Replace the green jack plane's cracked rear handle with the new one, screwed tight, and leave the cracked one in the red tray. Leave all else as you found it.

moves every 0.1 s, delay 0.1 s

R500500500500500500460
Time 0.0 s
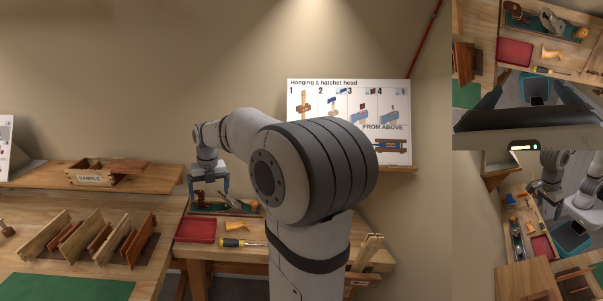C527 R484610372500600500597500522110e518528289

R502504500500497500460
R506511499500491500460
R513523499500483500460
R520536498500474500460
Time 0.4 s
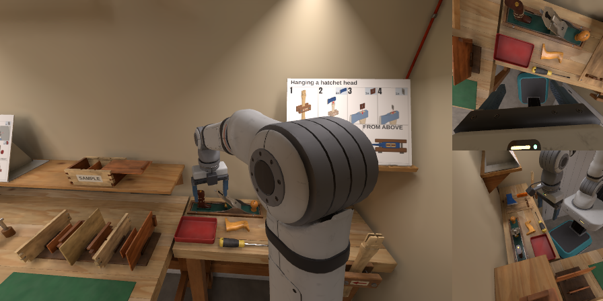C527 R487615372500600500594500535085e519528289

R526546498500467500460
R530552497500462500464
R532555496500460500500
R532556495500459500500
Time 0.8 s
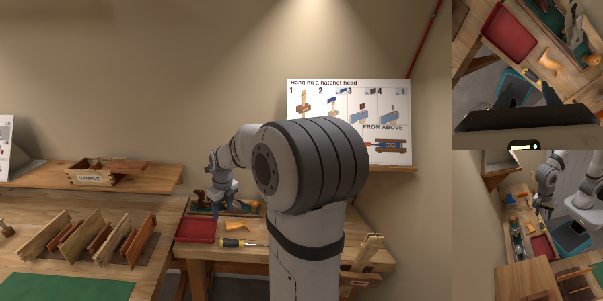C527 R497634371500600500568500573054e519528292

R530552493501461500500
R528546490501464500500
R523535490500471499500
R516524492500480499500
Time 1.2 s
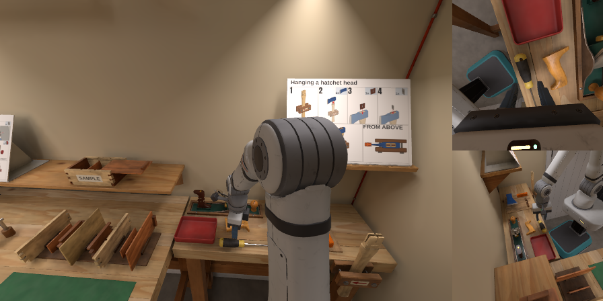C527 R510655367499600500519500598040e520531301

R508513495500489500500
R503505497500496500500
hold
hold
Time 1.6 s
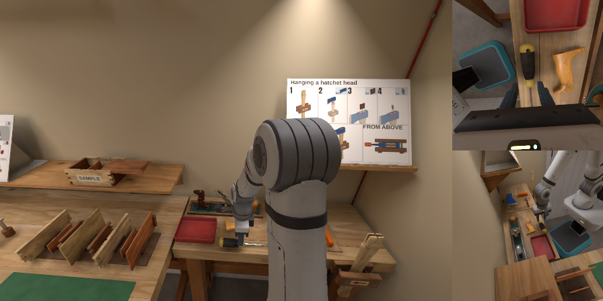C527 R513661365500600500505500600040e521532305

R500503501
R500509503
R500515504
R500518503
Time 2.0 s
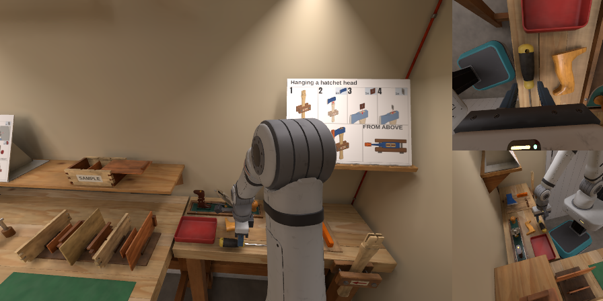C527 R513664366500600500505500600040e521534308

R500518501
R500517500
R500512500
R500508500
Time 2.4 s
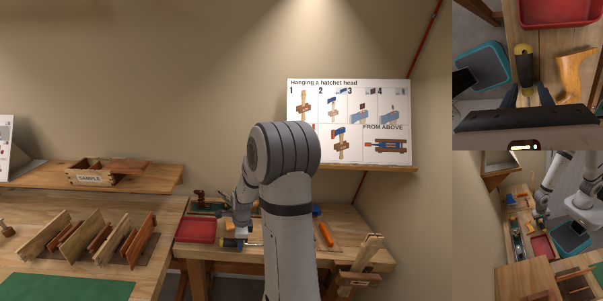C528 R513671367500600500505500600040e520536314

hold
R500501500
R500500500500500500460
hold
hold
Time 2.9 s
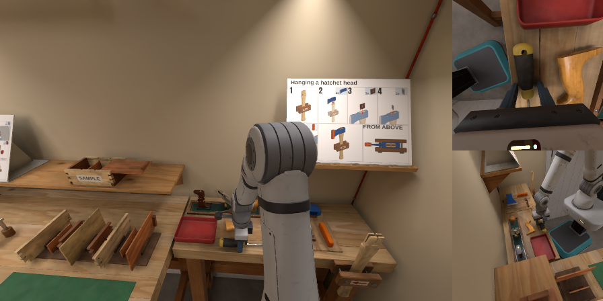C527 R513672367500600500505500600040e520537315

hold
hold
hold
hold
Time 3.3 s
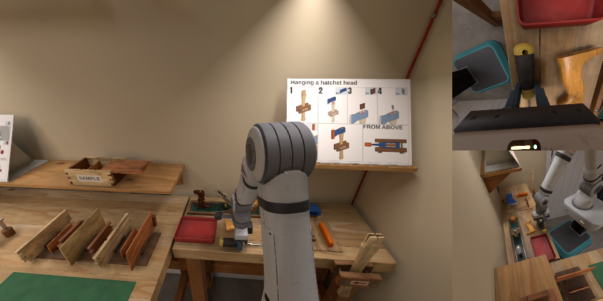C527 R513672367500600500505500600027e520537315

hold
R500497500500499500500
R502494500500497500500
R506492500500492500500
R510492501500486500500
R515494503500479500500
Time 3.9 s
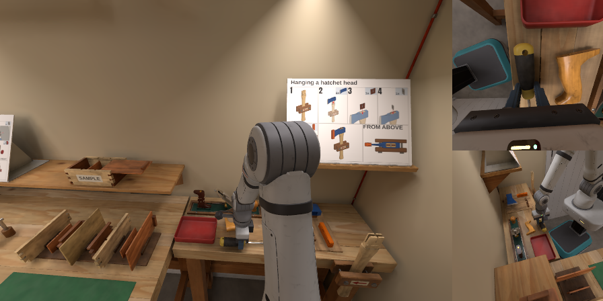C527 R514670367500600500499500600027e521536313

R519497503500474500500
R519501503500473500500
R517503502500475500500
R513506501500482499500
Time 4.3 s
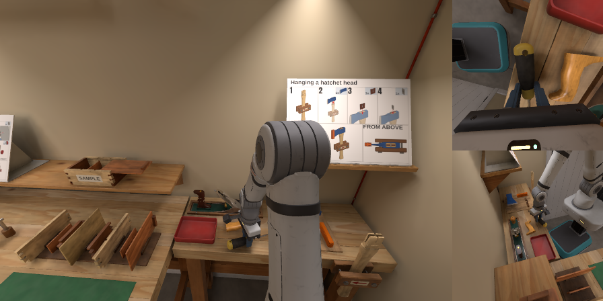C527 R521669368500600500465500594027e524536313

R508507501500489499500
R503507500500495500500
R501505500
hold
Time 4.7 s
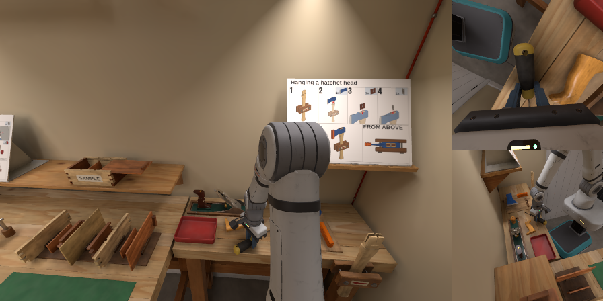C528 R525672368500600499448501585027e525537315

hold
R500501500500500500514
hold
hold
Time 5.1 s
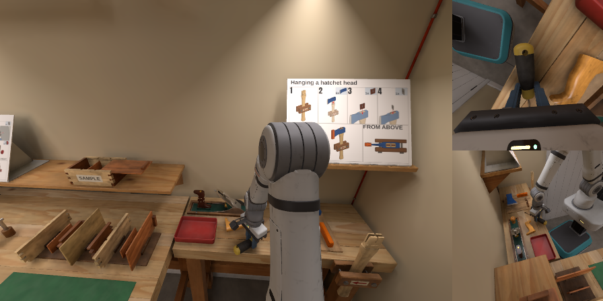C527 R525672368500600500448500585027e525537316

hold
hold
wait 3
R500496500
R500491500
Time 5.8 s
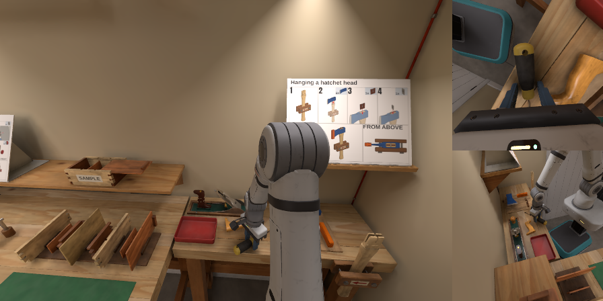C527 R525672368500600500448500585041e525537315

R498484501502503501500
R494479501503507503500
R488477502506514506500
R483476504510522509500
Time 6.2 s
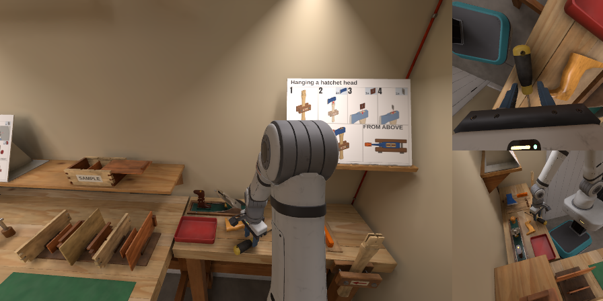C527 R523665369497600503454496589041e526533307

R481476505513530512500
R482476505515536513500
R490474504517538513500
R497473503519538513500
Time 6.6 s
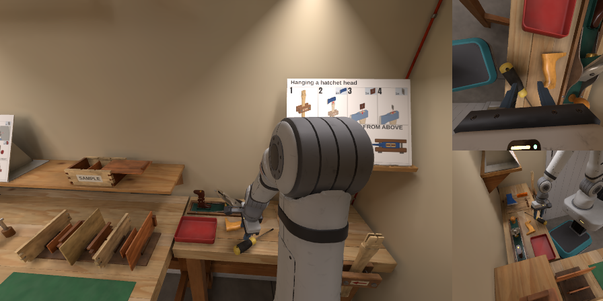C527 R516656371488596523494476597041e525529296

R502475505519534511500
R503480509518530509500
R498486515517527509500
R492492520516526510500
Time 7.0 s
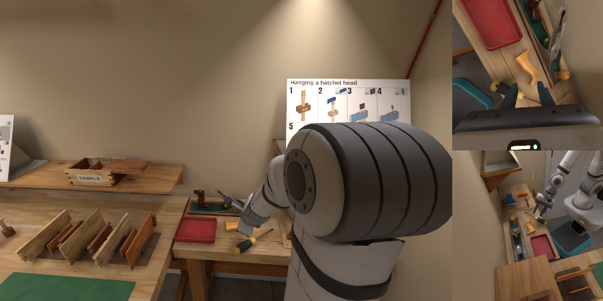C527 R516646373493584554546454576041e525526281

R487497524516526512500
R486503526515530515500
R487508524515534517500
R492513516516537517500
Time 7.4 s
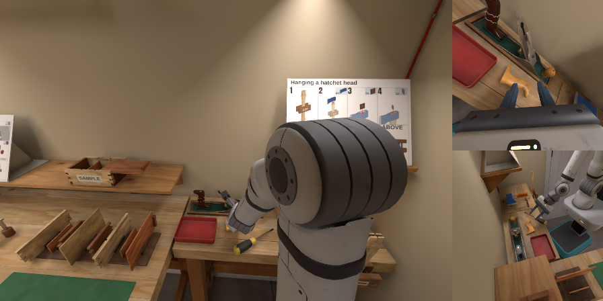C527 R512644383506569572579452539041e521528289

R498514505516538515500
R504513494518539512500
R507513485520539509500
R508510474522538505500
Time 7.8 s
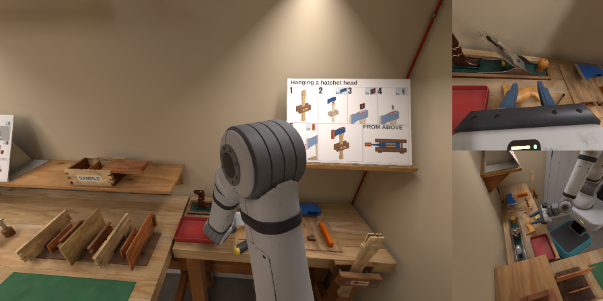C527 R511651385540552575592473470041e503537309

R509505465524537501500
R507500459524532496500
R504497459522526494500
R502495467517518494500
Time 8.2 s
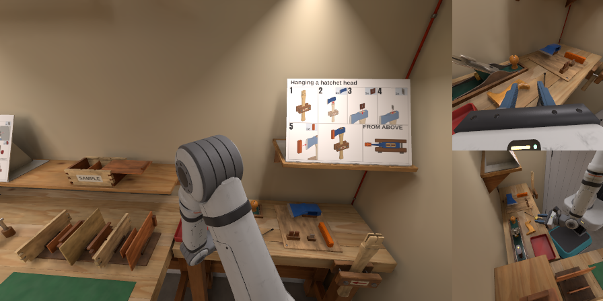C528 R514653369575528560564492424041e484548315

R501495478511511495500
R501497490505505497500
R501499497
hold
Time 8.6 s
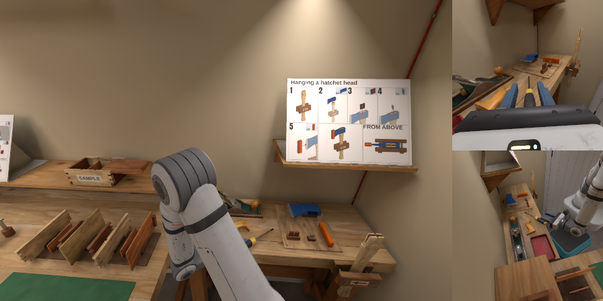C528 R514651362584516552553500415041e479551316

hold
R501504501
R503508502
R505514504
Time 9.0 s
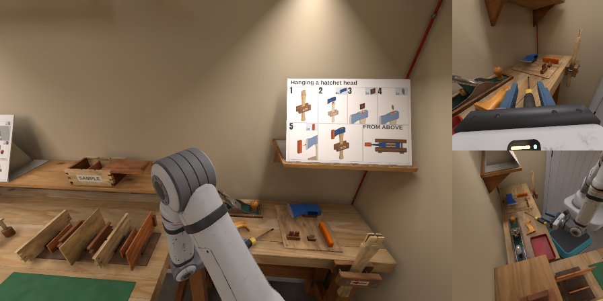C527 R514652362584516552553500415041e478552317

R507519505
R507524504
R506526503
R504522502
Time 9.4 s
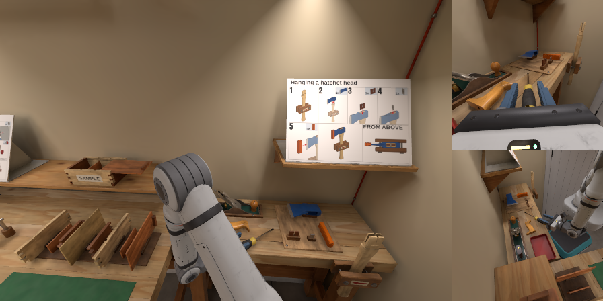C528 R517660363584515552553500415041e476558323

R503517501
R501511500
R500507500
hold
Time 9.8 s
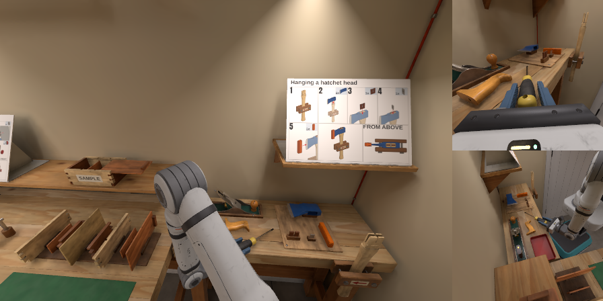C528 R518668364584516552553500415041e472566329

hold
R500499500500500500460
hold
R500500500
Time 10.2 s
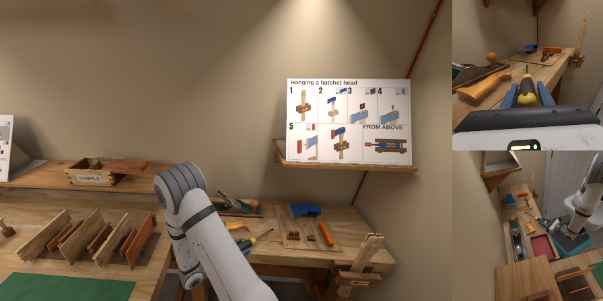C527 R518668364584516552553500415036e472566329

hold
hold
hold
R500495500
R500488500
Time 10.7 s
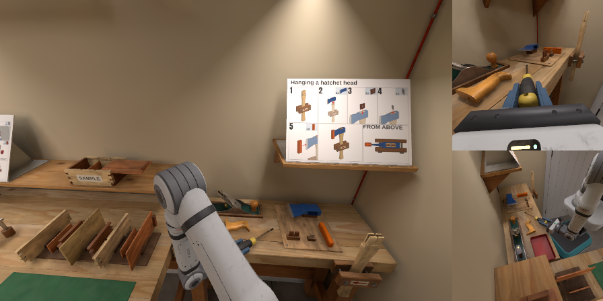C527 R518668364584515552553500415033e472566329

R499478502501500502500
R499469506503499505500
R498460513506498511500
R497455519509497518500
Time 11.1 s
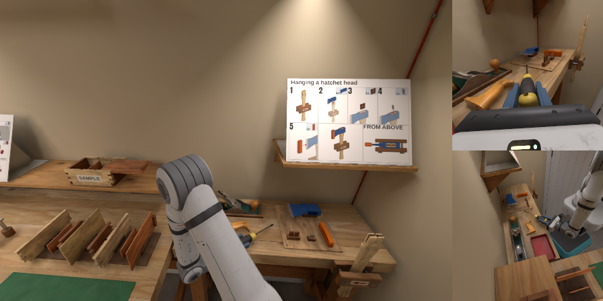C528 R518660365583518553553503415033e478557323

R495452527512495524500
R492451533514492528500
R484453538513488531500
R475455539511484531500
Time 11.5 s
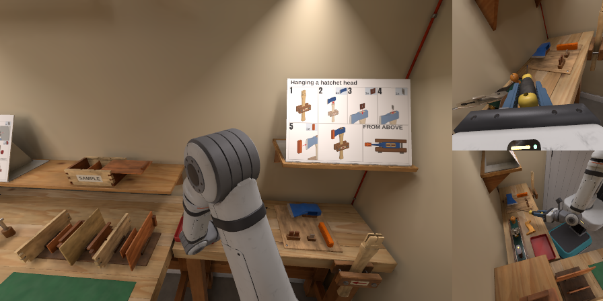C528 R515640376570534563553535423033e499536306

R464458538508479531500
R455460535505475529500
R447460530501472526500
R443461524498470523500
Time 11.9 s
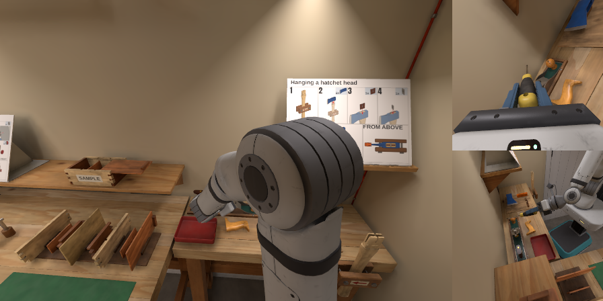C527 R501621392529549583549567444033e516527286

R443460519495469519500
R446460516494469514500
R456463513494473509500
R467469509493478505500
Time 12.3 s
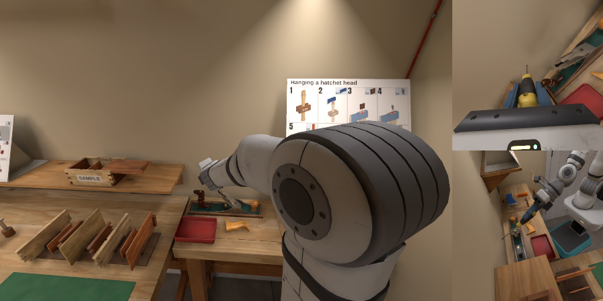C527 R476602402472555579550578463033e522526280

R473470508492480502500
R476470511490477498500
R480469514488475493500
R489474516486476488500
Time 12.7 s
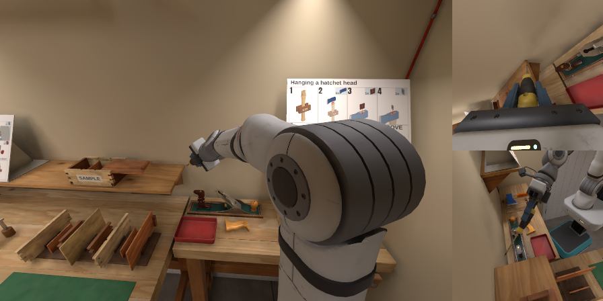C527 R465589406450564558561574471033e520527288

R498482518485479485500
R504492519484483482500
R507500520484487480500
R507510518483490479500
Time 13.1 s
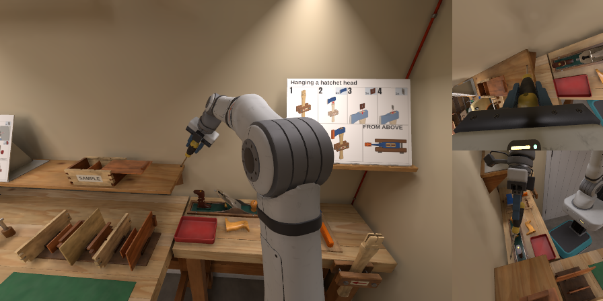C528 R465582413456586526584550477033e514536311

R506518516482493478500
R503523513484495479500
R501525509486497480500
R501524504489499484500
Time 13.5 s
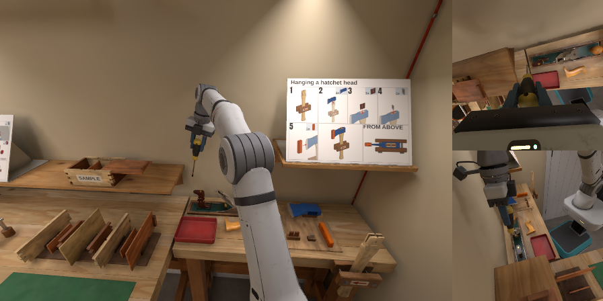C528 R468589419484599500596516478033e504554335

R500523502493500489500
R500518500497500495500
R500512499499500498500
hold
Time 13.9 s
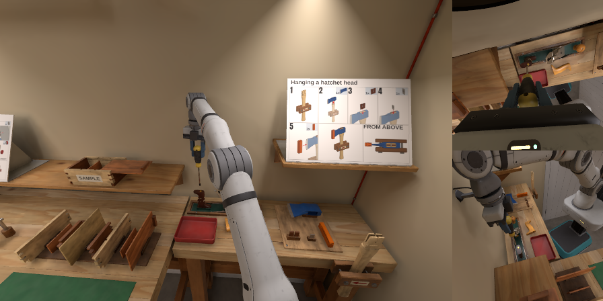C528 R468597420498600491597500477033e500560340

R499502500
hold
hold
R500500499
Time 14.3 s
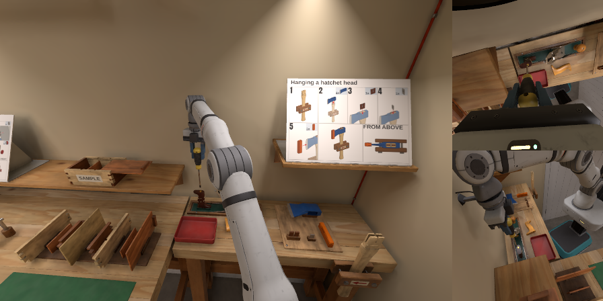C528 R468599420498600491597500477033e500560340

R500502498501501500500
R500504496502501499500
R500504495502501499500
R500504495502501499500
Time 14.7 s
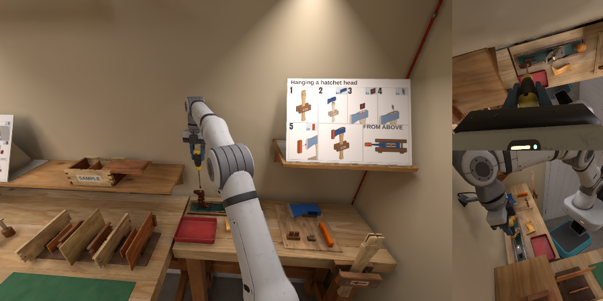C528 R468600419499600493597499476033e500558338

R500503497
R500501498
hold
hold
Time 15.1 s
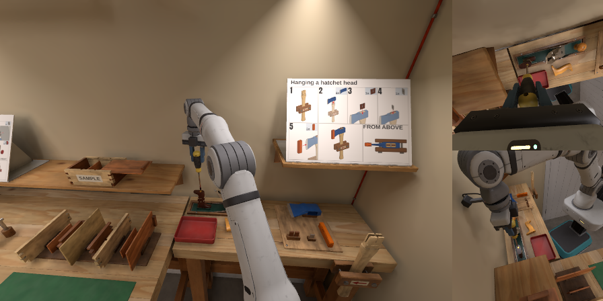C528 R468602418500600494597499475033e501555335

hold
R500501498500502500500
R500502496500503500500
R500502497
R500502499500501500500
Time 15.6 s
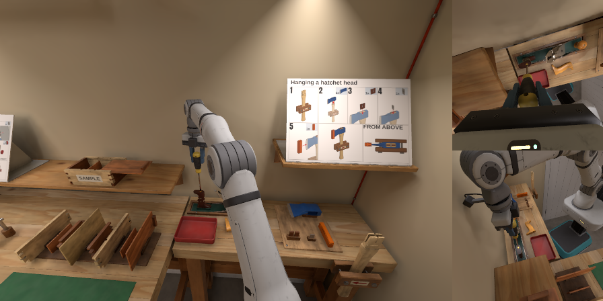C528 R468602417499600494596499473033e501554334

R500503500
R500502500
R500502500
R500502500
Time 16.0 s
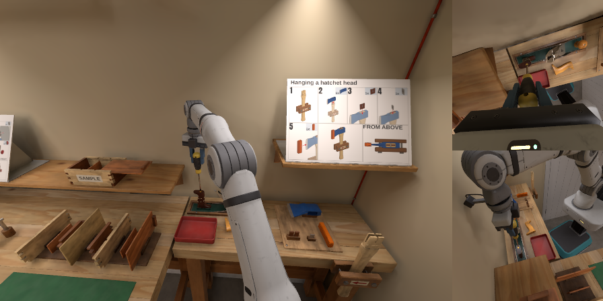C527 R468603417499600494596499472033e501554334

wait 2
R501501500
R502500500
R502500501
R502500502
R499500502
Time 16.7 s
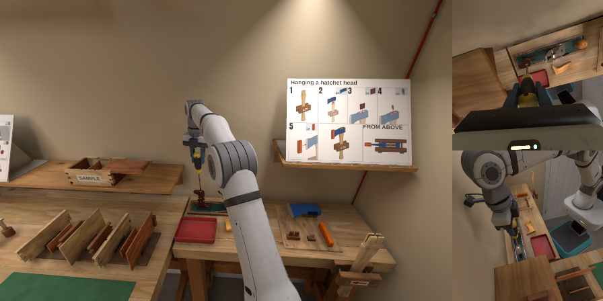C527 R468603417499600494596499472033e501554335

R497500501
R496500500
R496500499
R499500498
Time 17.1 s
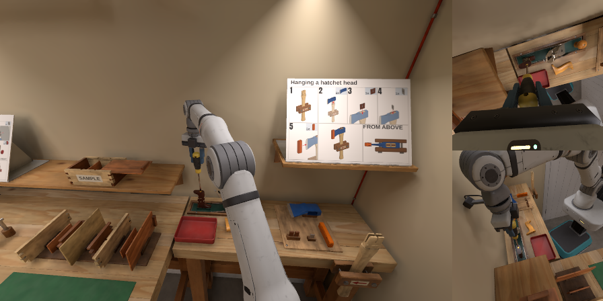C528 R467603418500600494596498472033e500555335

R502499498
R504499498
R504500499
R503500500
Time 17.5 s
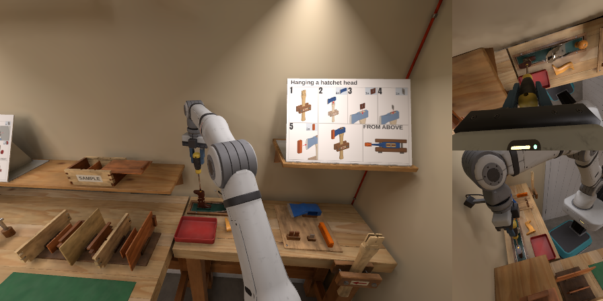C528 R468603417499600495596499472033e501553334

R501500501
R499500502
R497499501
R496500500
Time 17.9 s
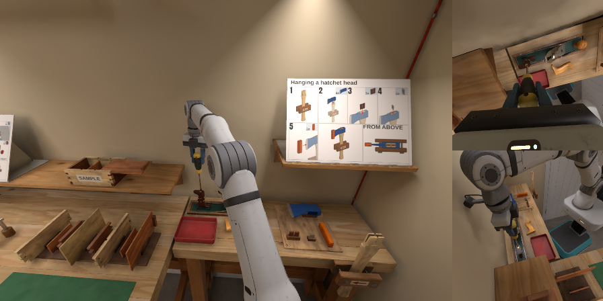C528 R468603418500600493596499472033e501555335

R497499499501500500500
R499499498
R501499498
R503500499
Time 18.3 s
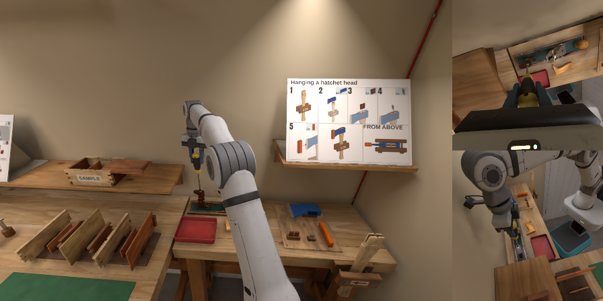C528 R467603417500600494596499472033e501554334

R503500500
R501502501
R500503500
hold
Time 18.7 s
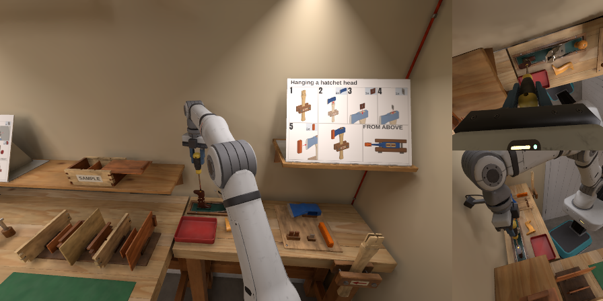C527 R468603417500600494596499472033e501554334

hold
hold
R499503501499490500500
R499503500499479500500
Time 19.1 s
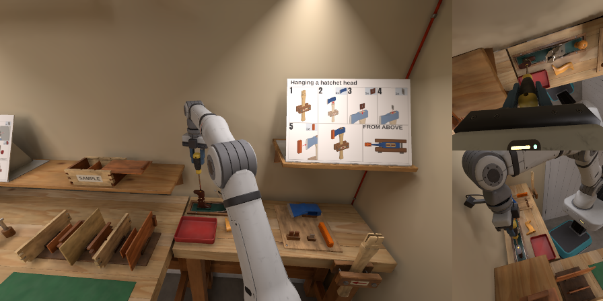C527 R468603417500600495596499474033e501554334

R499503500500466500500
R500503499500457500500
R499503500500453500500
R499503500499452500500
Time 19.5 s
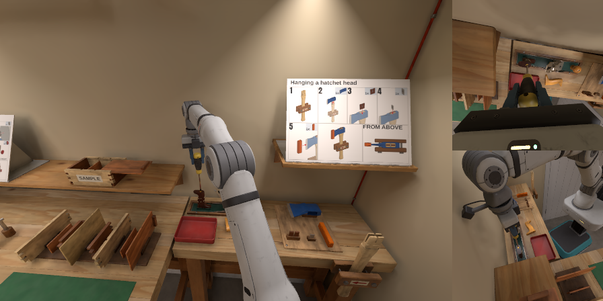C527 R468603417503600495597498525033e500554334

R499503500499451501500
R499503499499451501500
R499503499499451501500
R499503499499452501500
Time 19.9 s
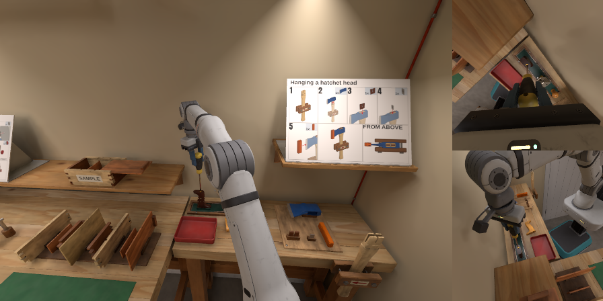C527 R468603417506600498557498582033e499554333

R499503499499452501500
R499503499499453501500
R499503499498461501500
R499503499498472501500
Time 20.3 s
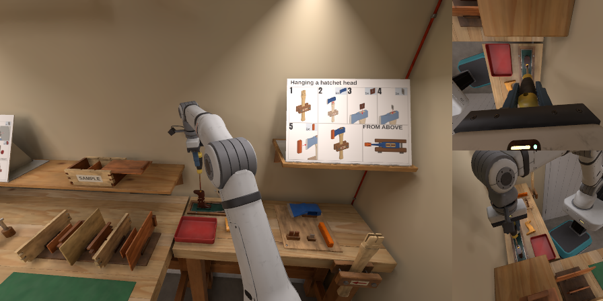C527 R468603417507600503492497600033e500551330

R499503499498484501500
hold
hold
hold
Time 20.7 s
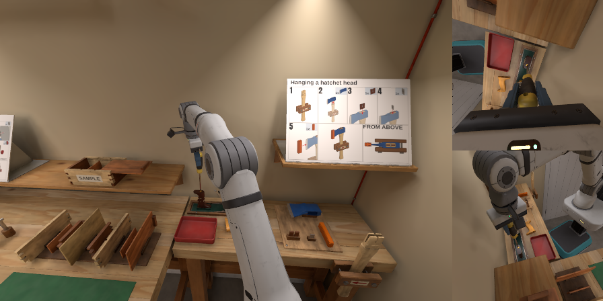C527 R468603417506600504473498596033e500550330

R499499499
R499495498499500501500
R500488497500502504500
R500482496502506508500
R502482494506512514500
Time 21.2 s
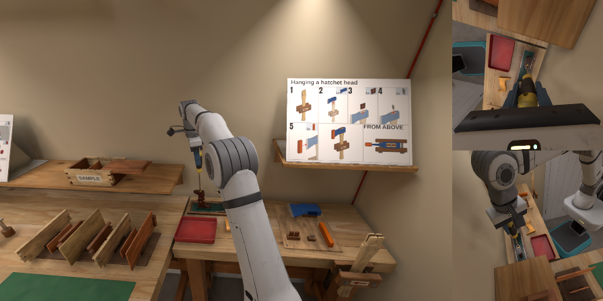C528 R468601417504600503474498596033e501550329

R501485490509518520500
R503485485510524525500
R504487483511530528500
R504489482511533530500
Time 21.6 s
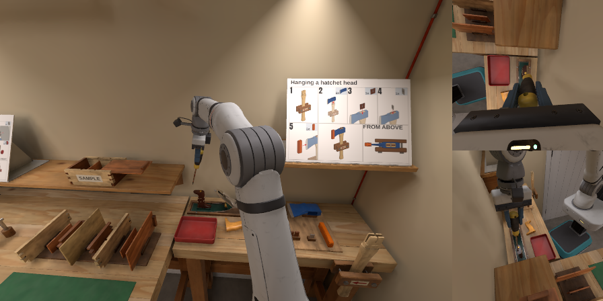C527 R468595413479596517501483599033e510538315

R504490479510535530500
R504495479508536529500
R504502478505536529500
R508510478503536528500
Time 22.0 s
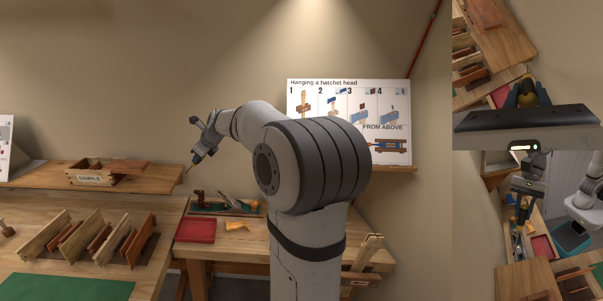C527 R469591405457576548558482580033e520528289

R514516478502537527500
R523523479502538524500
R531528480502539520500
R539533483502541517500
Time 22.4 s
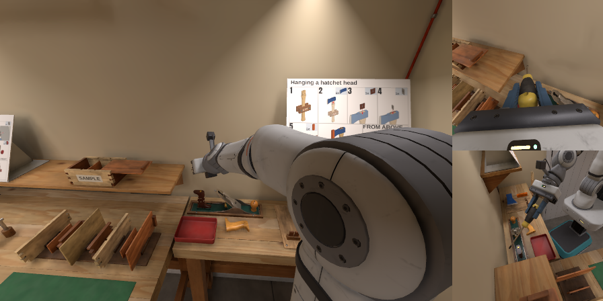C527 R477599394468555577595514529033e526525271

R545536484503543514500
R550540483503544509500
R552542480504544504500
R549545477505543497500
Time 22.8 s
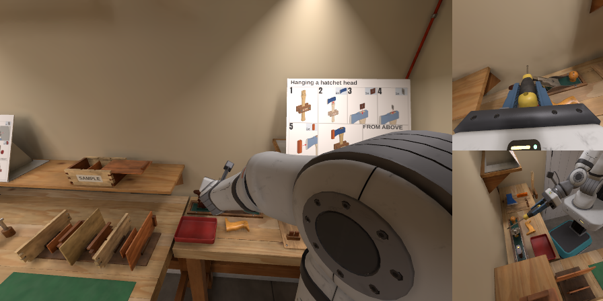C527 R497615386512549586590532470033e522526276

R543547474505540491500
R532550472503534484500
R522551472501527480500
R513553475498520479500
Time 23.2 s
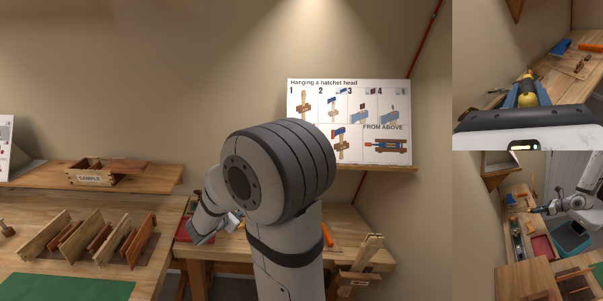C527 R513633376557540572568526431033e508530294

R508555478497514479500
R506552483497509482500
R504546488497505487500
R503536492498502493500
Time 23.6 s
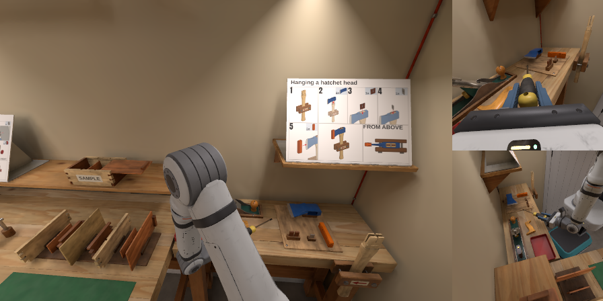C528 R517655366581520554555505416033e482552320

R501526496499501497500
R500516499
R500509500500500500510
R500503500500500500509
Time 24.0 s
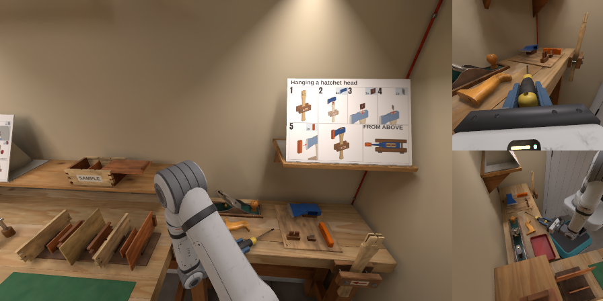C528 R518667364584516552553500415033e473565328

hold
hold
R500500500
hold
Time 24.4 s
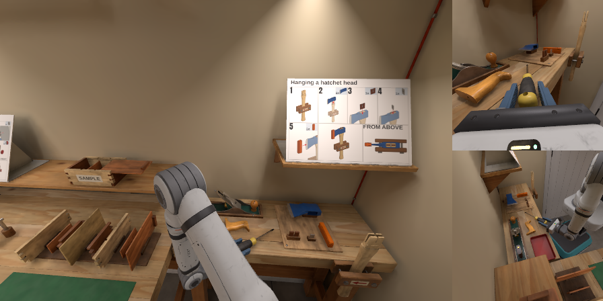C528 R518668364584516552553500415042e472566329

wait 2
R498494499
R495488498
R492479497499499501500
R491473498497498503500
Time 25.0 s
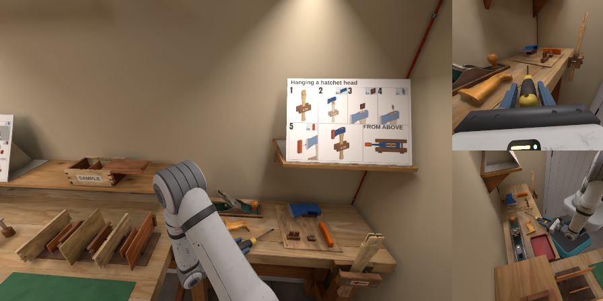C527 R517666363584516552553500415042e473564327

R493471504492494508500
R495472511486489513520
R497471517481481516500
R495471520479473516500
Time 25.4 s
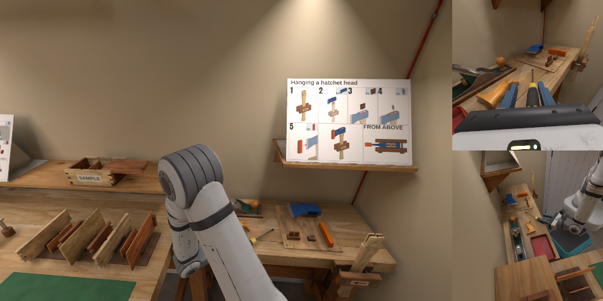C528 R514654365576531557561496421042e485546314

R489474521481466511500
R481479521483462506500
R473490526483459499500
R469501530484457495500
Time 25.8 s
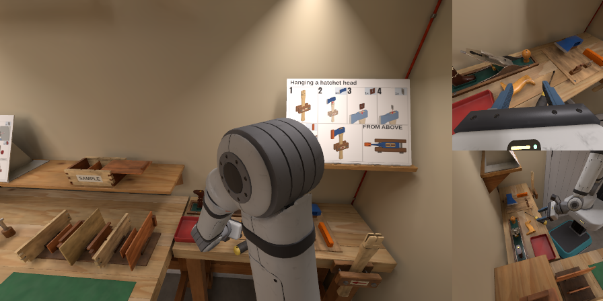C527 R508642376533562571594489466062e515528290

R468513532484457492500
R473518528484460492500
R483515519488471495500
R492509511493482498500
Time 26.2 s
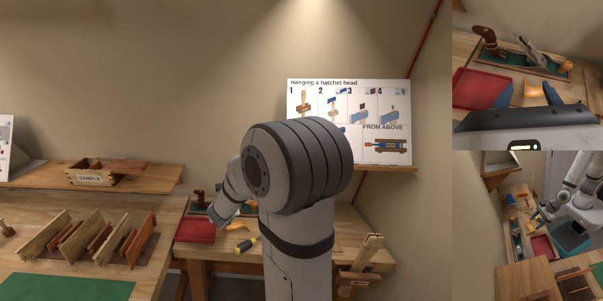C527 R497647387502575566595478523062e516529294

R496506506496488499500
R496505505496490500500
R497505505496491500500
R498505503495491499500
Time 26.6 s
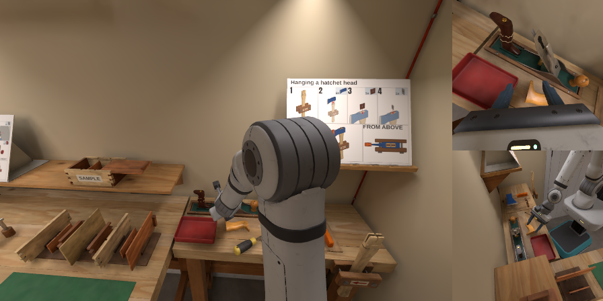C528 R494650390489580559587479545062e517531299

R497505504496490499500
R497504505496489500500
R498506506495480500500
R501509506493467500500
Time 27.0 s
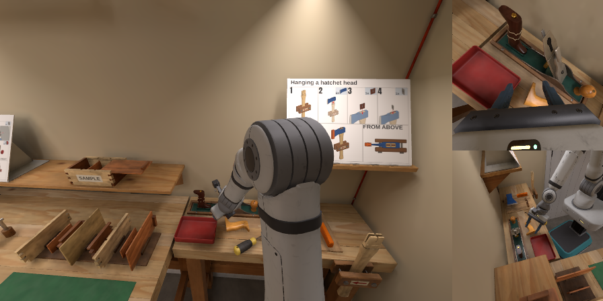C527 R493652392481585549577482561062e519533305

R509509502491458499500
R519510495492454496500
R528508488493456496500
R533507484493460497500
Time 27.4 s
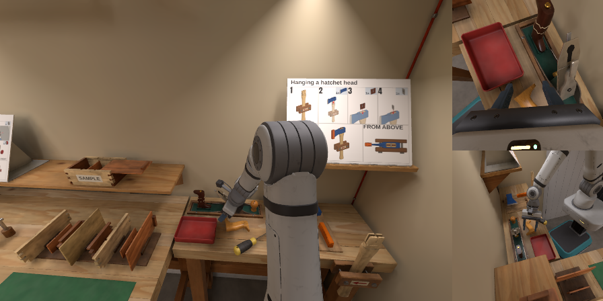C528 R497656392463590525534488593062e523536314

R531505484493469498500
R523503488495479498500
R513502492497488499500
R505501497
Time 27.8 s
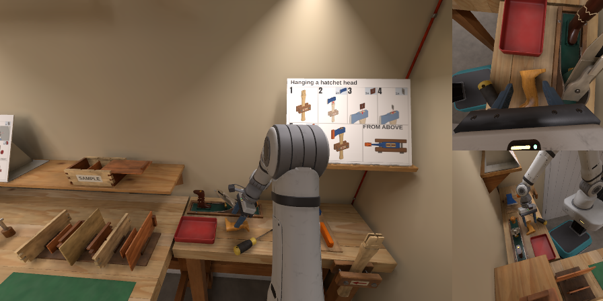C528 R510658386461592497485497599062e529540321

hold
hold
hold
R499504503
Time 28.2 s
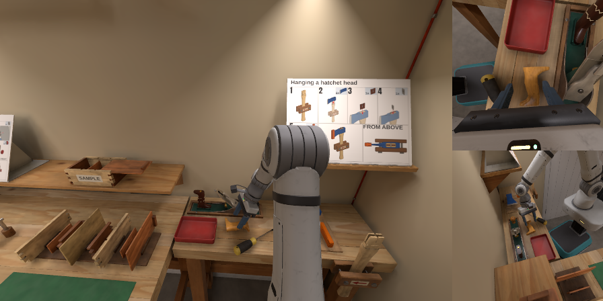C527 R511658386461592495483498599062e530540321

R498510506
R497517507
R497521507
R498521505
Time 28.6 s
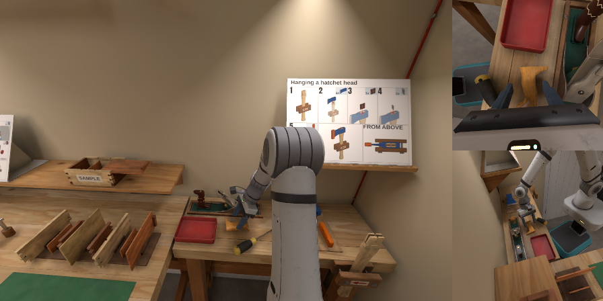C527 R510664388461592495483498599062e529544327

R499518502
R500513500
R500509499
hold
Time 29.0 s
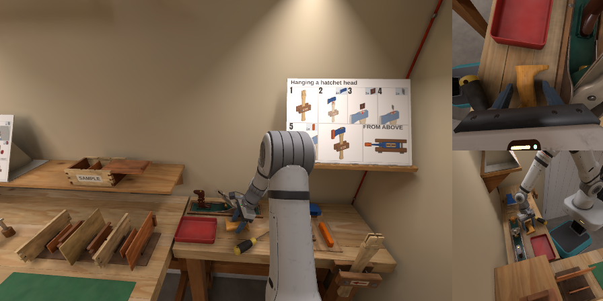C527 R509670389461592495483498599062e529547330

hold
R500500500500501500460
R500500500500501500460
R500500500500500500460
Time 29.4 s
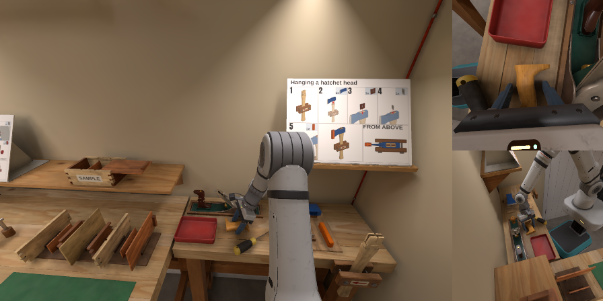C527 R509671389461592495484498599055e529547331

R500500500500500500460
R500500500500500500460
R500500500500500500490
R500500500500500500490
R500500500500500500490
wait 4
R500496500
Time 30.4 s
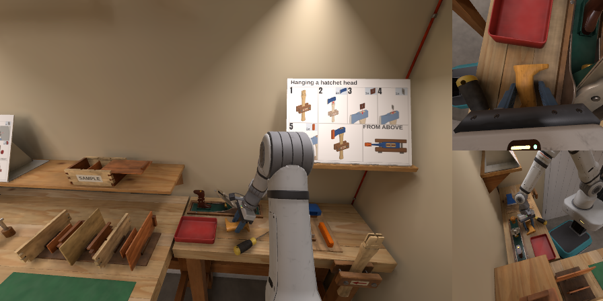C527 R509671389461592495484498599046e529547331

R500490500499501500500
R500484498497507501500
R501482495494514502500
R501483491489523504500
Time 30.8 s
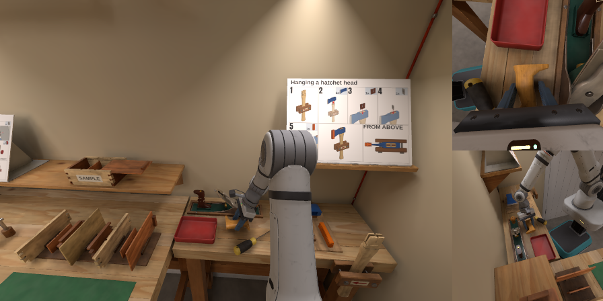C528 R509667388460591495491501600046e529545329

R500484489484531506500
R499486488480536507500
R499487488478539507500
R499487489477539508500
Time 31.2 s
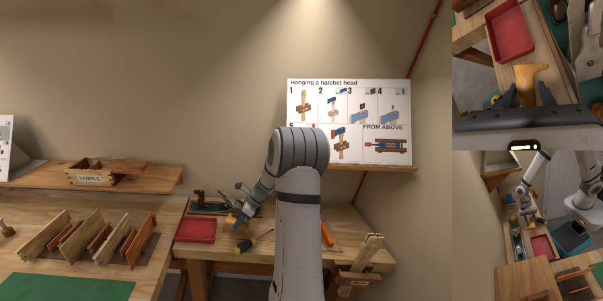C527 R509660384450586495536526590046e532542324

R499487490476539508500
R499486492474538509500
R499486492473538509500
R499488495472537510500
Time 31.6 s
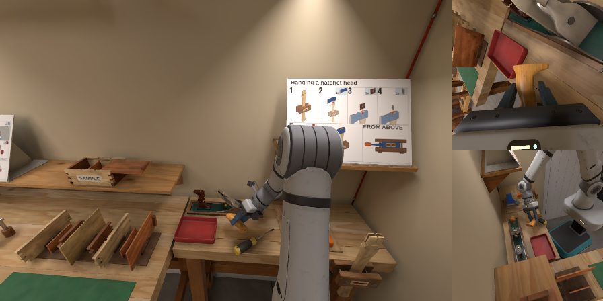C528 R509654379435576498572561533046e536540319

R499491498472535510500
R499497503470534511500
R499501506469533512500
R499504509468531512500
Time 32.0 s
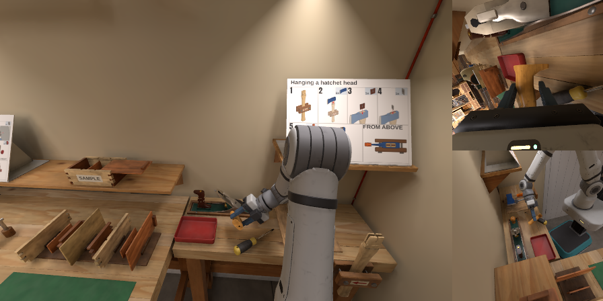C527 R508652380424565503560572467046e539541322

R500504510467530513500
R500504511466530513500
R502505512466529514500
R503505512466527514500
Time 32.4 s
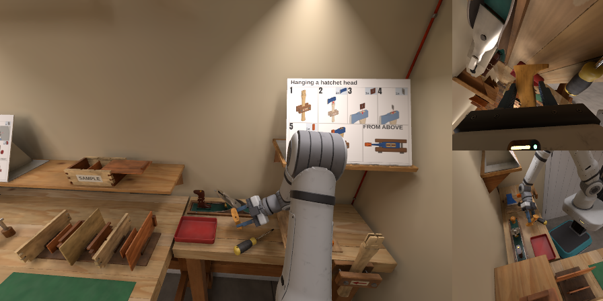C528 R508654384416554509527554420046e542545327

R504506512467526515500
R504508511472521513500
R504511509478516510500
R503513506486510506500
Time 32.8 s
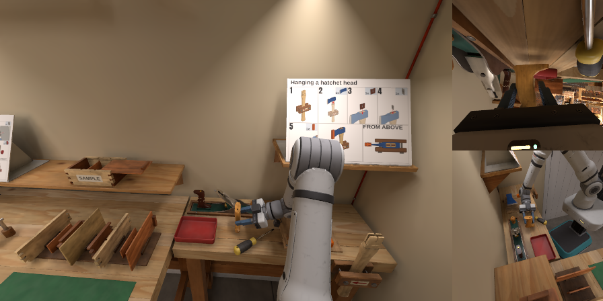C527 R510657389411541517488515402046e547552333

R502513502493505503500
R501509500498502501500
R500505500
hold
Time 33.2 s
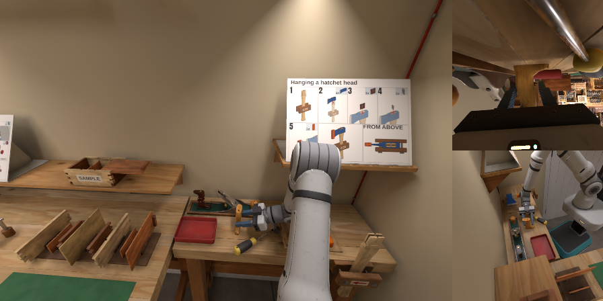C528 R511662390410539520480504402046e549556337

R500502500
hold
hold
R499502500501500500516
hold
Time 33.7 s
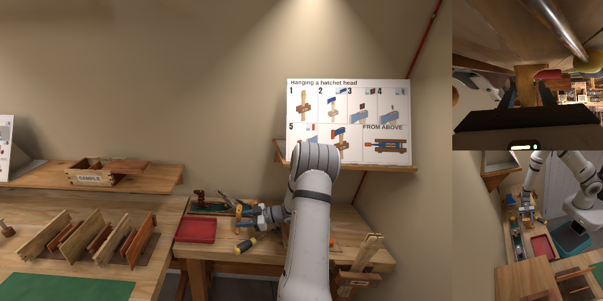C527 R511662390410539520480504402046e550557338

hold
hold
R500499499
hold
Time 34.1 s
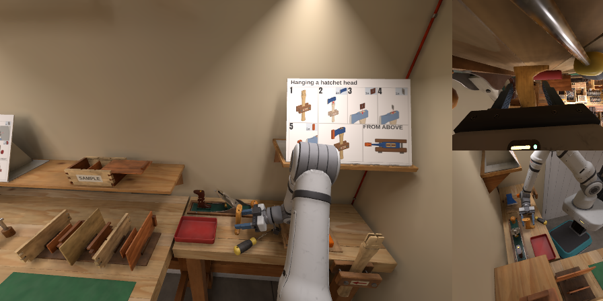C527 R511662390410539520480504402062e550557338

hold
hold
R506498499500500500508
R512496498
R520493496
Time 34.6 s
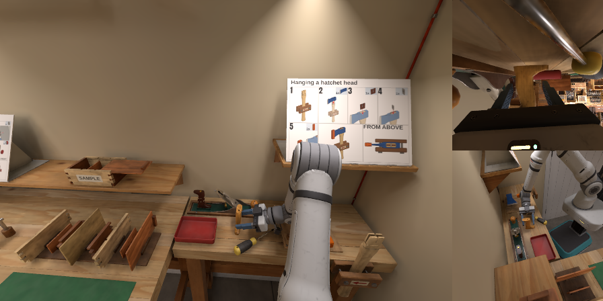C528 R512662390410539520480504402062e550557338

R525490493499499500500
R526481490497499499500
R520471487495499499500
R506461481491498499500
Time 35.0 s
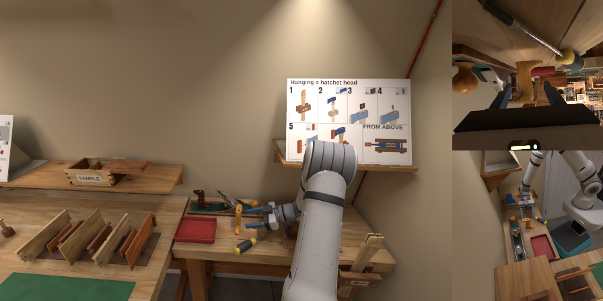C528 R522655386410540518481502402070e554554333

R491457475486497500460
R473463469481495500460
R461473465478492499460
R453487464475489497460
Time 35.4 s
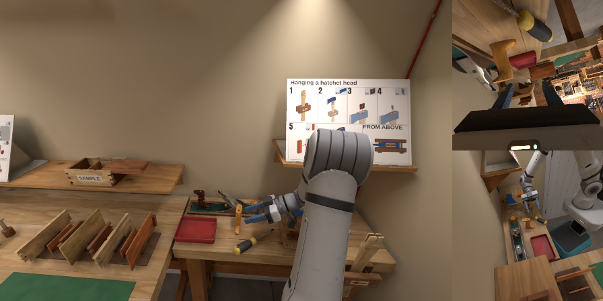C527 R516639375410543504486480403056e548542320

R449496466474488494466
R452502478476488486500
R461503493481489479500
R474501518488493473500
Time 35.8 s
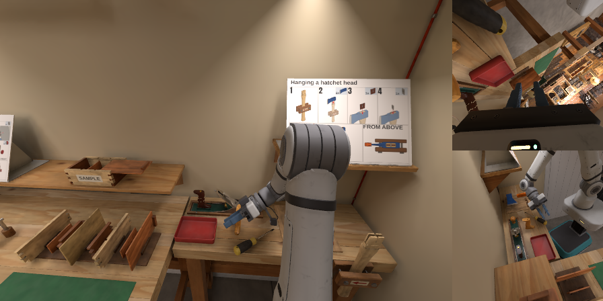C527 R496638363419552472495448415020e535538318

R487497540496499469500
R496493556503505469500
R499489562507510471500
R494487563508513473500
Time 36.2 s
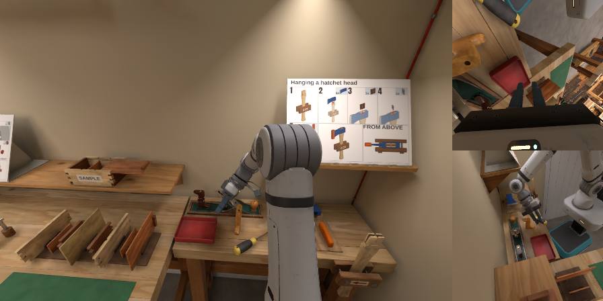C527 R491636381448580470471451418018e525539320

R485487561508516474500
R473493555508519476500
R465500547508520478500
R461509536507519480500
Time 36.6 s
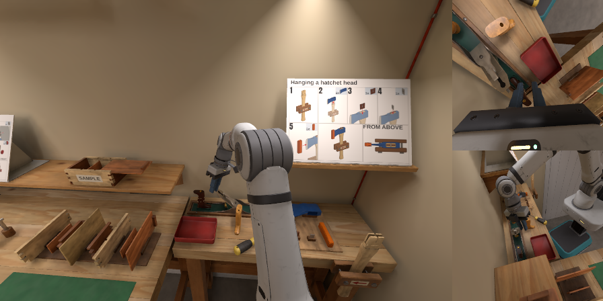C528 R483631406477597489438476426018e516544325

R463516527506518483500
R472517518505514488500
R482513511504509492500
R492507505502505496500
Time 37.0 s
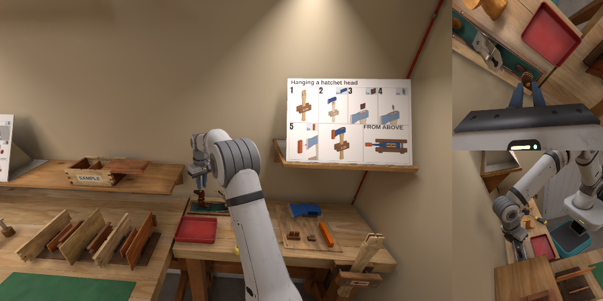C528 R468638417499600500418499442018e501553334

hold
hold
hold
R500504500
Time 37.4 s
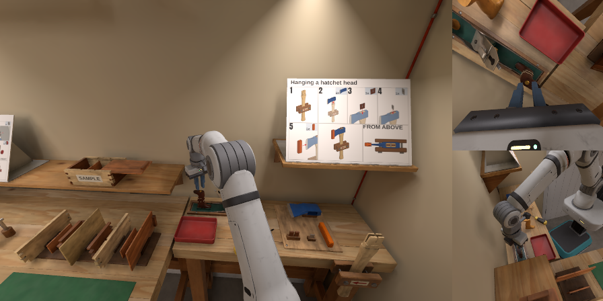C527 R468638417500600500417500444018e500554334

R500509501
R499512501
R499512501
R499510501
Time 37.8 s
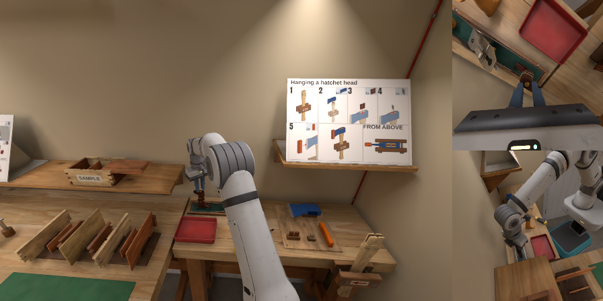C528 R468642418500600500417500444018e500555335

R500506500
R500503500
hold
hold
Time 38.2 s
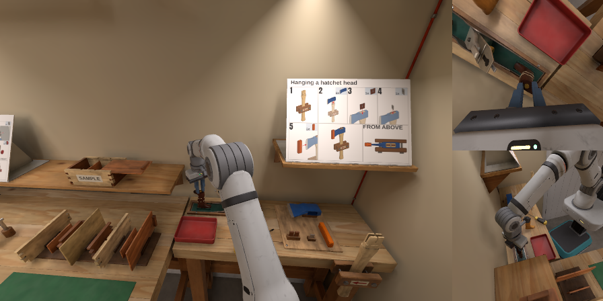C527 R467644418500600500417500444018e500556336

R500500499
R501499499500500500483
hold
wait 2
R499499499500496500500
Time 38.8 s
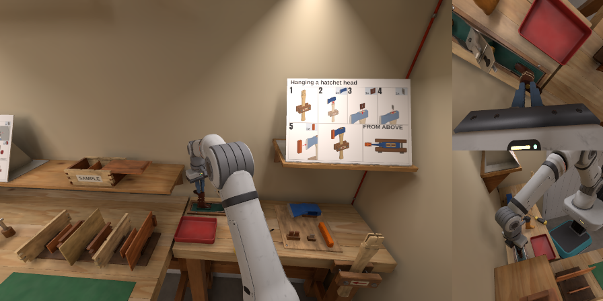C528 R468644418500600500417500444010e500556336

R499499499500475500500
R499499499500453500500
R499499499500442500500
R499499499499440500500
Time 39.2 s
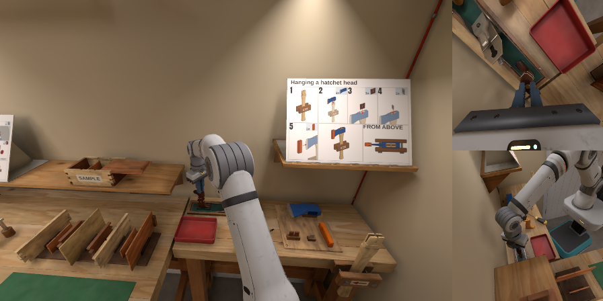C528 R468644418500600500451501413010e500556335

R499499499499439501500
R499499499500439501500
R499499499500439501500
R499499499500440500500
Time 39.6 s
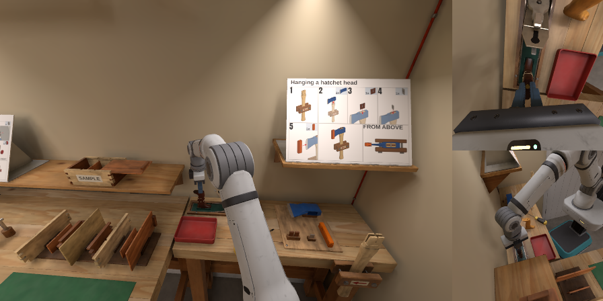C528 R468644418500600501537501407010e500556335

R499499500499440500500
R499499500500439500500
R499499500500439501500
R499499500500440501500
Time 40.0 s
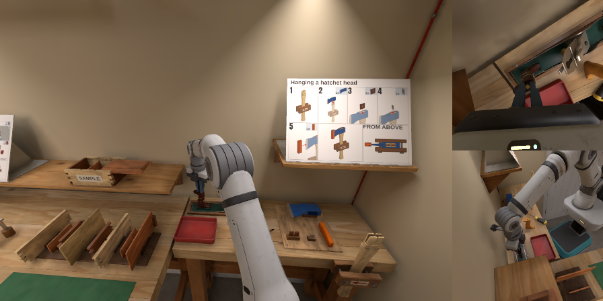C528 R468644418500600500592500460010e500556336

R499499500500440500500
R499499500500440500500
R499499500500440500500
R499499500500439501500
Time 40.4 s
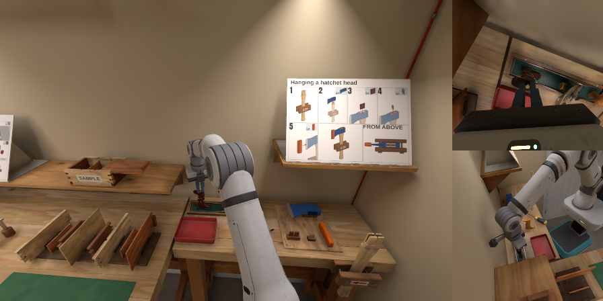C528 R468644418500600500589500545010e500556336

R499499500500439501500
R499499500500440501500
R499499500500440500500
R499499499500440500500
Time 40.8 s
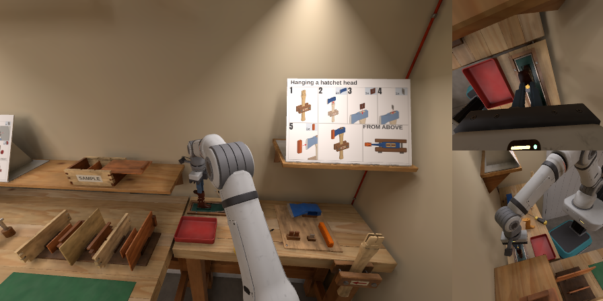C528 R468644418500600500521500598010e500556336

R499499499500440501500
R499499499500443501510
R499499499500464500507
R499499499500487500500
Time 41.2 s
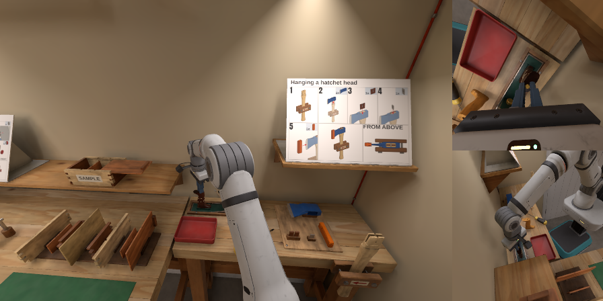C528 R468644418500600500433500575011e500556336

hold
R500500500500504500500
R500500500500524500500
R500500500500547500500
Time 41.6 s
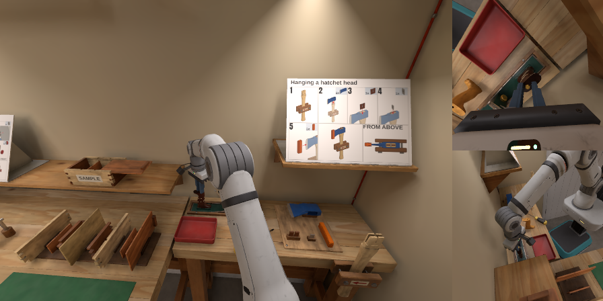C528 R468644418500600500435500576017e500556336

R500500500500558500500
R500500500500560500500
R500500500500560500500
R500500500500560500500
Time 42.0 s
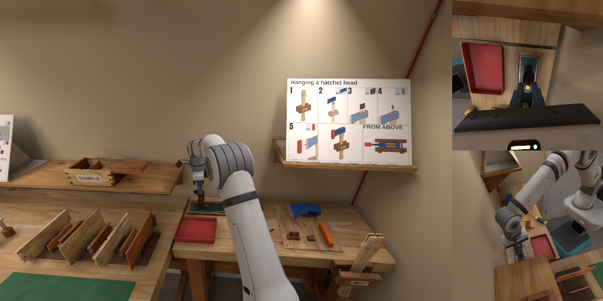C527 R467644418500600500502500600017e500556336

R500499500500560500500
R500499500500560500500
R500500500500560500500
R500500500500559500500
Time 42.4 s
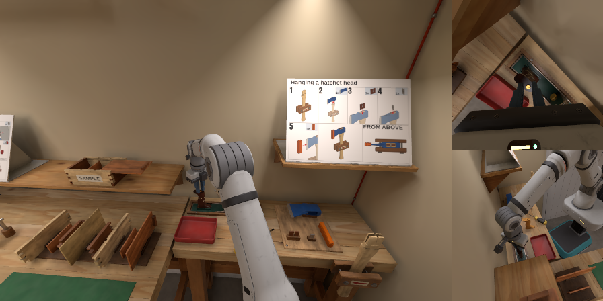C527 R467644418500600500579500561017e500556336

R500500499500559500500
R500500499500560500500
R500500500500560500500
R500499500500560500500
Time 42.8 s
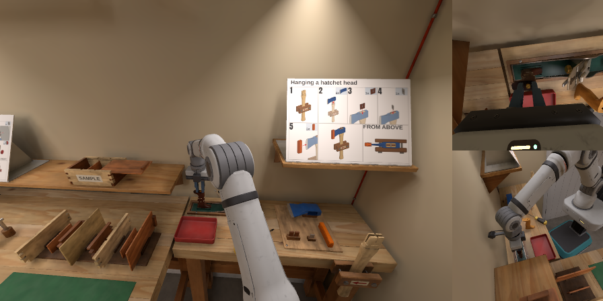C527 R467644418500600500598500478017e500556335

R500499500500560500500
R500499500500560500500
R500500500500560500500
R501500500500560500500
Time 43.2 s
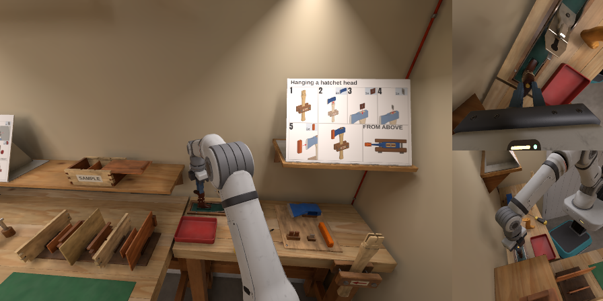C527 R467644418500600500544500410017e500556336

R501500499500560500500
R500500500500560500500
R500500500500560500500
R500500500500555500483
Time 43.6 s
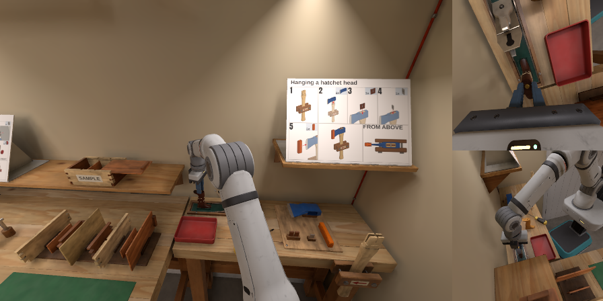C527 R468644418500600500448500414017e500556336

R500499500500535500500
R500499500500513500500
hold
hold
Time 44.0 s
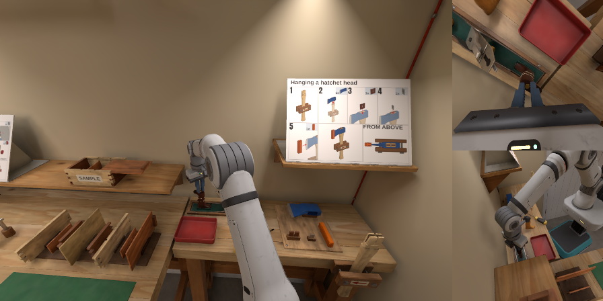C528 R468644418500600500417500443010e500556336

hold
R499500499500496500500
R499500499500475500500
R499500499500453500500
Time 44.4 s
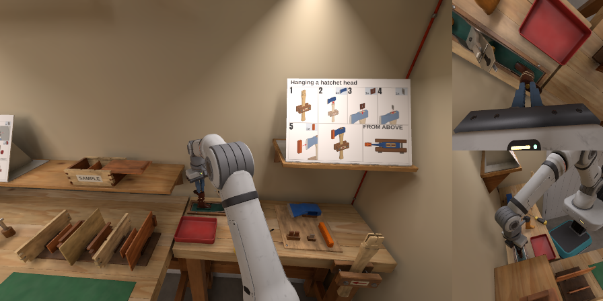C528 R468644418500600500419500442010e500556336

R499500499500442500500
R499500499500440500500
R499500499499439500500
R500500499499439500500
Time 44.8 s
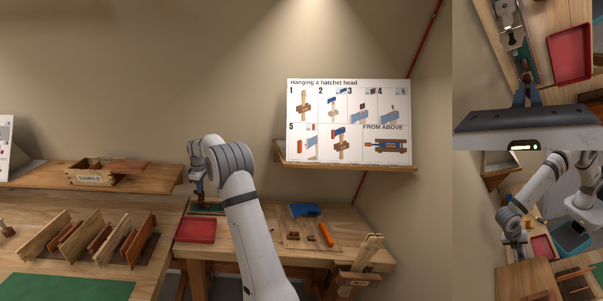C528 R468644418500600501482501402010e500556335

R500500499499439501500
R500500500500440501500
R499500500500440500500
R499500500500440500500
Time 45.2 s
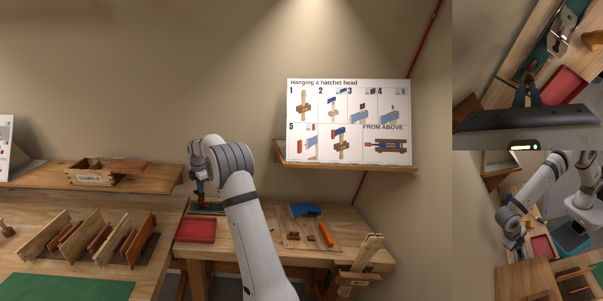C527 R468644418500600500566500425010e500556336

R499500500500440500500
R499500500500440501500
R499500500500440501500
R499500500500440500500
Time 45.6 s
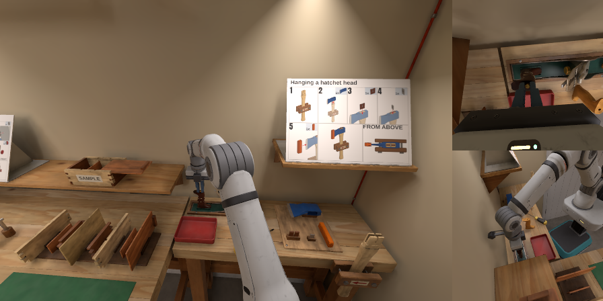C527 R468644418500600500600500504010e500556336

R499500500500440500500
R499500500500440500500
R498500500500440501500
R498500500500440501500
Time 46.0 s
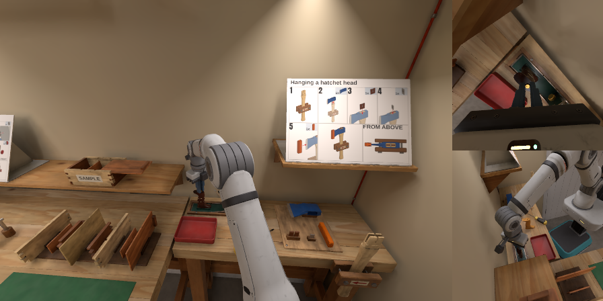C527 R468644418500600500560500580010e500556336

R498500500500440500500
R498500500500440500500
R498500499500440501500
R498500499500445501500
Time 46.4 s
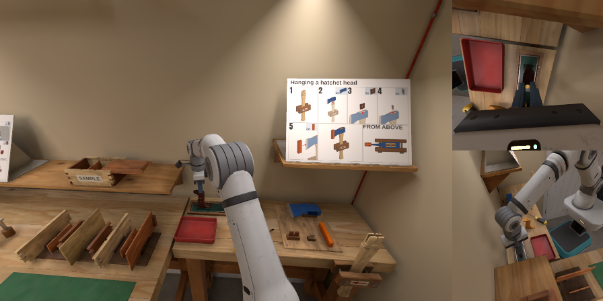C527 R468644418501600500476500597010e500556336

R498500499500465501500
hold
R499500499499498500500
hold
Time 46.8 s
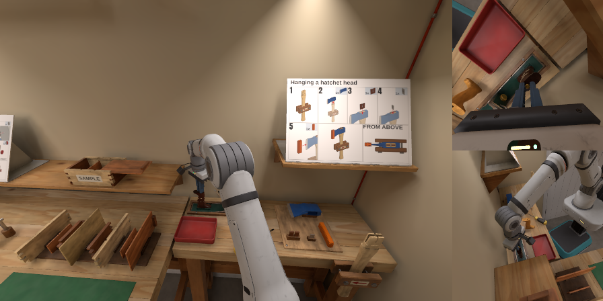C528 R468644418500600500430500571010e500556335

hold
R499500499500500501510
R499500499500500501507
R499500499500501500500
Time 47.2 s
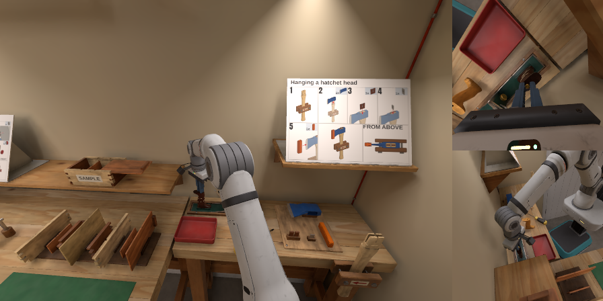C528 R468644418500600500429500571010e500556336

hold
R500500500500504500500
R500500500500525500500
R500500500500547500500
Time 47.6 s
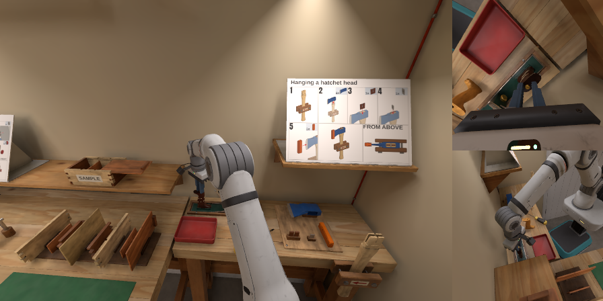C527 R468644418500600500435500576017e500556336

R500500500500558500500
R500499500500560500500
R500499500500560500500
R500500500500560500500
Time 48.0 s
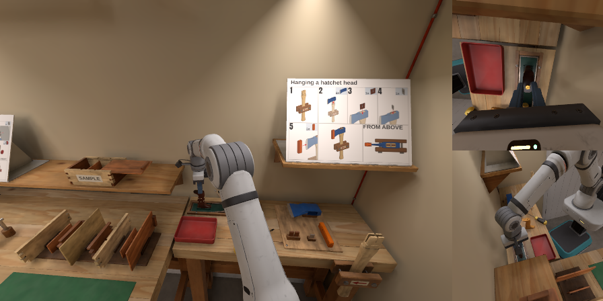C528 R468644418500600500502500600017e500556336

R500500500500560500500
R500500500500559499500
R500500499500559499500
R500500499500560500500
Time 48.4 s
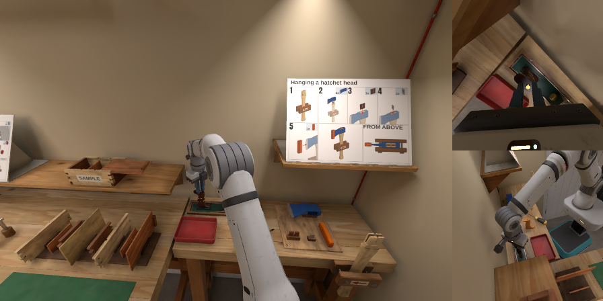C527 R468644418500600500585500553017e500556336

R500499500500560500500
R500499500500560500500
R500500500500560500500
R500500500500560500500
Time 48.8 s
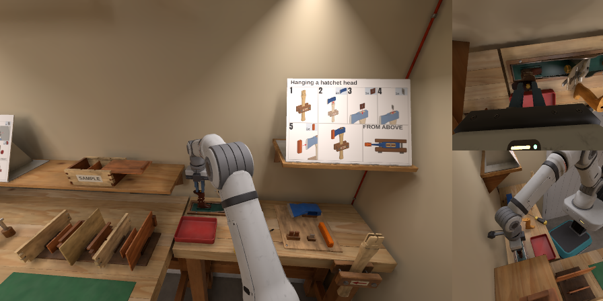C528 R467644418500600500594500467017e500556336

R500500500500560500500
R500500500500560500500
R500499500500560500500
R501499500500560500500
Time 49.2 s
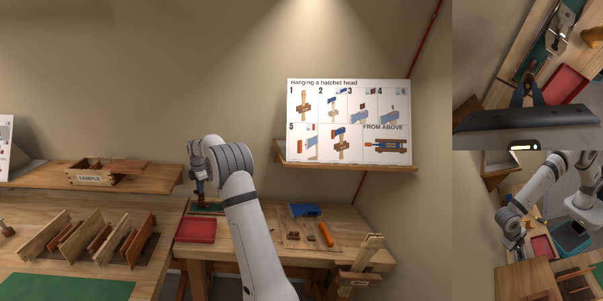C528 R467644418500600500544500410017e500556336

R500500500500560500500
R500500499500560499500
R500500499500559499500
R500500500501555500483
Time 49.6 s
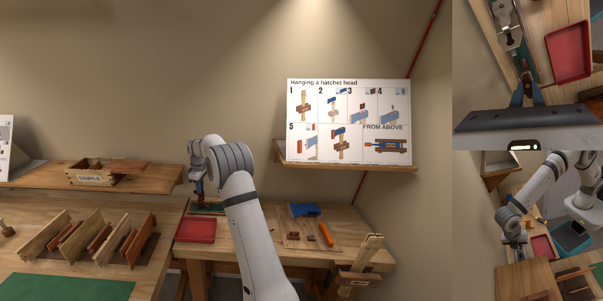C528 R468644418500600500458500409017e500556336

R500499500501535500500
R500499500500513500500
hold
R499500499500496500500
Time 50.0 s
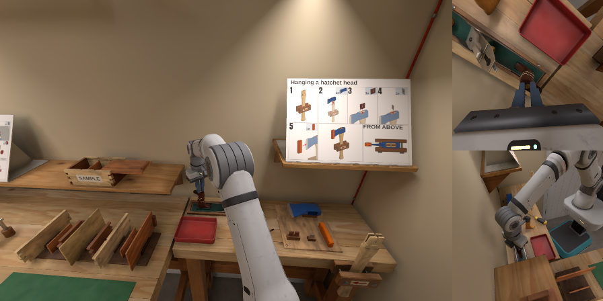C528 R468644418500600500418500443010e500556336

R499499499500475500500
R499499499500453500500
R499499499500442500500
R500499499500439501500
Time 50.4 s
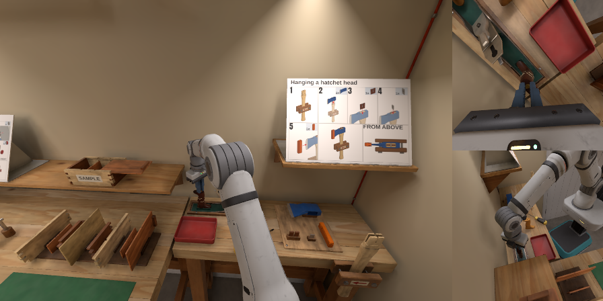C528 R468644418500600500442500419010e500556335

R500499500499439501500
R500499500499440500500
R500499500500440500500
R500500500500440500500
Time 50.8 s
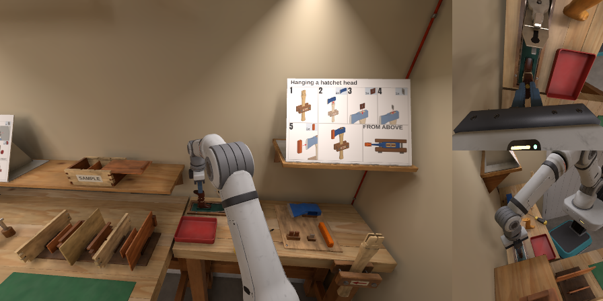C527 R468644418500600500537500407010e500556336

R500500500500440500500
R500500500500440501500
R499500500500440501500
R499500501500440500500
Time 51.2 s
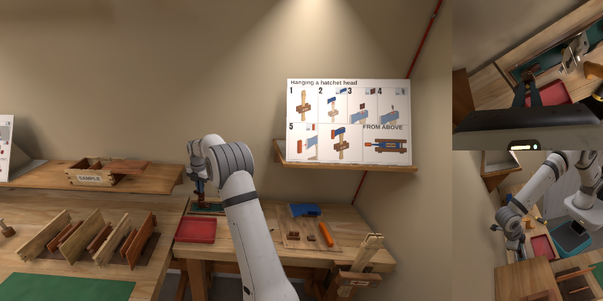C527 R468644418500600500596500471010e500556336

R499500501500440500500
R499500501500440501500
R499500500500440501500
R499500500501440501500
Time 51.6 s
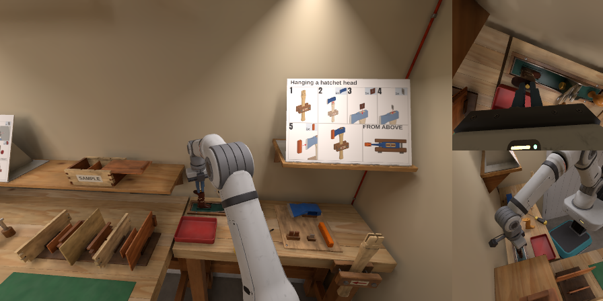C527 R468644418500600499589500546010e500556336

R499500500501440500500
R499500500500441500500
R499500500500441500500
R499500500500440501500
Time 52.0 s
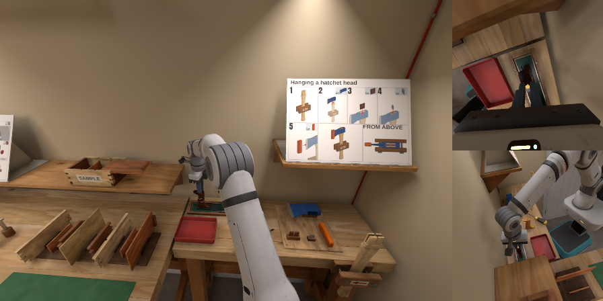C527 R468644418500600500520500598010e500556336

R499500500500440501500
R499500500500444500510
R499500500500464500507
hold
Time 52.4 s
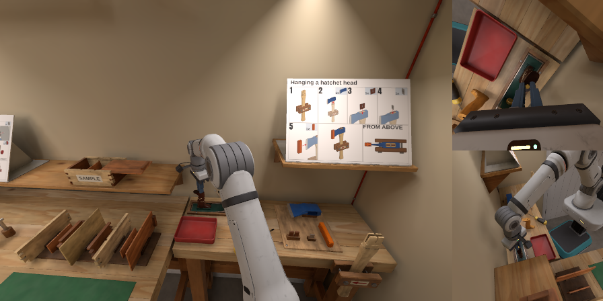C527 R468644418500600500439500579010e500556336

hold
R500499499500504500500
R500499499500525500500
R500500500500547500500
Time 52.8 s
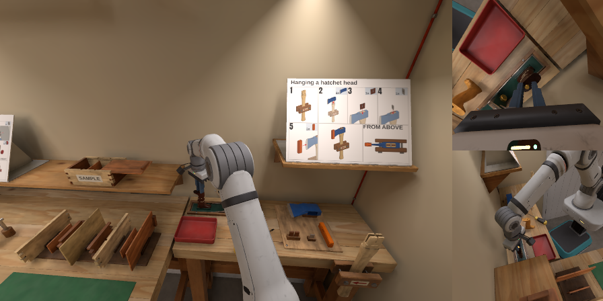C528 R468644418500600500431500573017e500556336

R500500500500558500500
R500500500500560500500
R500500500500560500500
R500500500500560500500
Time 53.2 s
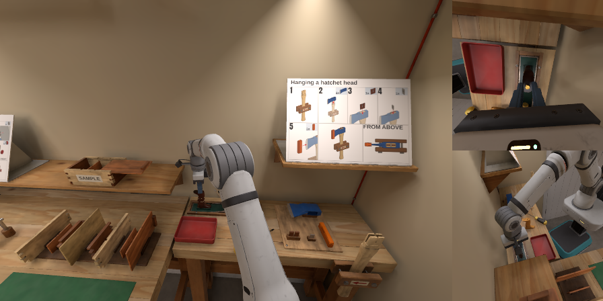C528 R467644418500600500502500600017e500556336

R500500500500560500500
R500499500500560499500
R500499500500560499500
R500500500500559500500
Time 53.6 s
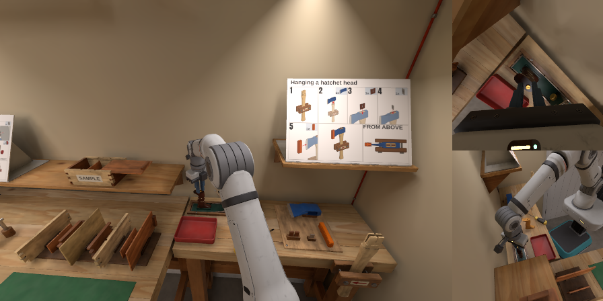C527 R467643418500600500579500561017e500556336

R501500499500559500500
R501500499500560500500
R500500500500560500500
R500499500500560500500
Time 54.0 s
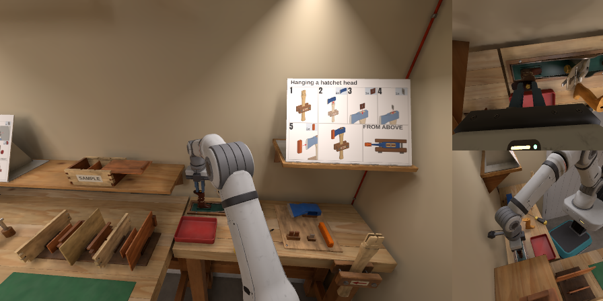C528 R468644418500600500598500478017e500556336

R500499500500560500500
R500500500500560500500
R500500500500560500500
R500500500500560500500
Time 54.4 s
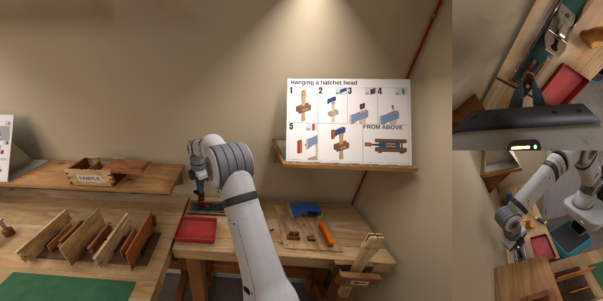C527 R468644418500600500534500406017e500556336

R500499500500560500500
R500500500500560499500
R500500500500560499500
R500500499500555500500
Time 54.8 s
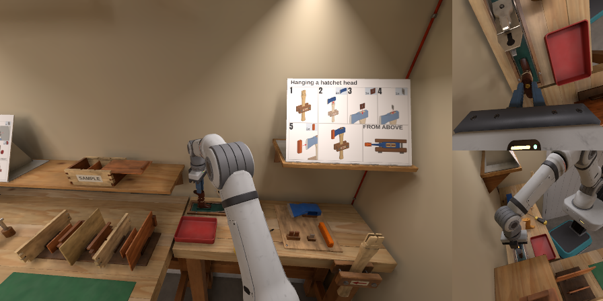C528 R468644418500600500448500414017e500556336

R500499499501535500500
hold
R500500500500502500500
hold
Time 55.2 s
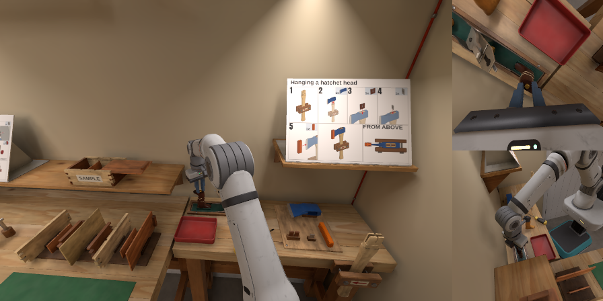C527 R468643418500600500418500443017e500556335

R500500500500500500483
hold
hold
hold
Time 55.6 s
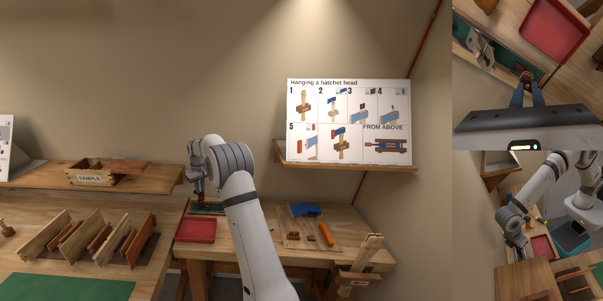C527 R468644418500600500418500443013e500556336

hold
hold
R499500499500496500500
R499500499500475500500
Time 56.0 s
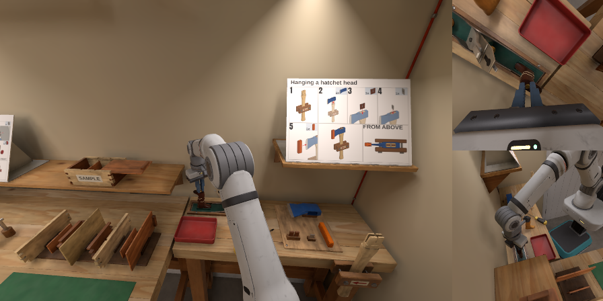C528 R468644418500600500418500443010e500556335

R499500499500453500500
R499500499499442500500
R500500500499440500500
R500500500500439501500
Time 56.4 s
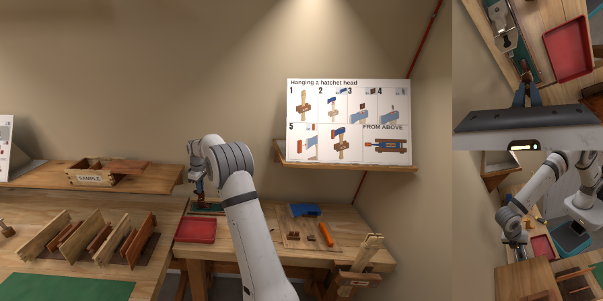C527 R468644418501600500482500402010e500556336

R500500500500440501500
R500500500500440500500
R500500500500440500500
R500500500500440500500
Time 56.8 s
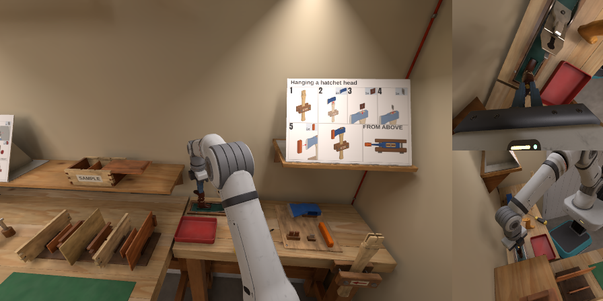C527 R468643418500600500557500418010e500556336

R499500500500440500500
R499500500500440500500
R499500500500440500500
R499500501500440500500
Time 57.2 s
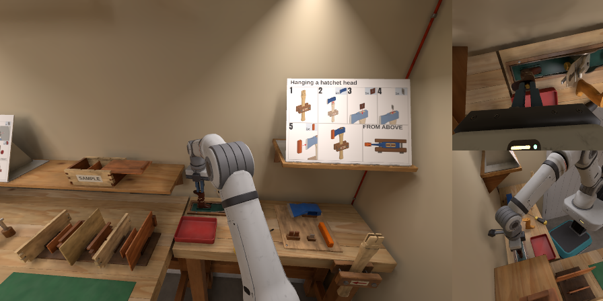C527 R468643418500600500600500492010e500556335

R499500501500440500500
R499500500500440501500
R499500500500440501500
R499500500500441500500
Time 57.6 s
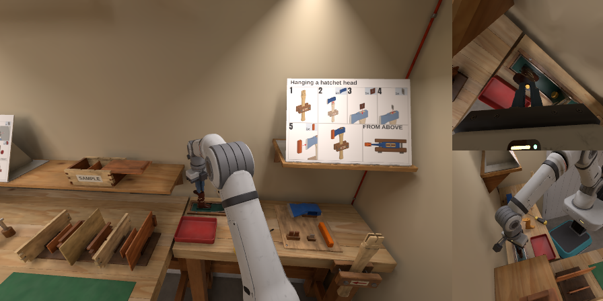C527 R468643418500600500560500580010e500556335

R499500500500441500500
R498500500500440500500
R498500500500440501500
R498500500500440501500
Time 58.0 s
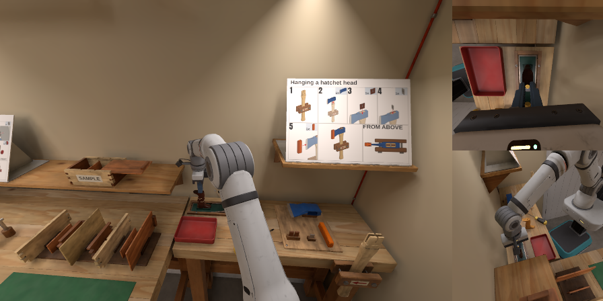C527 R468643418501600500487500599010e500556336

R498500500500444501510
R498500500500464500507
hold
hold
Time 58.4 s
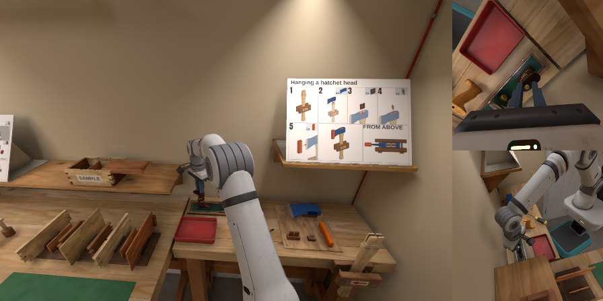C528 R467643418500600500430500571017e500556336

R501499499500504500500
R501499499500525500500
R500500500500547500500
R500500500500558500500
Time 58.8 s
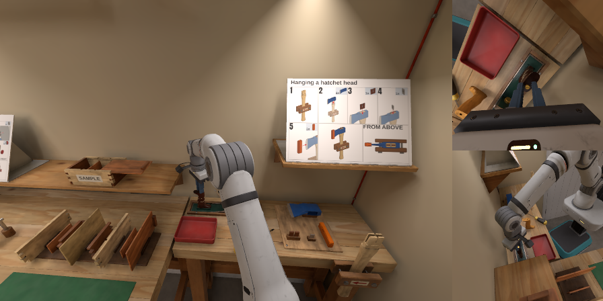C527 R468643418500600500449500586017e500556335

R500500500500560500500
R500499500500560500500
R500500500500560500500
R500500500500560500500
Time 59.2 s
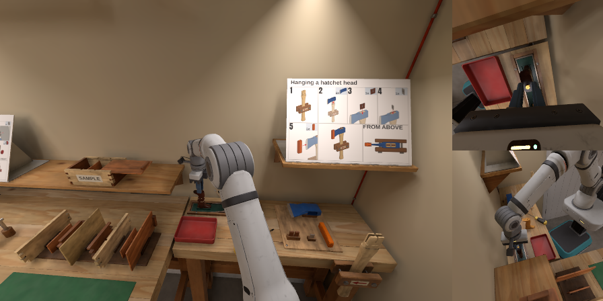C527 R467643418500600500535500594017e500556336

R500500500500559500500
R500499500500559500500
R500500500500560500500
R500500499500560500500
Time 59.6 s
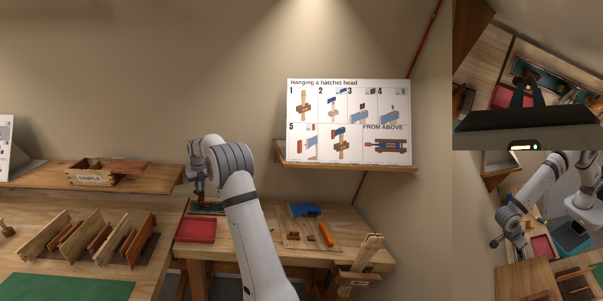C528 R468643418500600500598500522017e500556335

R500500499500560500500
R500499500500560500500
R500499500500560500500
R500500500500560500500
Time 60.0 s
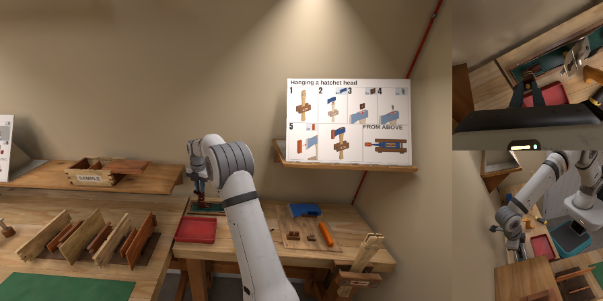C528 R467643418500600500585500447017e500556335

R500500500500560500500
R500500500500560500500
R500500500500560500500
R500500500500560500500
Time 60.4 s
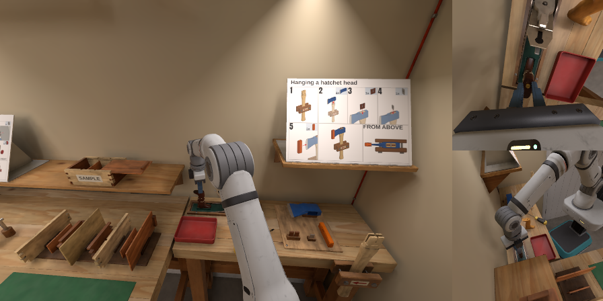C528 R467643418500600500512500401017e500556335

R500500500500559500500
R501499499500559500500
R501499499500556500483
R500500500500536500500
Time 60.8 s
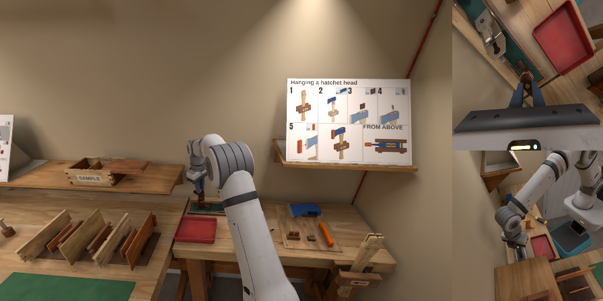C528 R468643418500600500431500427017e500556335

hold
hold
R499500500500496500500
R499500500500475500500
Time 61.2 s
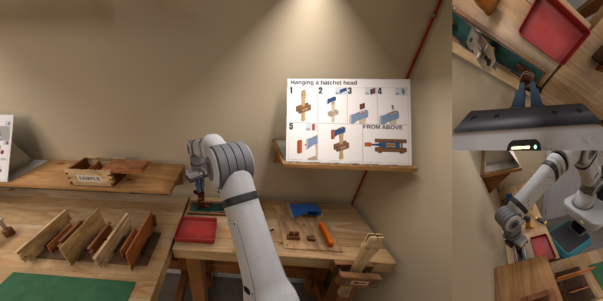C527 R468643418500600500418500443010e500556336

R499500500500453500500
R499500500500442500500
R499500500500440501500
R499500500500439501500
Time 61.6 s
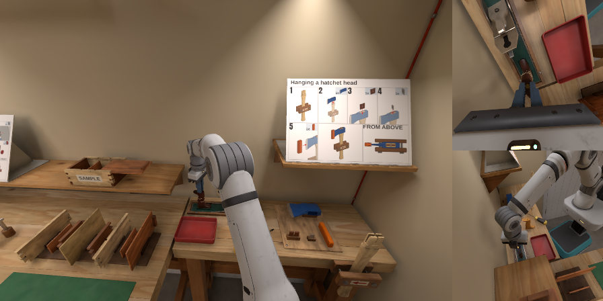C527 R468643418500600500471500404010e500556336

R499500500500439500500
R499500500500439500500
R499500500500439501500
R499500500500439501500
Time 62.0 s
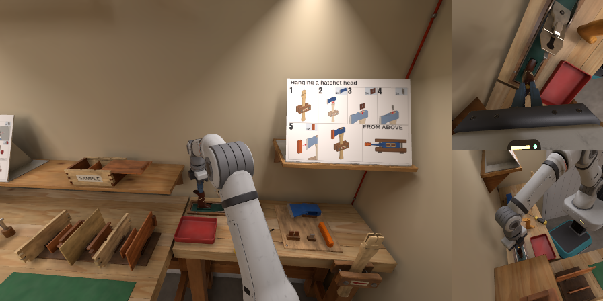C527 R468643418500600500556500417010e500556336

R499500500500440500500
R499500500500440500500
R499500500500439500500
R499500500500439500500
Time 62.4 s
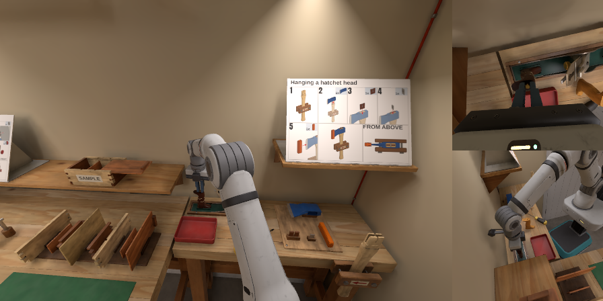C527 R468643418500600500600500503010e500556335

R499500500500439501500
R499500500500439501500
R499500500500439500500
R499500500500440500500
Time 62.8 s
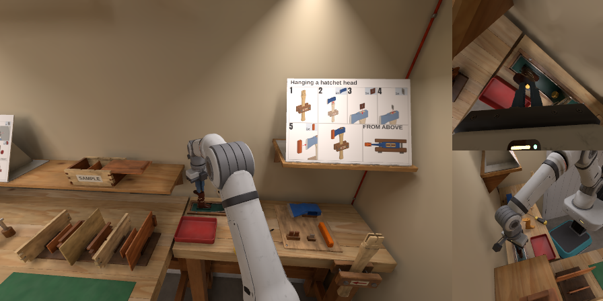C527 R468643418500600500569500572010e500555335

R499500500500440500500
R499500500500439500500
R499500500500439501500
R499500500500439501500
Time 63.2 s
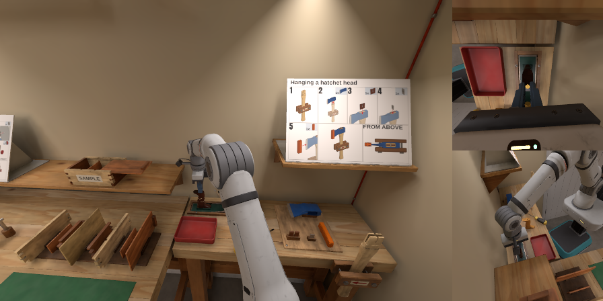C527 R468643418500600500488500599010e500556335

R499500500500444500500
R499499500500465500500
R499498500500487500500
hold
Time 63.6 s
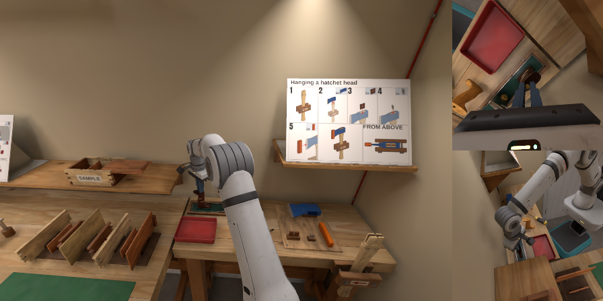C528 R468643418500600500430500572010e500556335

R499498500
hold
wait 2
R499495499
R500491499500502501500
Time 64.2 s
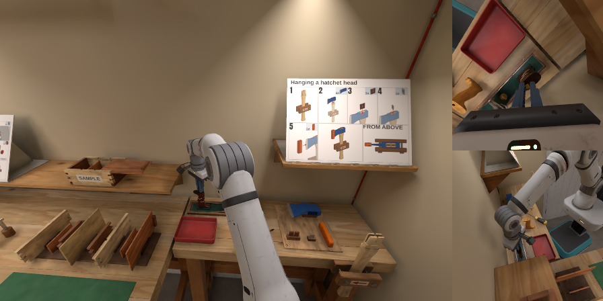C528 R468643418500600500430500571010e500556335

R504486495500507500500
R509482490500514500500
R514479480500524500500
R519479473500534500500
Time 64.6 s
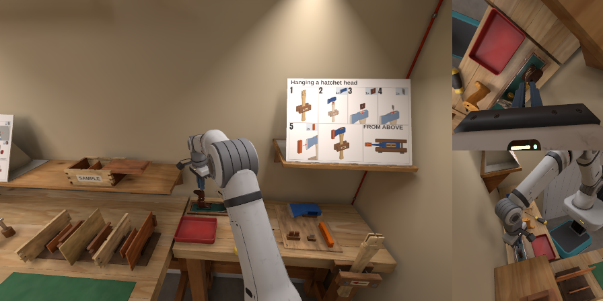C528 R471635413500600500446500584010e503550330

R523482469500540500500
R526488469500543500500
R526495475499545500500
R526500482499545500500
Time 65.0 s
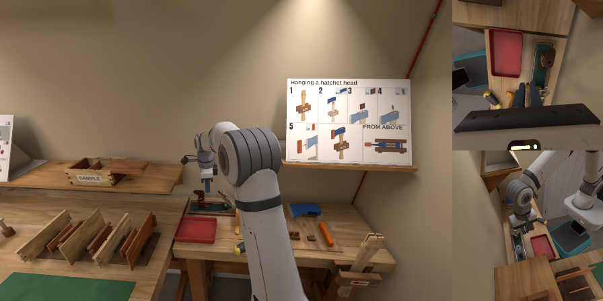C527 R480630402499600501497499600010e508541320

R527505490499545499500
R527508494499545499500
R526510495500545500500
R526510495500545500500
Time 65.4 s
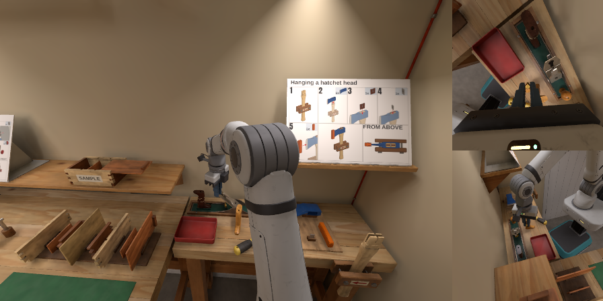C528 R491633398500600500560500580010e513538315

R526510494500545500500
R526510494500545500500
R525510493500545499500
R524509493500544499500
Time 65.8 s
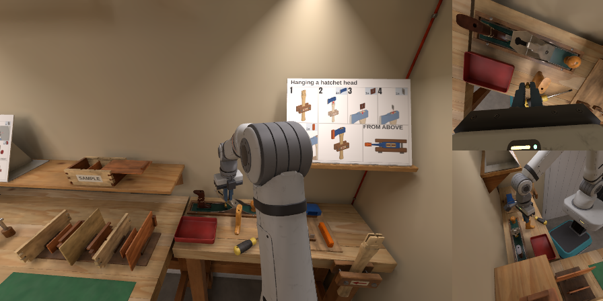C527 R504638394500600500599500517010e518536313

R522508493500541500500
R519507493500536500500
R514505494500526500500
R509504496500516500500
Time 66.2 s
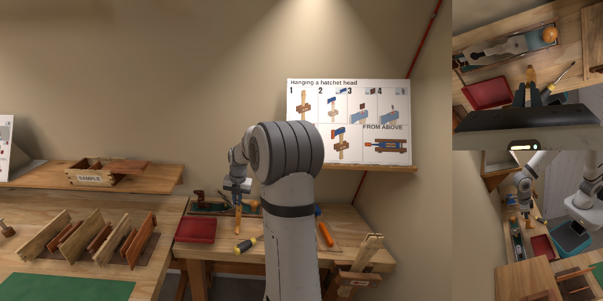C527 R512641392500600500594500465010e521535312

R504502498500508500500
hold
hold
R500502498
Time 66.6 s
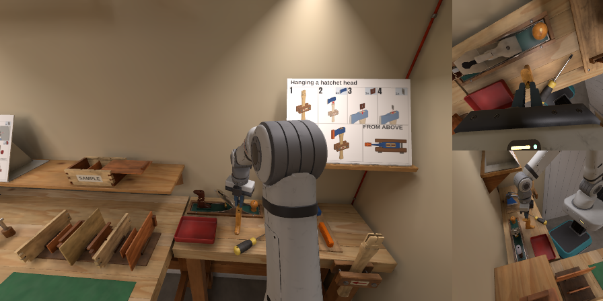C527 R513641391500600500591500459010e522535312

R500505496
R500507497
R500507499
R500507500
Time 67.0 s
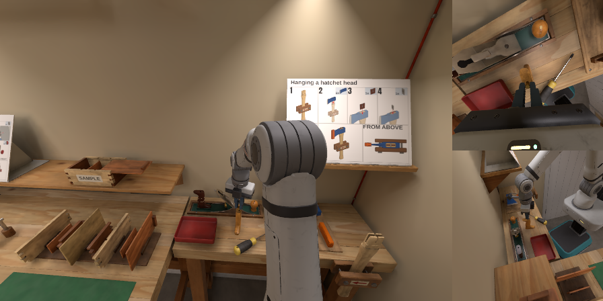C527 R513644390500600500591500459010e521535312

R500505500
R500503500
hold
hold
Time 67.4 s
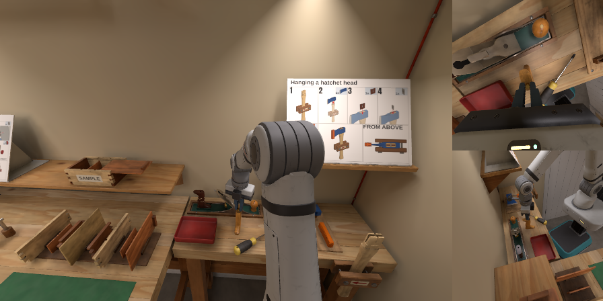C527 R513645390500600500591500459010e521536313

hold
R500501500
R500503500
R500504500
R500503500500500500510
hold
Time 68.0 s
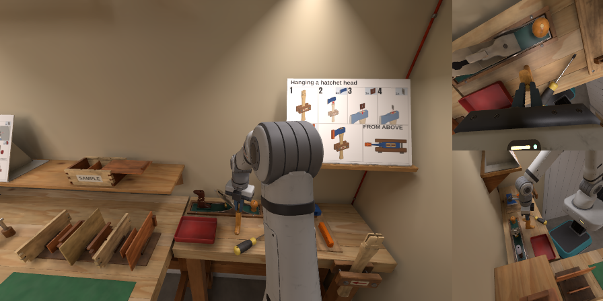C528 R513647390500600500591500459010e521536313

hold
R500500500
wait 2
R500496499
R500493498500500498500
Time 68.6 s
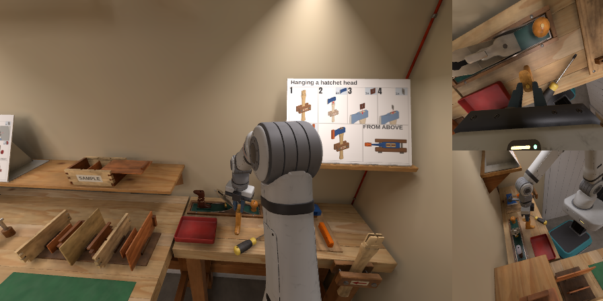C528 R513647390500600500591500459020e521536313

R498493495500500493500
R496496492501499487500
R492500491504497480500
R488501492509495474540
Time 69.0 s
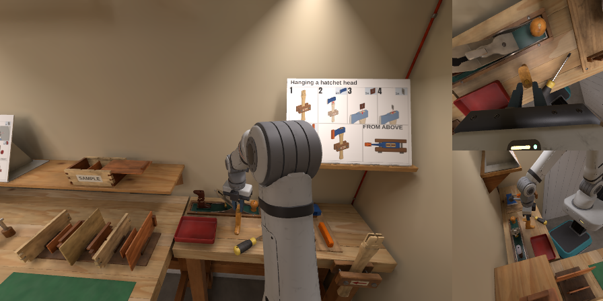C528 R512645388510600501591491459020e519535311

R480500497516492473540
R472496504522489476540
R466492513527487482540
R464490520529486488540
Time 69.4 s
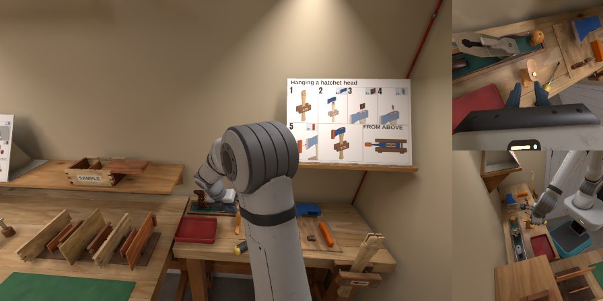C527 R504645387544587524587466464032e508535308

R465490527530486494500
R465492533530486500500
R463495535527485506500
R460497532524484509500
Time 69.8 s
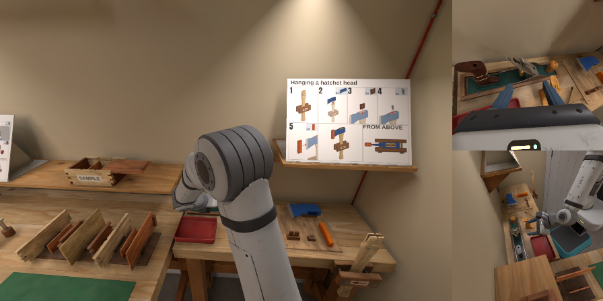C527 R488641398543562566590471468068e499537307

R459501524519484512500
R460504516514484512500
R468505509509487510500
R479504504505491507500
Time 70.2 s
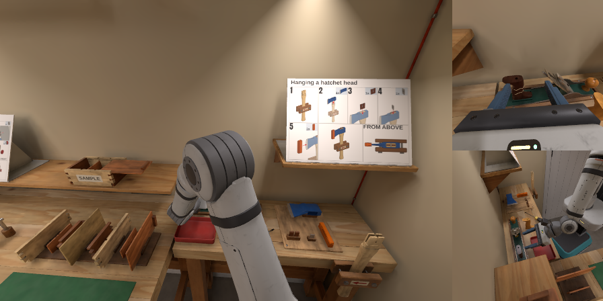C528 R471641409517544588599493484072e494541312

R491502502502496504500
R498500501
hold
hold
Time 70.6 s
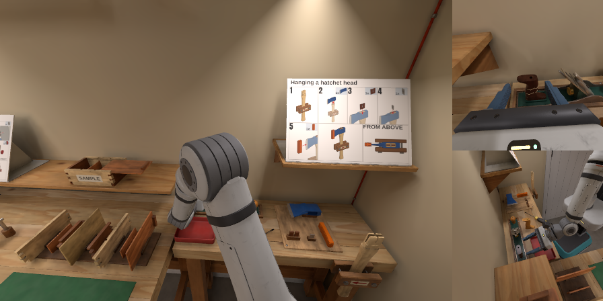C527 R465642410507541591600500492072e493542313

hold
hold
R501499501
hold
R501500500
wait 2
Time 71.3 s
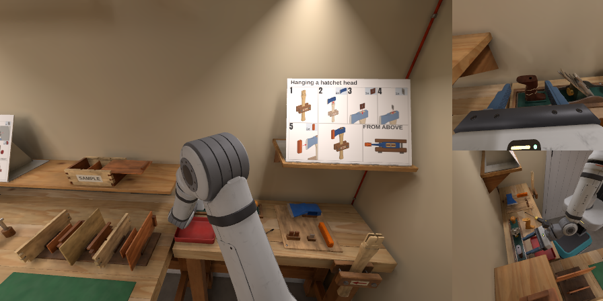C527 R465642410507541591600500492072e493542313

R501501504
R501503508
R501506513
R501507516
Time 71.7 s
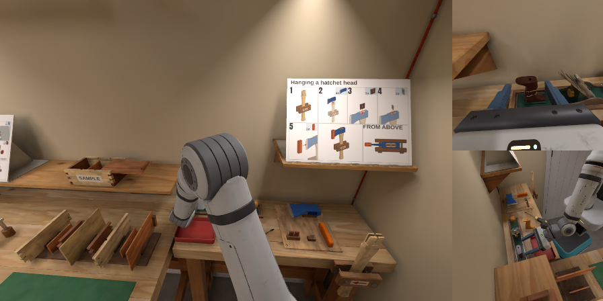C528 R465643412507541591600500492072e493543314

R502507516
R501506515
R501504510
R500502506
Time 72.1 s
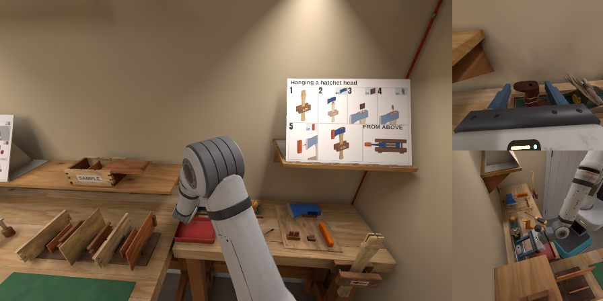C528 R466646419507541591600500492072e492547320

R501501502
hold
R500500500
R500499500500500500460
R500500500500499500460
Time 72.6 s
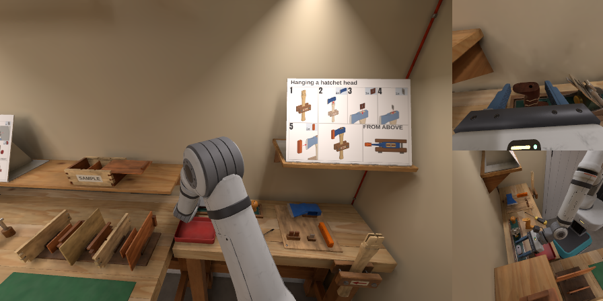C527 R466646420507541591600500492072e492547321

R500500500500500500460
R500500500500500500460
R500500500500500500460
R501500500500500500490
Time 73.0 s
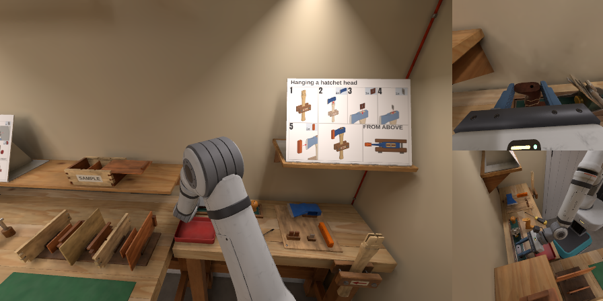C527 R466646420507541591600500492054e492547321

R501500500500500500490
R501500500500500500490
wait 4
R501498500
R501494500
R501487500
R500478500
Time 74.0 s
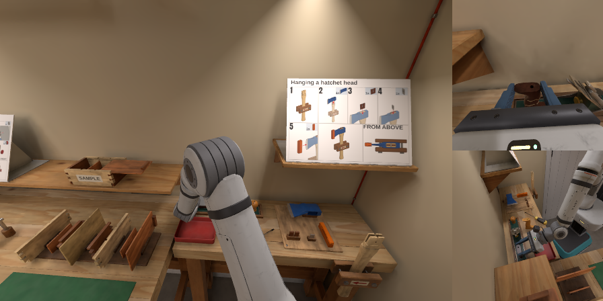C528 R466645420507541591600500493053e493546319

R500469500
R500463500
R501460499500501501500
R503461499499503502500
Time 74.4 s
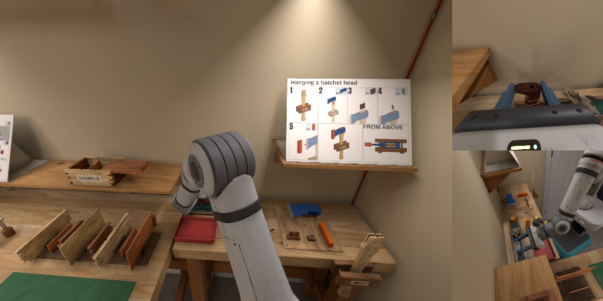C528 R466633420507541591600500492053e497541314

R507469496496507505500
R510480492493511508500
R511493487489516513500
R511505481486519517500
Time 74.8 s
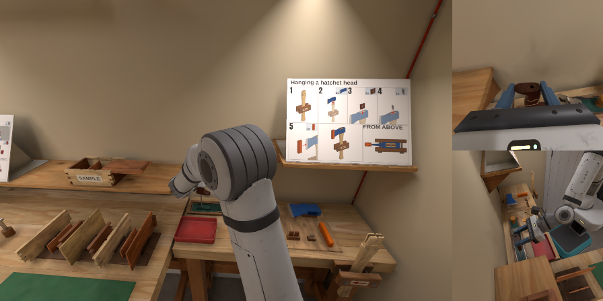C527 R469620418512546588598506483053e502536306

R510514477483520520500
R510520474481521521500
R511525473479521522500
R510529473479521523500
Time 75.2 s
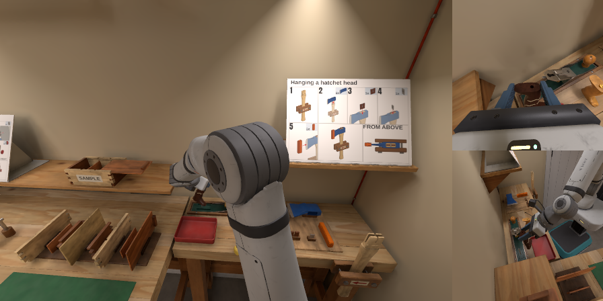C527 R474626407519573566581526448053e505534303

R507528473479522524500
R502526474479522525500
R498527475480522526500
R497529476480522526500
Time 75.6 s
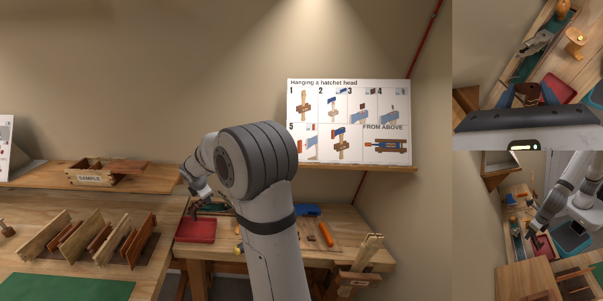C527 R476637398507591540553530421053e508534304

R497532476480523526500
R499534476480525525500
R501533480482525523500
R501528485485523520500
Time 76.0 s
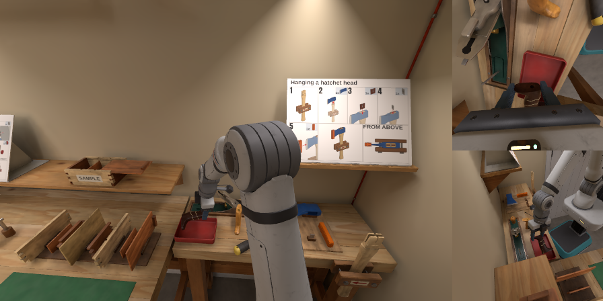C528 R474650387480597515513518402053e511536310

R501519492490518514500
R502511496494512509500
R501505498497506505500
hold
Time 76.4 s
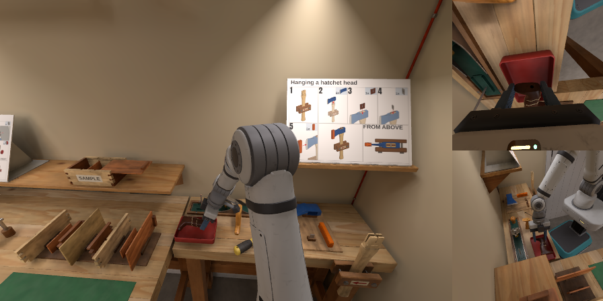C527 R475659383461592508484502401053e514538316

R500500499
hold
hold
hold
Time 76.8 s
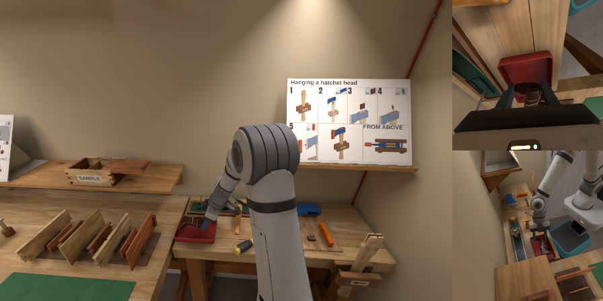C527 R475659383460591507482500402053e514538317

hold
R499500499
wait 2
R500499500
hold
R499502500
R499506500500499499500
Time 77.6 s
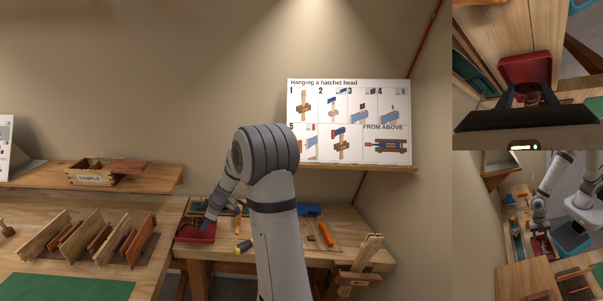C527 R475660383460591508482500402053e514538317

R498512501
R498517501499499499500
R499519501
R499518500500499500500
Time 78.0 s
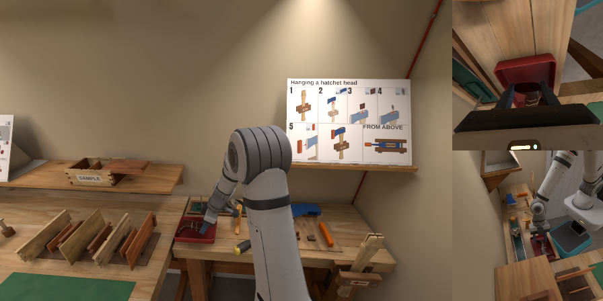C528 R474666383461592506484500401053e512542321

R500513499
R500508500
R501503500500500500510
R501501500500500500508
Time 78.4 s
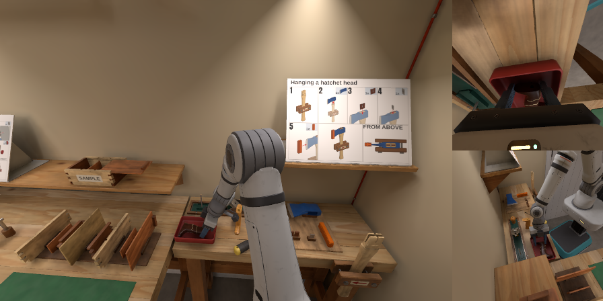C527 R474670383461592506485500401053e511543324

hold
hold
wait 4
R500495500
R502489500
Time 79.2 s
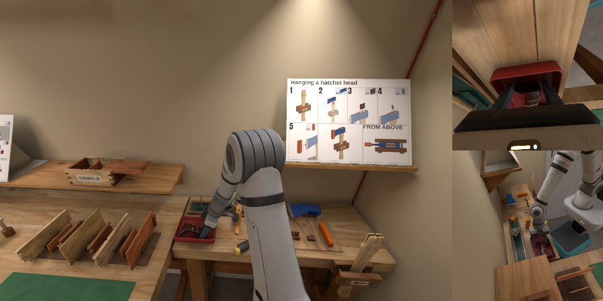C527 R474670383461592506485500401061e511543324

R504480499501499500500
R507471498502496499500
R511462494505489498500
R516455490509481496481
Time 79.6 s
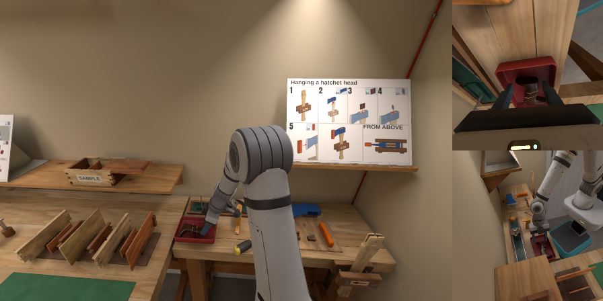C528 R476662383461592506487501401061e514540318

R522450484514472493500
R526449480516465491500
R530457483515461489500
R533469491513459486500
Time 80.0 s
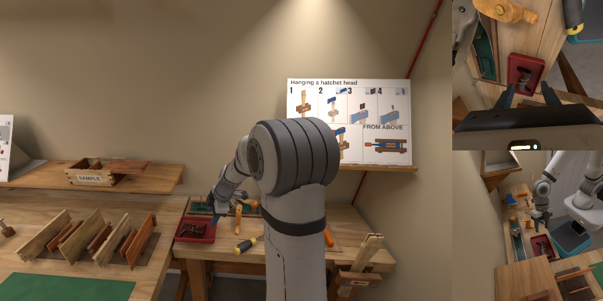C527 R486639376468594510533522408047e521529294

R535486508508458484500
R537501522504458482500
R538513532500461483500
R536518533498466485500
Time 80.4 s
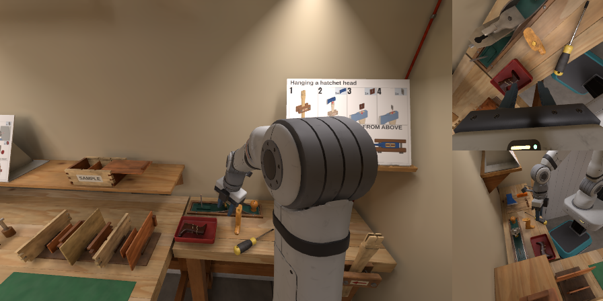C527 R499634379483598508579518442042e522529295

R528516526497475488500
R518512517497484492500
R509506508499492496500
hold
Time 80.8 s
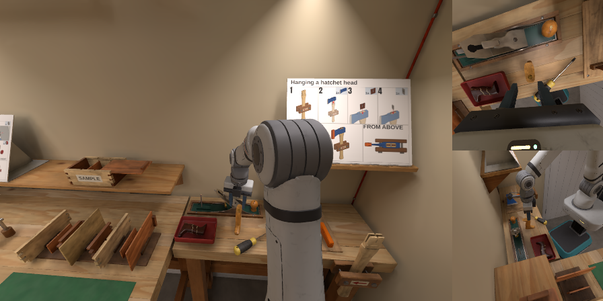C528 R511640389499600500597501476042e521534309

hold
R500500500
R500501500
R501505501
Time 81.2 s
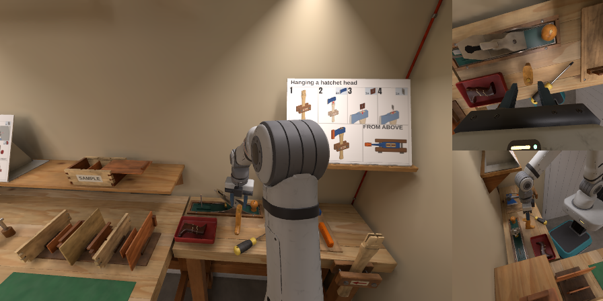C528 R512641390500600500598500478042e521534310

R501511501
R502519501500501500500
R502524501
R501525500500501500500
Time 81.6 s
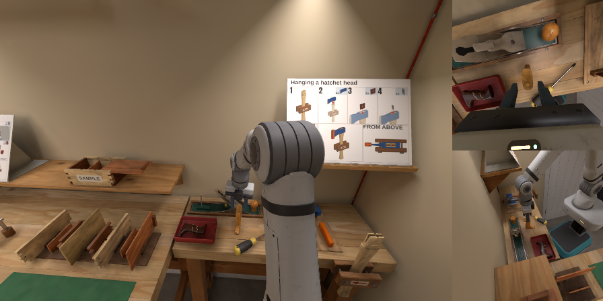C527 R513647390500600500597500477042e521536313

R500523500
R500517500
R500511500
R500505499
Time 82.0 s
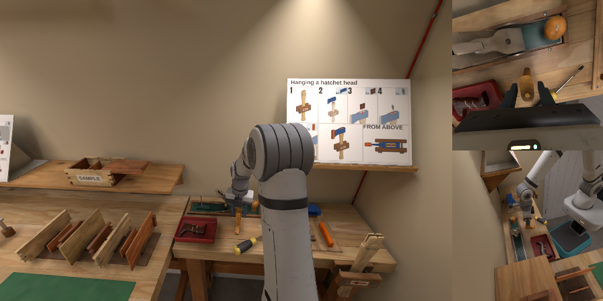C528 R513655390500600500597500477042e521538318

hold
R500500500
R500500500500500500460
R500500500500500500460
R500499500500500500460
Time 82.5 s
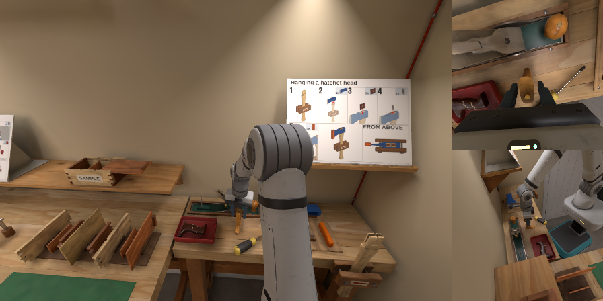C528 R513656390500600500597500477042e521539319

R500499500500500500467
hold
hold
hold
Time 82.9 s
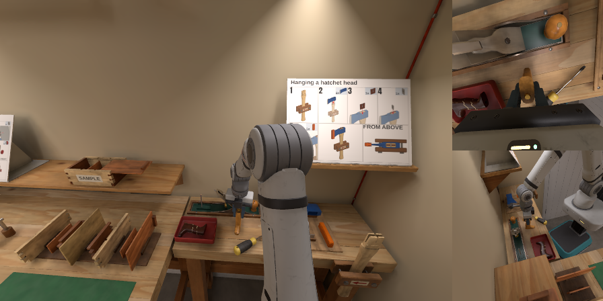C527 R513656390500600500597500477024e521539319

hold
R500495500
R499488501500499500500
R494477502501493500500
R488467504502487500500
R479456506504478500500
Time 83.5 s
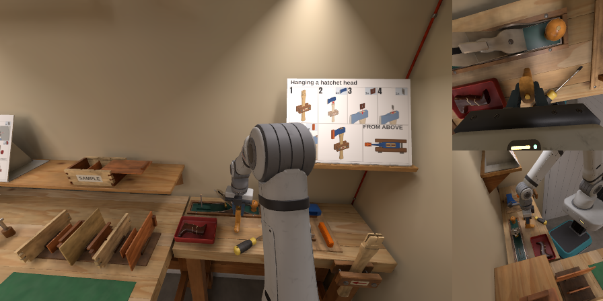C528 R511649391500600501599500484024e520536314

R471450507505470500500
R466447505505465500500
R465446502505463499500
R465445498506462499500
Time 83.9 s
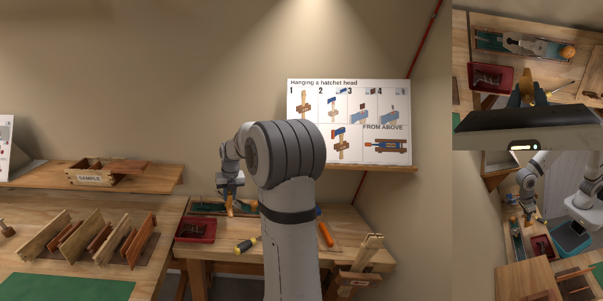C527 R501631393499600507598500522024e518533307

R465445495507462499500
R466449495506463498500
R469458498504465497500
R472476509502469497500
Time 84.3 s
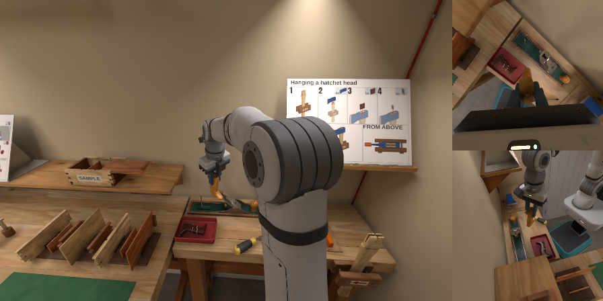C527 R486608392496599515571493570024e517530297

R475496521499473497500
R478519534496477496500
R481536541494481495500
R484545540494483496500
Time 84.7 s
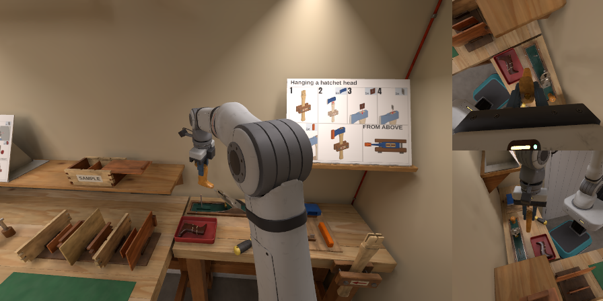C527 R474606402496599510533492594024e508538314

R486546536495484497500
R490541527496487498500
R493534519497491498500
R497522509498495499500
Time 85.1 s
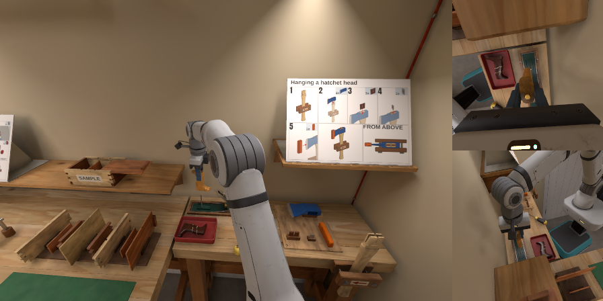C528 R469623415499600502513498599024e503549328

R499511503
R500504501500499500500
hold
hold
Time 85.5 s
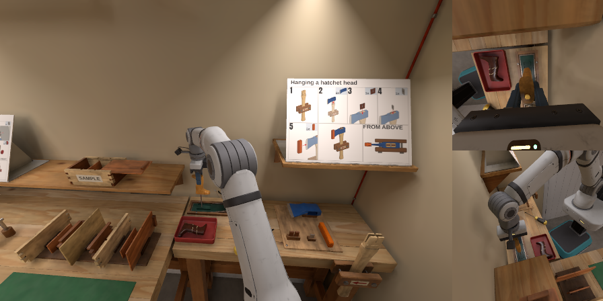C527 R468630418500600500508500600024e501553333

hold
R501500498
R501503498
R500505498
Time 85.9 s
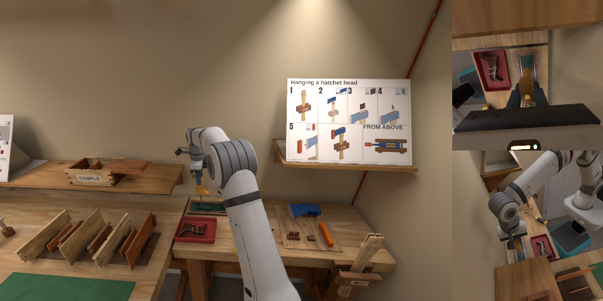C528 R468630417500600500508500600024e501553333

R500507499
R500507499
R500505500
hold
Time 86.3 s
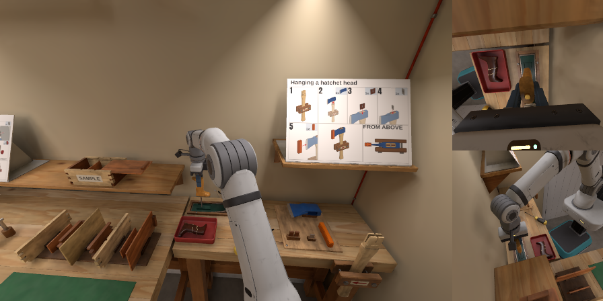C527 R468632417500600500508500600024e501553333

R500504500
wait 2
R500501500
R500498500
R500497501
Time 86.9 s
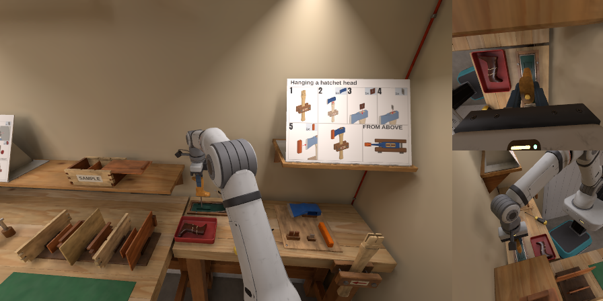C527 R468632417500600500508500600024e501553333

R500497501
R500499501
R500500501
R500501501
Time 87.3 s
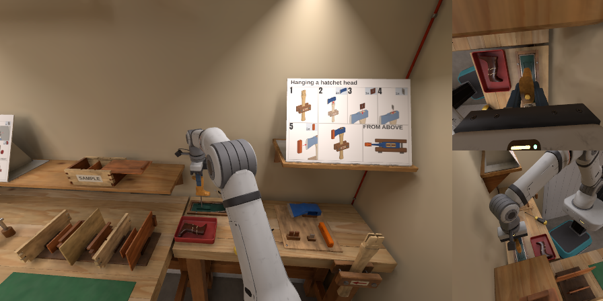C528 R468632418500600500508500600024e501553333

R501503500
R501504500
R500504500
R500503500
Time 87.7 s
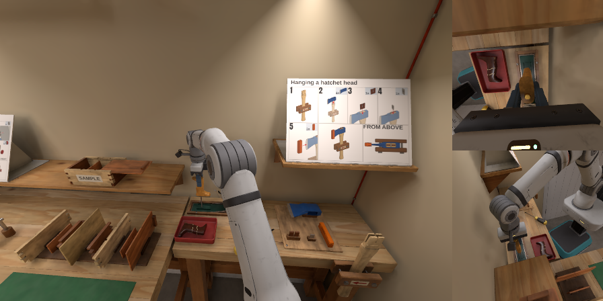C528 R468633418500600500508500600024e501554334

hold
R500500499
hold
R500500500
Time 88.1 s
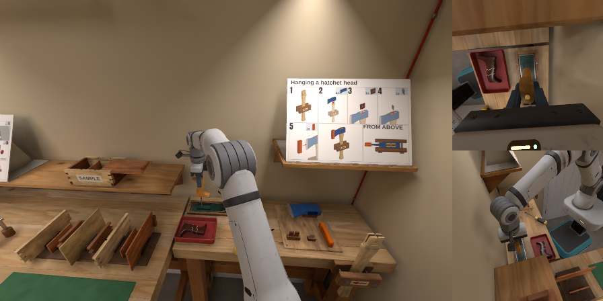C528 R468634418500600500508500600024e501554334

R500506500
R500513500
R500521500
R500526500
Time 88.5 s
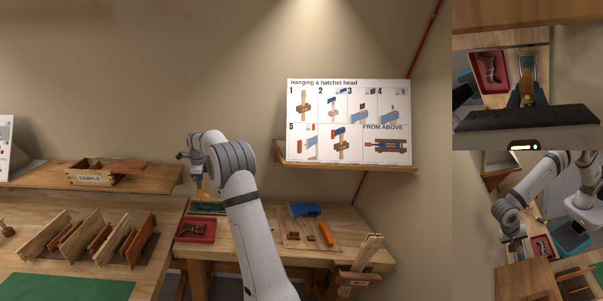C527 R468637418500600500508500600024e500554334

R500528499
R500526499
R500521499
R500515500
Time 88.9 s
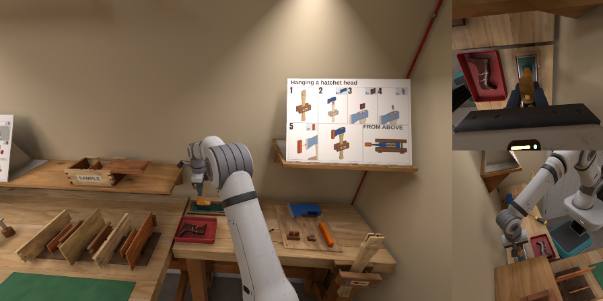C528 R468648418500600500508500600024e499557337

R500509500
R500506500
hold
hold
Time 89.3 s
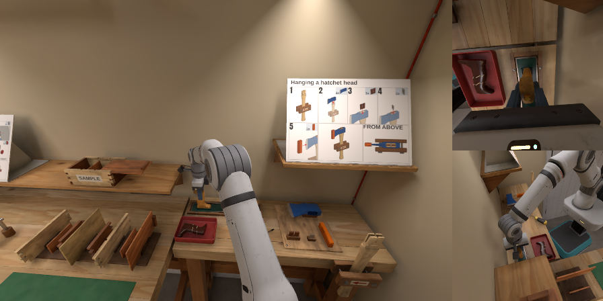C527 R468653418500600500508500600024e499559338

R500501500500500500510
R500501500500500500509
hold
hold
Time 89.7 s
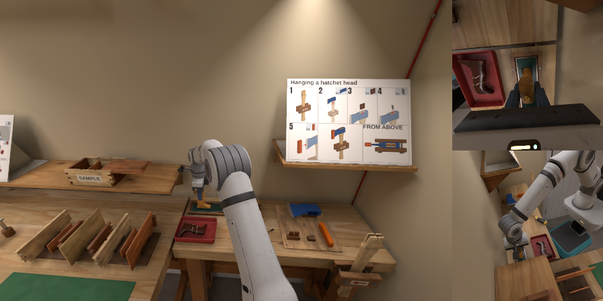C527 R468653418500600500508500600032e499559338

R500498499
R500493500
R500487500
R500480500500498500500
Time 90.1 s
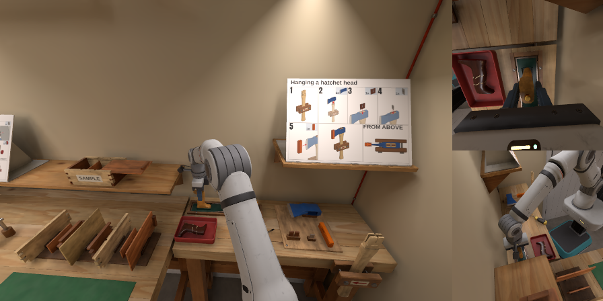C528 R468652418500600500508500600033e499558337

R500476499500494500500
R500480500500483500500
R500487500500470500484
R500495500500460500500
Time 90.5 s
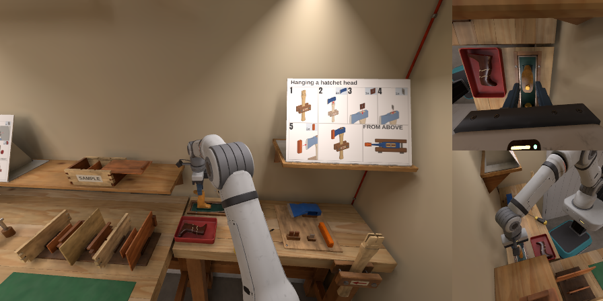C527 R468644418500600500496500600033e500556336

R500498500500457500500
R500500499500462500500
R500502500500470500500
R500503500500482501500
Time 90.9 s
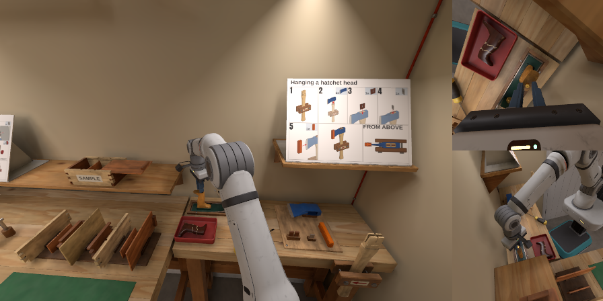C528 R468642418500600500441500581017e500555335

R500503500500493500483
hold
R499501500500500500500
hold
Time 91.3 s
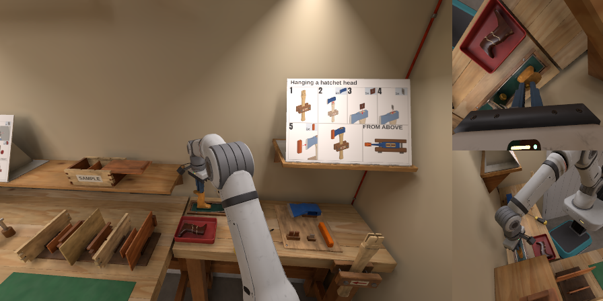C527 R468643418501600500429500570010e500556336

R500501500500504500500
R500501500500525500500
R499501500500547500500
R499501500500558500500
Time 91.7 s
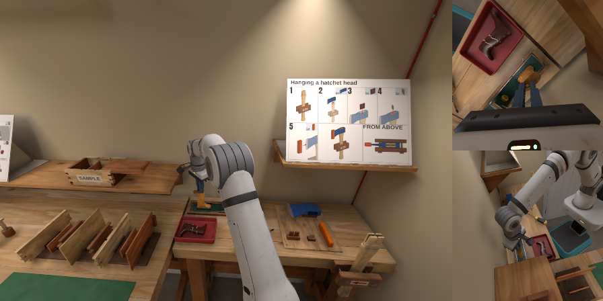C527 R468643418500600500440500580010e500556336

R499501500500560500500
R499501500500560500500
R499501500500560500500
R499501500500561500500
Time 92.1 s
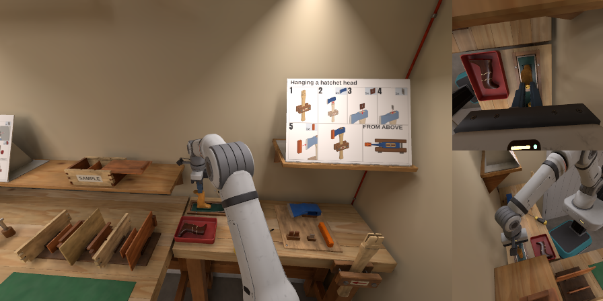C527 R468643418500600500521500598010e500556336

R499501500500561500500
R499501500500560500500
R500501500500560500500
R500501500500561500500
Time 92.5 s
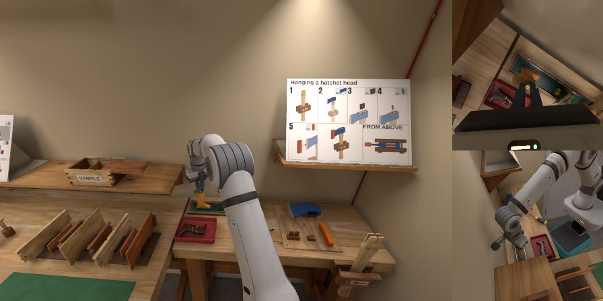C527 R468643418500600500589500545010e500556336

R500501500500561500500
R500501500500560500500
R500501500500560500500
R500501500500560500500
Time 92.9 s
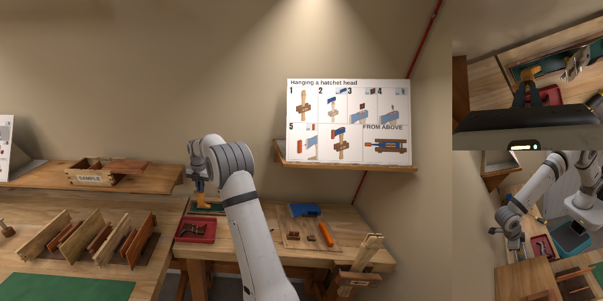C527 R468643418500600500591500458010e500556336

R500501500500560499500
R500501500500560499500
R500501500500560500500
R500500500500560500500
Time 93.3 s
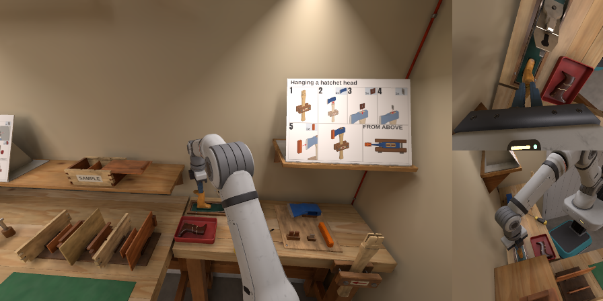C527 R468644418500600500525500403010e500556336

R500500500500560500500
R500500500500560500500
R500500500500556500510
R500500500500535499507
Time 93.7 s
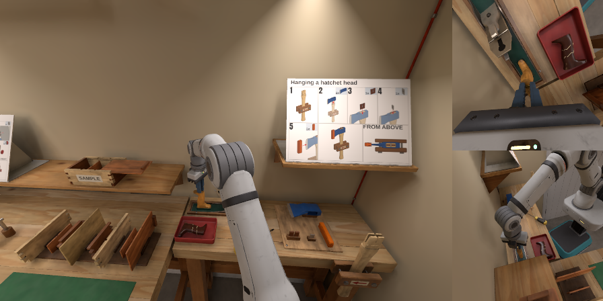C527 R468644418500600500440500420010e500556336

hold
R500500500500502500500
R500500500500496500500
R500500500500475500500
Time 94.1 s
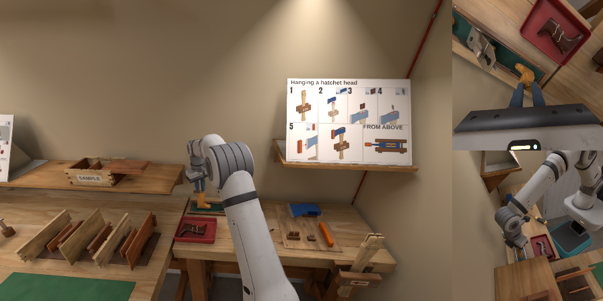C528 R468644418500600500418500442017e500556336

R500500500500453500500
R500499499500442501500
R500499499500440501500
R500500500500440500500
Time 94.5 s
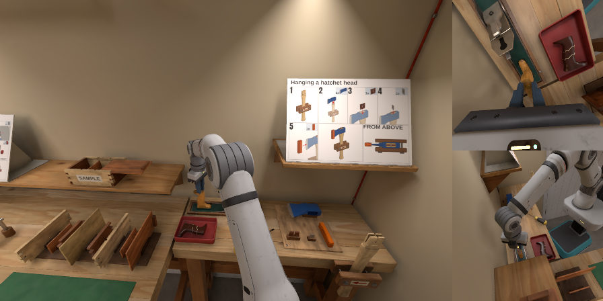C528 R468644418500600500474500403017e500556336

R500500500500440500500
R500500500500440500500
R500500500500440501500
R500500500500440501500
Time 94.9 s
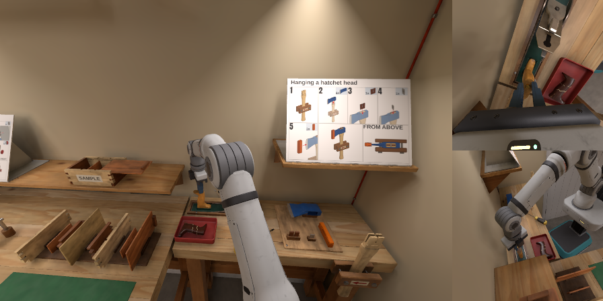C528 R468644418500600500549500413017e500556336

R500500500500441500500
R500499500500441500500
R500500500500440500500
R501500500500440500500
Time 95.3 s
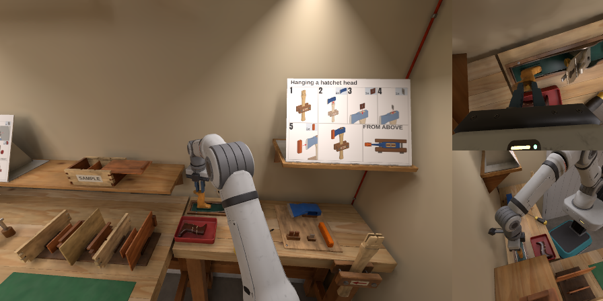C527 R468644418500600500598500483017e500556336

R500500499500440500500
R500499499500440500500
R500500500500440500500
R500500500500440500500
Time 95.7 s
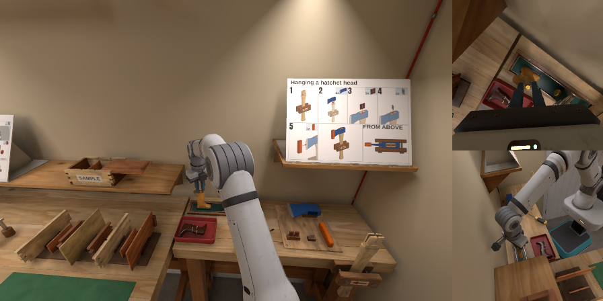C528 R468644418500600500575500566017e500556336

R500500500500440500500
R500499500500440500500
R500499500500440500500
R500500500500440500500
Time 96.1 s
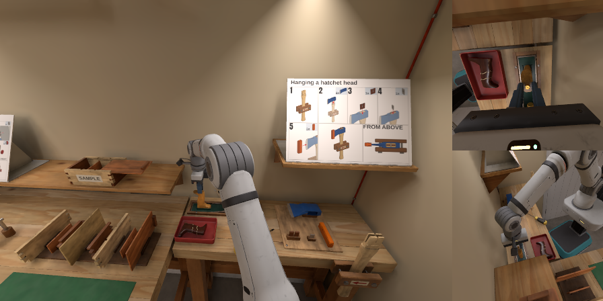C527 R468644418500600500496500600017e500556336

R500500499500445500500
R500500499500465500500
hold
R500500500500498500500
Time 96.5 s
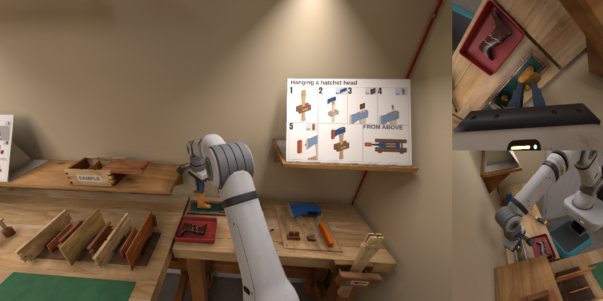C527 R468644418500600500429500570017e500556336

hold
hold
R500499500500500500483
hold
hold
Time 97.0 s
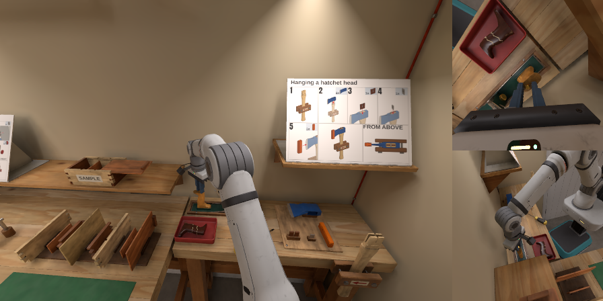C528 R468644418500600500428500570015e500556336

R500500500
R500500500500504500500
R500500500500525500500
R500500500500547500500
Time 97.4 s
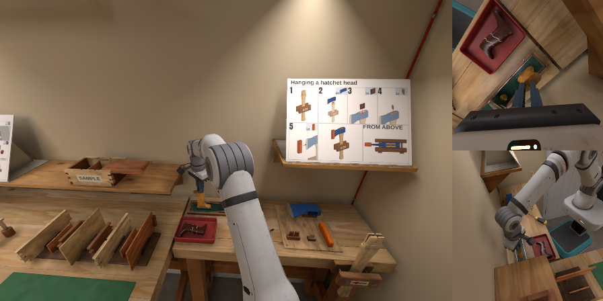C527 R468644418501600500433500574010e500556336

R500500500500558500500
R500500500500560500500
R500500500500560500500
R500500500500560500500
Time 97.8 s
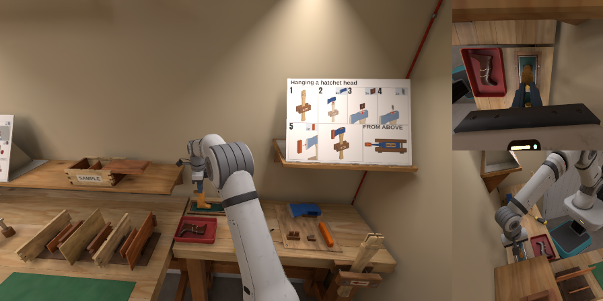C527 R468644418500600500512500599010e500556336

R500500500500560500500
R500500500500559500500
R500500500500559499500
R500500500500560499500
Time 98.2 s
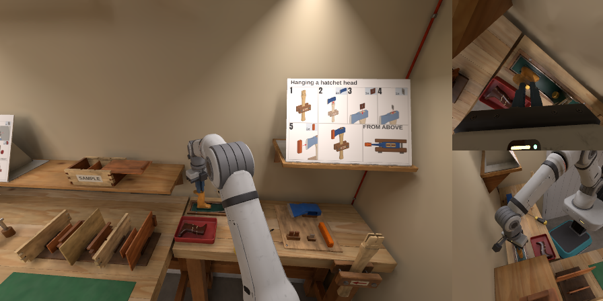C527 R468644418500600500584500554010e500556336

R500500500500560500500
R500500499500560500500
R500500499500560500500
R500500499500560500500
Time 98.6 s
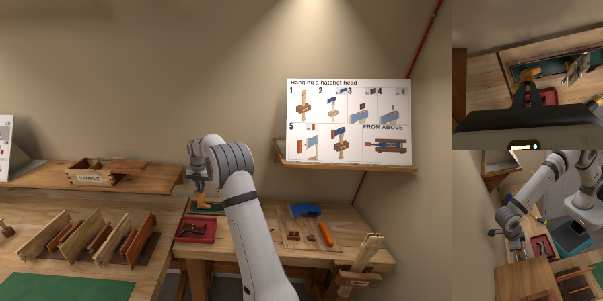C528 R468644418500600500591500458010e500556336

R499500500500560500500
R499500500500560500500
R499500500500560500500
R499500500500560500500
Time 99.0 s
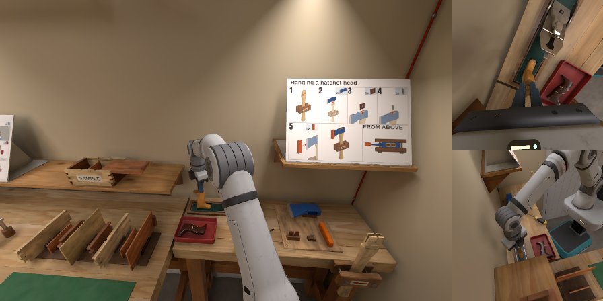C527 R468644418500600500536500407010e500556336

R499500500500560500500
R499500500501560500500
R499500500501560500500
R499500500500555500510
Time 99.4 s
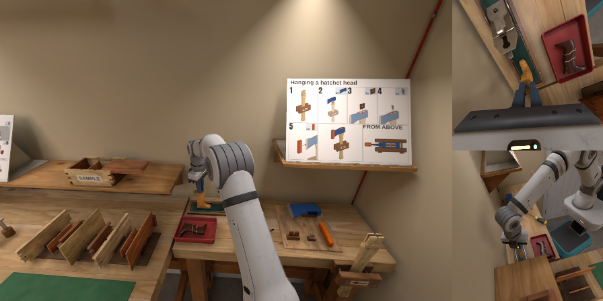C527 R468644418500600500450500414010e500556336

R499500500500535500507
R499500500500513500500
R500499500
R501499500500496500500
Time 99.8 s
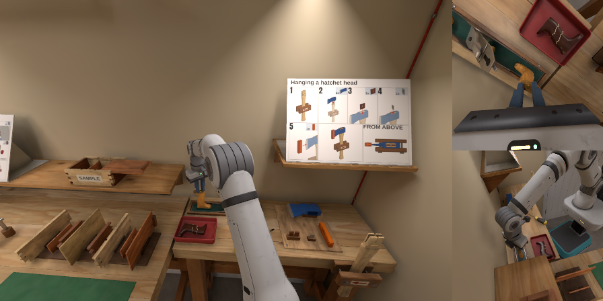C527 R468644418500600500419500442017e500556336

R501500500500475500500
R500500500500453500500
R500500500500442500500
R500500500500440500500
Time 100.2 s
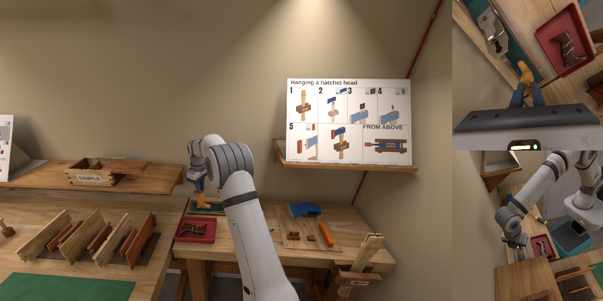C528 R468644418500600500453500412017e500556336

R500499500500440501500
R500499500500440501500
R500500500500440500500
R500500499500440500500
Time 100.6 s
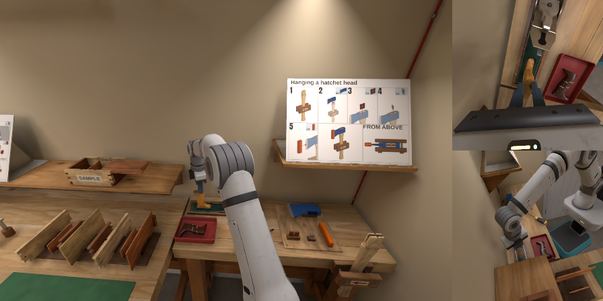C528 R468644418500600500539500408017e500556336

R500500499500440500500
R500499500500441500500
R500500500500441500500
R500500500500440500500
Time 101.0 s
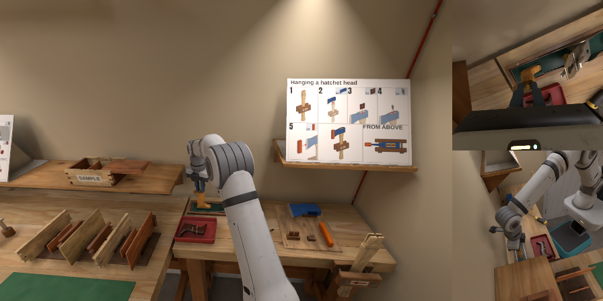C528 R468644418500600500598500483017e500556335

R500500500500440500500
R500499500500440500500
R500500500500440500500
R500500500500440500500
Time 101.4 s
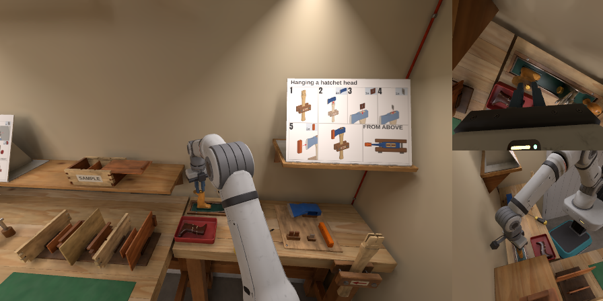C528 R468644418500600500582500557017e500556335

R500500500500440500500
R500500500500440500500
R500499499500440500500
R501499499500440500500
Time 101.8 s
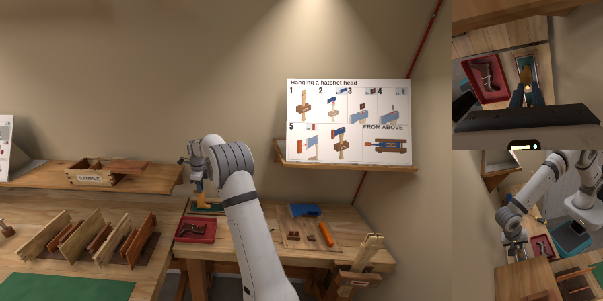C528 R468644418500600500496500600017e500556336

R500500500500440500500
R500500500500445500483
R500500500500465500500
R500499500500487500500
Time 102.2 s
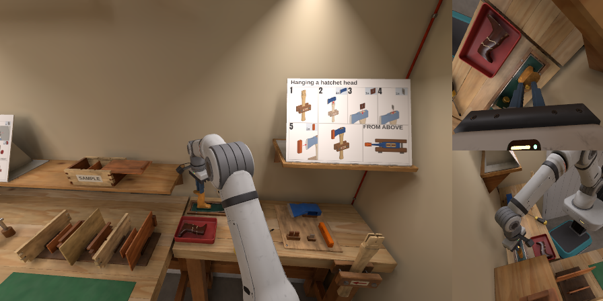C528 R468644418500600500432500573011e500556336

hold
R500499500500504500500
R500499500500525500500
R500499500500547500500
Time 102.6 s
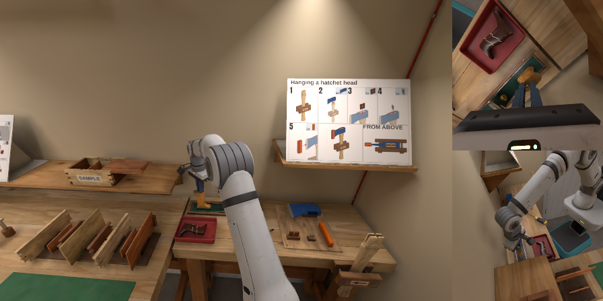C528 R468644418500600500433500574010e500556336

R500499500500558500500
R500499500500560500500
R500499500500560500500
R500499500500560499500
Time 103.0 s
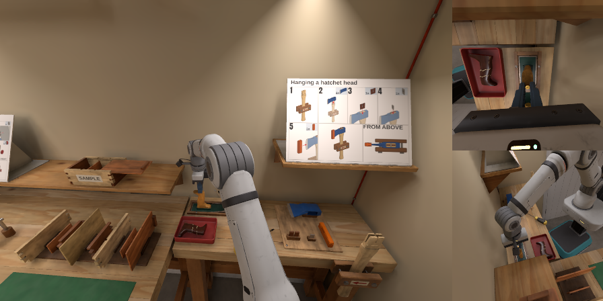C528 R468644418500600500511500599010e500556336

R500499500500560499500
R500499500500560500500
R500499500500560500500
R500499500500560500500
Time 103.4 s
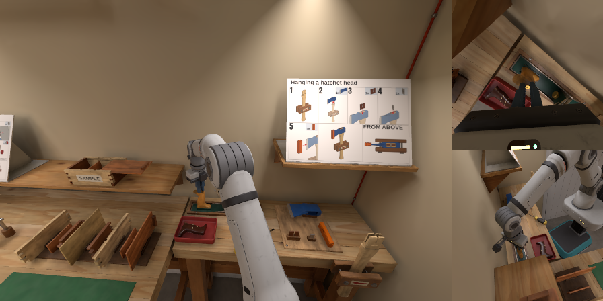C528 R468644418500600500584500554010e500556336

R500499500500560500500
R500499500500560500500
R500499499500559500500
R500499500500559500500
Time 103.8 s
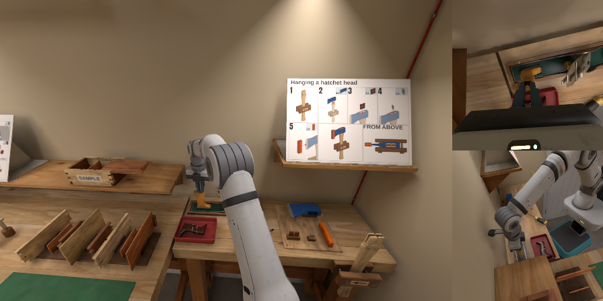C528 R468644418500600500595500468010e500556336

R499499500500560499500
R499499500500560499500
R499499500501560500500
R499499500501560500500
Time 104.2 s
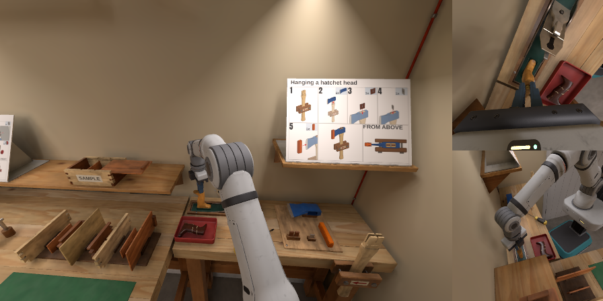C528 R468644418501600499536499407010e500556336

R499499500501560500500
R499499500500560500500
R499499500500560500500
R499499500501556500500
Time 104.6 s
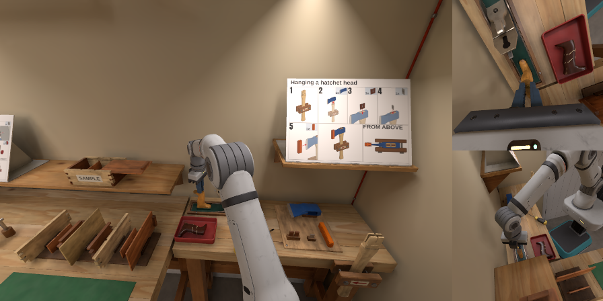C527 R468644418500600499450500413010e500556336

R499499500501535500500
R499499500500513500500
hold
hold
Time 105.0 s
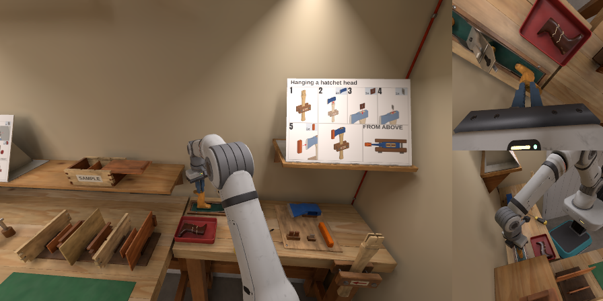C528 R468644418500600499418500442010e500556336

R499499500501499500510
R499499500501499500507
hold
hold
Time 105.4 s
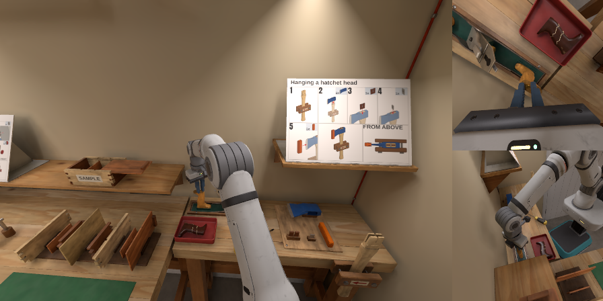C528 R468644418501600500418501442017e500556336

R501500500500496501500
R501500500500475501500
R500500500500453500500
R500500500500442500500
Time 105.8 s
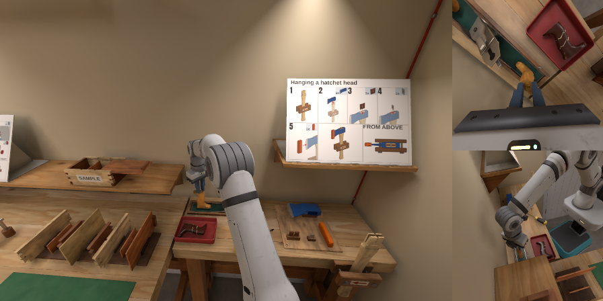C528 R468644418500600500435500424017e500556335

R500500500500440500500
R500500500500440500500
R500500499500440500500
R500500499500440500500
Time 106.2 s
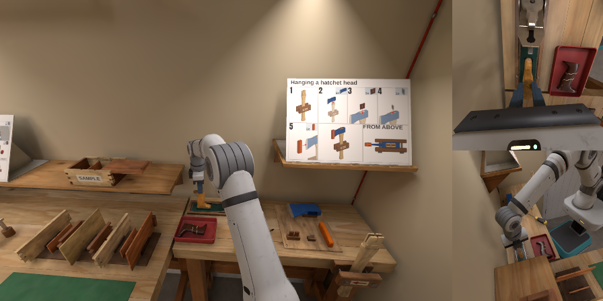C528 R468644418500600500529500404017e500556335

R500499500500441500500
R500499500500441500500
R500500500499440500500
R500500500499440500500
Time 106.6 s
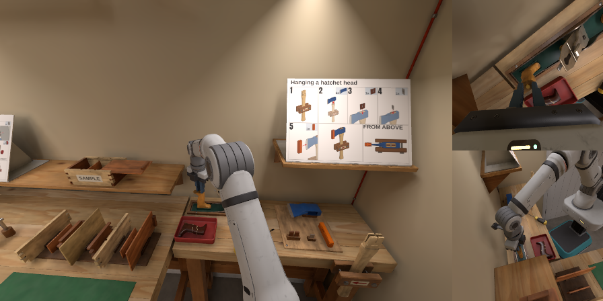C528 R468644418500600500587500451017e500556335

R500500500500440500500
R500499500500440500500
R500499499500440500500
R500500500500440500500
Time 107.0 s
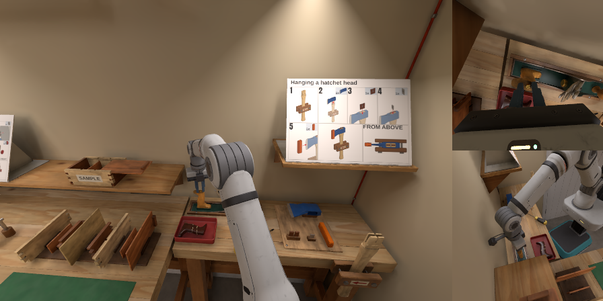C527 R468644418500600500593500537017e500556336

R500500500500440500500
R500500500500440500500
R500500500500440500500
R500500499500440501500
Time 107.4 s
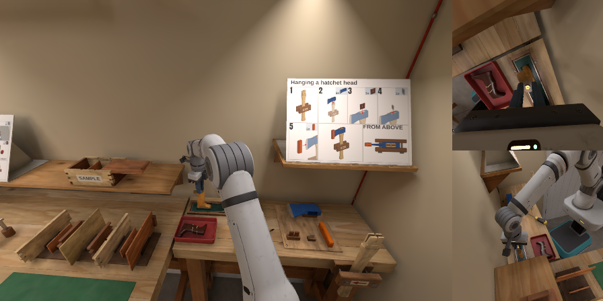C528 R468644418500600500529500596017e500556336

R501499500500440501500
R501499500500441500500
R500500500500445500483
R499500500500465500500
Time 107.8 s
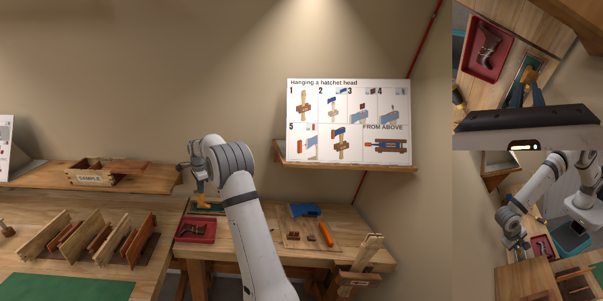C528 R468644418500600500445500584017e500556336

R500500500500487500500
hold
R500500500500500500500
hold
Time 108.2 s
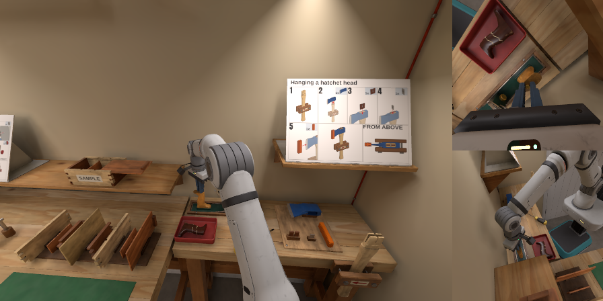C527 R468644418500600500429500570010e500556336

R500500500500504500500
R500500500500525500500
R500500500500547500500
R500500500500558500500
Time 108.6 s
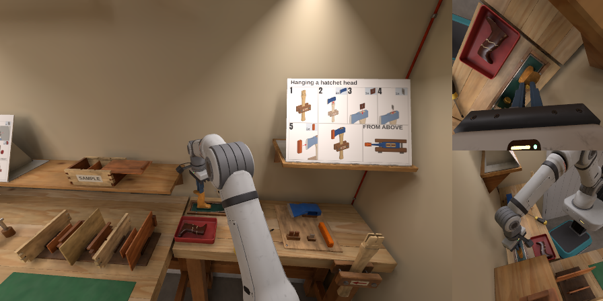C527 R468644418500600500448500585010e500556336

R500500500500559499500
R500500500500560499500
R500500500500560500500
R500500500500560500500
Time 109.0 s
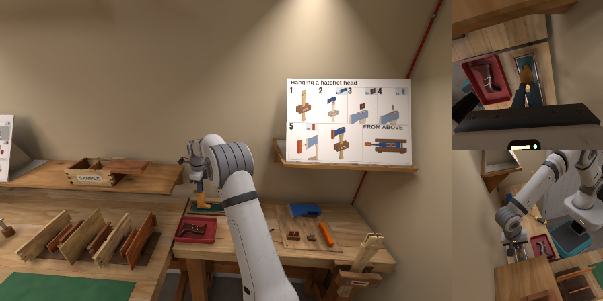C527 R468644418500600500533500594010e500556336

R500500500500560500500
R500500500500560500500
R500500500500560500500
R500500500500560500500
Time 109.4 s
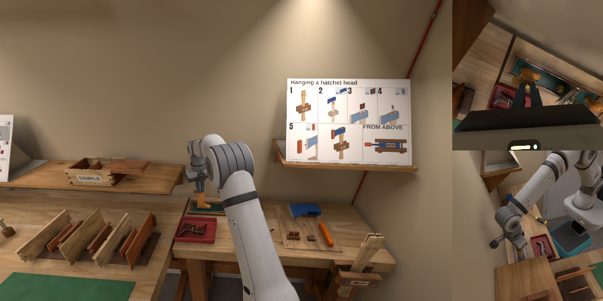C527 R468644418500600500594500534010e500556336

R500500500500560500500
R500500500500559500500
R500500500500559499500
R500500500500560499500
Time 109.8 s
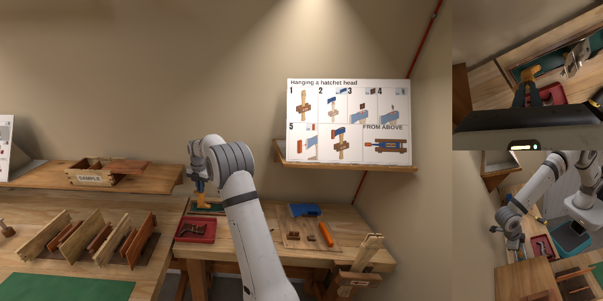C527 R468644418500600500586500449010e500556336

R500500500500560500500
R499499500500560500500
R499499500500560500500
R499499500501560500500
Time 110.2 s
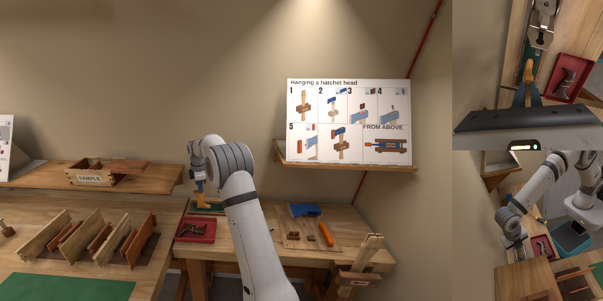C528 R468644418500600499503499400010e500556336

R500499500501560500500
R500499500500560500500
R500499500500556500510
R500499500500535500507
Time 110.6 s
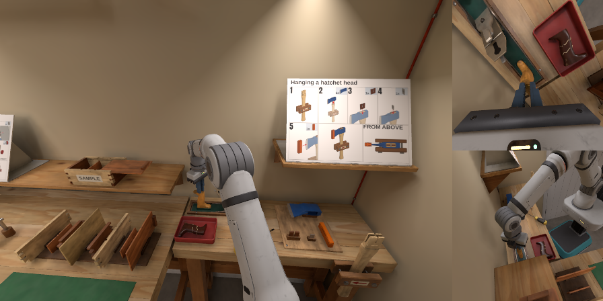C528 R468644418500600500432500426010e500556336

R500499500500513500500
hold
R500500500500496500500
R500500499500475500500
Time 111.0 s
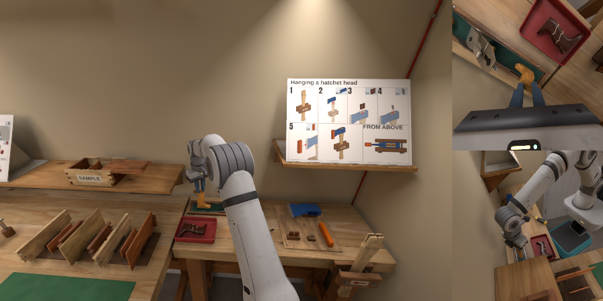C528 R468644418500600500419500442017e500556336

R500500499500453500500
R500500500500442500500
R500500500500440500500
R500500500500440500500
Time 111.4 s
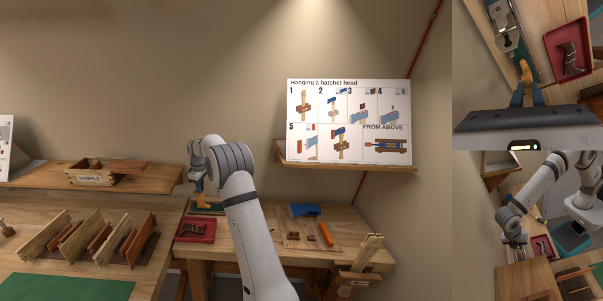C527 R468644418500600500474500404017e500556336

R500500500500440501500
R500500500500440501500
R500500500500440500500
R500499499500440500500
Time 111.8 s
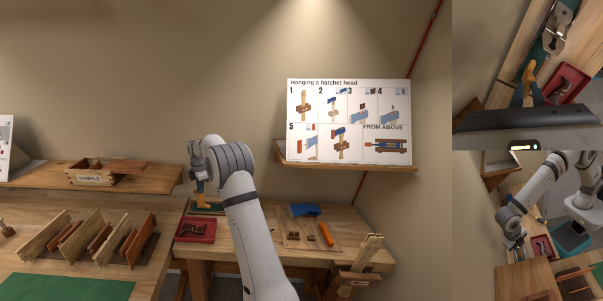C528 R468644418500600500567500426017e500556336

R500499499500440500500
R500500500500440500500
R500500500500440500500
R500500500500440500500
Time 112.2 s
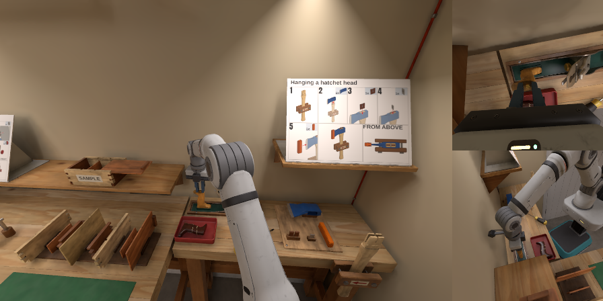C527 R468644418500600500600500494017e500556336

R500499500500441500500
R500500500500441500500
R500500500500440500500
R500500500500440500500
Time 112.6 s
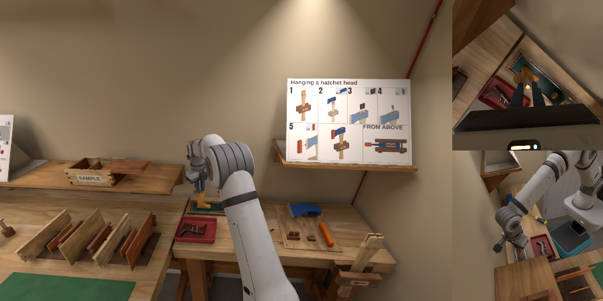C528 R468644418500600500568500574017e500556336

R500499500500440500500
R500500500500440500500
R500500500500440500500
R501500499500440500500
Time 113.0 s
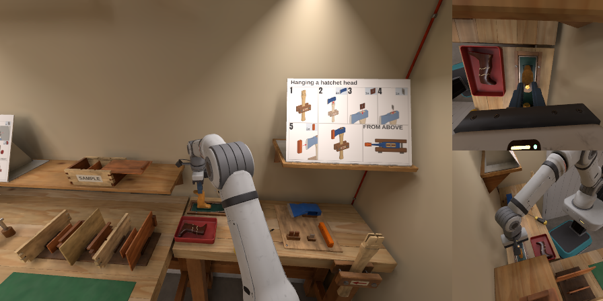C528 R468644418500600500485500599017e500556336

R500500499500444500500
R500499500500465500500
R500499500500487500500
hold
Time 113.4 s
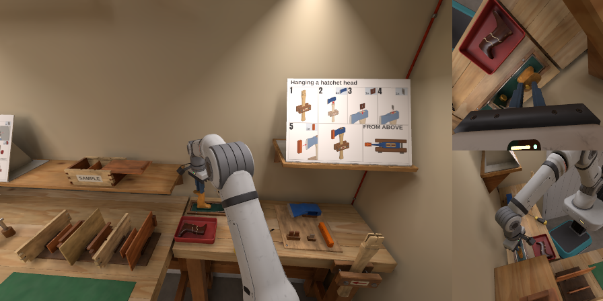C528 R468644418500600500429500570017e500556336

hold
R500500500500501500483
hold
hold
hold
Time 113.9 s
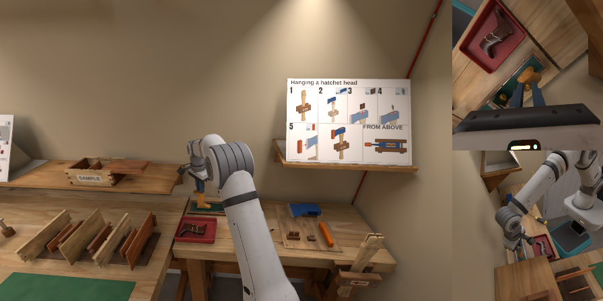C528 R468644418500600500429500570016e500556336

hold
hold
R500500500500504500500
R500500500500524500500
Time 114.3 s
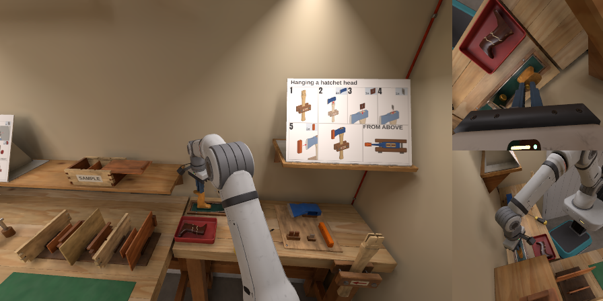C527 R468644418500600500429500570010e500556336

R500500500500546500500
R500500500500558500500
R500500500500560500500
R500500500500560500500
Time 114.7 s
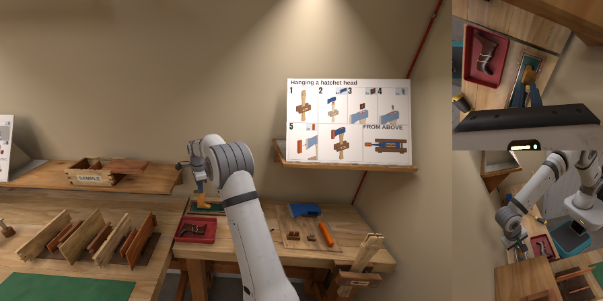C527 R468644418500600500478500598010e500556336

R500500500500560500500
R500500500500560500500
R500500500500560500500
R500500500500559500500
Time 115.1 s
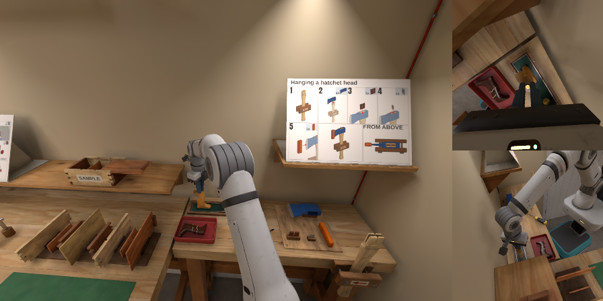C527 R468644418500600500562500578010e500556336

R500500500500559500500
R500500500500560500500
R500500499500560500500
R500500499500560500500
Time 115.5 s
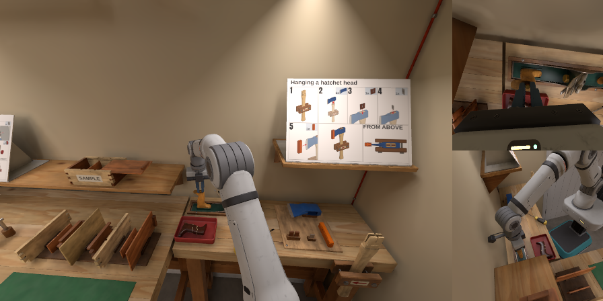C527 R468644418500600500600500502010e500556336

R500500499500560500500
R500500499500560500500
R499499500500560500500
R499499500500560500500
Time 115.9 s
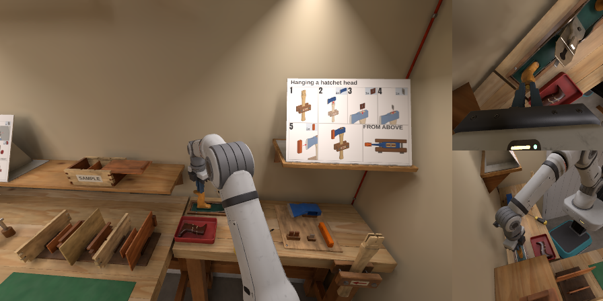C528 R468644418500600500555500417010e500556336

R499500500500560500500
R499499500500560500500
R499499500500560500500
R499499500500560500500
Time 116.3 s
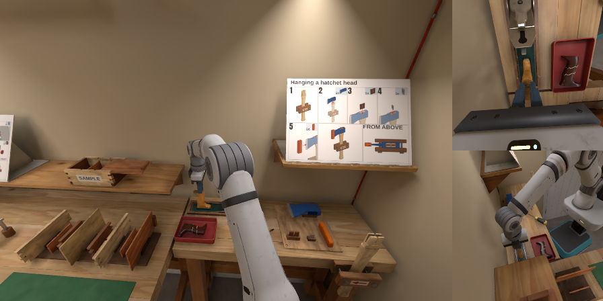C527 R468644418501600500481500402010e500556336

R499499500501556500510
R499499500501535500500
hold
R501500500500502500500
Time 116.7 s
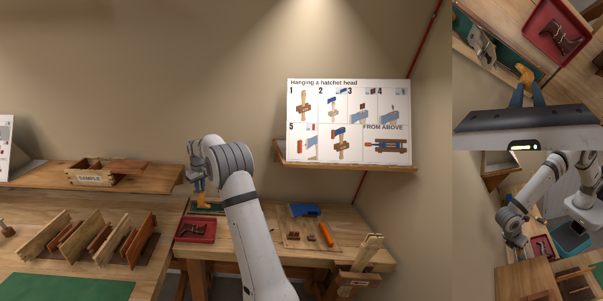C527 R468644418500600500420500441020e500556336

hold
hold
hold
R499496499500499501500
R496493498501498503500
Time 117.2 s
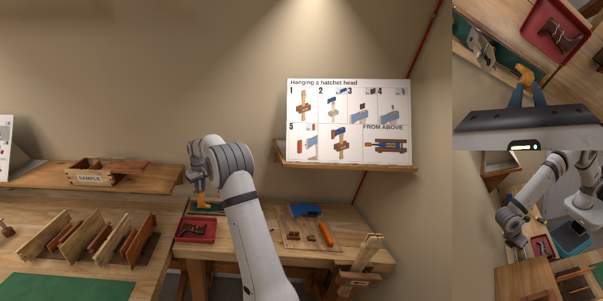C528 R468644418500600500418500442020e500556336

R488490494503494509500
R478489489506490515500
R470488483512487522500
R469488480519486526522
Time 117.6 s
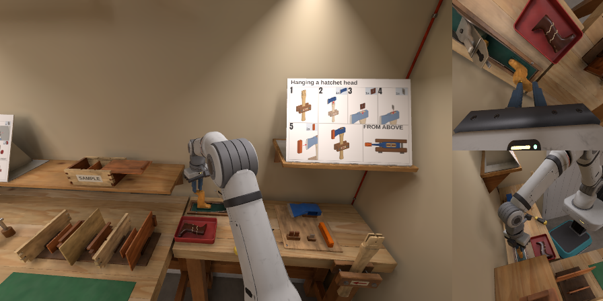C528 R461640414484598506426492433020e503548328

R484487481526490521500
R504488482530495514500
R527493481529499502500
R544499480526501491500
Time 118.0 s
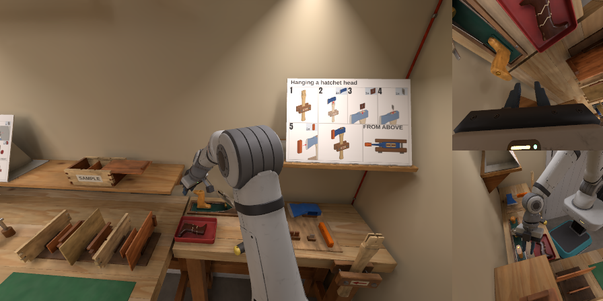C527 R455636407458584533437499422033e509538314

R540502483519500488500
R526503489511499489500
R517504494507498491500
R515505494505498492500
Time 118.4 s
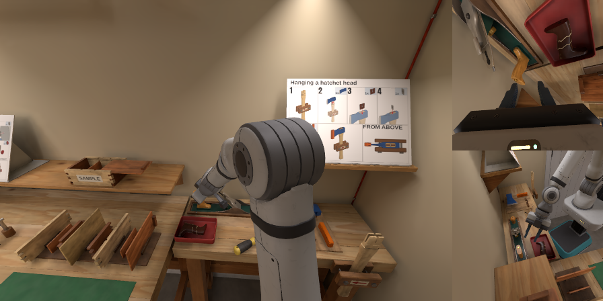C527 R470635400469577556439529426042e514531301

R515503493505498492500
R514503494506498492500
R515504493505498492500
R517505493506498489500
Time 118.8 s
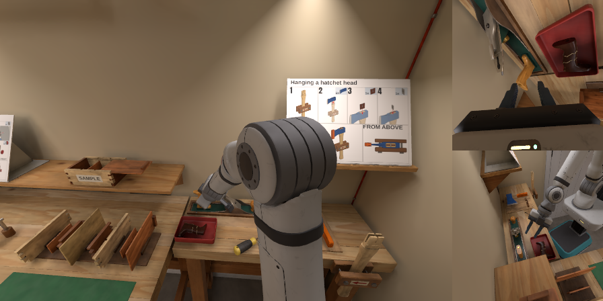C527 R476637398476575562446542427042e515530297

R521510493509495480500
R523517493511493471500
R523524494510494463500
R522528494508495458500
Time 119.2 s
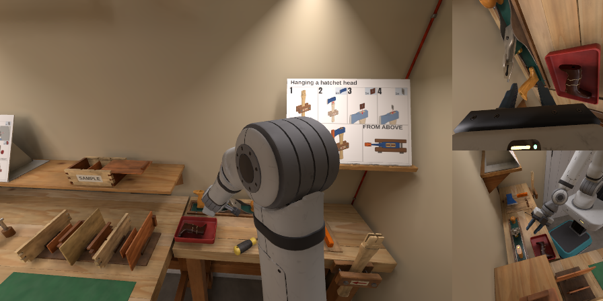C527 R485641395492571570466564431042e514530297

R525528487503498455500
R529525479498500454500
R530517471494502454500
R530511466491503454500
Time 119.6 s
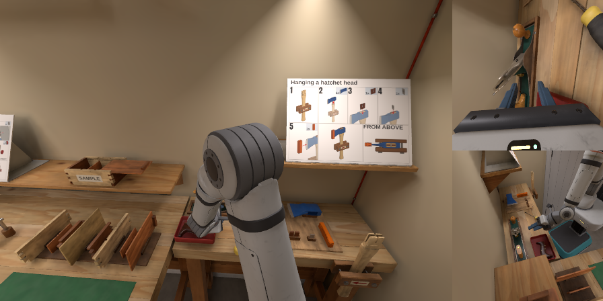C527 R496652389531560574515573434042e502536307

R529504462488504455500
R526498460486505456500
R521493461485506460500
R516490464486506465500
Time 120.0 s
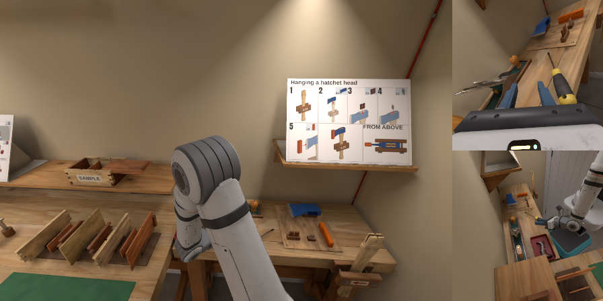C527 R509654371572534561552531421042e485547314

R510491473489505474500
R505493482492504483500
R503496491496502492500
R501499497499501497500
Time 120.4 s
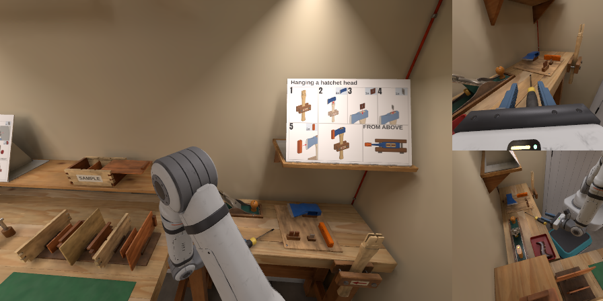C527 R513651361583517553553502415042e479551315

R500500500
hold
hold
hold
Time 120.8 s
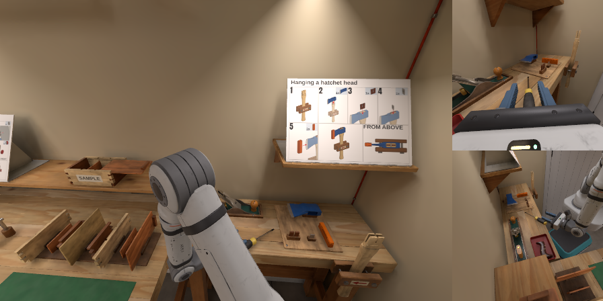C527 R513651360584515552552500415042e478551315

R502504502
R504508503
R506514504
R508519505
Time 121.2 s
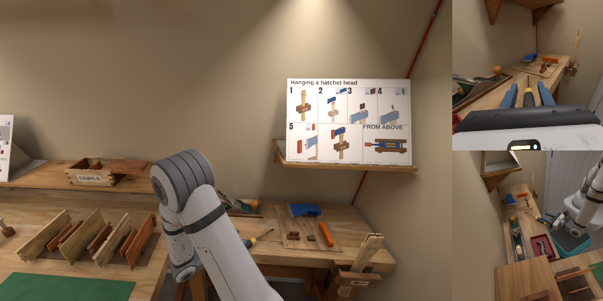C528 R514653361584515552552500415042e478552317

R509524505
R507526504
R504523502
R503518501
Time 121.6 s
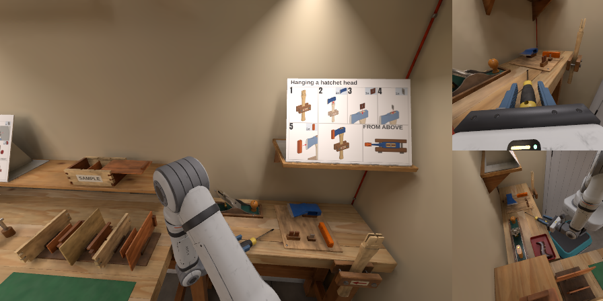C528 R517663363584515552552500415042e474561325

R502512500
R500507500
hold
hold
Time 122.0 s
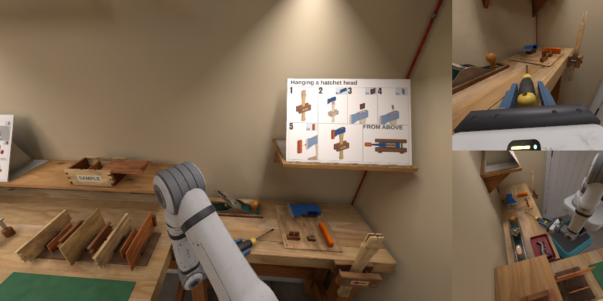C527 R518668363584515552552500415042e472566329

R500500500500500500460
R500500500500500500460
R500500500500500500460
R500499500500500500461
hold
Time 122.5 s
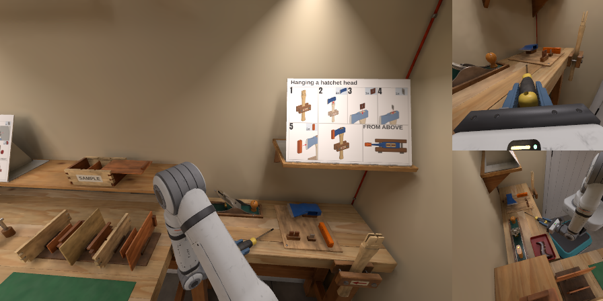C527 R518668363584515552552500415034e472566329

hold
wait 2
R500495500
R500488500500500501500
R500477502501500503500
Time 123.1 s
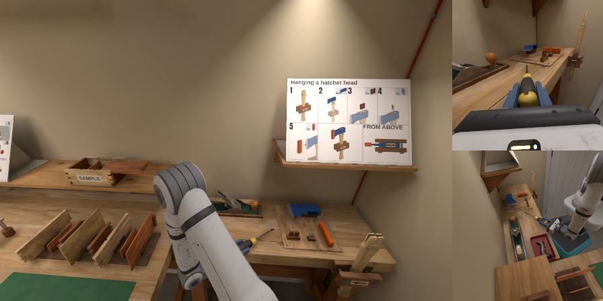C528 R518667363584516552552500415033e472566328

R499468505502499505500
R498460511504497511500
R496454517506494517500
R494449522508491523500
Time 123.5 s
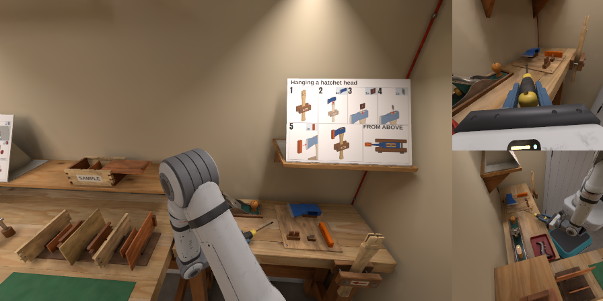C528 R517655366581522554554507416033e483551319

R490448527509488527500
R483449530508483528500
R474450532506477527500
R463451531503471525500
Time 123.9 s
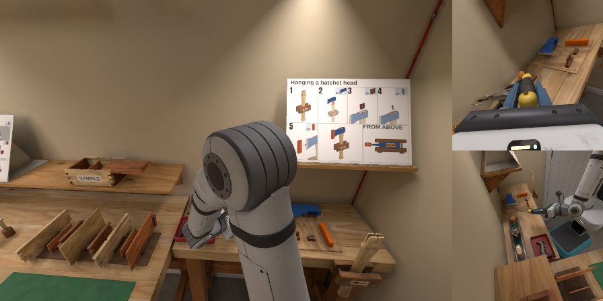C527 R513633377558542570559538429033e508531295

R455452528501467521500
R449455524498464515500
R448459520497464509500
R459468514497470504500
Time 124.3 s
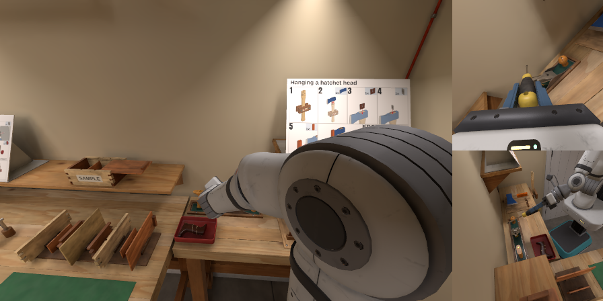C527 R492610390499552586572560464033e525525272

R471478509497478501500
R476482508498483500500
R477482508498484500500
R474478510496480498500
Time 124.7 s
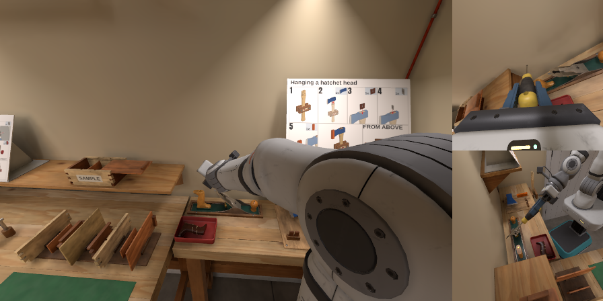C527 R480601394472555579579560487033e525525272

R469470514495472493500
R471468519493467488500
R479471523492466484500
R489479524491468481500
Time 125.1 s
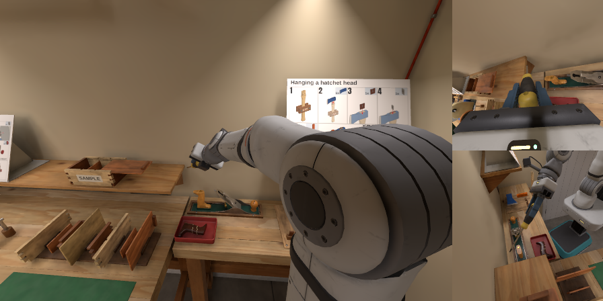C527 R469590400453564560585552512033e523526279

R497488524489472478500
R502497523488475476500
R504504522487478476500
R502509520487481477500
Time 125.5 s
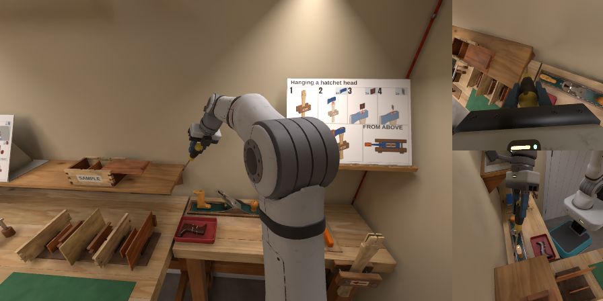C527 R468585411461589524585525546033e514535311

R499512518487484477500
R496513514488487478500
R494514510490490480500
R494515506493493483500
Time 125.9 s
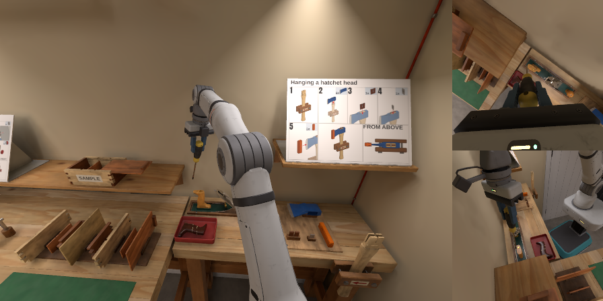C528 R468589418490600500579508560033e502554334

R495516502495495488500
R497515500497497493500
R499512499
R499508499
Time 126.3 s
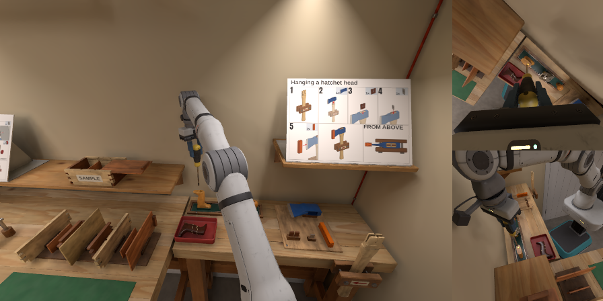C528 R466596419506600493576500565033e497561340

R500503499500500500500
hold
hold
hold
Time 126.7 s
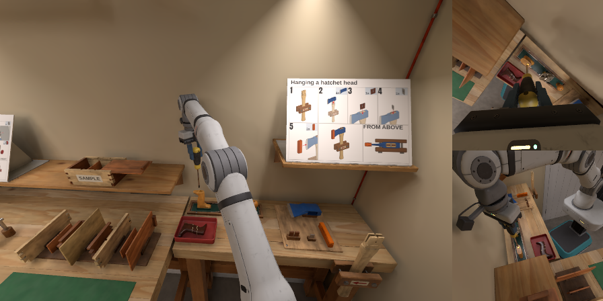C528 R466598419506600493576500565033e497561339

R500501500
R501503499
R503505498502500501500
R504506497503500501500
R503505496
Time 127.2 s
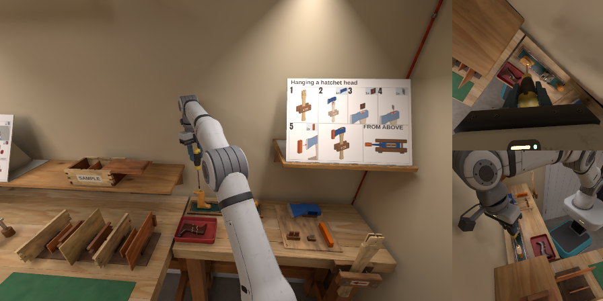C528 R467600418506600495576499565033e499557336

R501504498501500500500
hold
R501500499
hold
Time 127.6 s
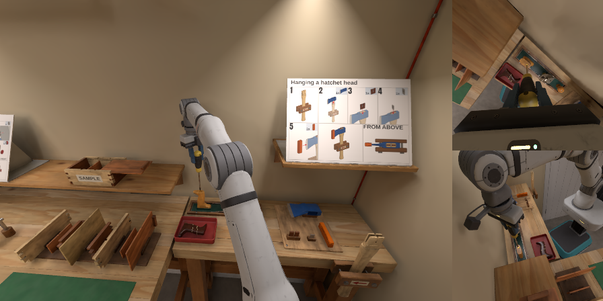C528 R467601418506600496576498565033e499555335

hold
R501500499
R502501499
R502502499
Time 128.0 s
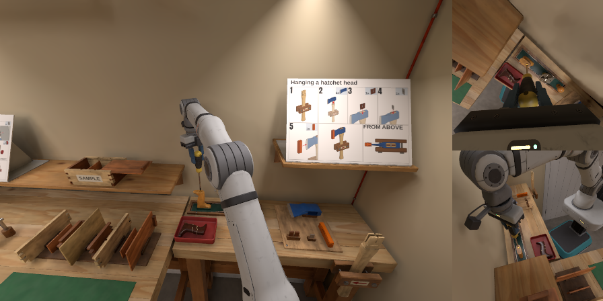C528 R468601417506600496576498565033e499555334

R501502499
R500502499
R500502500
hold
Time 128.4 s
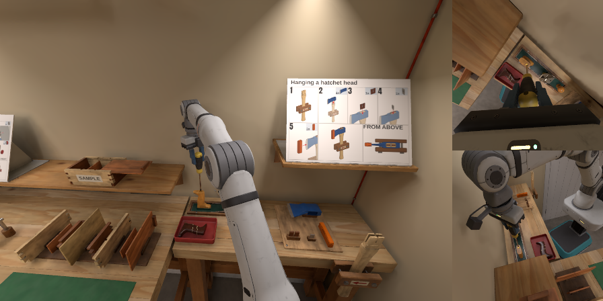C527 R468602417506600496576498565033e500554334

hold
R500500501
R501499502
R500499503
hold
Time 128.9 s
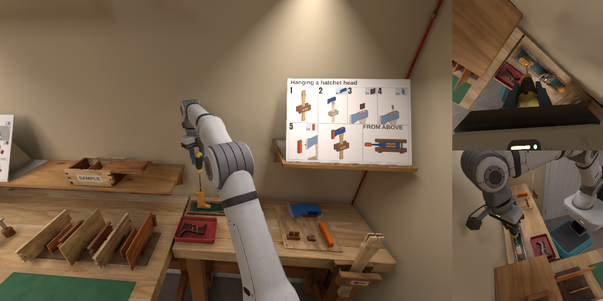C528 R468602418506600496576499565033e500555335

R497500499
R497500497
R498499496
hold
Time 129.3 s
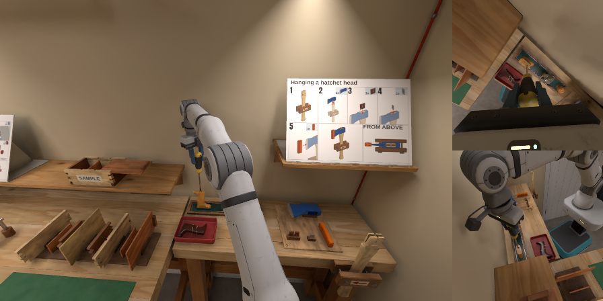C528 R467602418506600496576498565033e499555334

R501500499
R503500500
R503499501
R503499503
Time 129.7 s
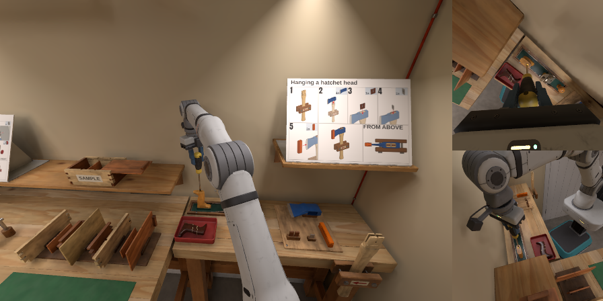C528 R468602417505600496576499565033e500554334

R501500503
R499500502
R497500499
R497500497
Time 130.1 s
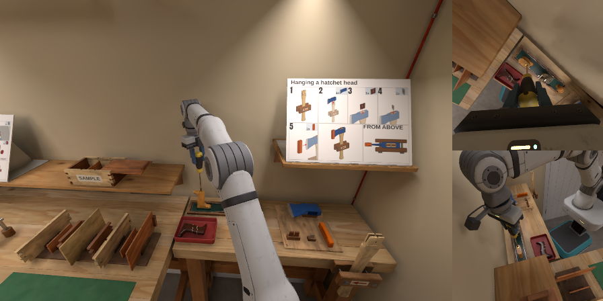C528 R468602418506600496576498565033e499555335

R498500497
R499500497
R501499498
R502499500
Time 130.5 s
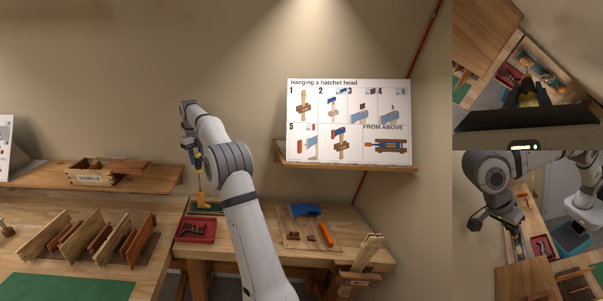C528 R467603417506600496576498565033e499554334

hold
R501500502
R500501501
R500503500
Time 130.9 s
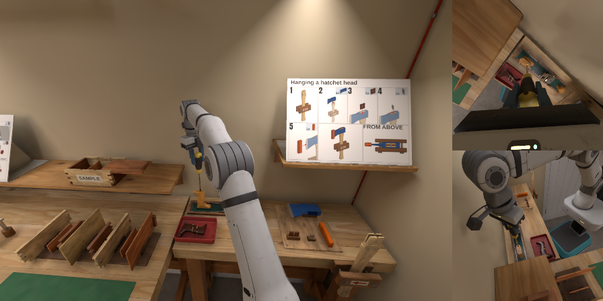C527 R468603417505600496576498565033e499555334

hold
hold
hold
R500502500500508500500
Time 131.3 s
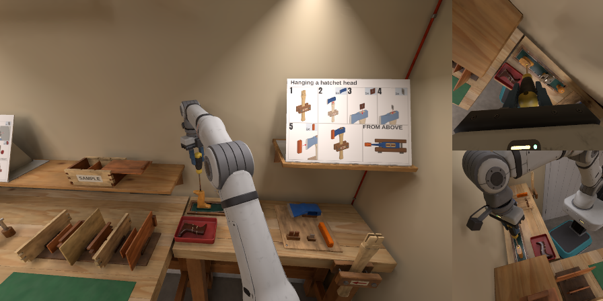C527 R468603418505600496576498565033e499555334

R500502500500517500500
R500502501500526500500
R500502501500533500500
R500502501500537500500
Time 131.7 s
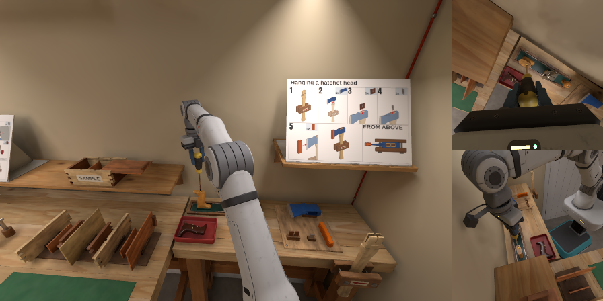C527 R468603418504600495588498547033e500555335

R500502500500538500500
R501502500500538499500
R501502500500538499500
R501502500500538499500
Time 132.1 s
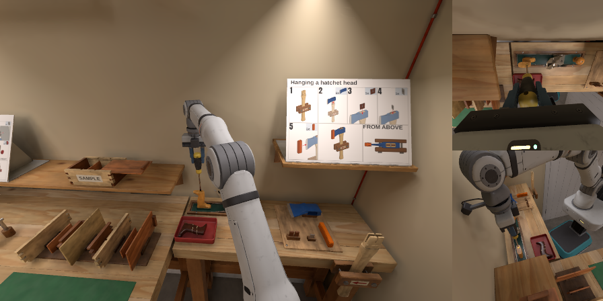C527 R468603418500600493599499487033e501555335

R501502500500538499500
R501502500500538499500
R502502500500538499500
R502502500500538499500
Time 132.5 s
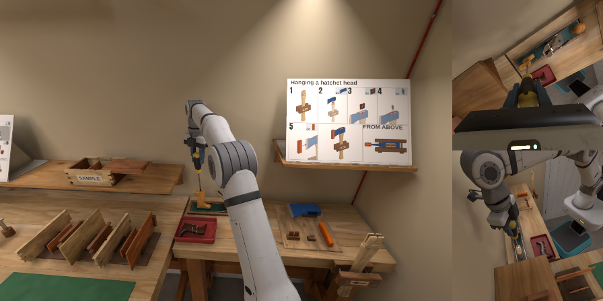C527 R468603418497600494582499442033e502554335

R501502500500539499500
R501502500499539499500
R501502500499538499500
R501502500499531499500
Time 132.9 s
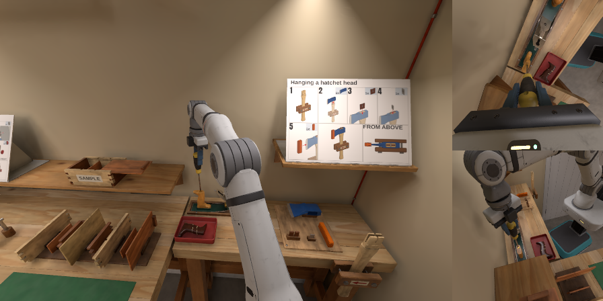C527 R468603418493600497533499406033e503552332

R501502499500523498500
R501502499499514498500
R501502499499507499500
hold
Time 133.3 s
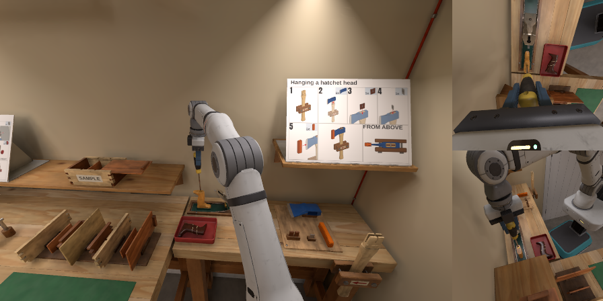C527 R468603418493600498508499400033e504551332

hold
R500500499499500499500
R500497500499498499500
R500491499500495500500
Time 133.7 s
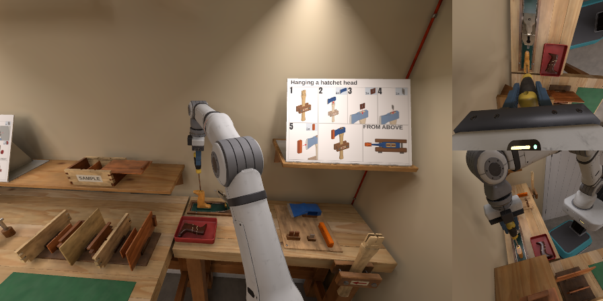C528 R468603418493600498508499400033e504551331

R500484497502493503500
R499482495505493508500
R498487494508493513500
R498493490513493517500
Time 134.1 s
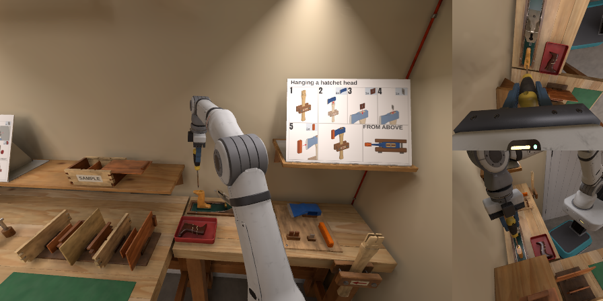C528 R468598417486599502518504402033e505548329

R499498485518495520500
R501503482520499520500
R503506482521503519500
R506509482522509517500
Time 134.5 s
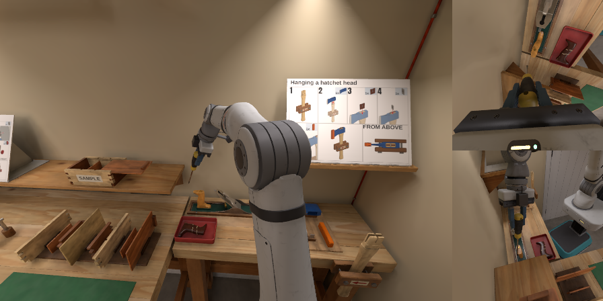C527 R467598411459587526517535408033e515535310

R511510482523514513500
R519513482524515504500
R524515482523515495500
R521512487516511492500
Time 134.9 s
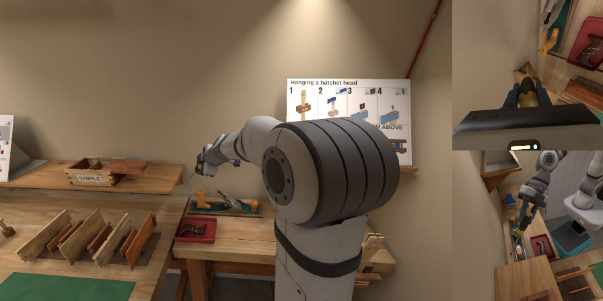C527 R473603403457566561495566425033e521527287

R514507493509505492500
R510505497505502493500
R508503497505502494500
R506502496506502495500
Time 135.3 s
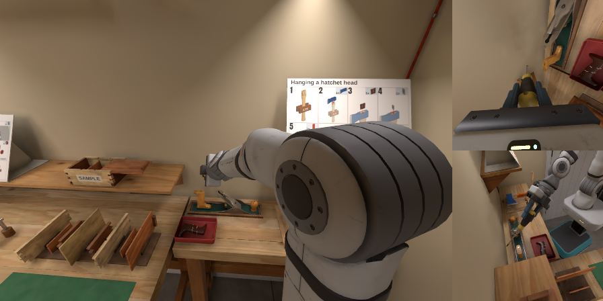C527 R480606400470560574498577436033e523526279

R507503497505502494500
R510505496504502493500
R510504495504503493500
R509503495504503493500
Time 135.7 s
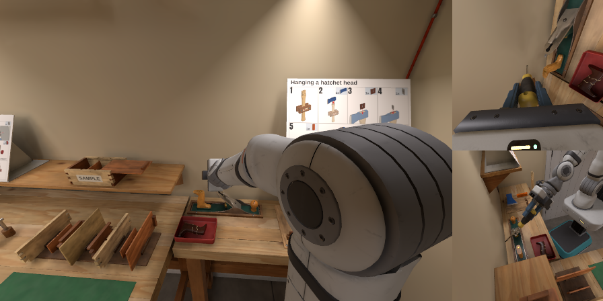C527 R483608398476557578503581442033e523526277

R510504495505503492500
R524511489508508486500
R541519481510515477500
R550527472506522472500
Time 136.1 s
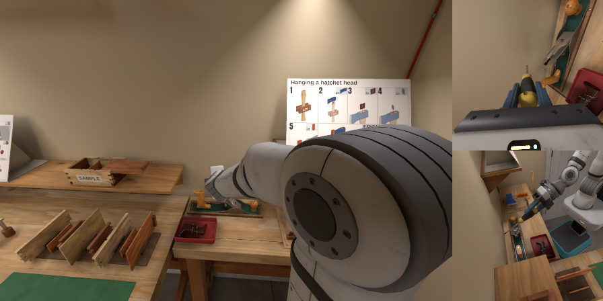C528 R491611394494552585512585449033e524526276

R550534467500526471500
R544541462493525469500
R537546460487522466500
R526549462482516463500
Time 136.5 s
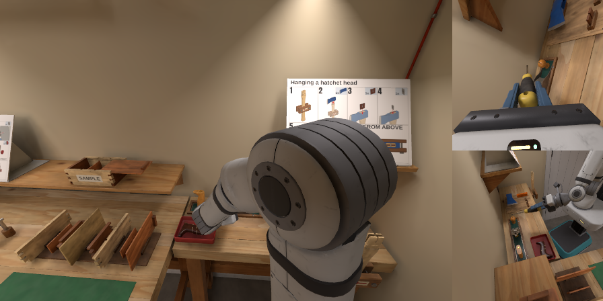C527 R512629378550545574532570436033e513528288

R517551467478510461500
R510551474478506461500
R506550480479503463500
R502547487483502470500
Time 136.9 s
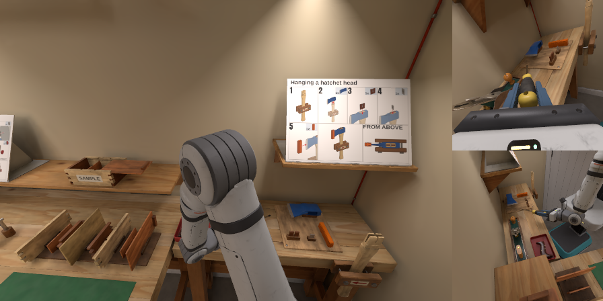C527 R517648367577531557550528418033e495539307

R501542492489501478500
R501535495494501487500
R501527498497500495500
R501516499499500499500
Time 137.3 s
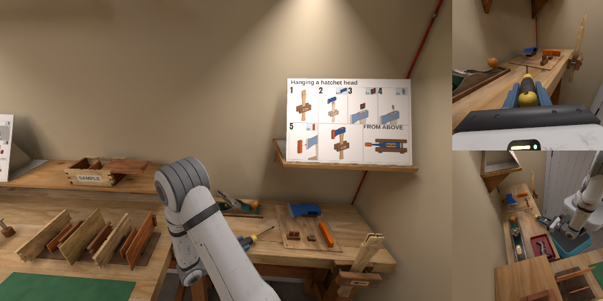C528 R518665363584516551552501415033e475561326

R501509500500500500510
R500504500500500500509
hold
hold
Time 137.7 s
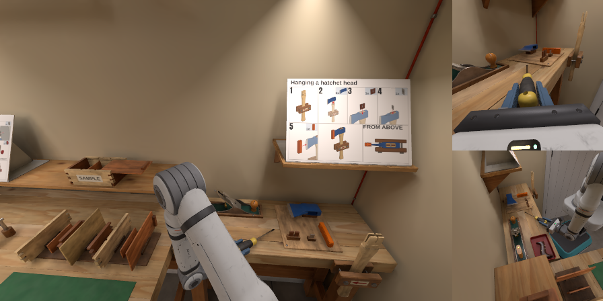C527 R518668363584515552552500415041e472567329

hold
hold
R498495499
R495489498
R493482497500499501500
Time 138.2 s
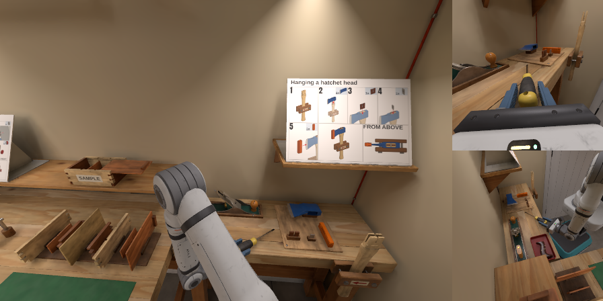C528 R518668363584516552552500415042e472566328

R491479499501499504500
R491481509502496510500
R492487521502493517500
R493495534503489526500
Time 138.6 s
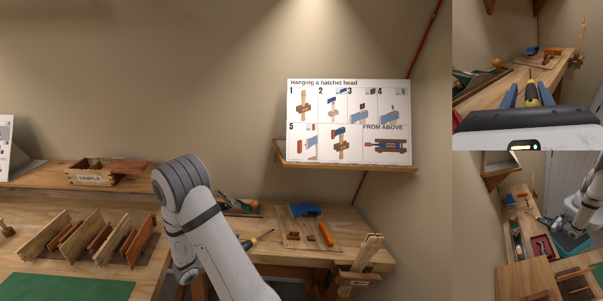C527 R514660364581521554555505416042e477556321

R492501543503485534497
R490500542501483537500
R489496534498482538500
R492491518494482535500
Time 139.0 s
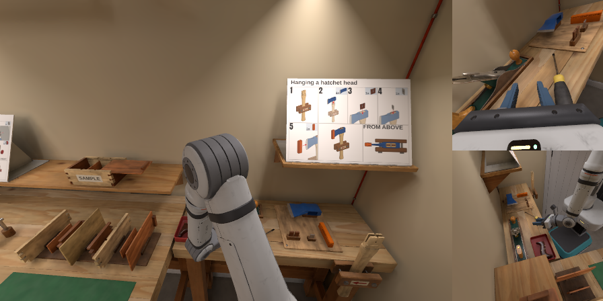C528 R511659381553549569561535429039e496542315

R499487501490484531500
R509487482486490527500
R516490470483496522500
R514495475486500515500
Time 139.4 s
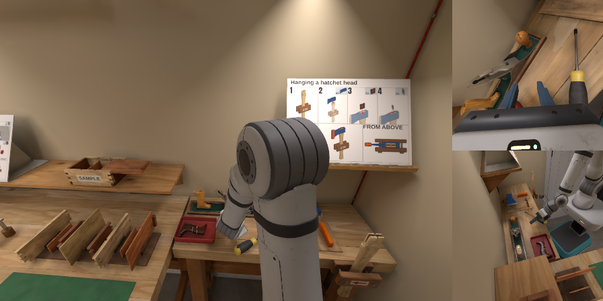C528 R510654382509573568554553435039e518530299

R507500486490502508500
R503503492492502505500
R501501493493502506500
R502501493493502506500
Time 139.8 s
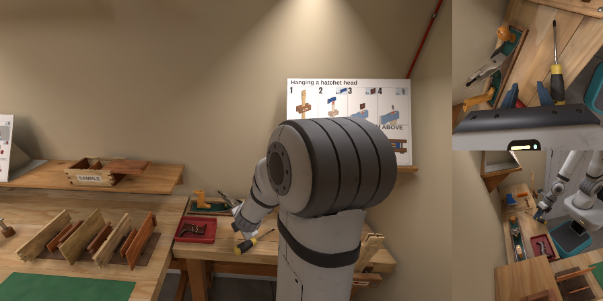C528 R514653375498584555545550426039e523528290

R503502493492502505500
R503503493491502505500
R501506492485501504500
R502512491476498503500
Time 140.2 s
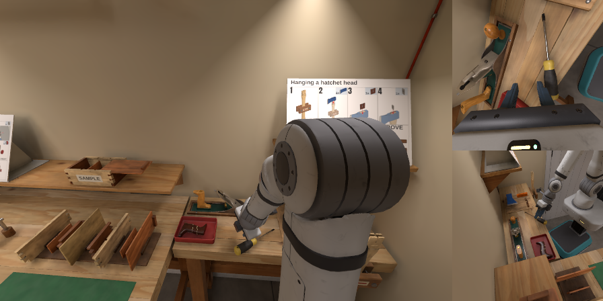C527 R515654371491590543538543418039e525528290

R510514493473493498500
R520513494476490492500
R523509496483491490500
R519505498489494492500
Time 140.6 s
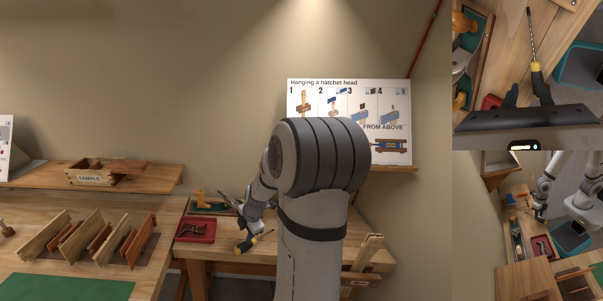C528 R519659368492599511546513412039e525531301

R511501499494496495500
R504500499
hold
R500500500
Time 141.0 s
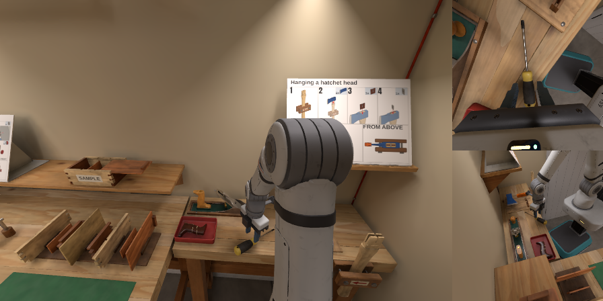C528 R525660368500600500553500415039e526532305

hold
R500503500
R500508500
R500514500
R500518499
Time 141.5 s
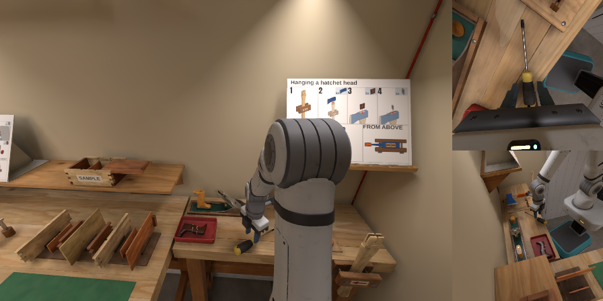C527 R525662368500600500553500415039e526533307

R501518499
R501516500
R500512500
R500509500
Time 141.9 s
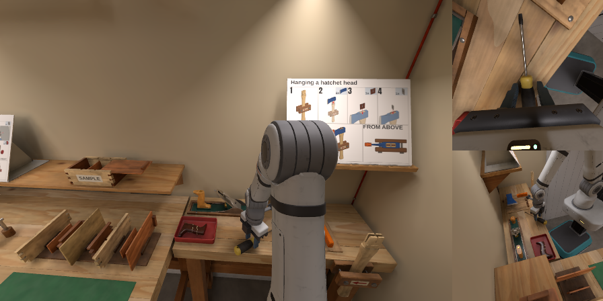C527 R525669367500600500553500415039e526535313

hold
R500501500
R500500500500499500461
hold
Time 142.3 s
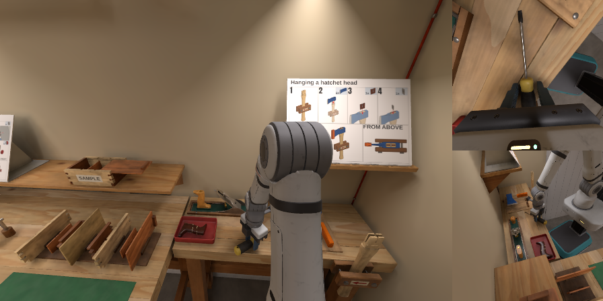C528 R525672367500600500553500415039e526536315

R500500500500500500500
hold
hold
hold
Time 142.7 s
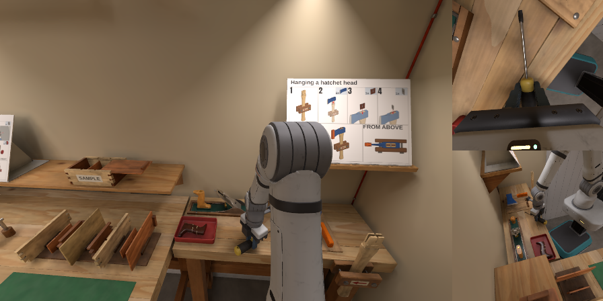C527 R525672367500600500553500415027e526536315

R499497500500501500500
R498494500500503500500
R494492499500508500500
R490492499500514500500
R484494498500521500500
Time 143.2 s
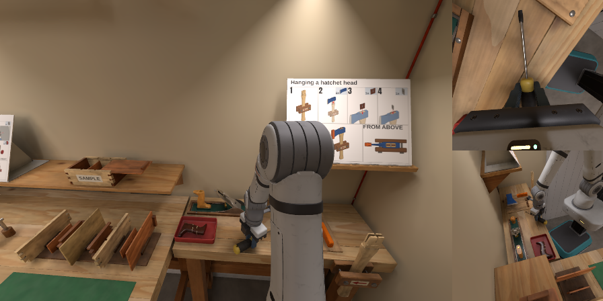C527 R524670367500600500548500412027e525536313

R480497498500527500500
R480500498500528500500
R482503498500525500500
R486506498500518500500
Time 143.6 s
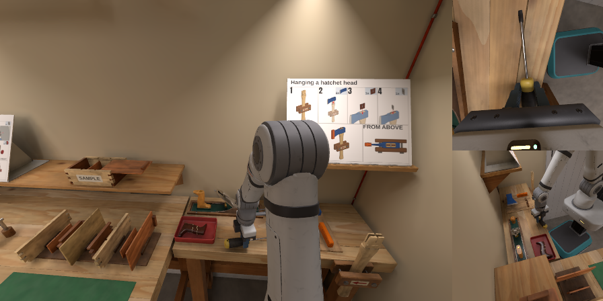C527 R516668367500600500514500401027e522535312

R492508498500511500500
R497507499500505501500
R499504500
R500502500
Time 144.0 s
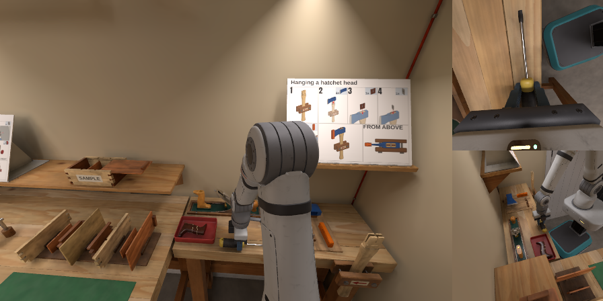C528 R512672366499600500495500400027e520536314

hold
hold
R500501500500500500513
hold
hold
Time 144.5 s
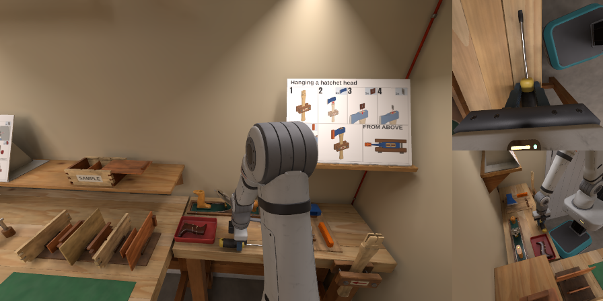C527 R512672366500600500494500400028e520536314

hold
hold
hold
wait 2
R500496500
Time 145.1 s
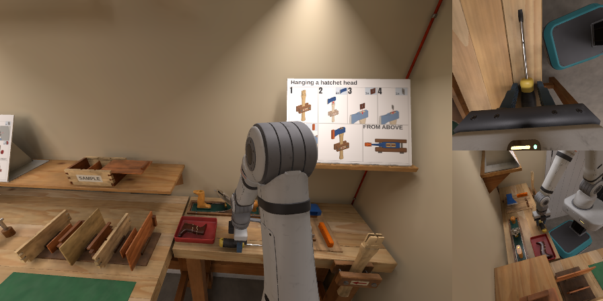C527 R512672366499600500495500400040e520537314

R500491500
R500482499501500500500
R499475498
R497466494502500500500
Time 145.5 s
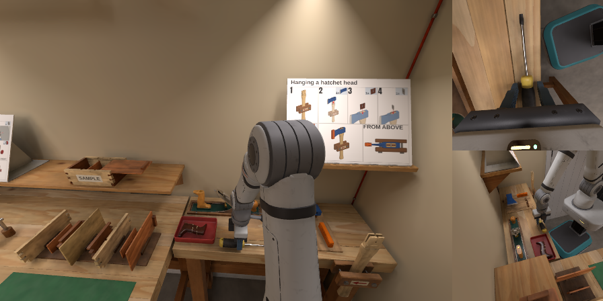C528 R512667366499600501495501400040e520535311

R496461490502500500540
R495465483
R494473480
R495485482498500500500
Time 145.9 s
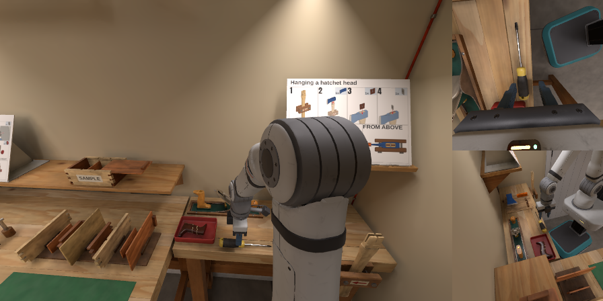C527 R510651359500600503495503400056e522528291

R496494486497500500500
R498499493
R499499497
hold
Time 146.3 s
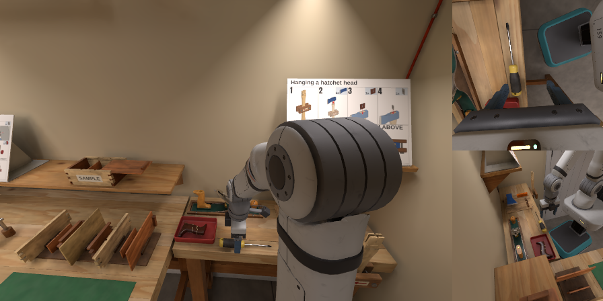C528 R509649356500600501495501400080e522527288

R500500500
hold
hold
hold
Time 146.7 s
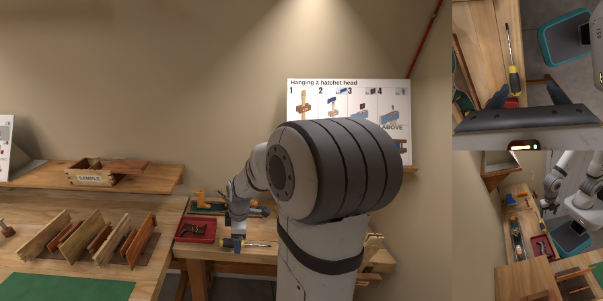C527 R509649355500600500495500400080e522527288

hold
hold
hold
hold
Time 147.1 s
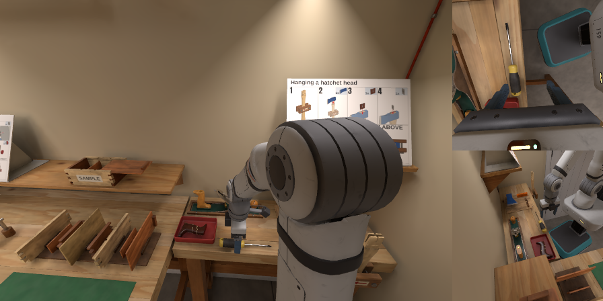C527 R509649355500600500495500400080e522527288

hold
hold
hold
hold
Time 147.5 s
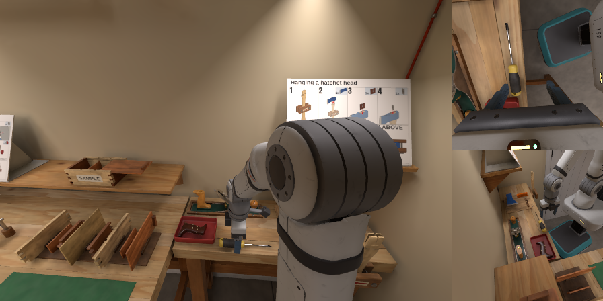C527 R509649355500600500495500400080e522527288

done
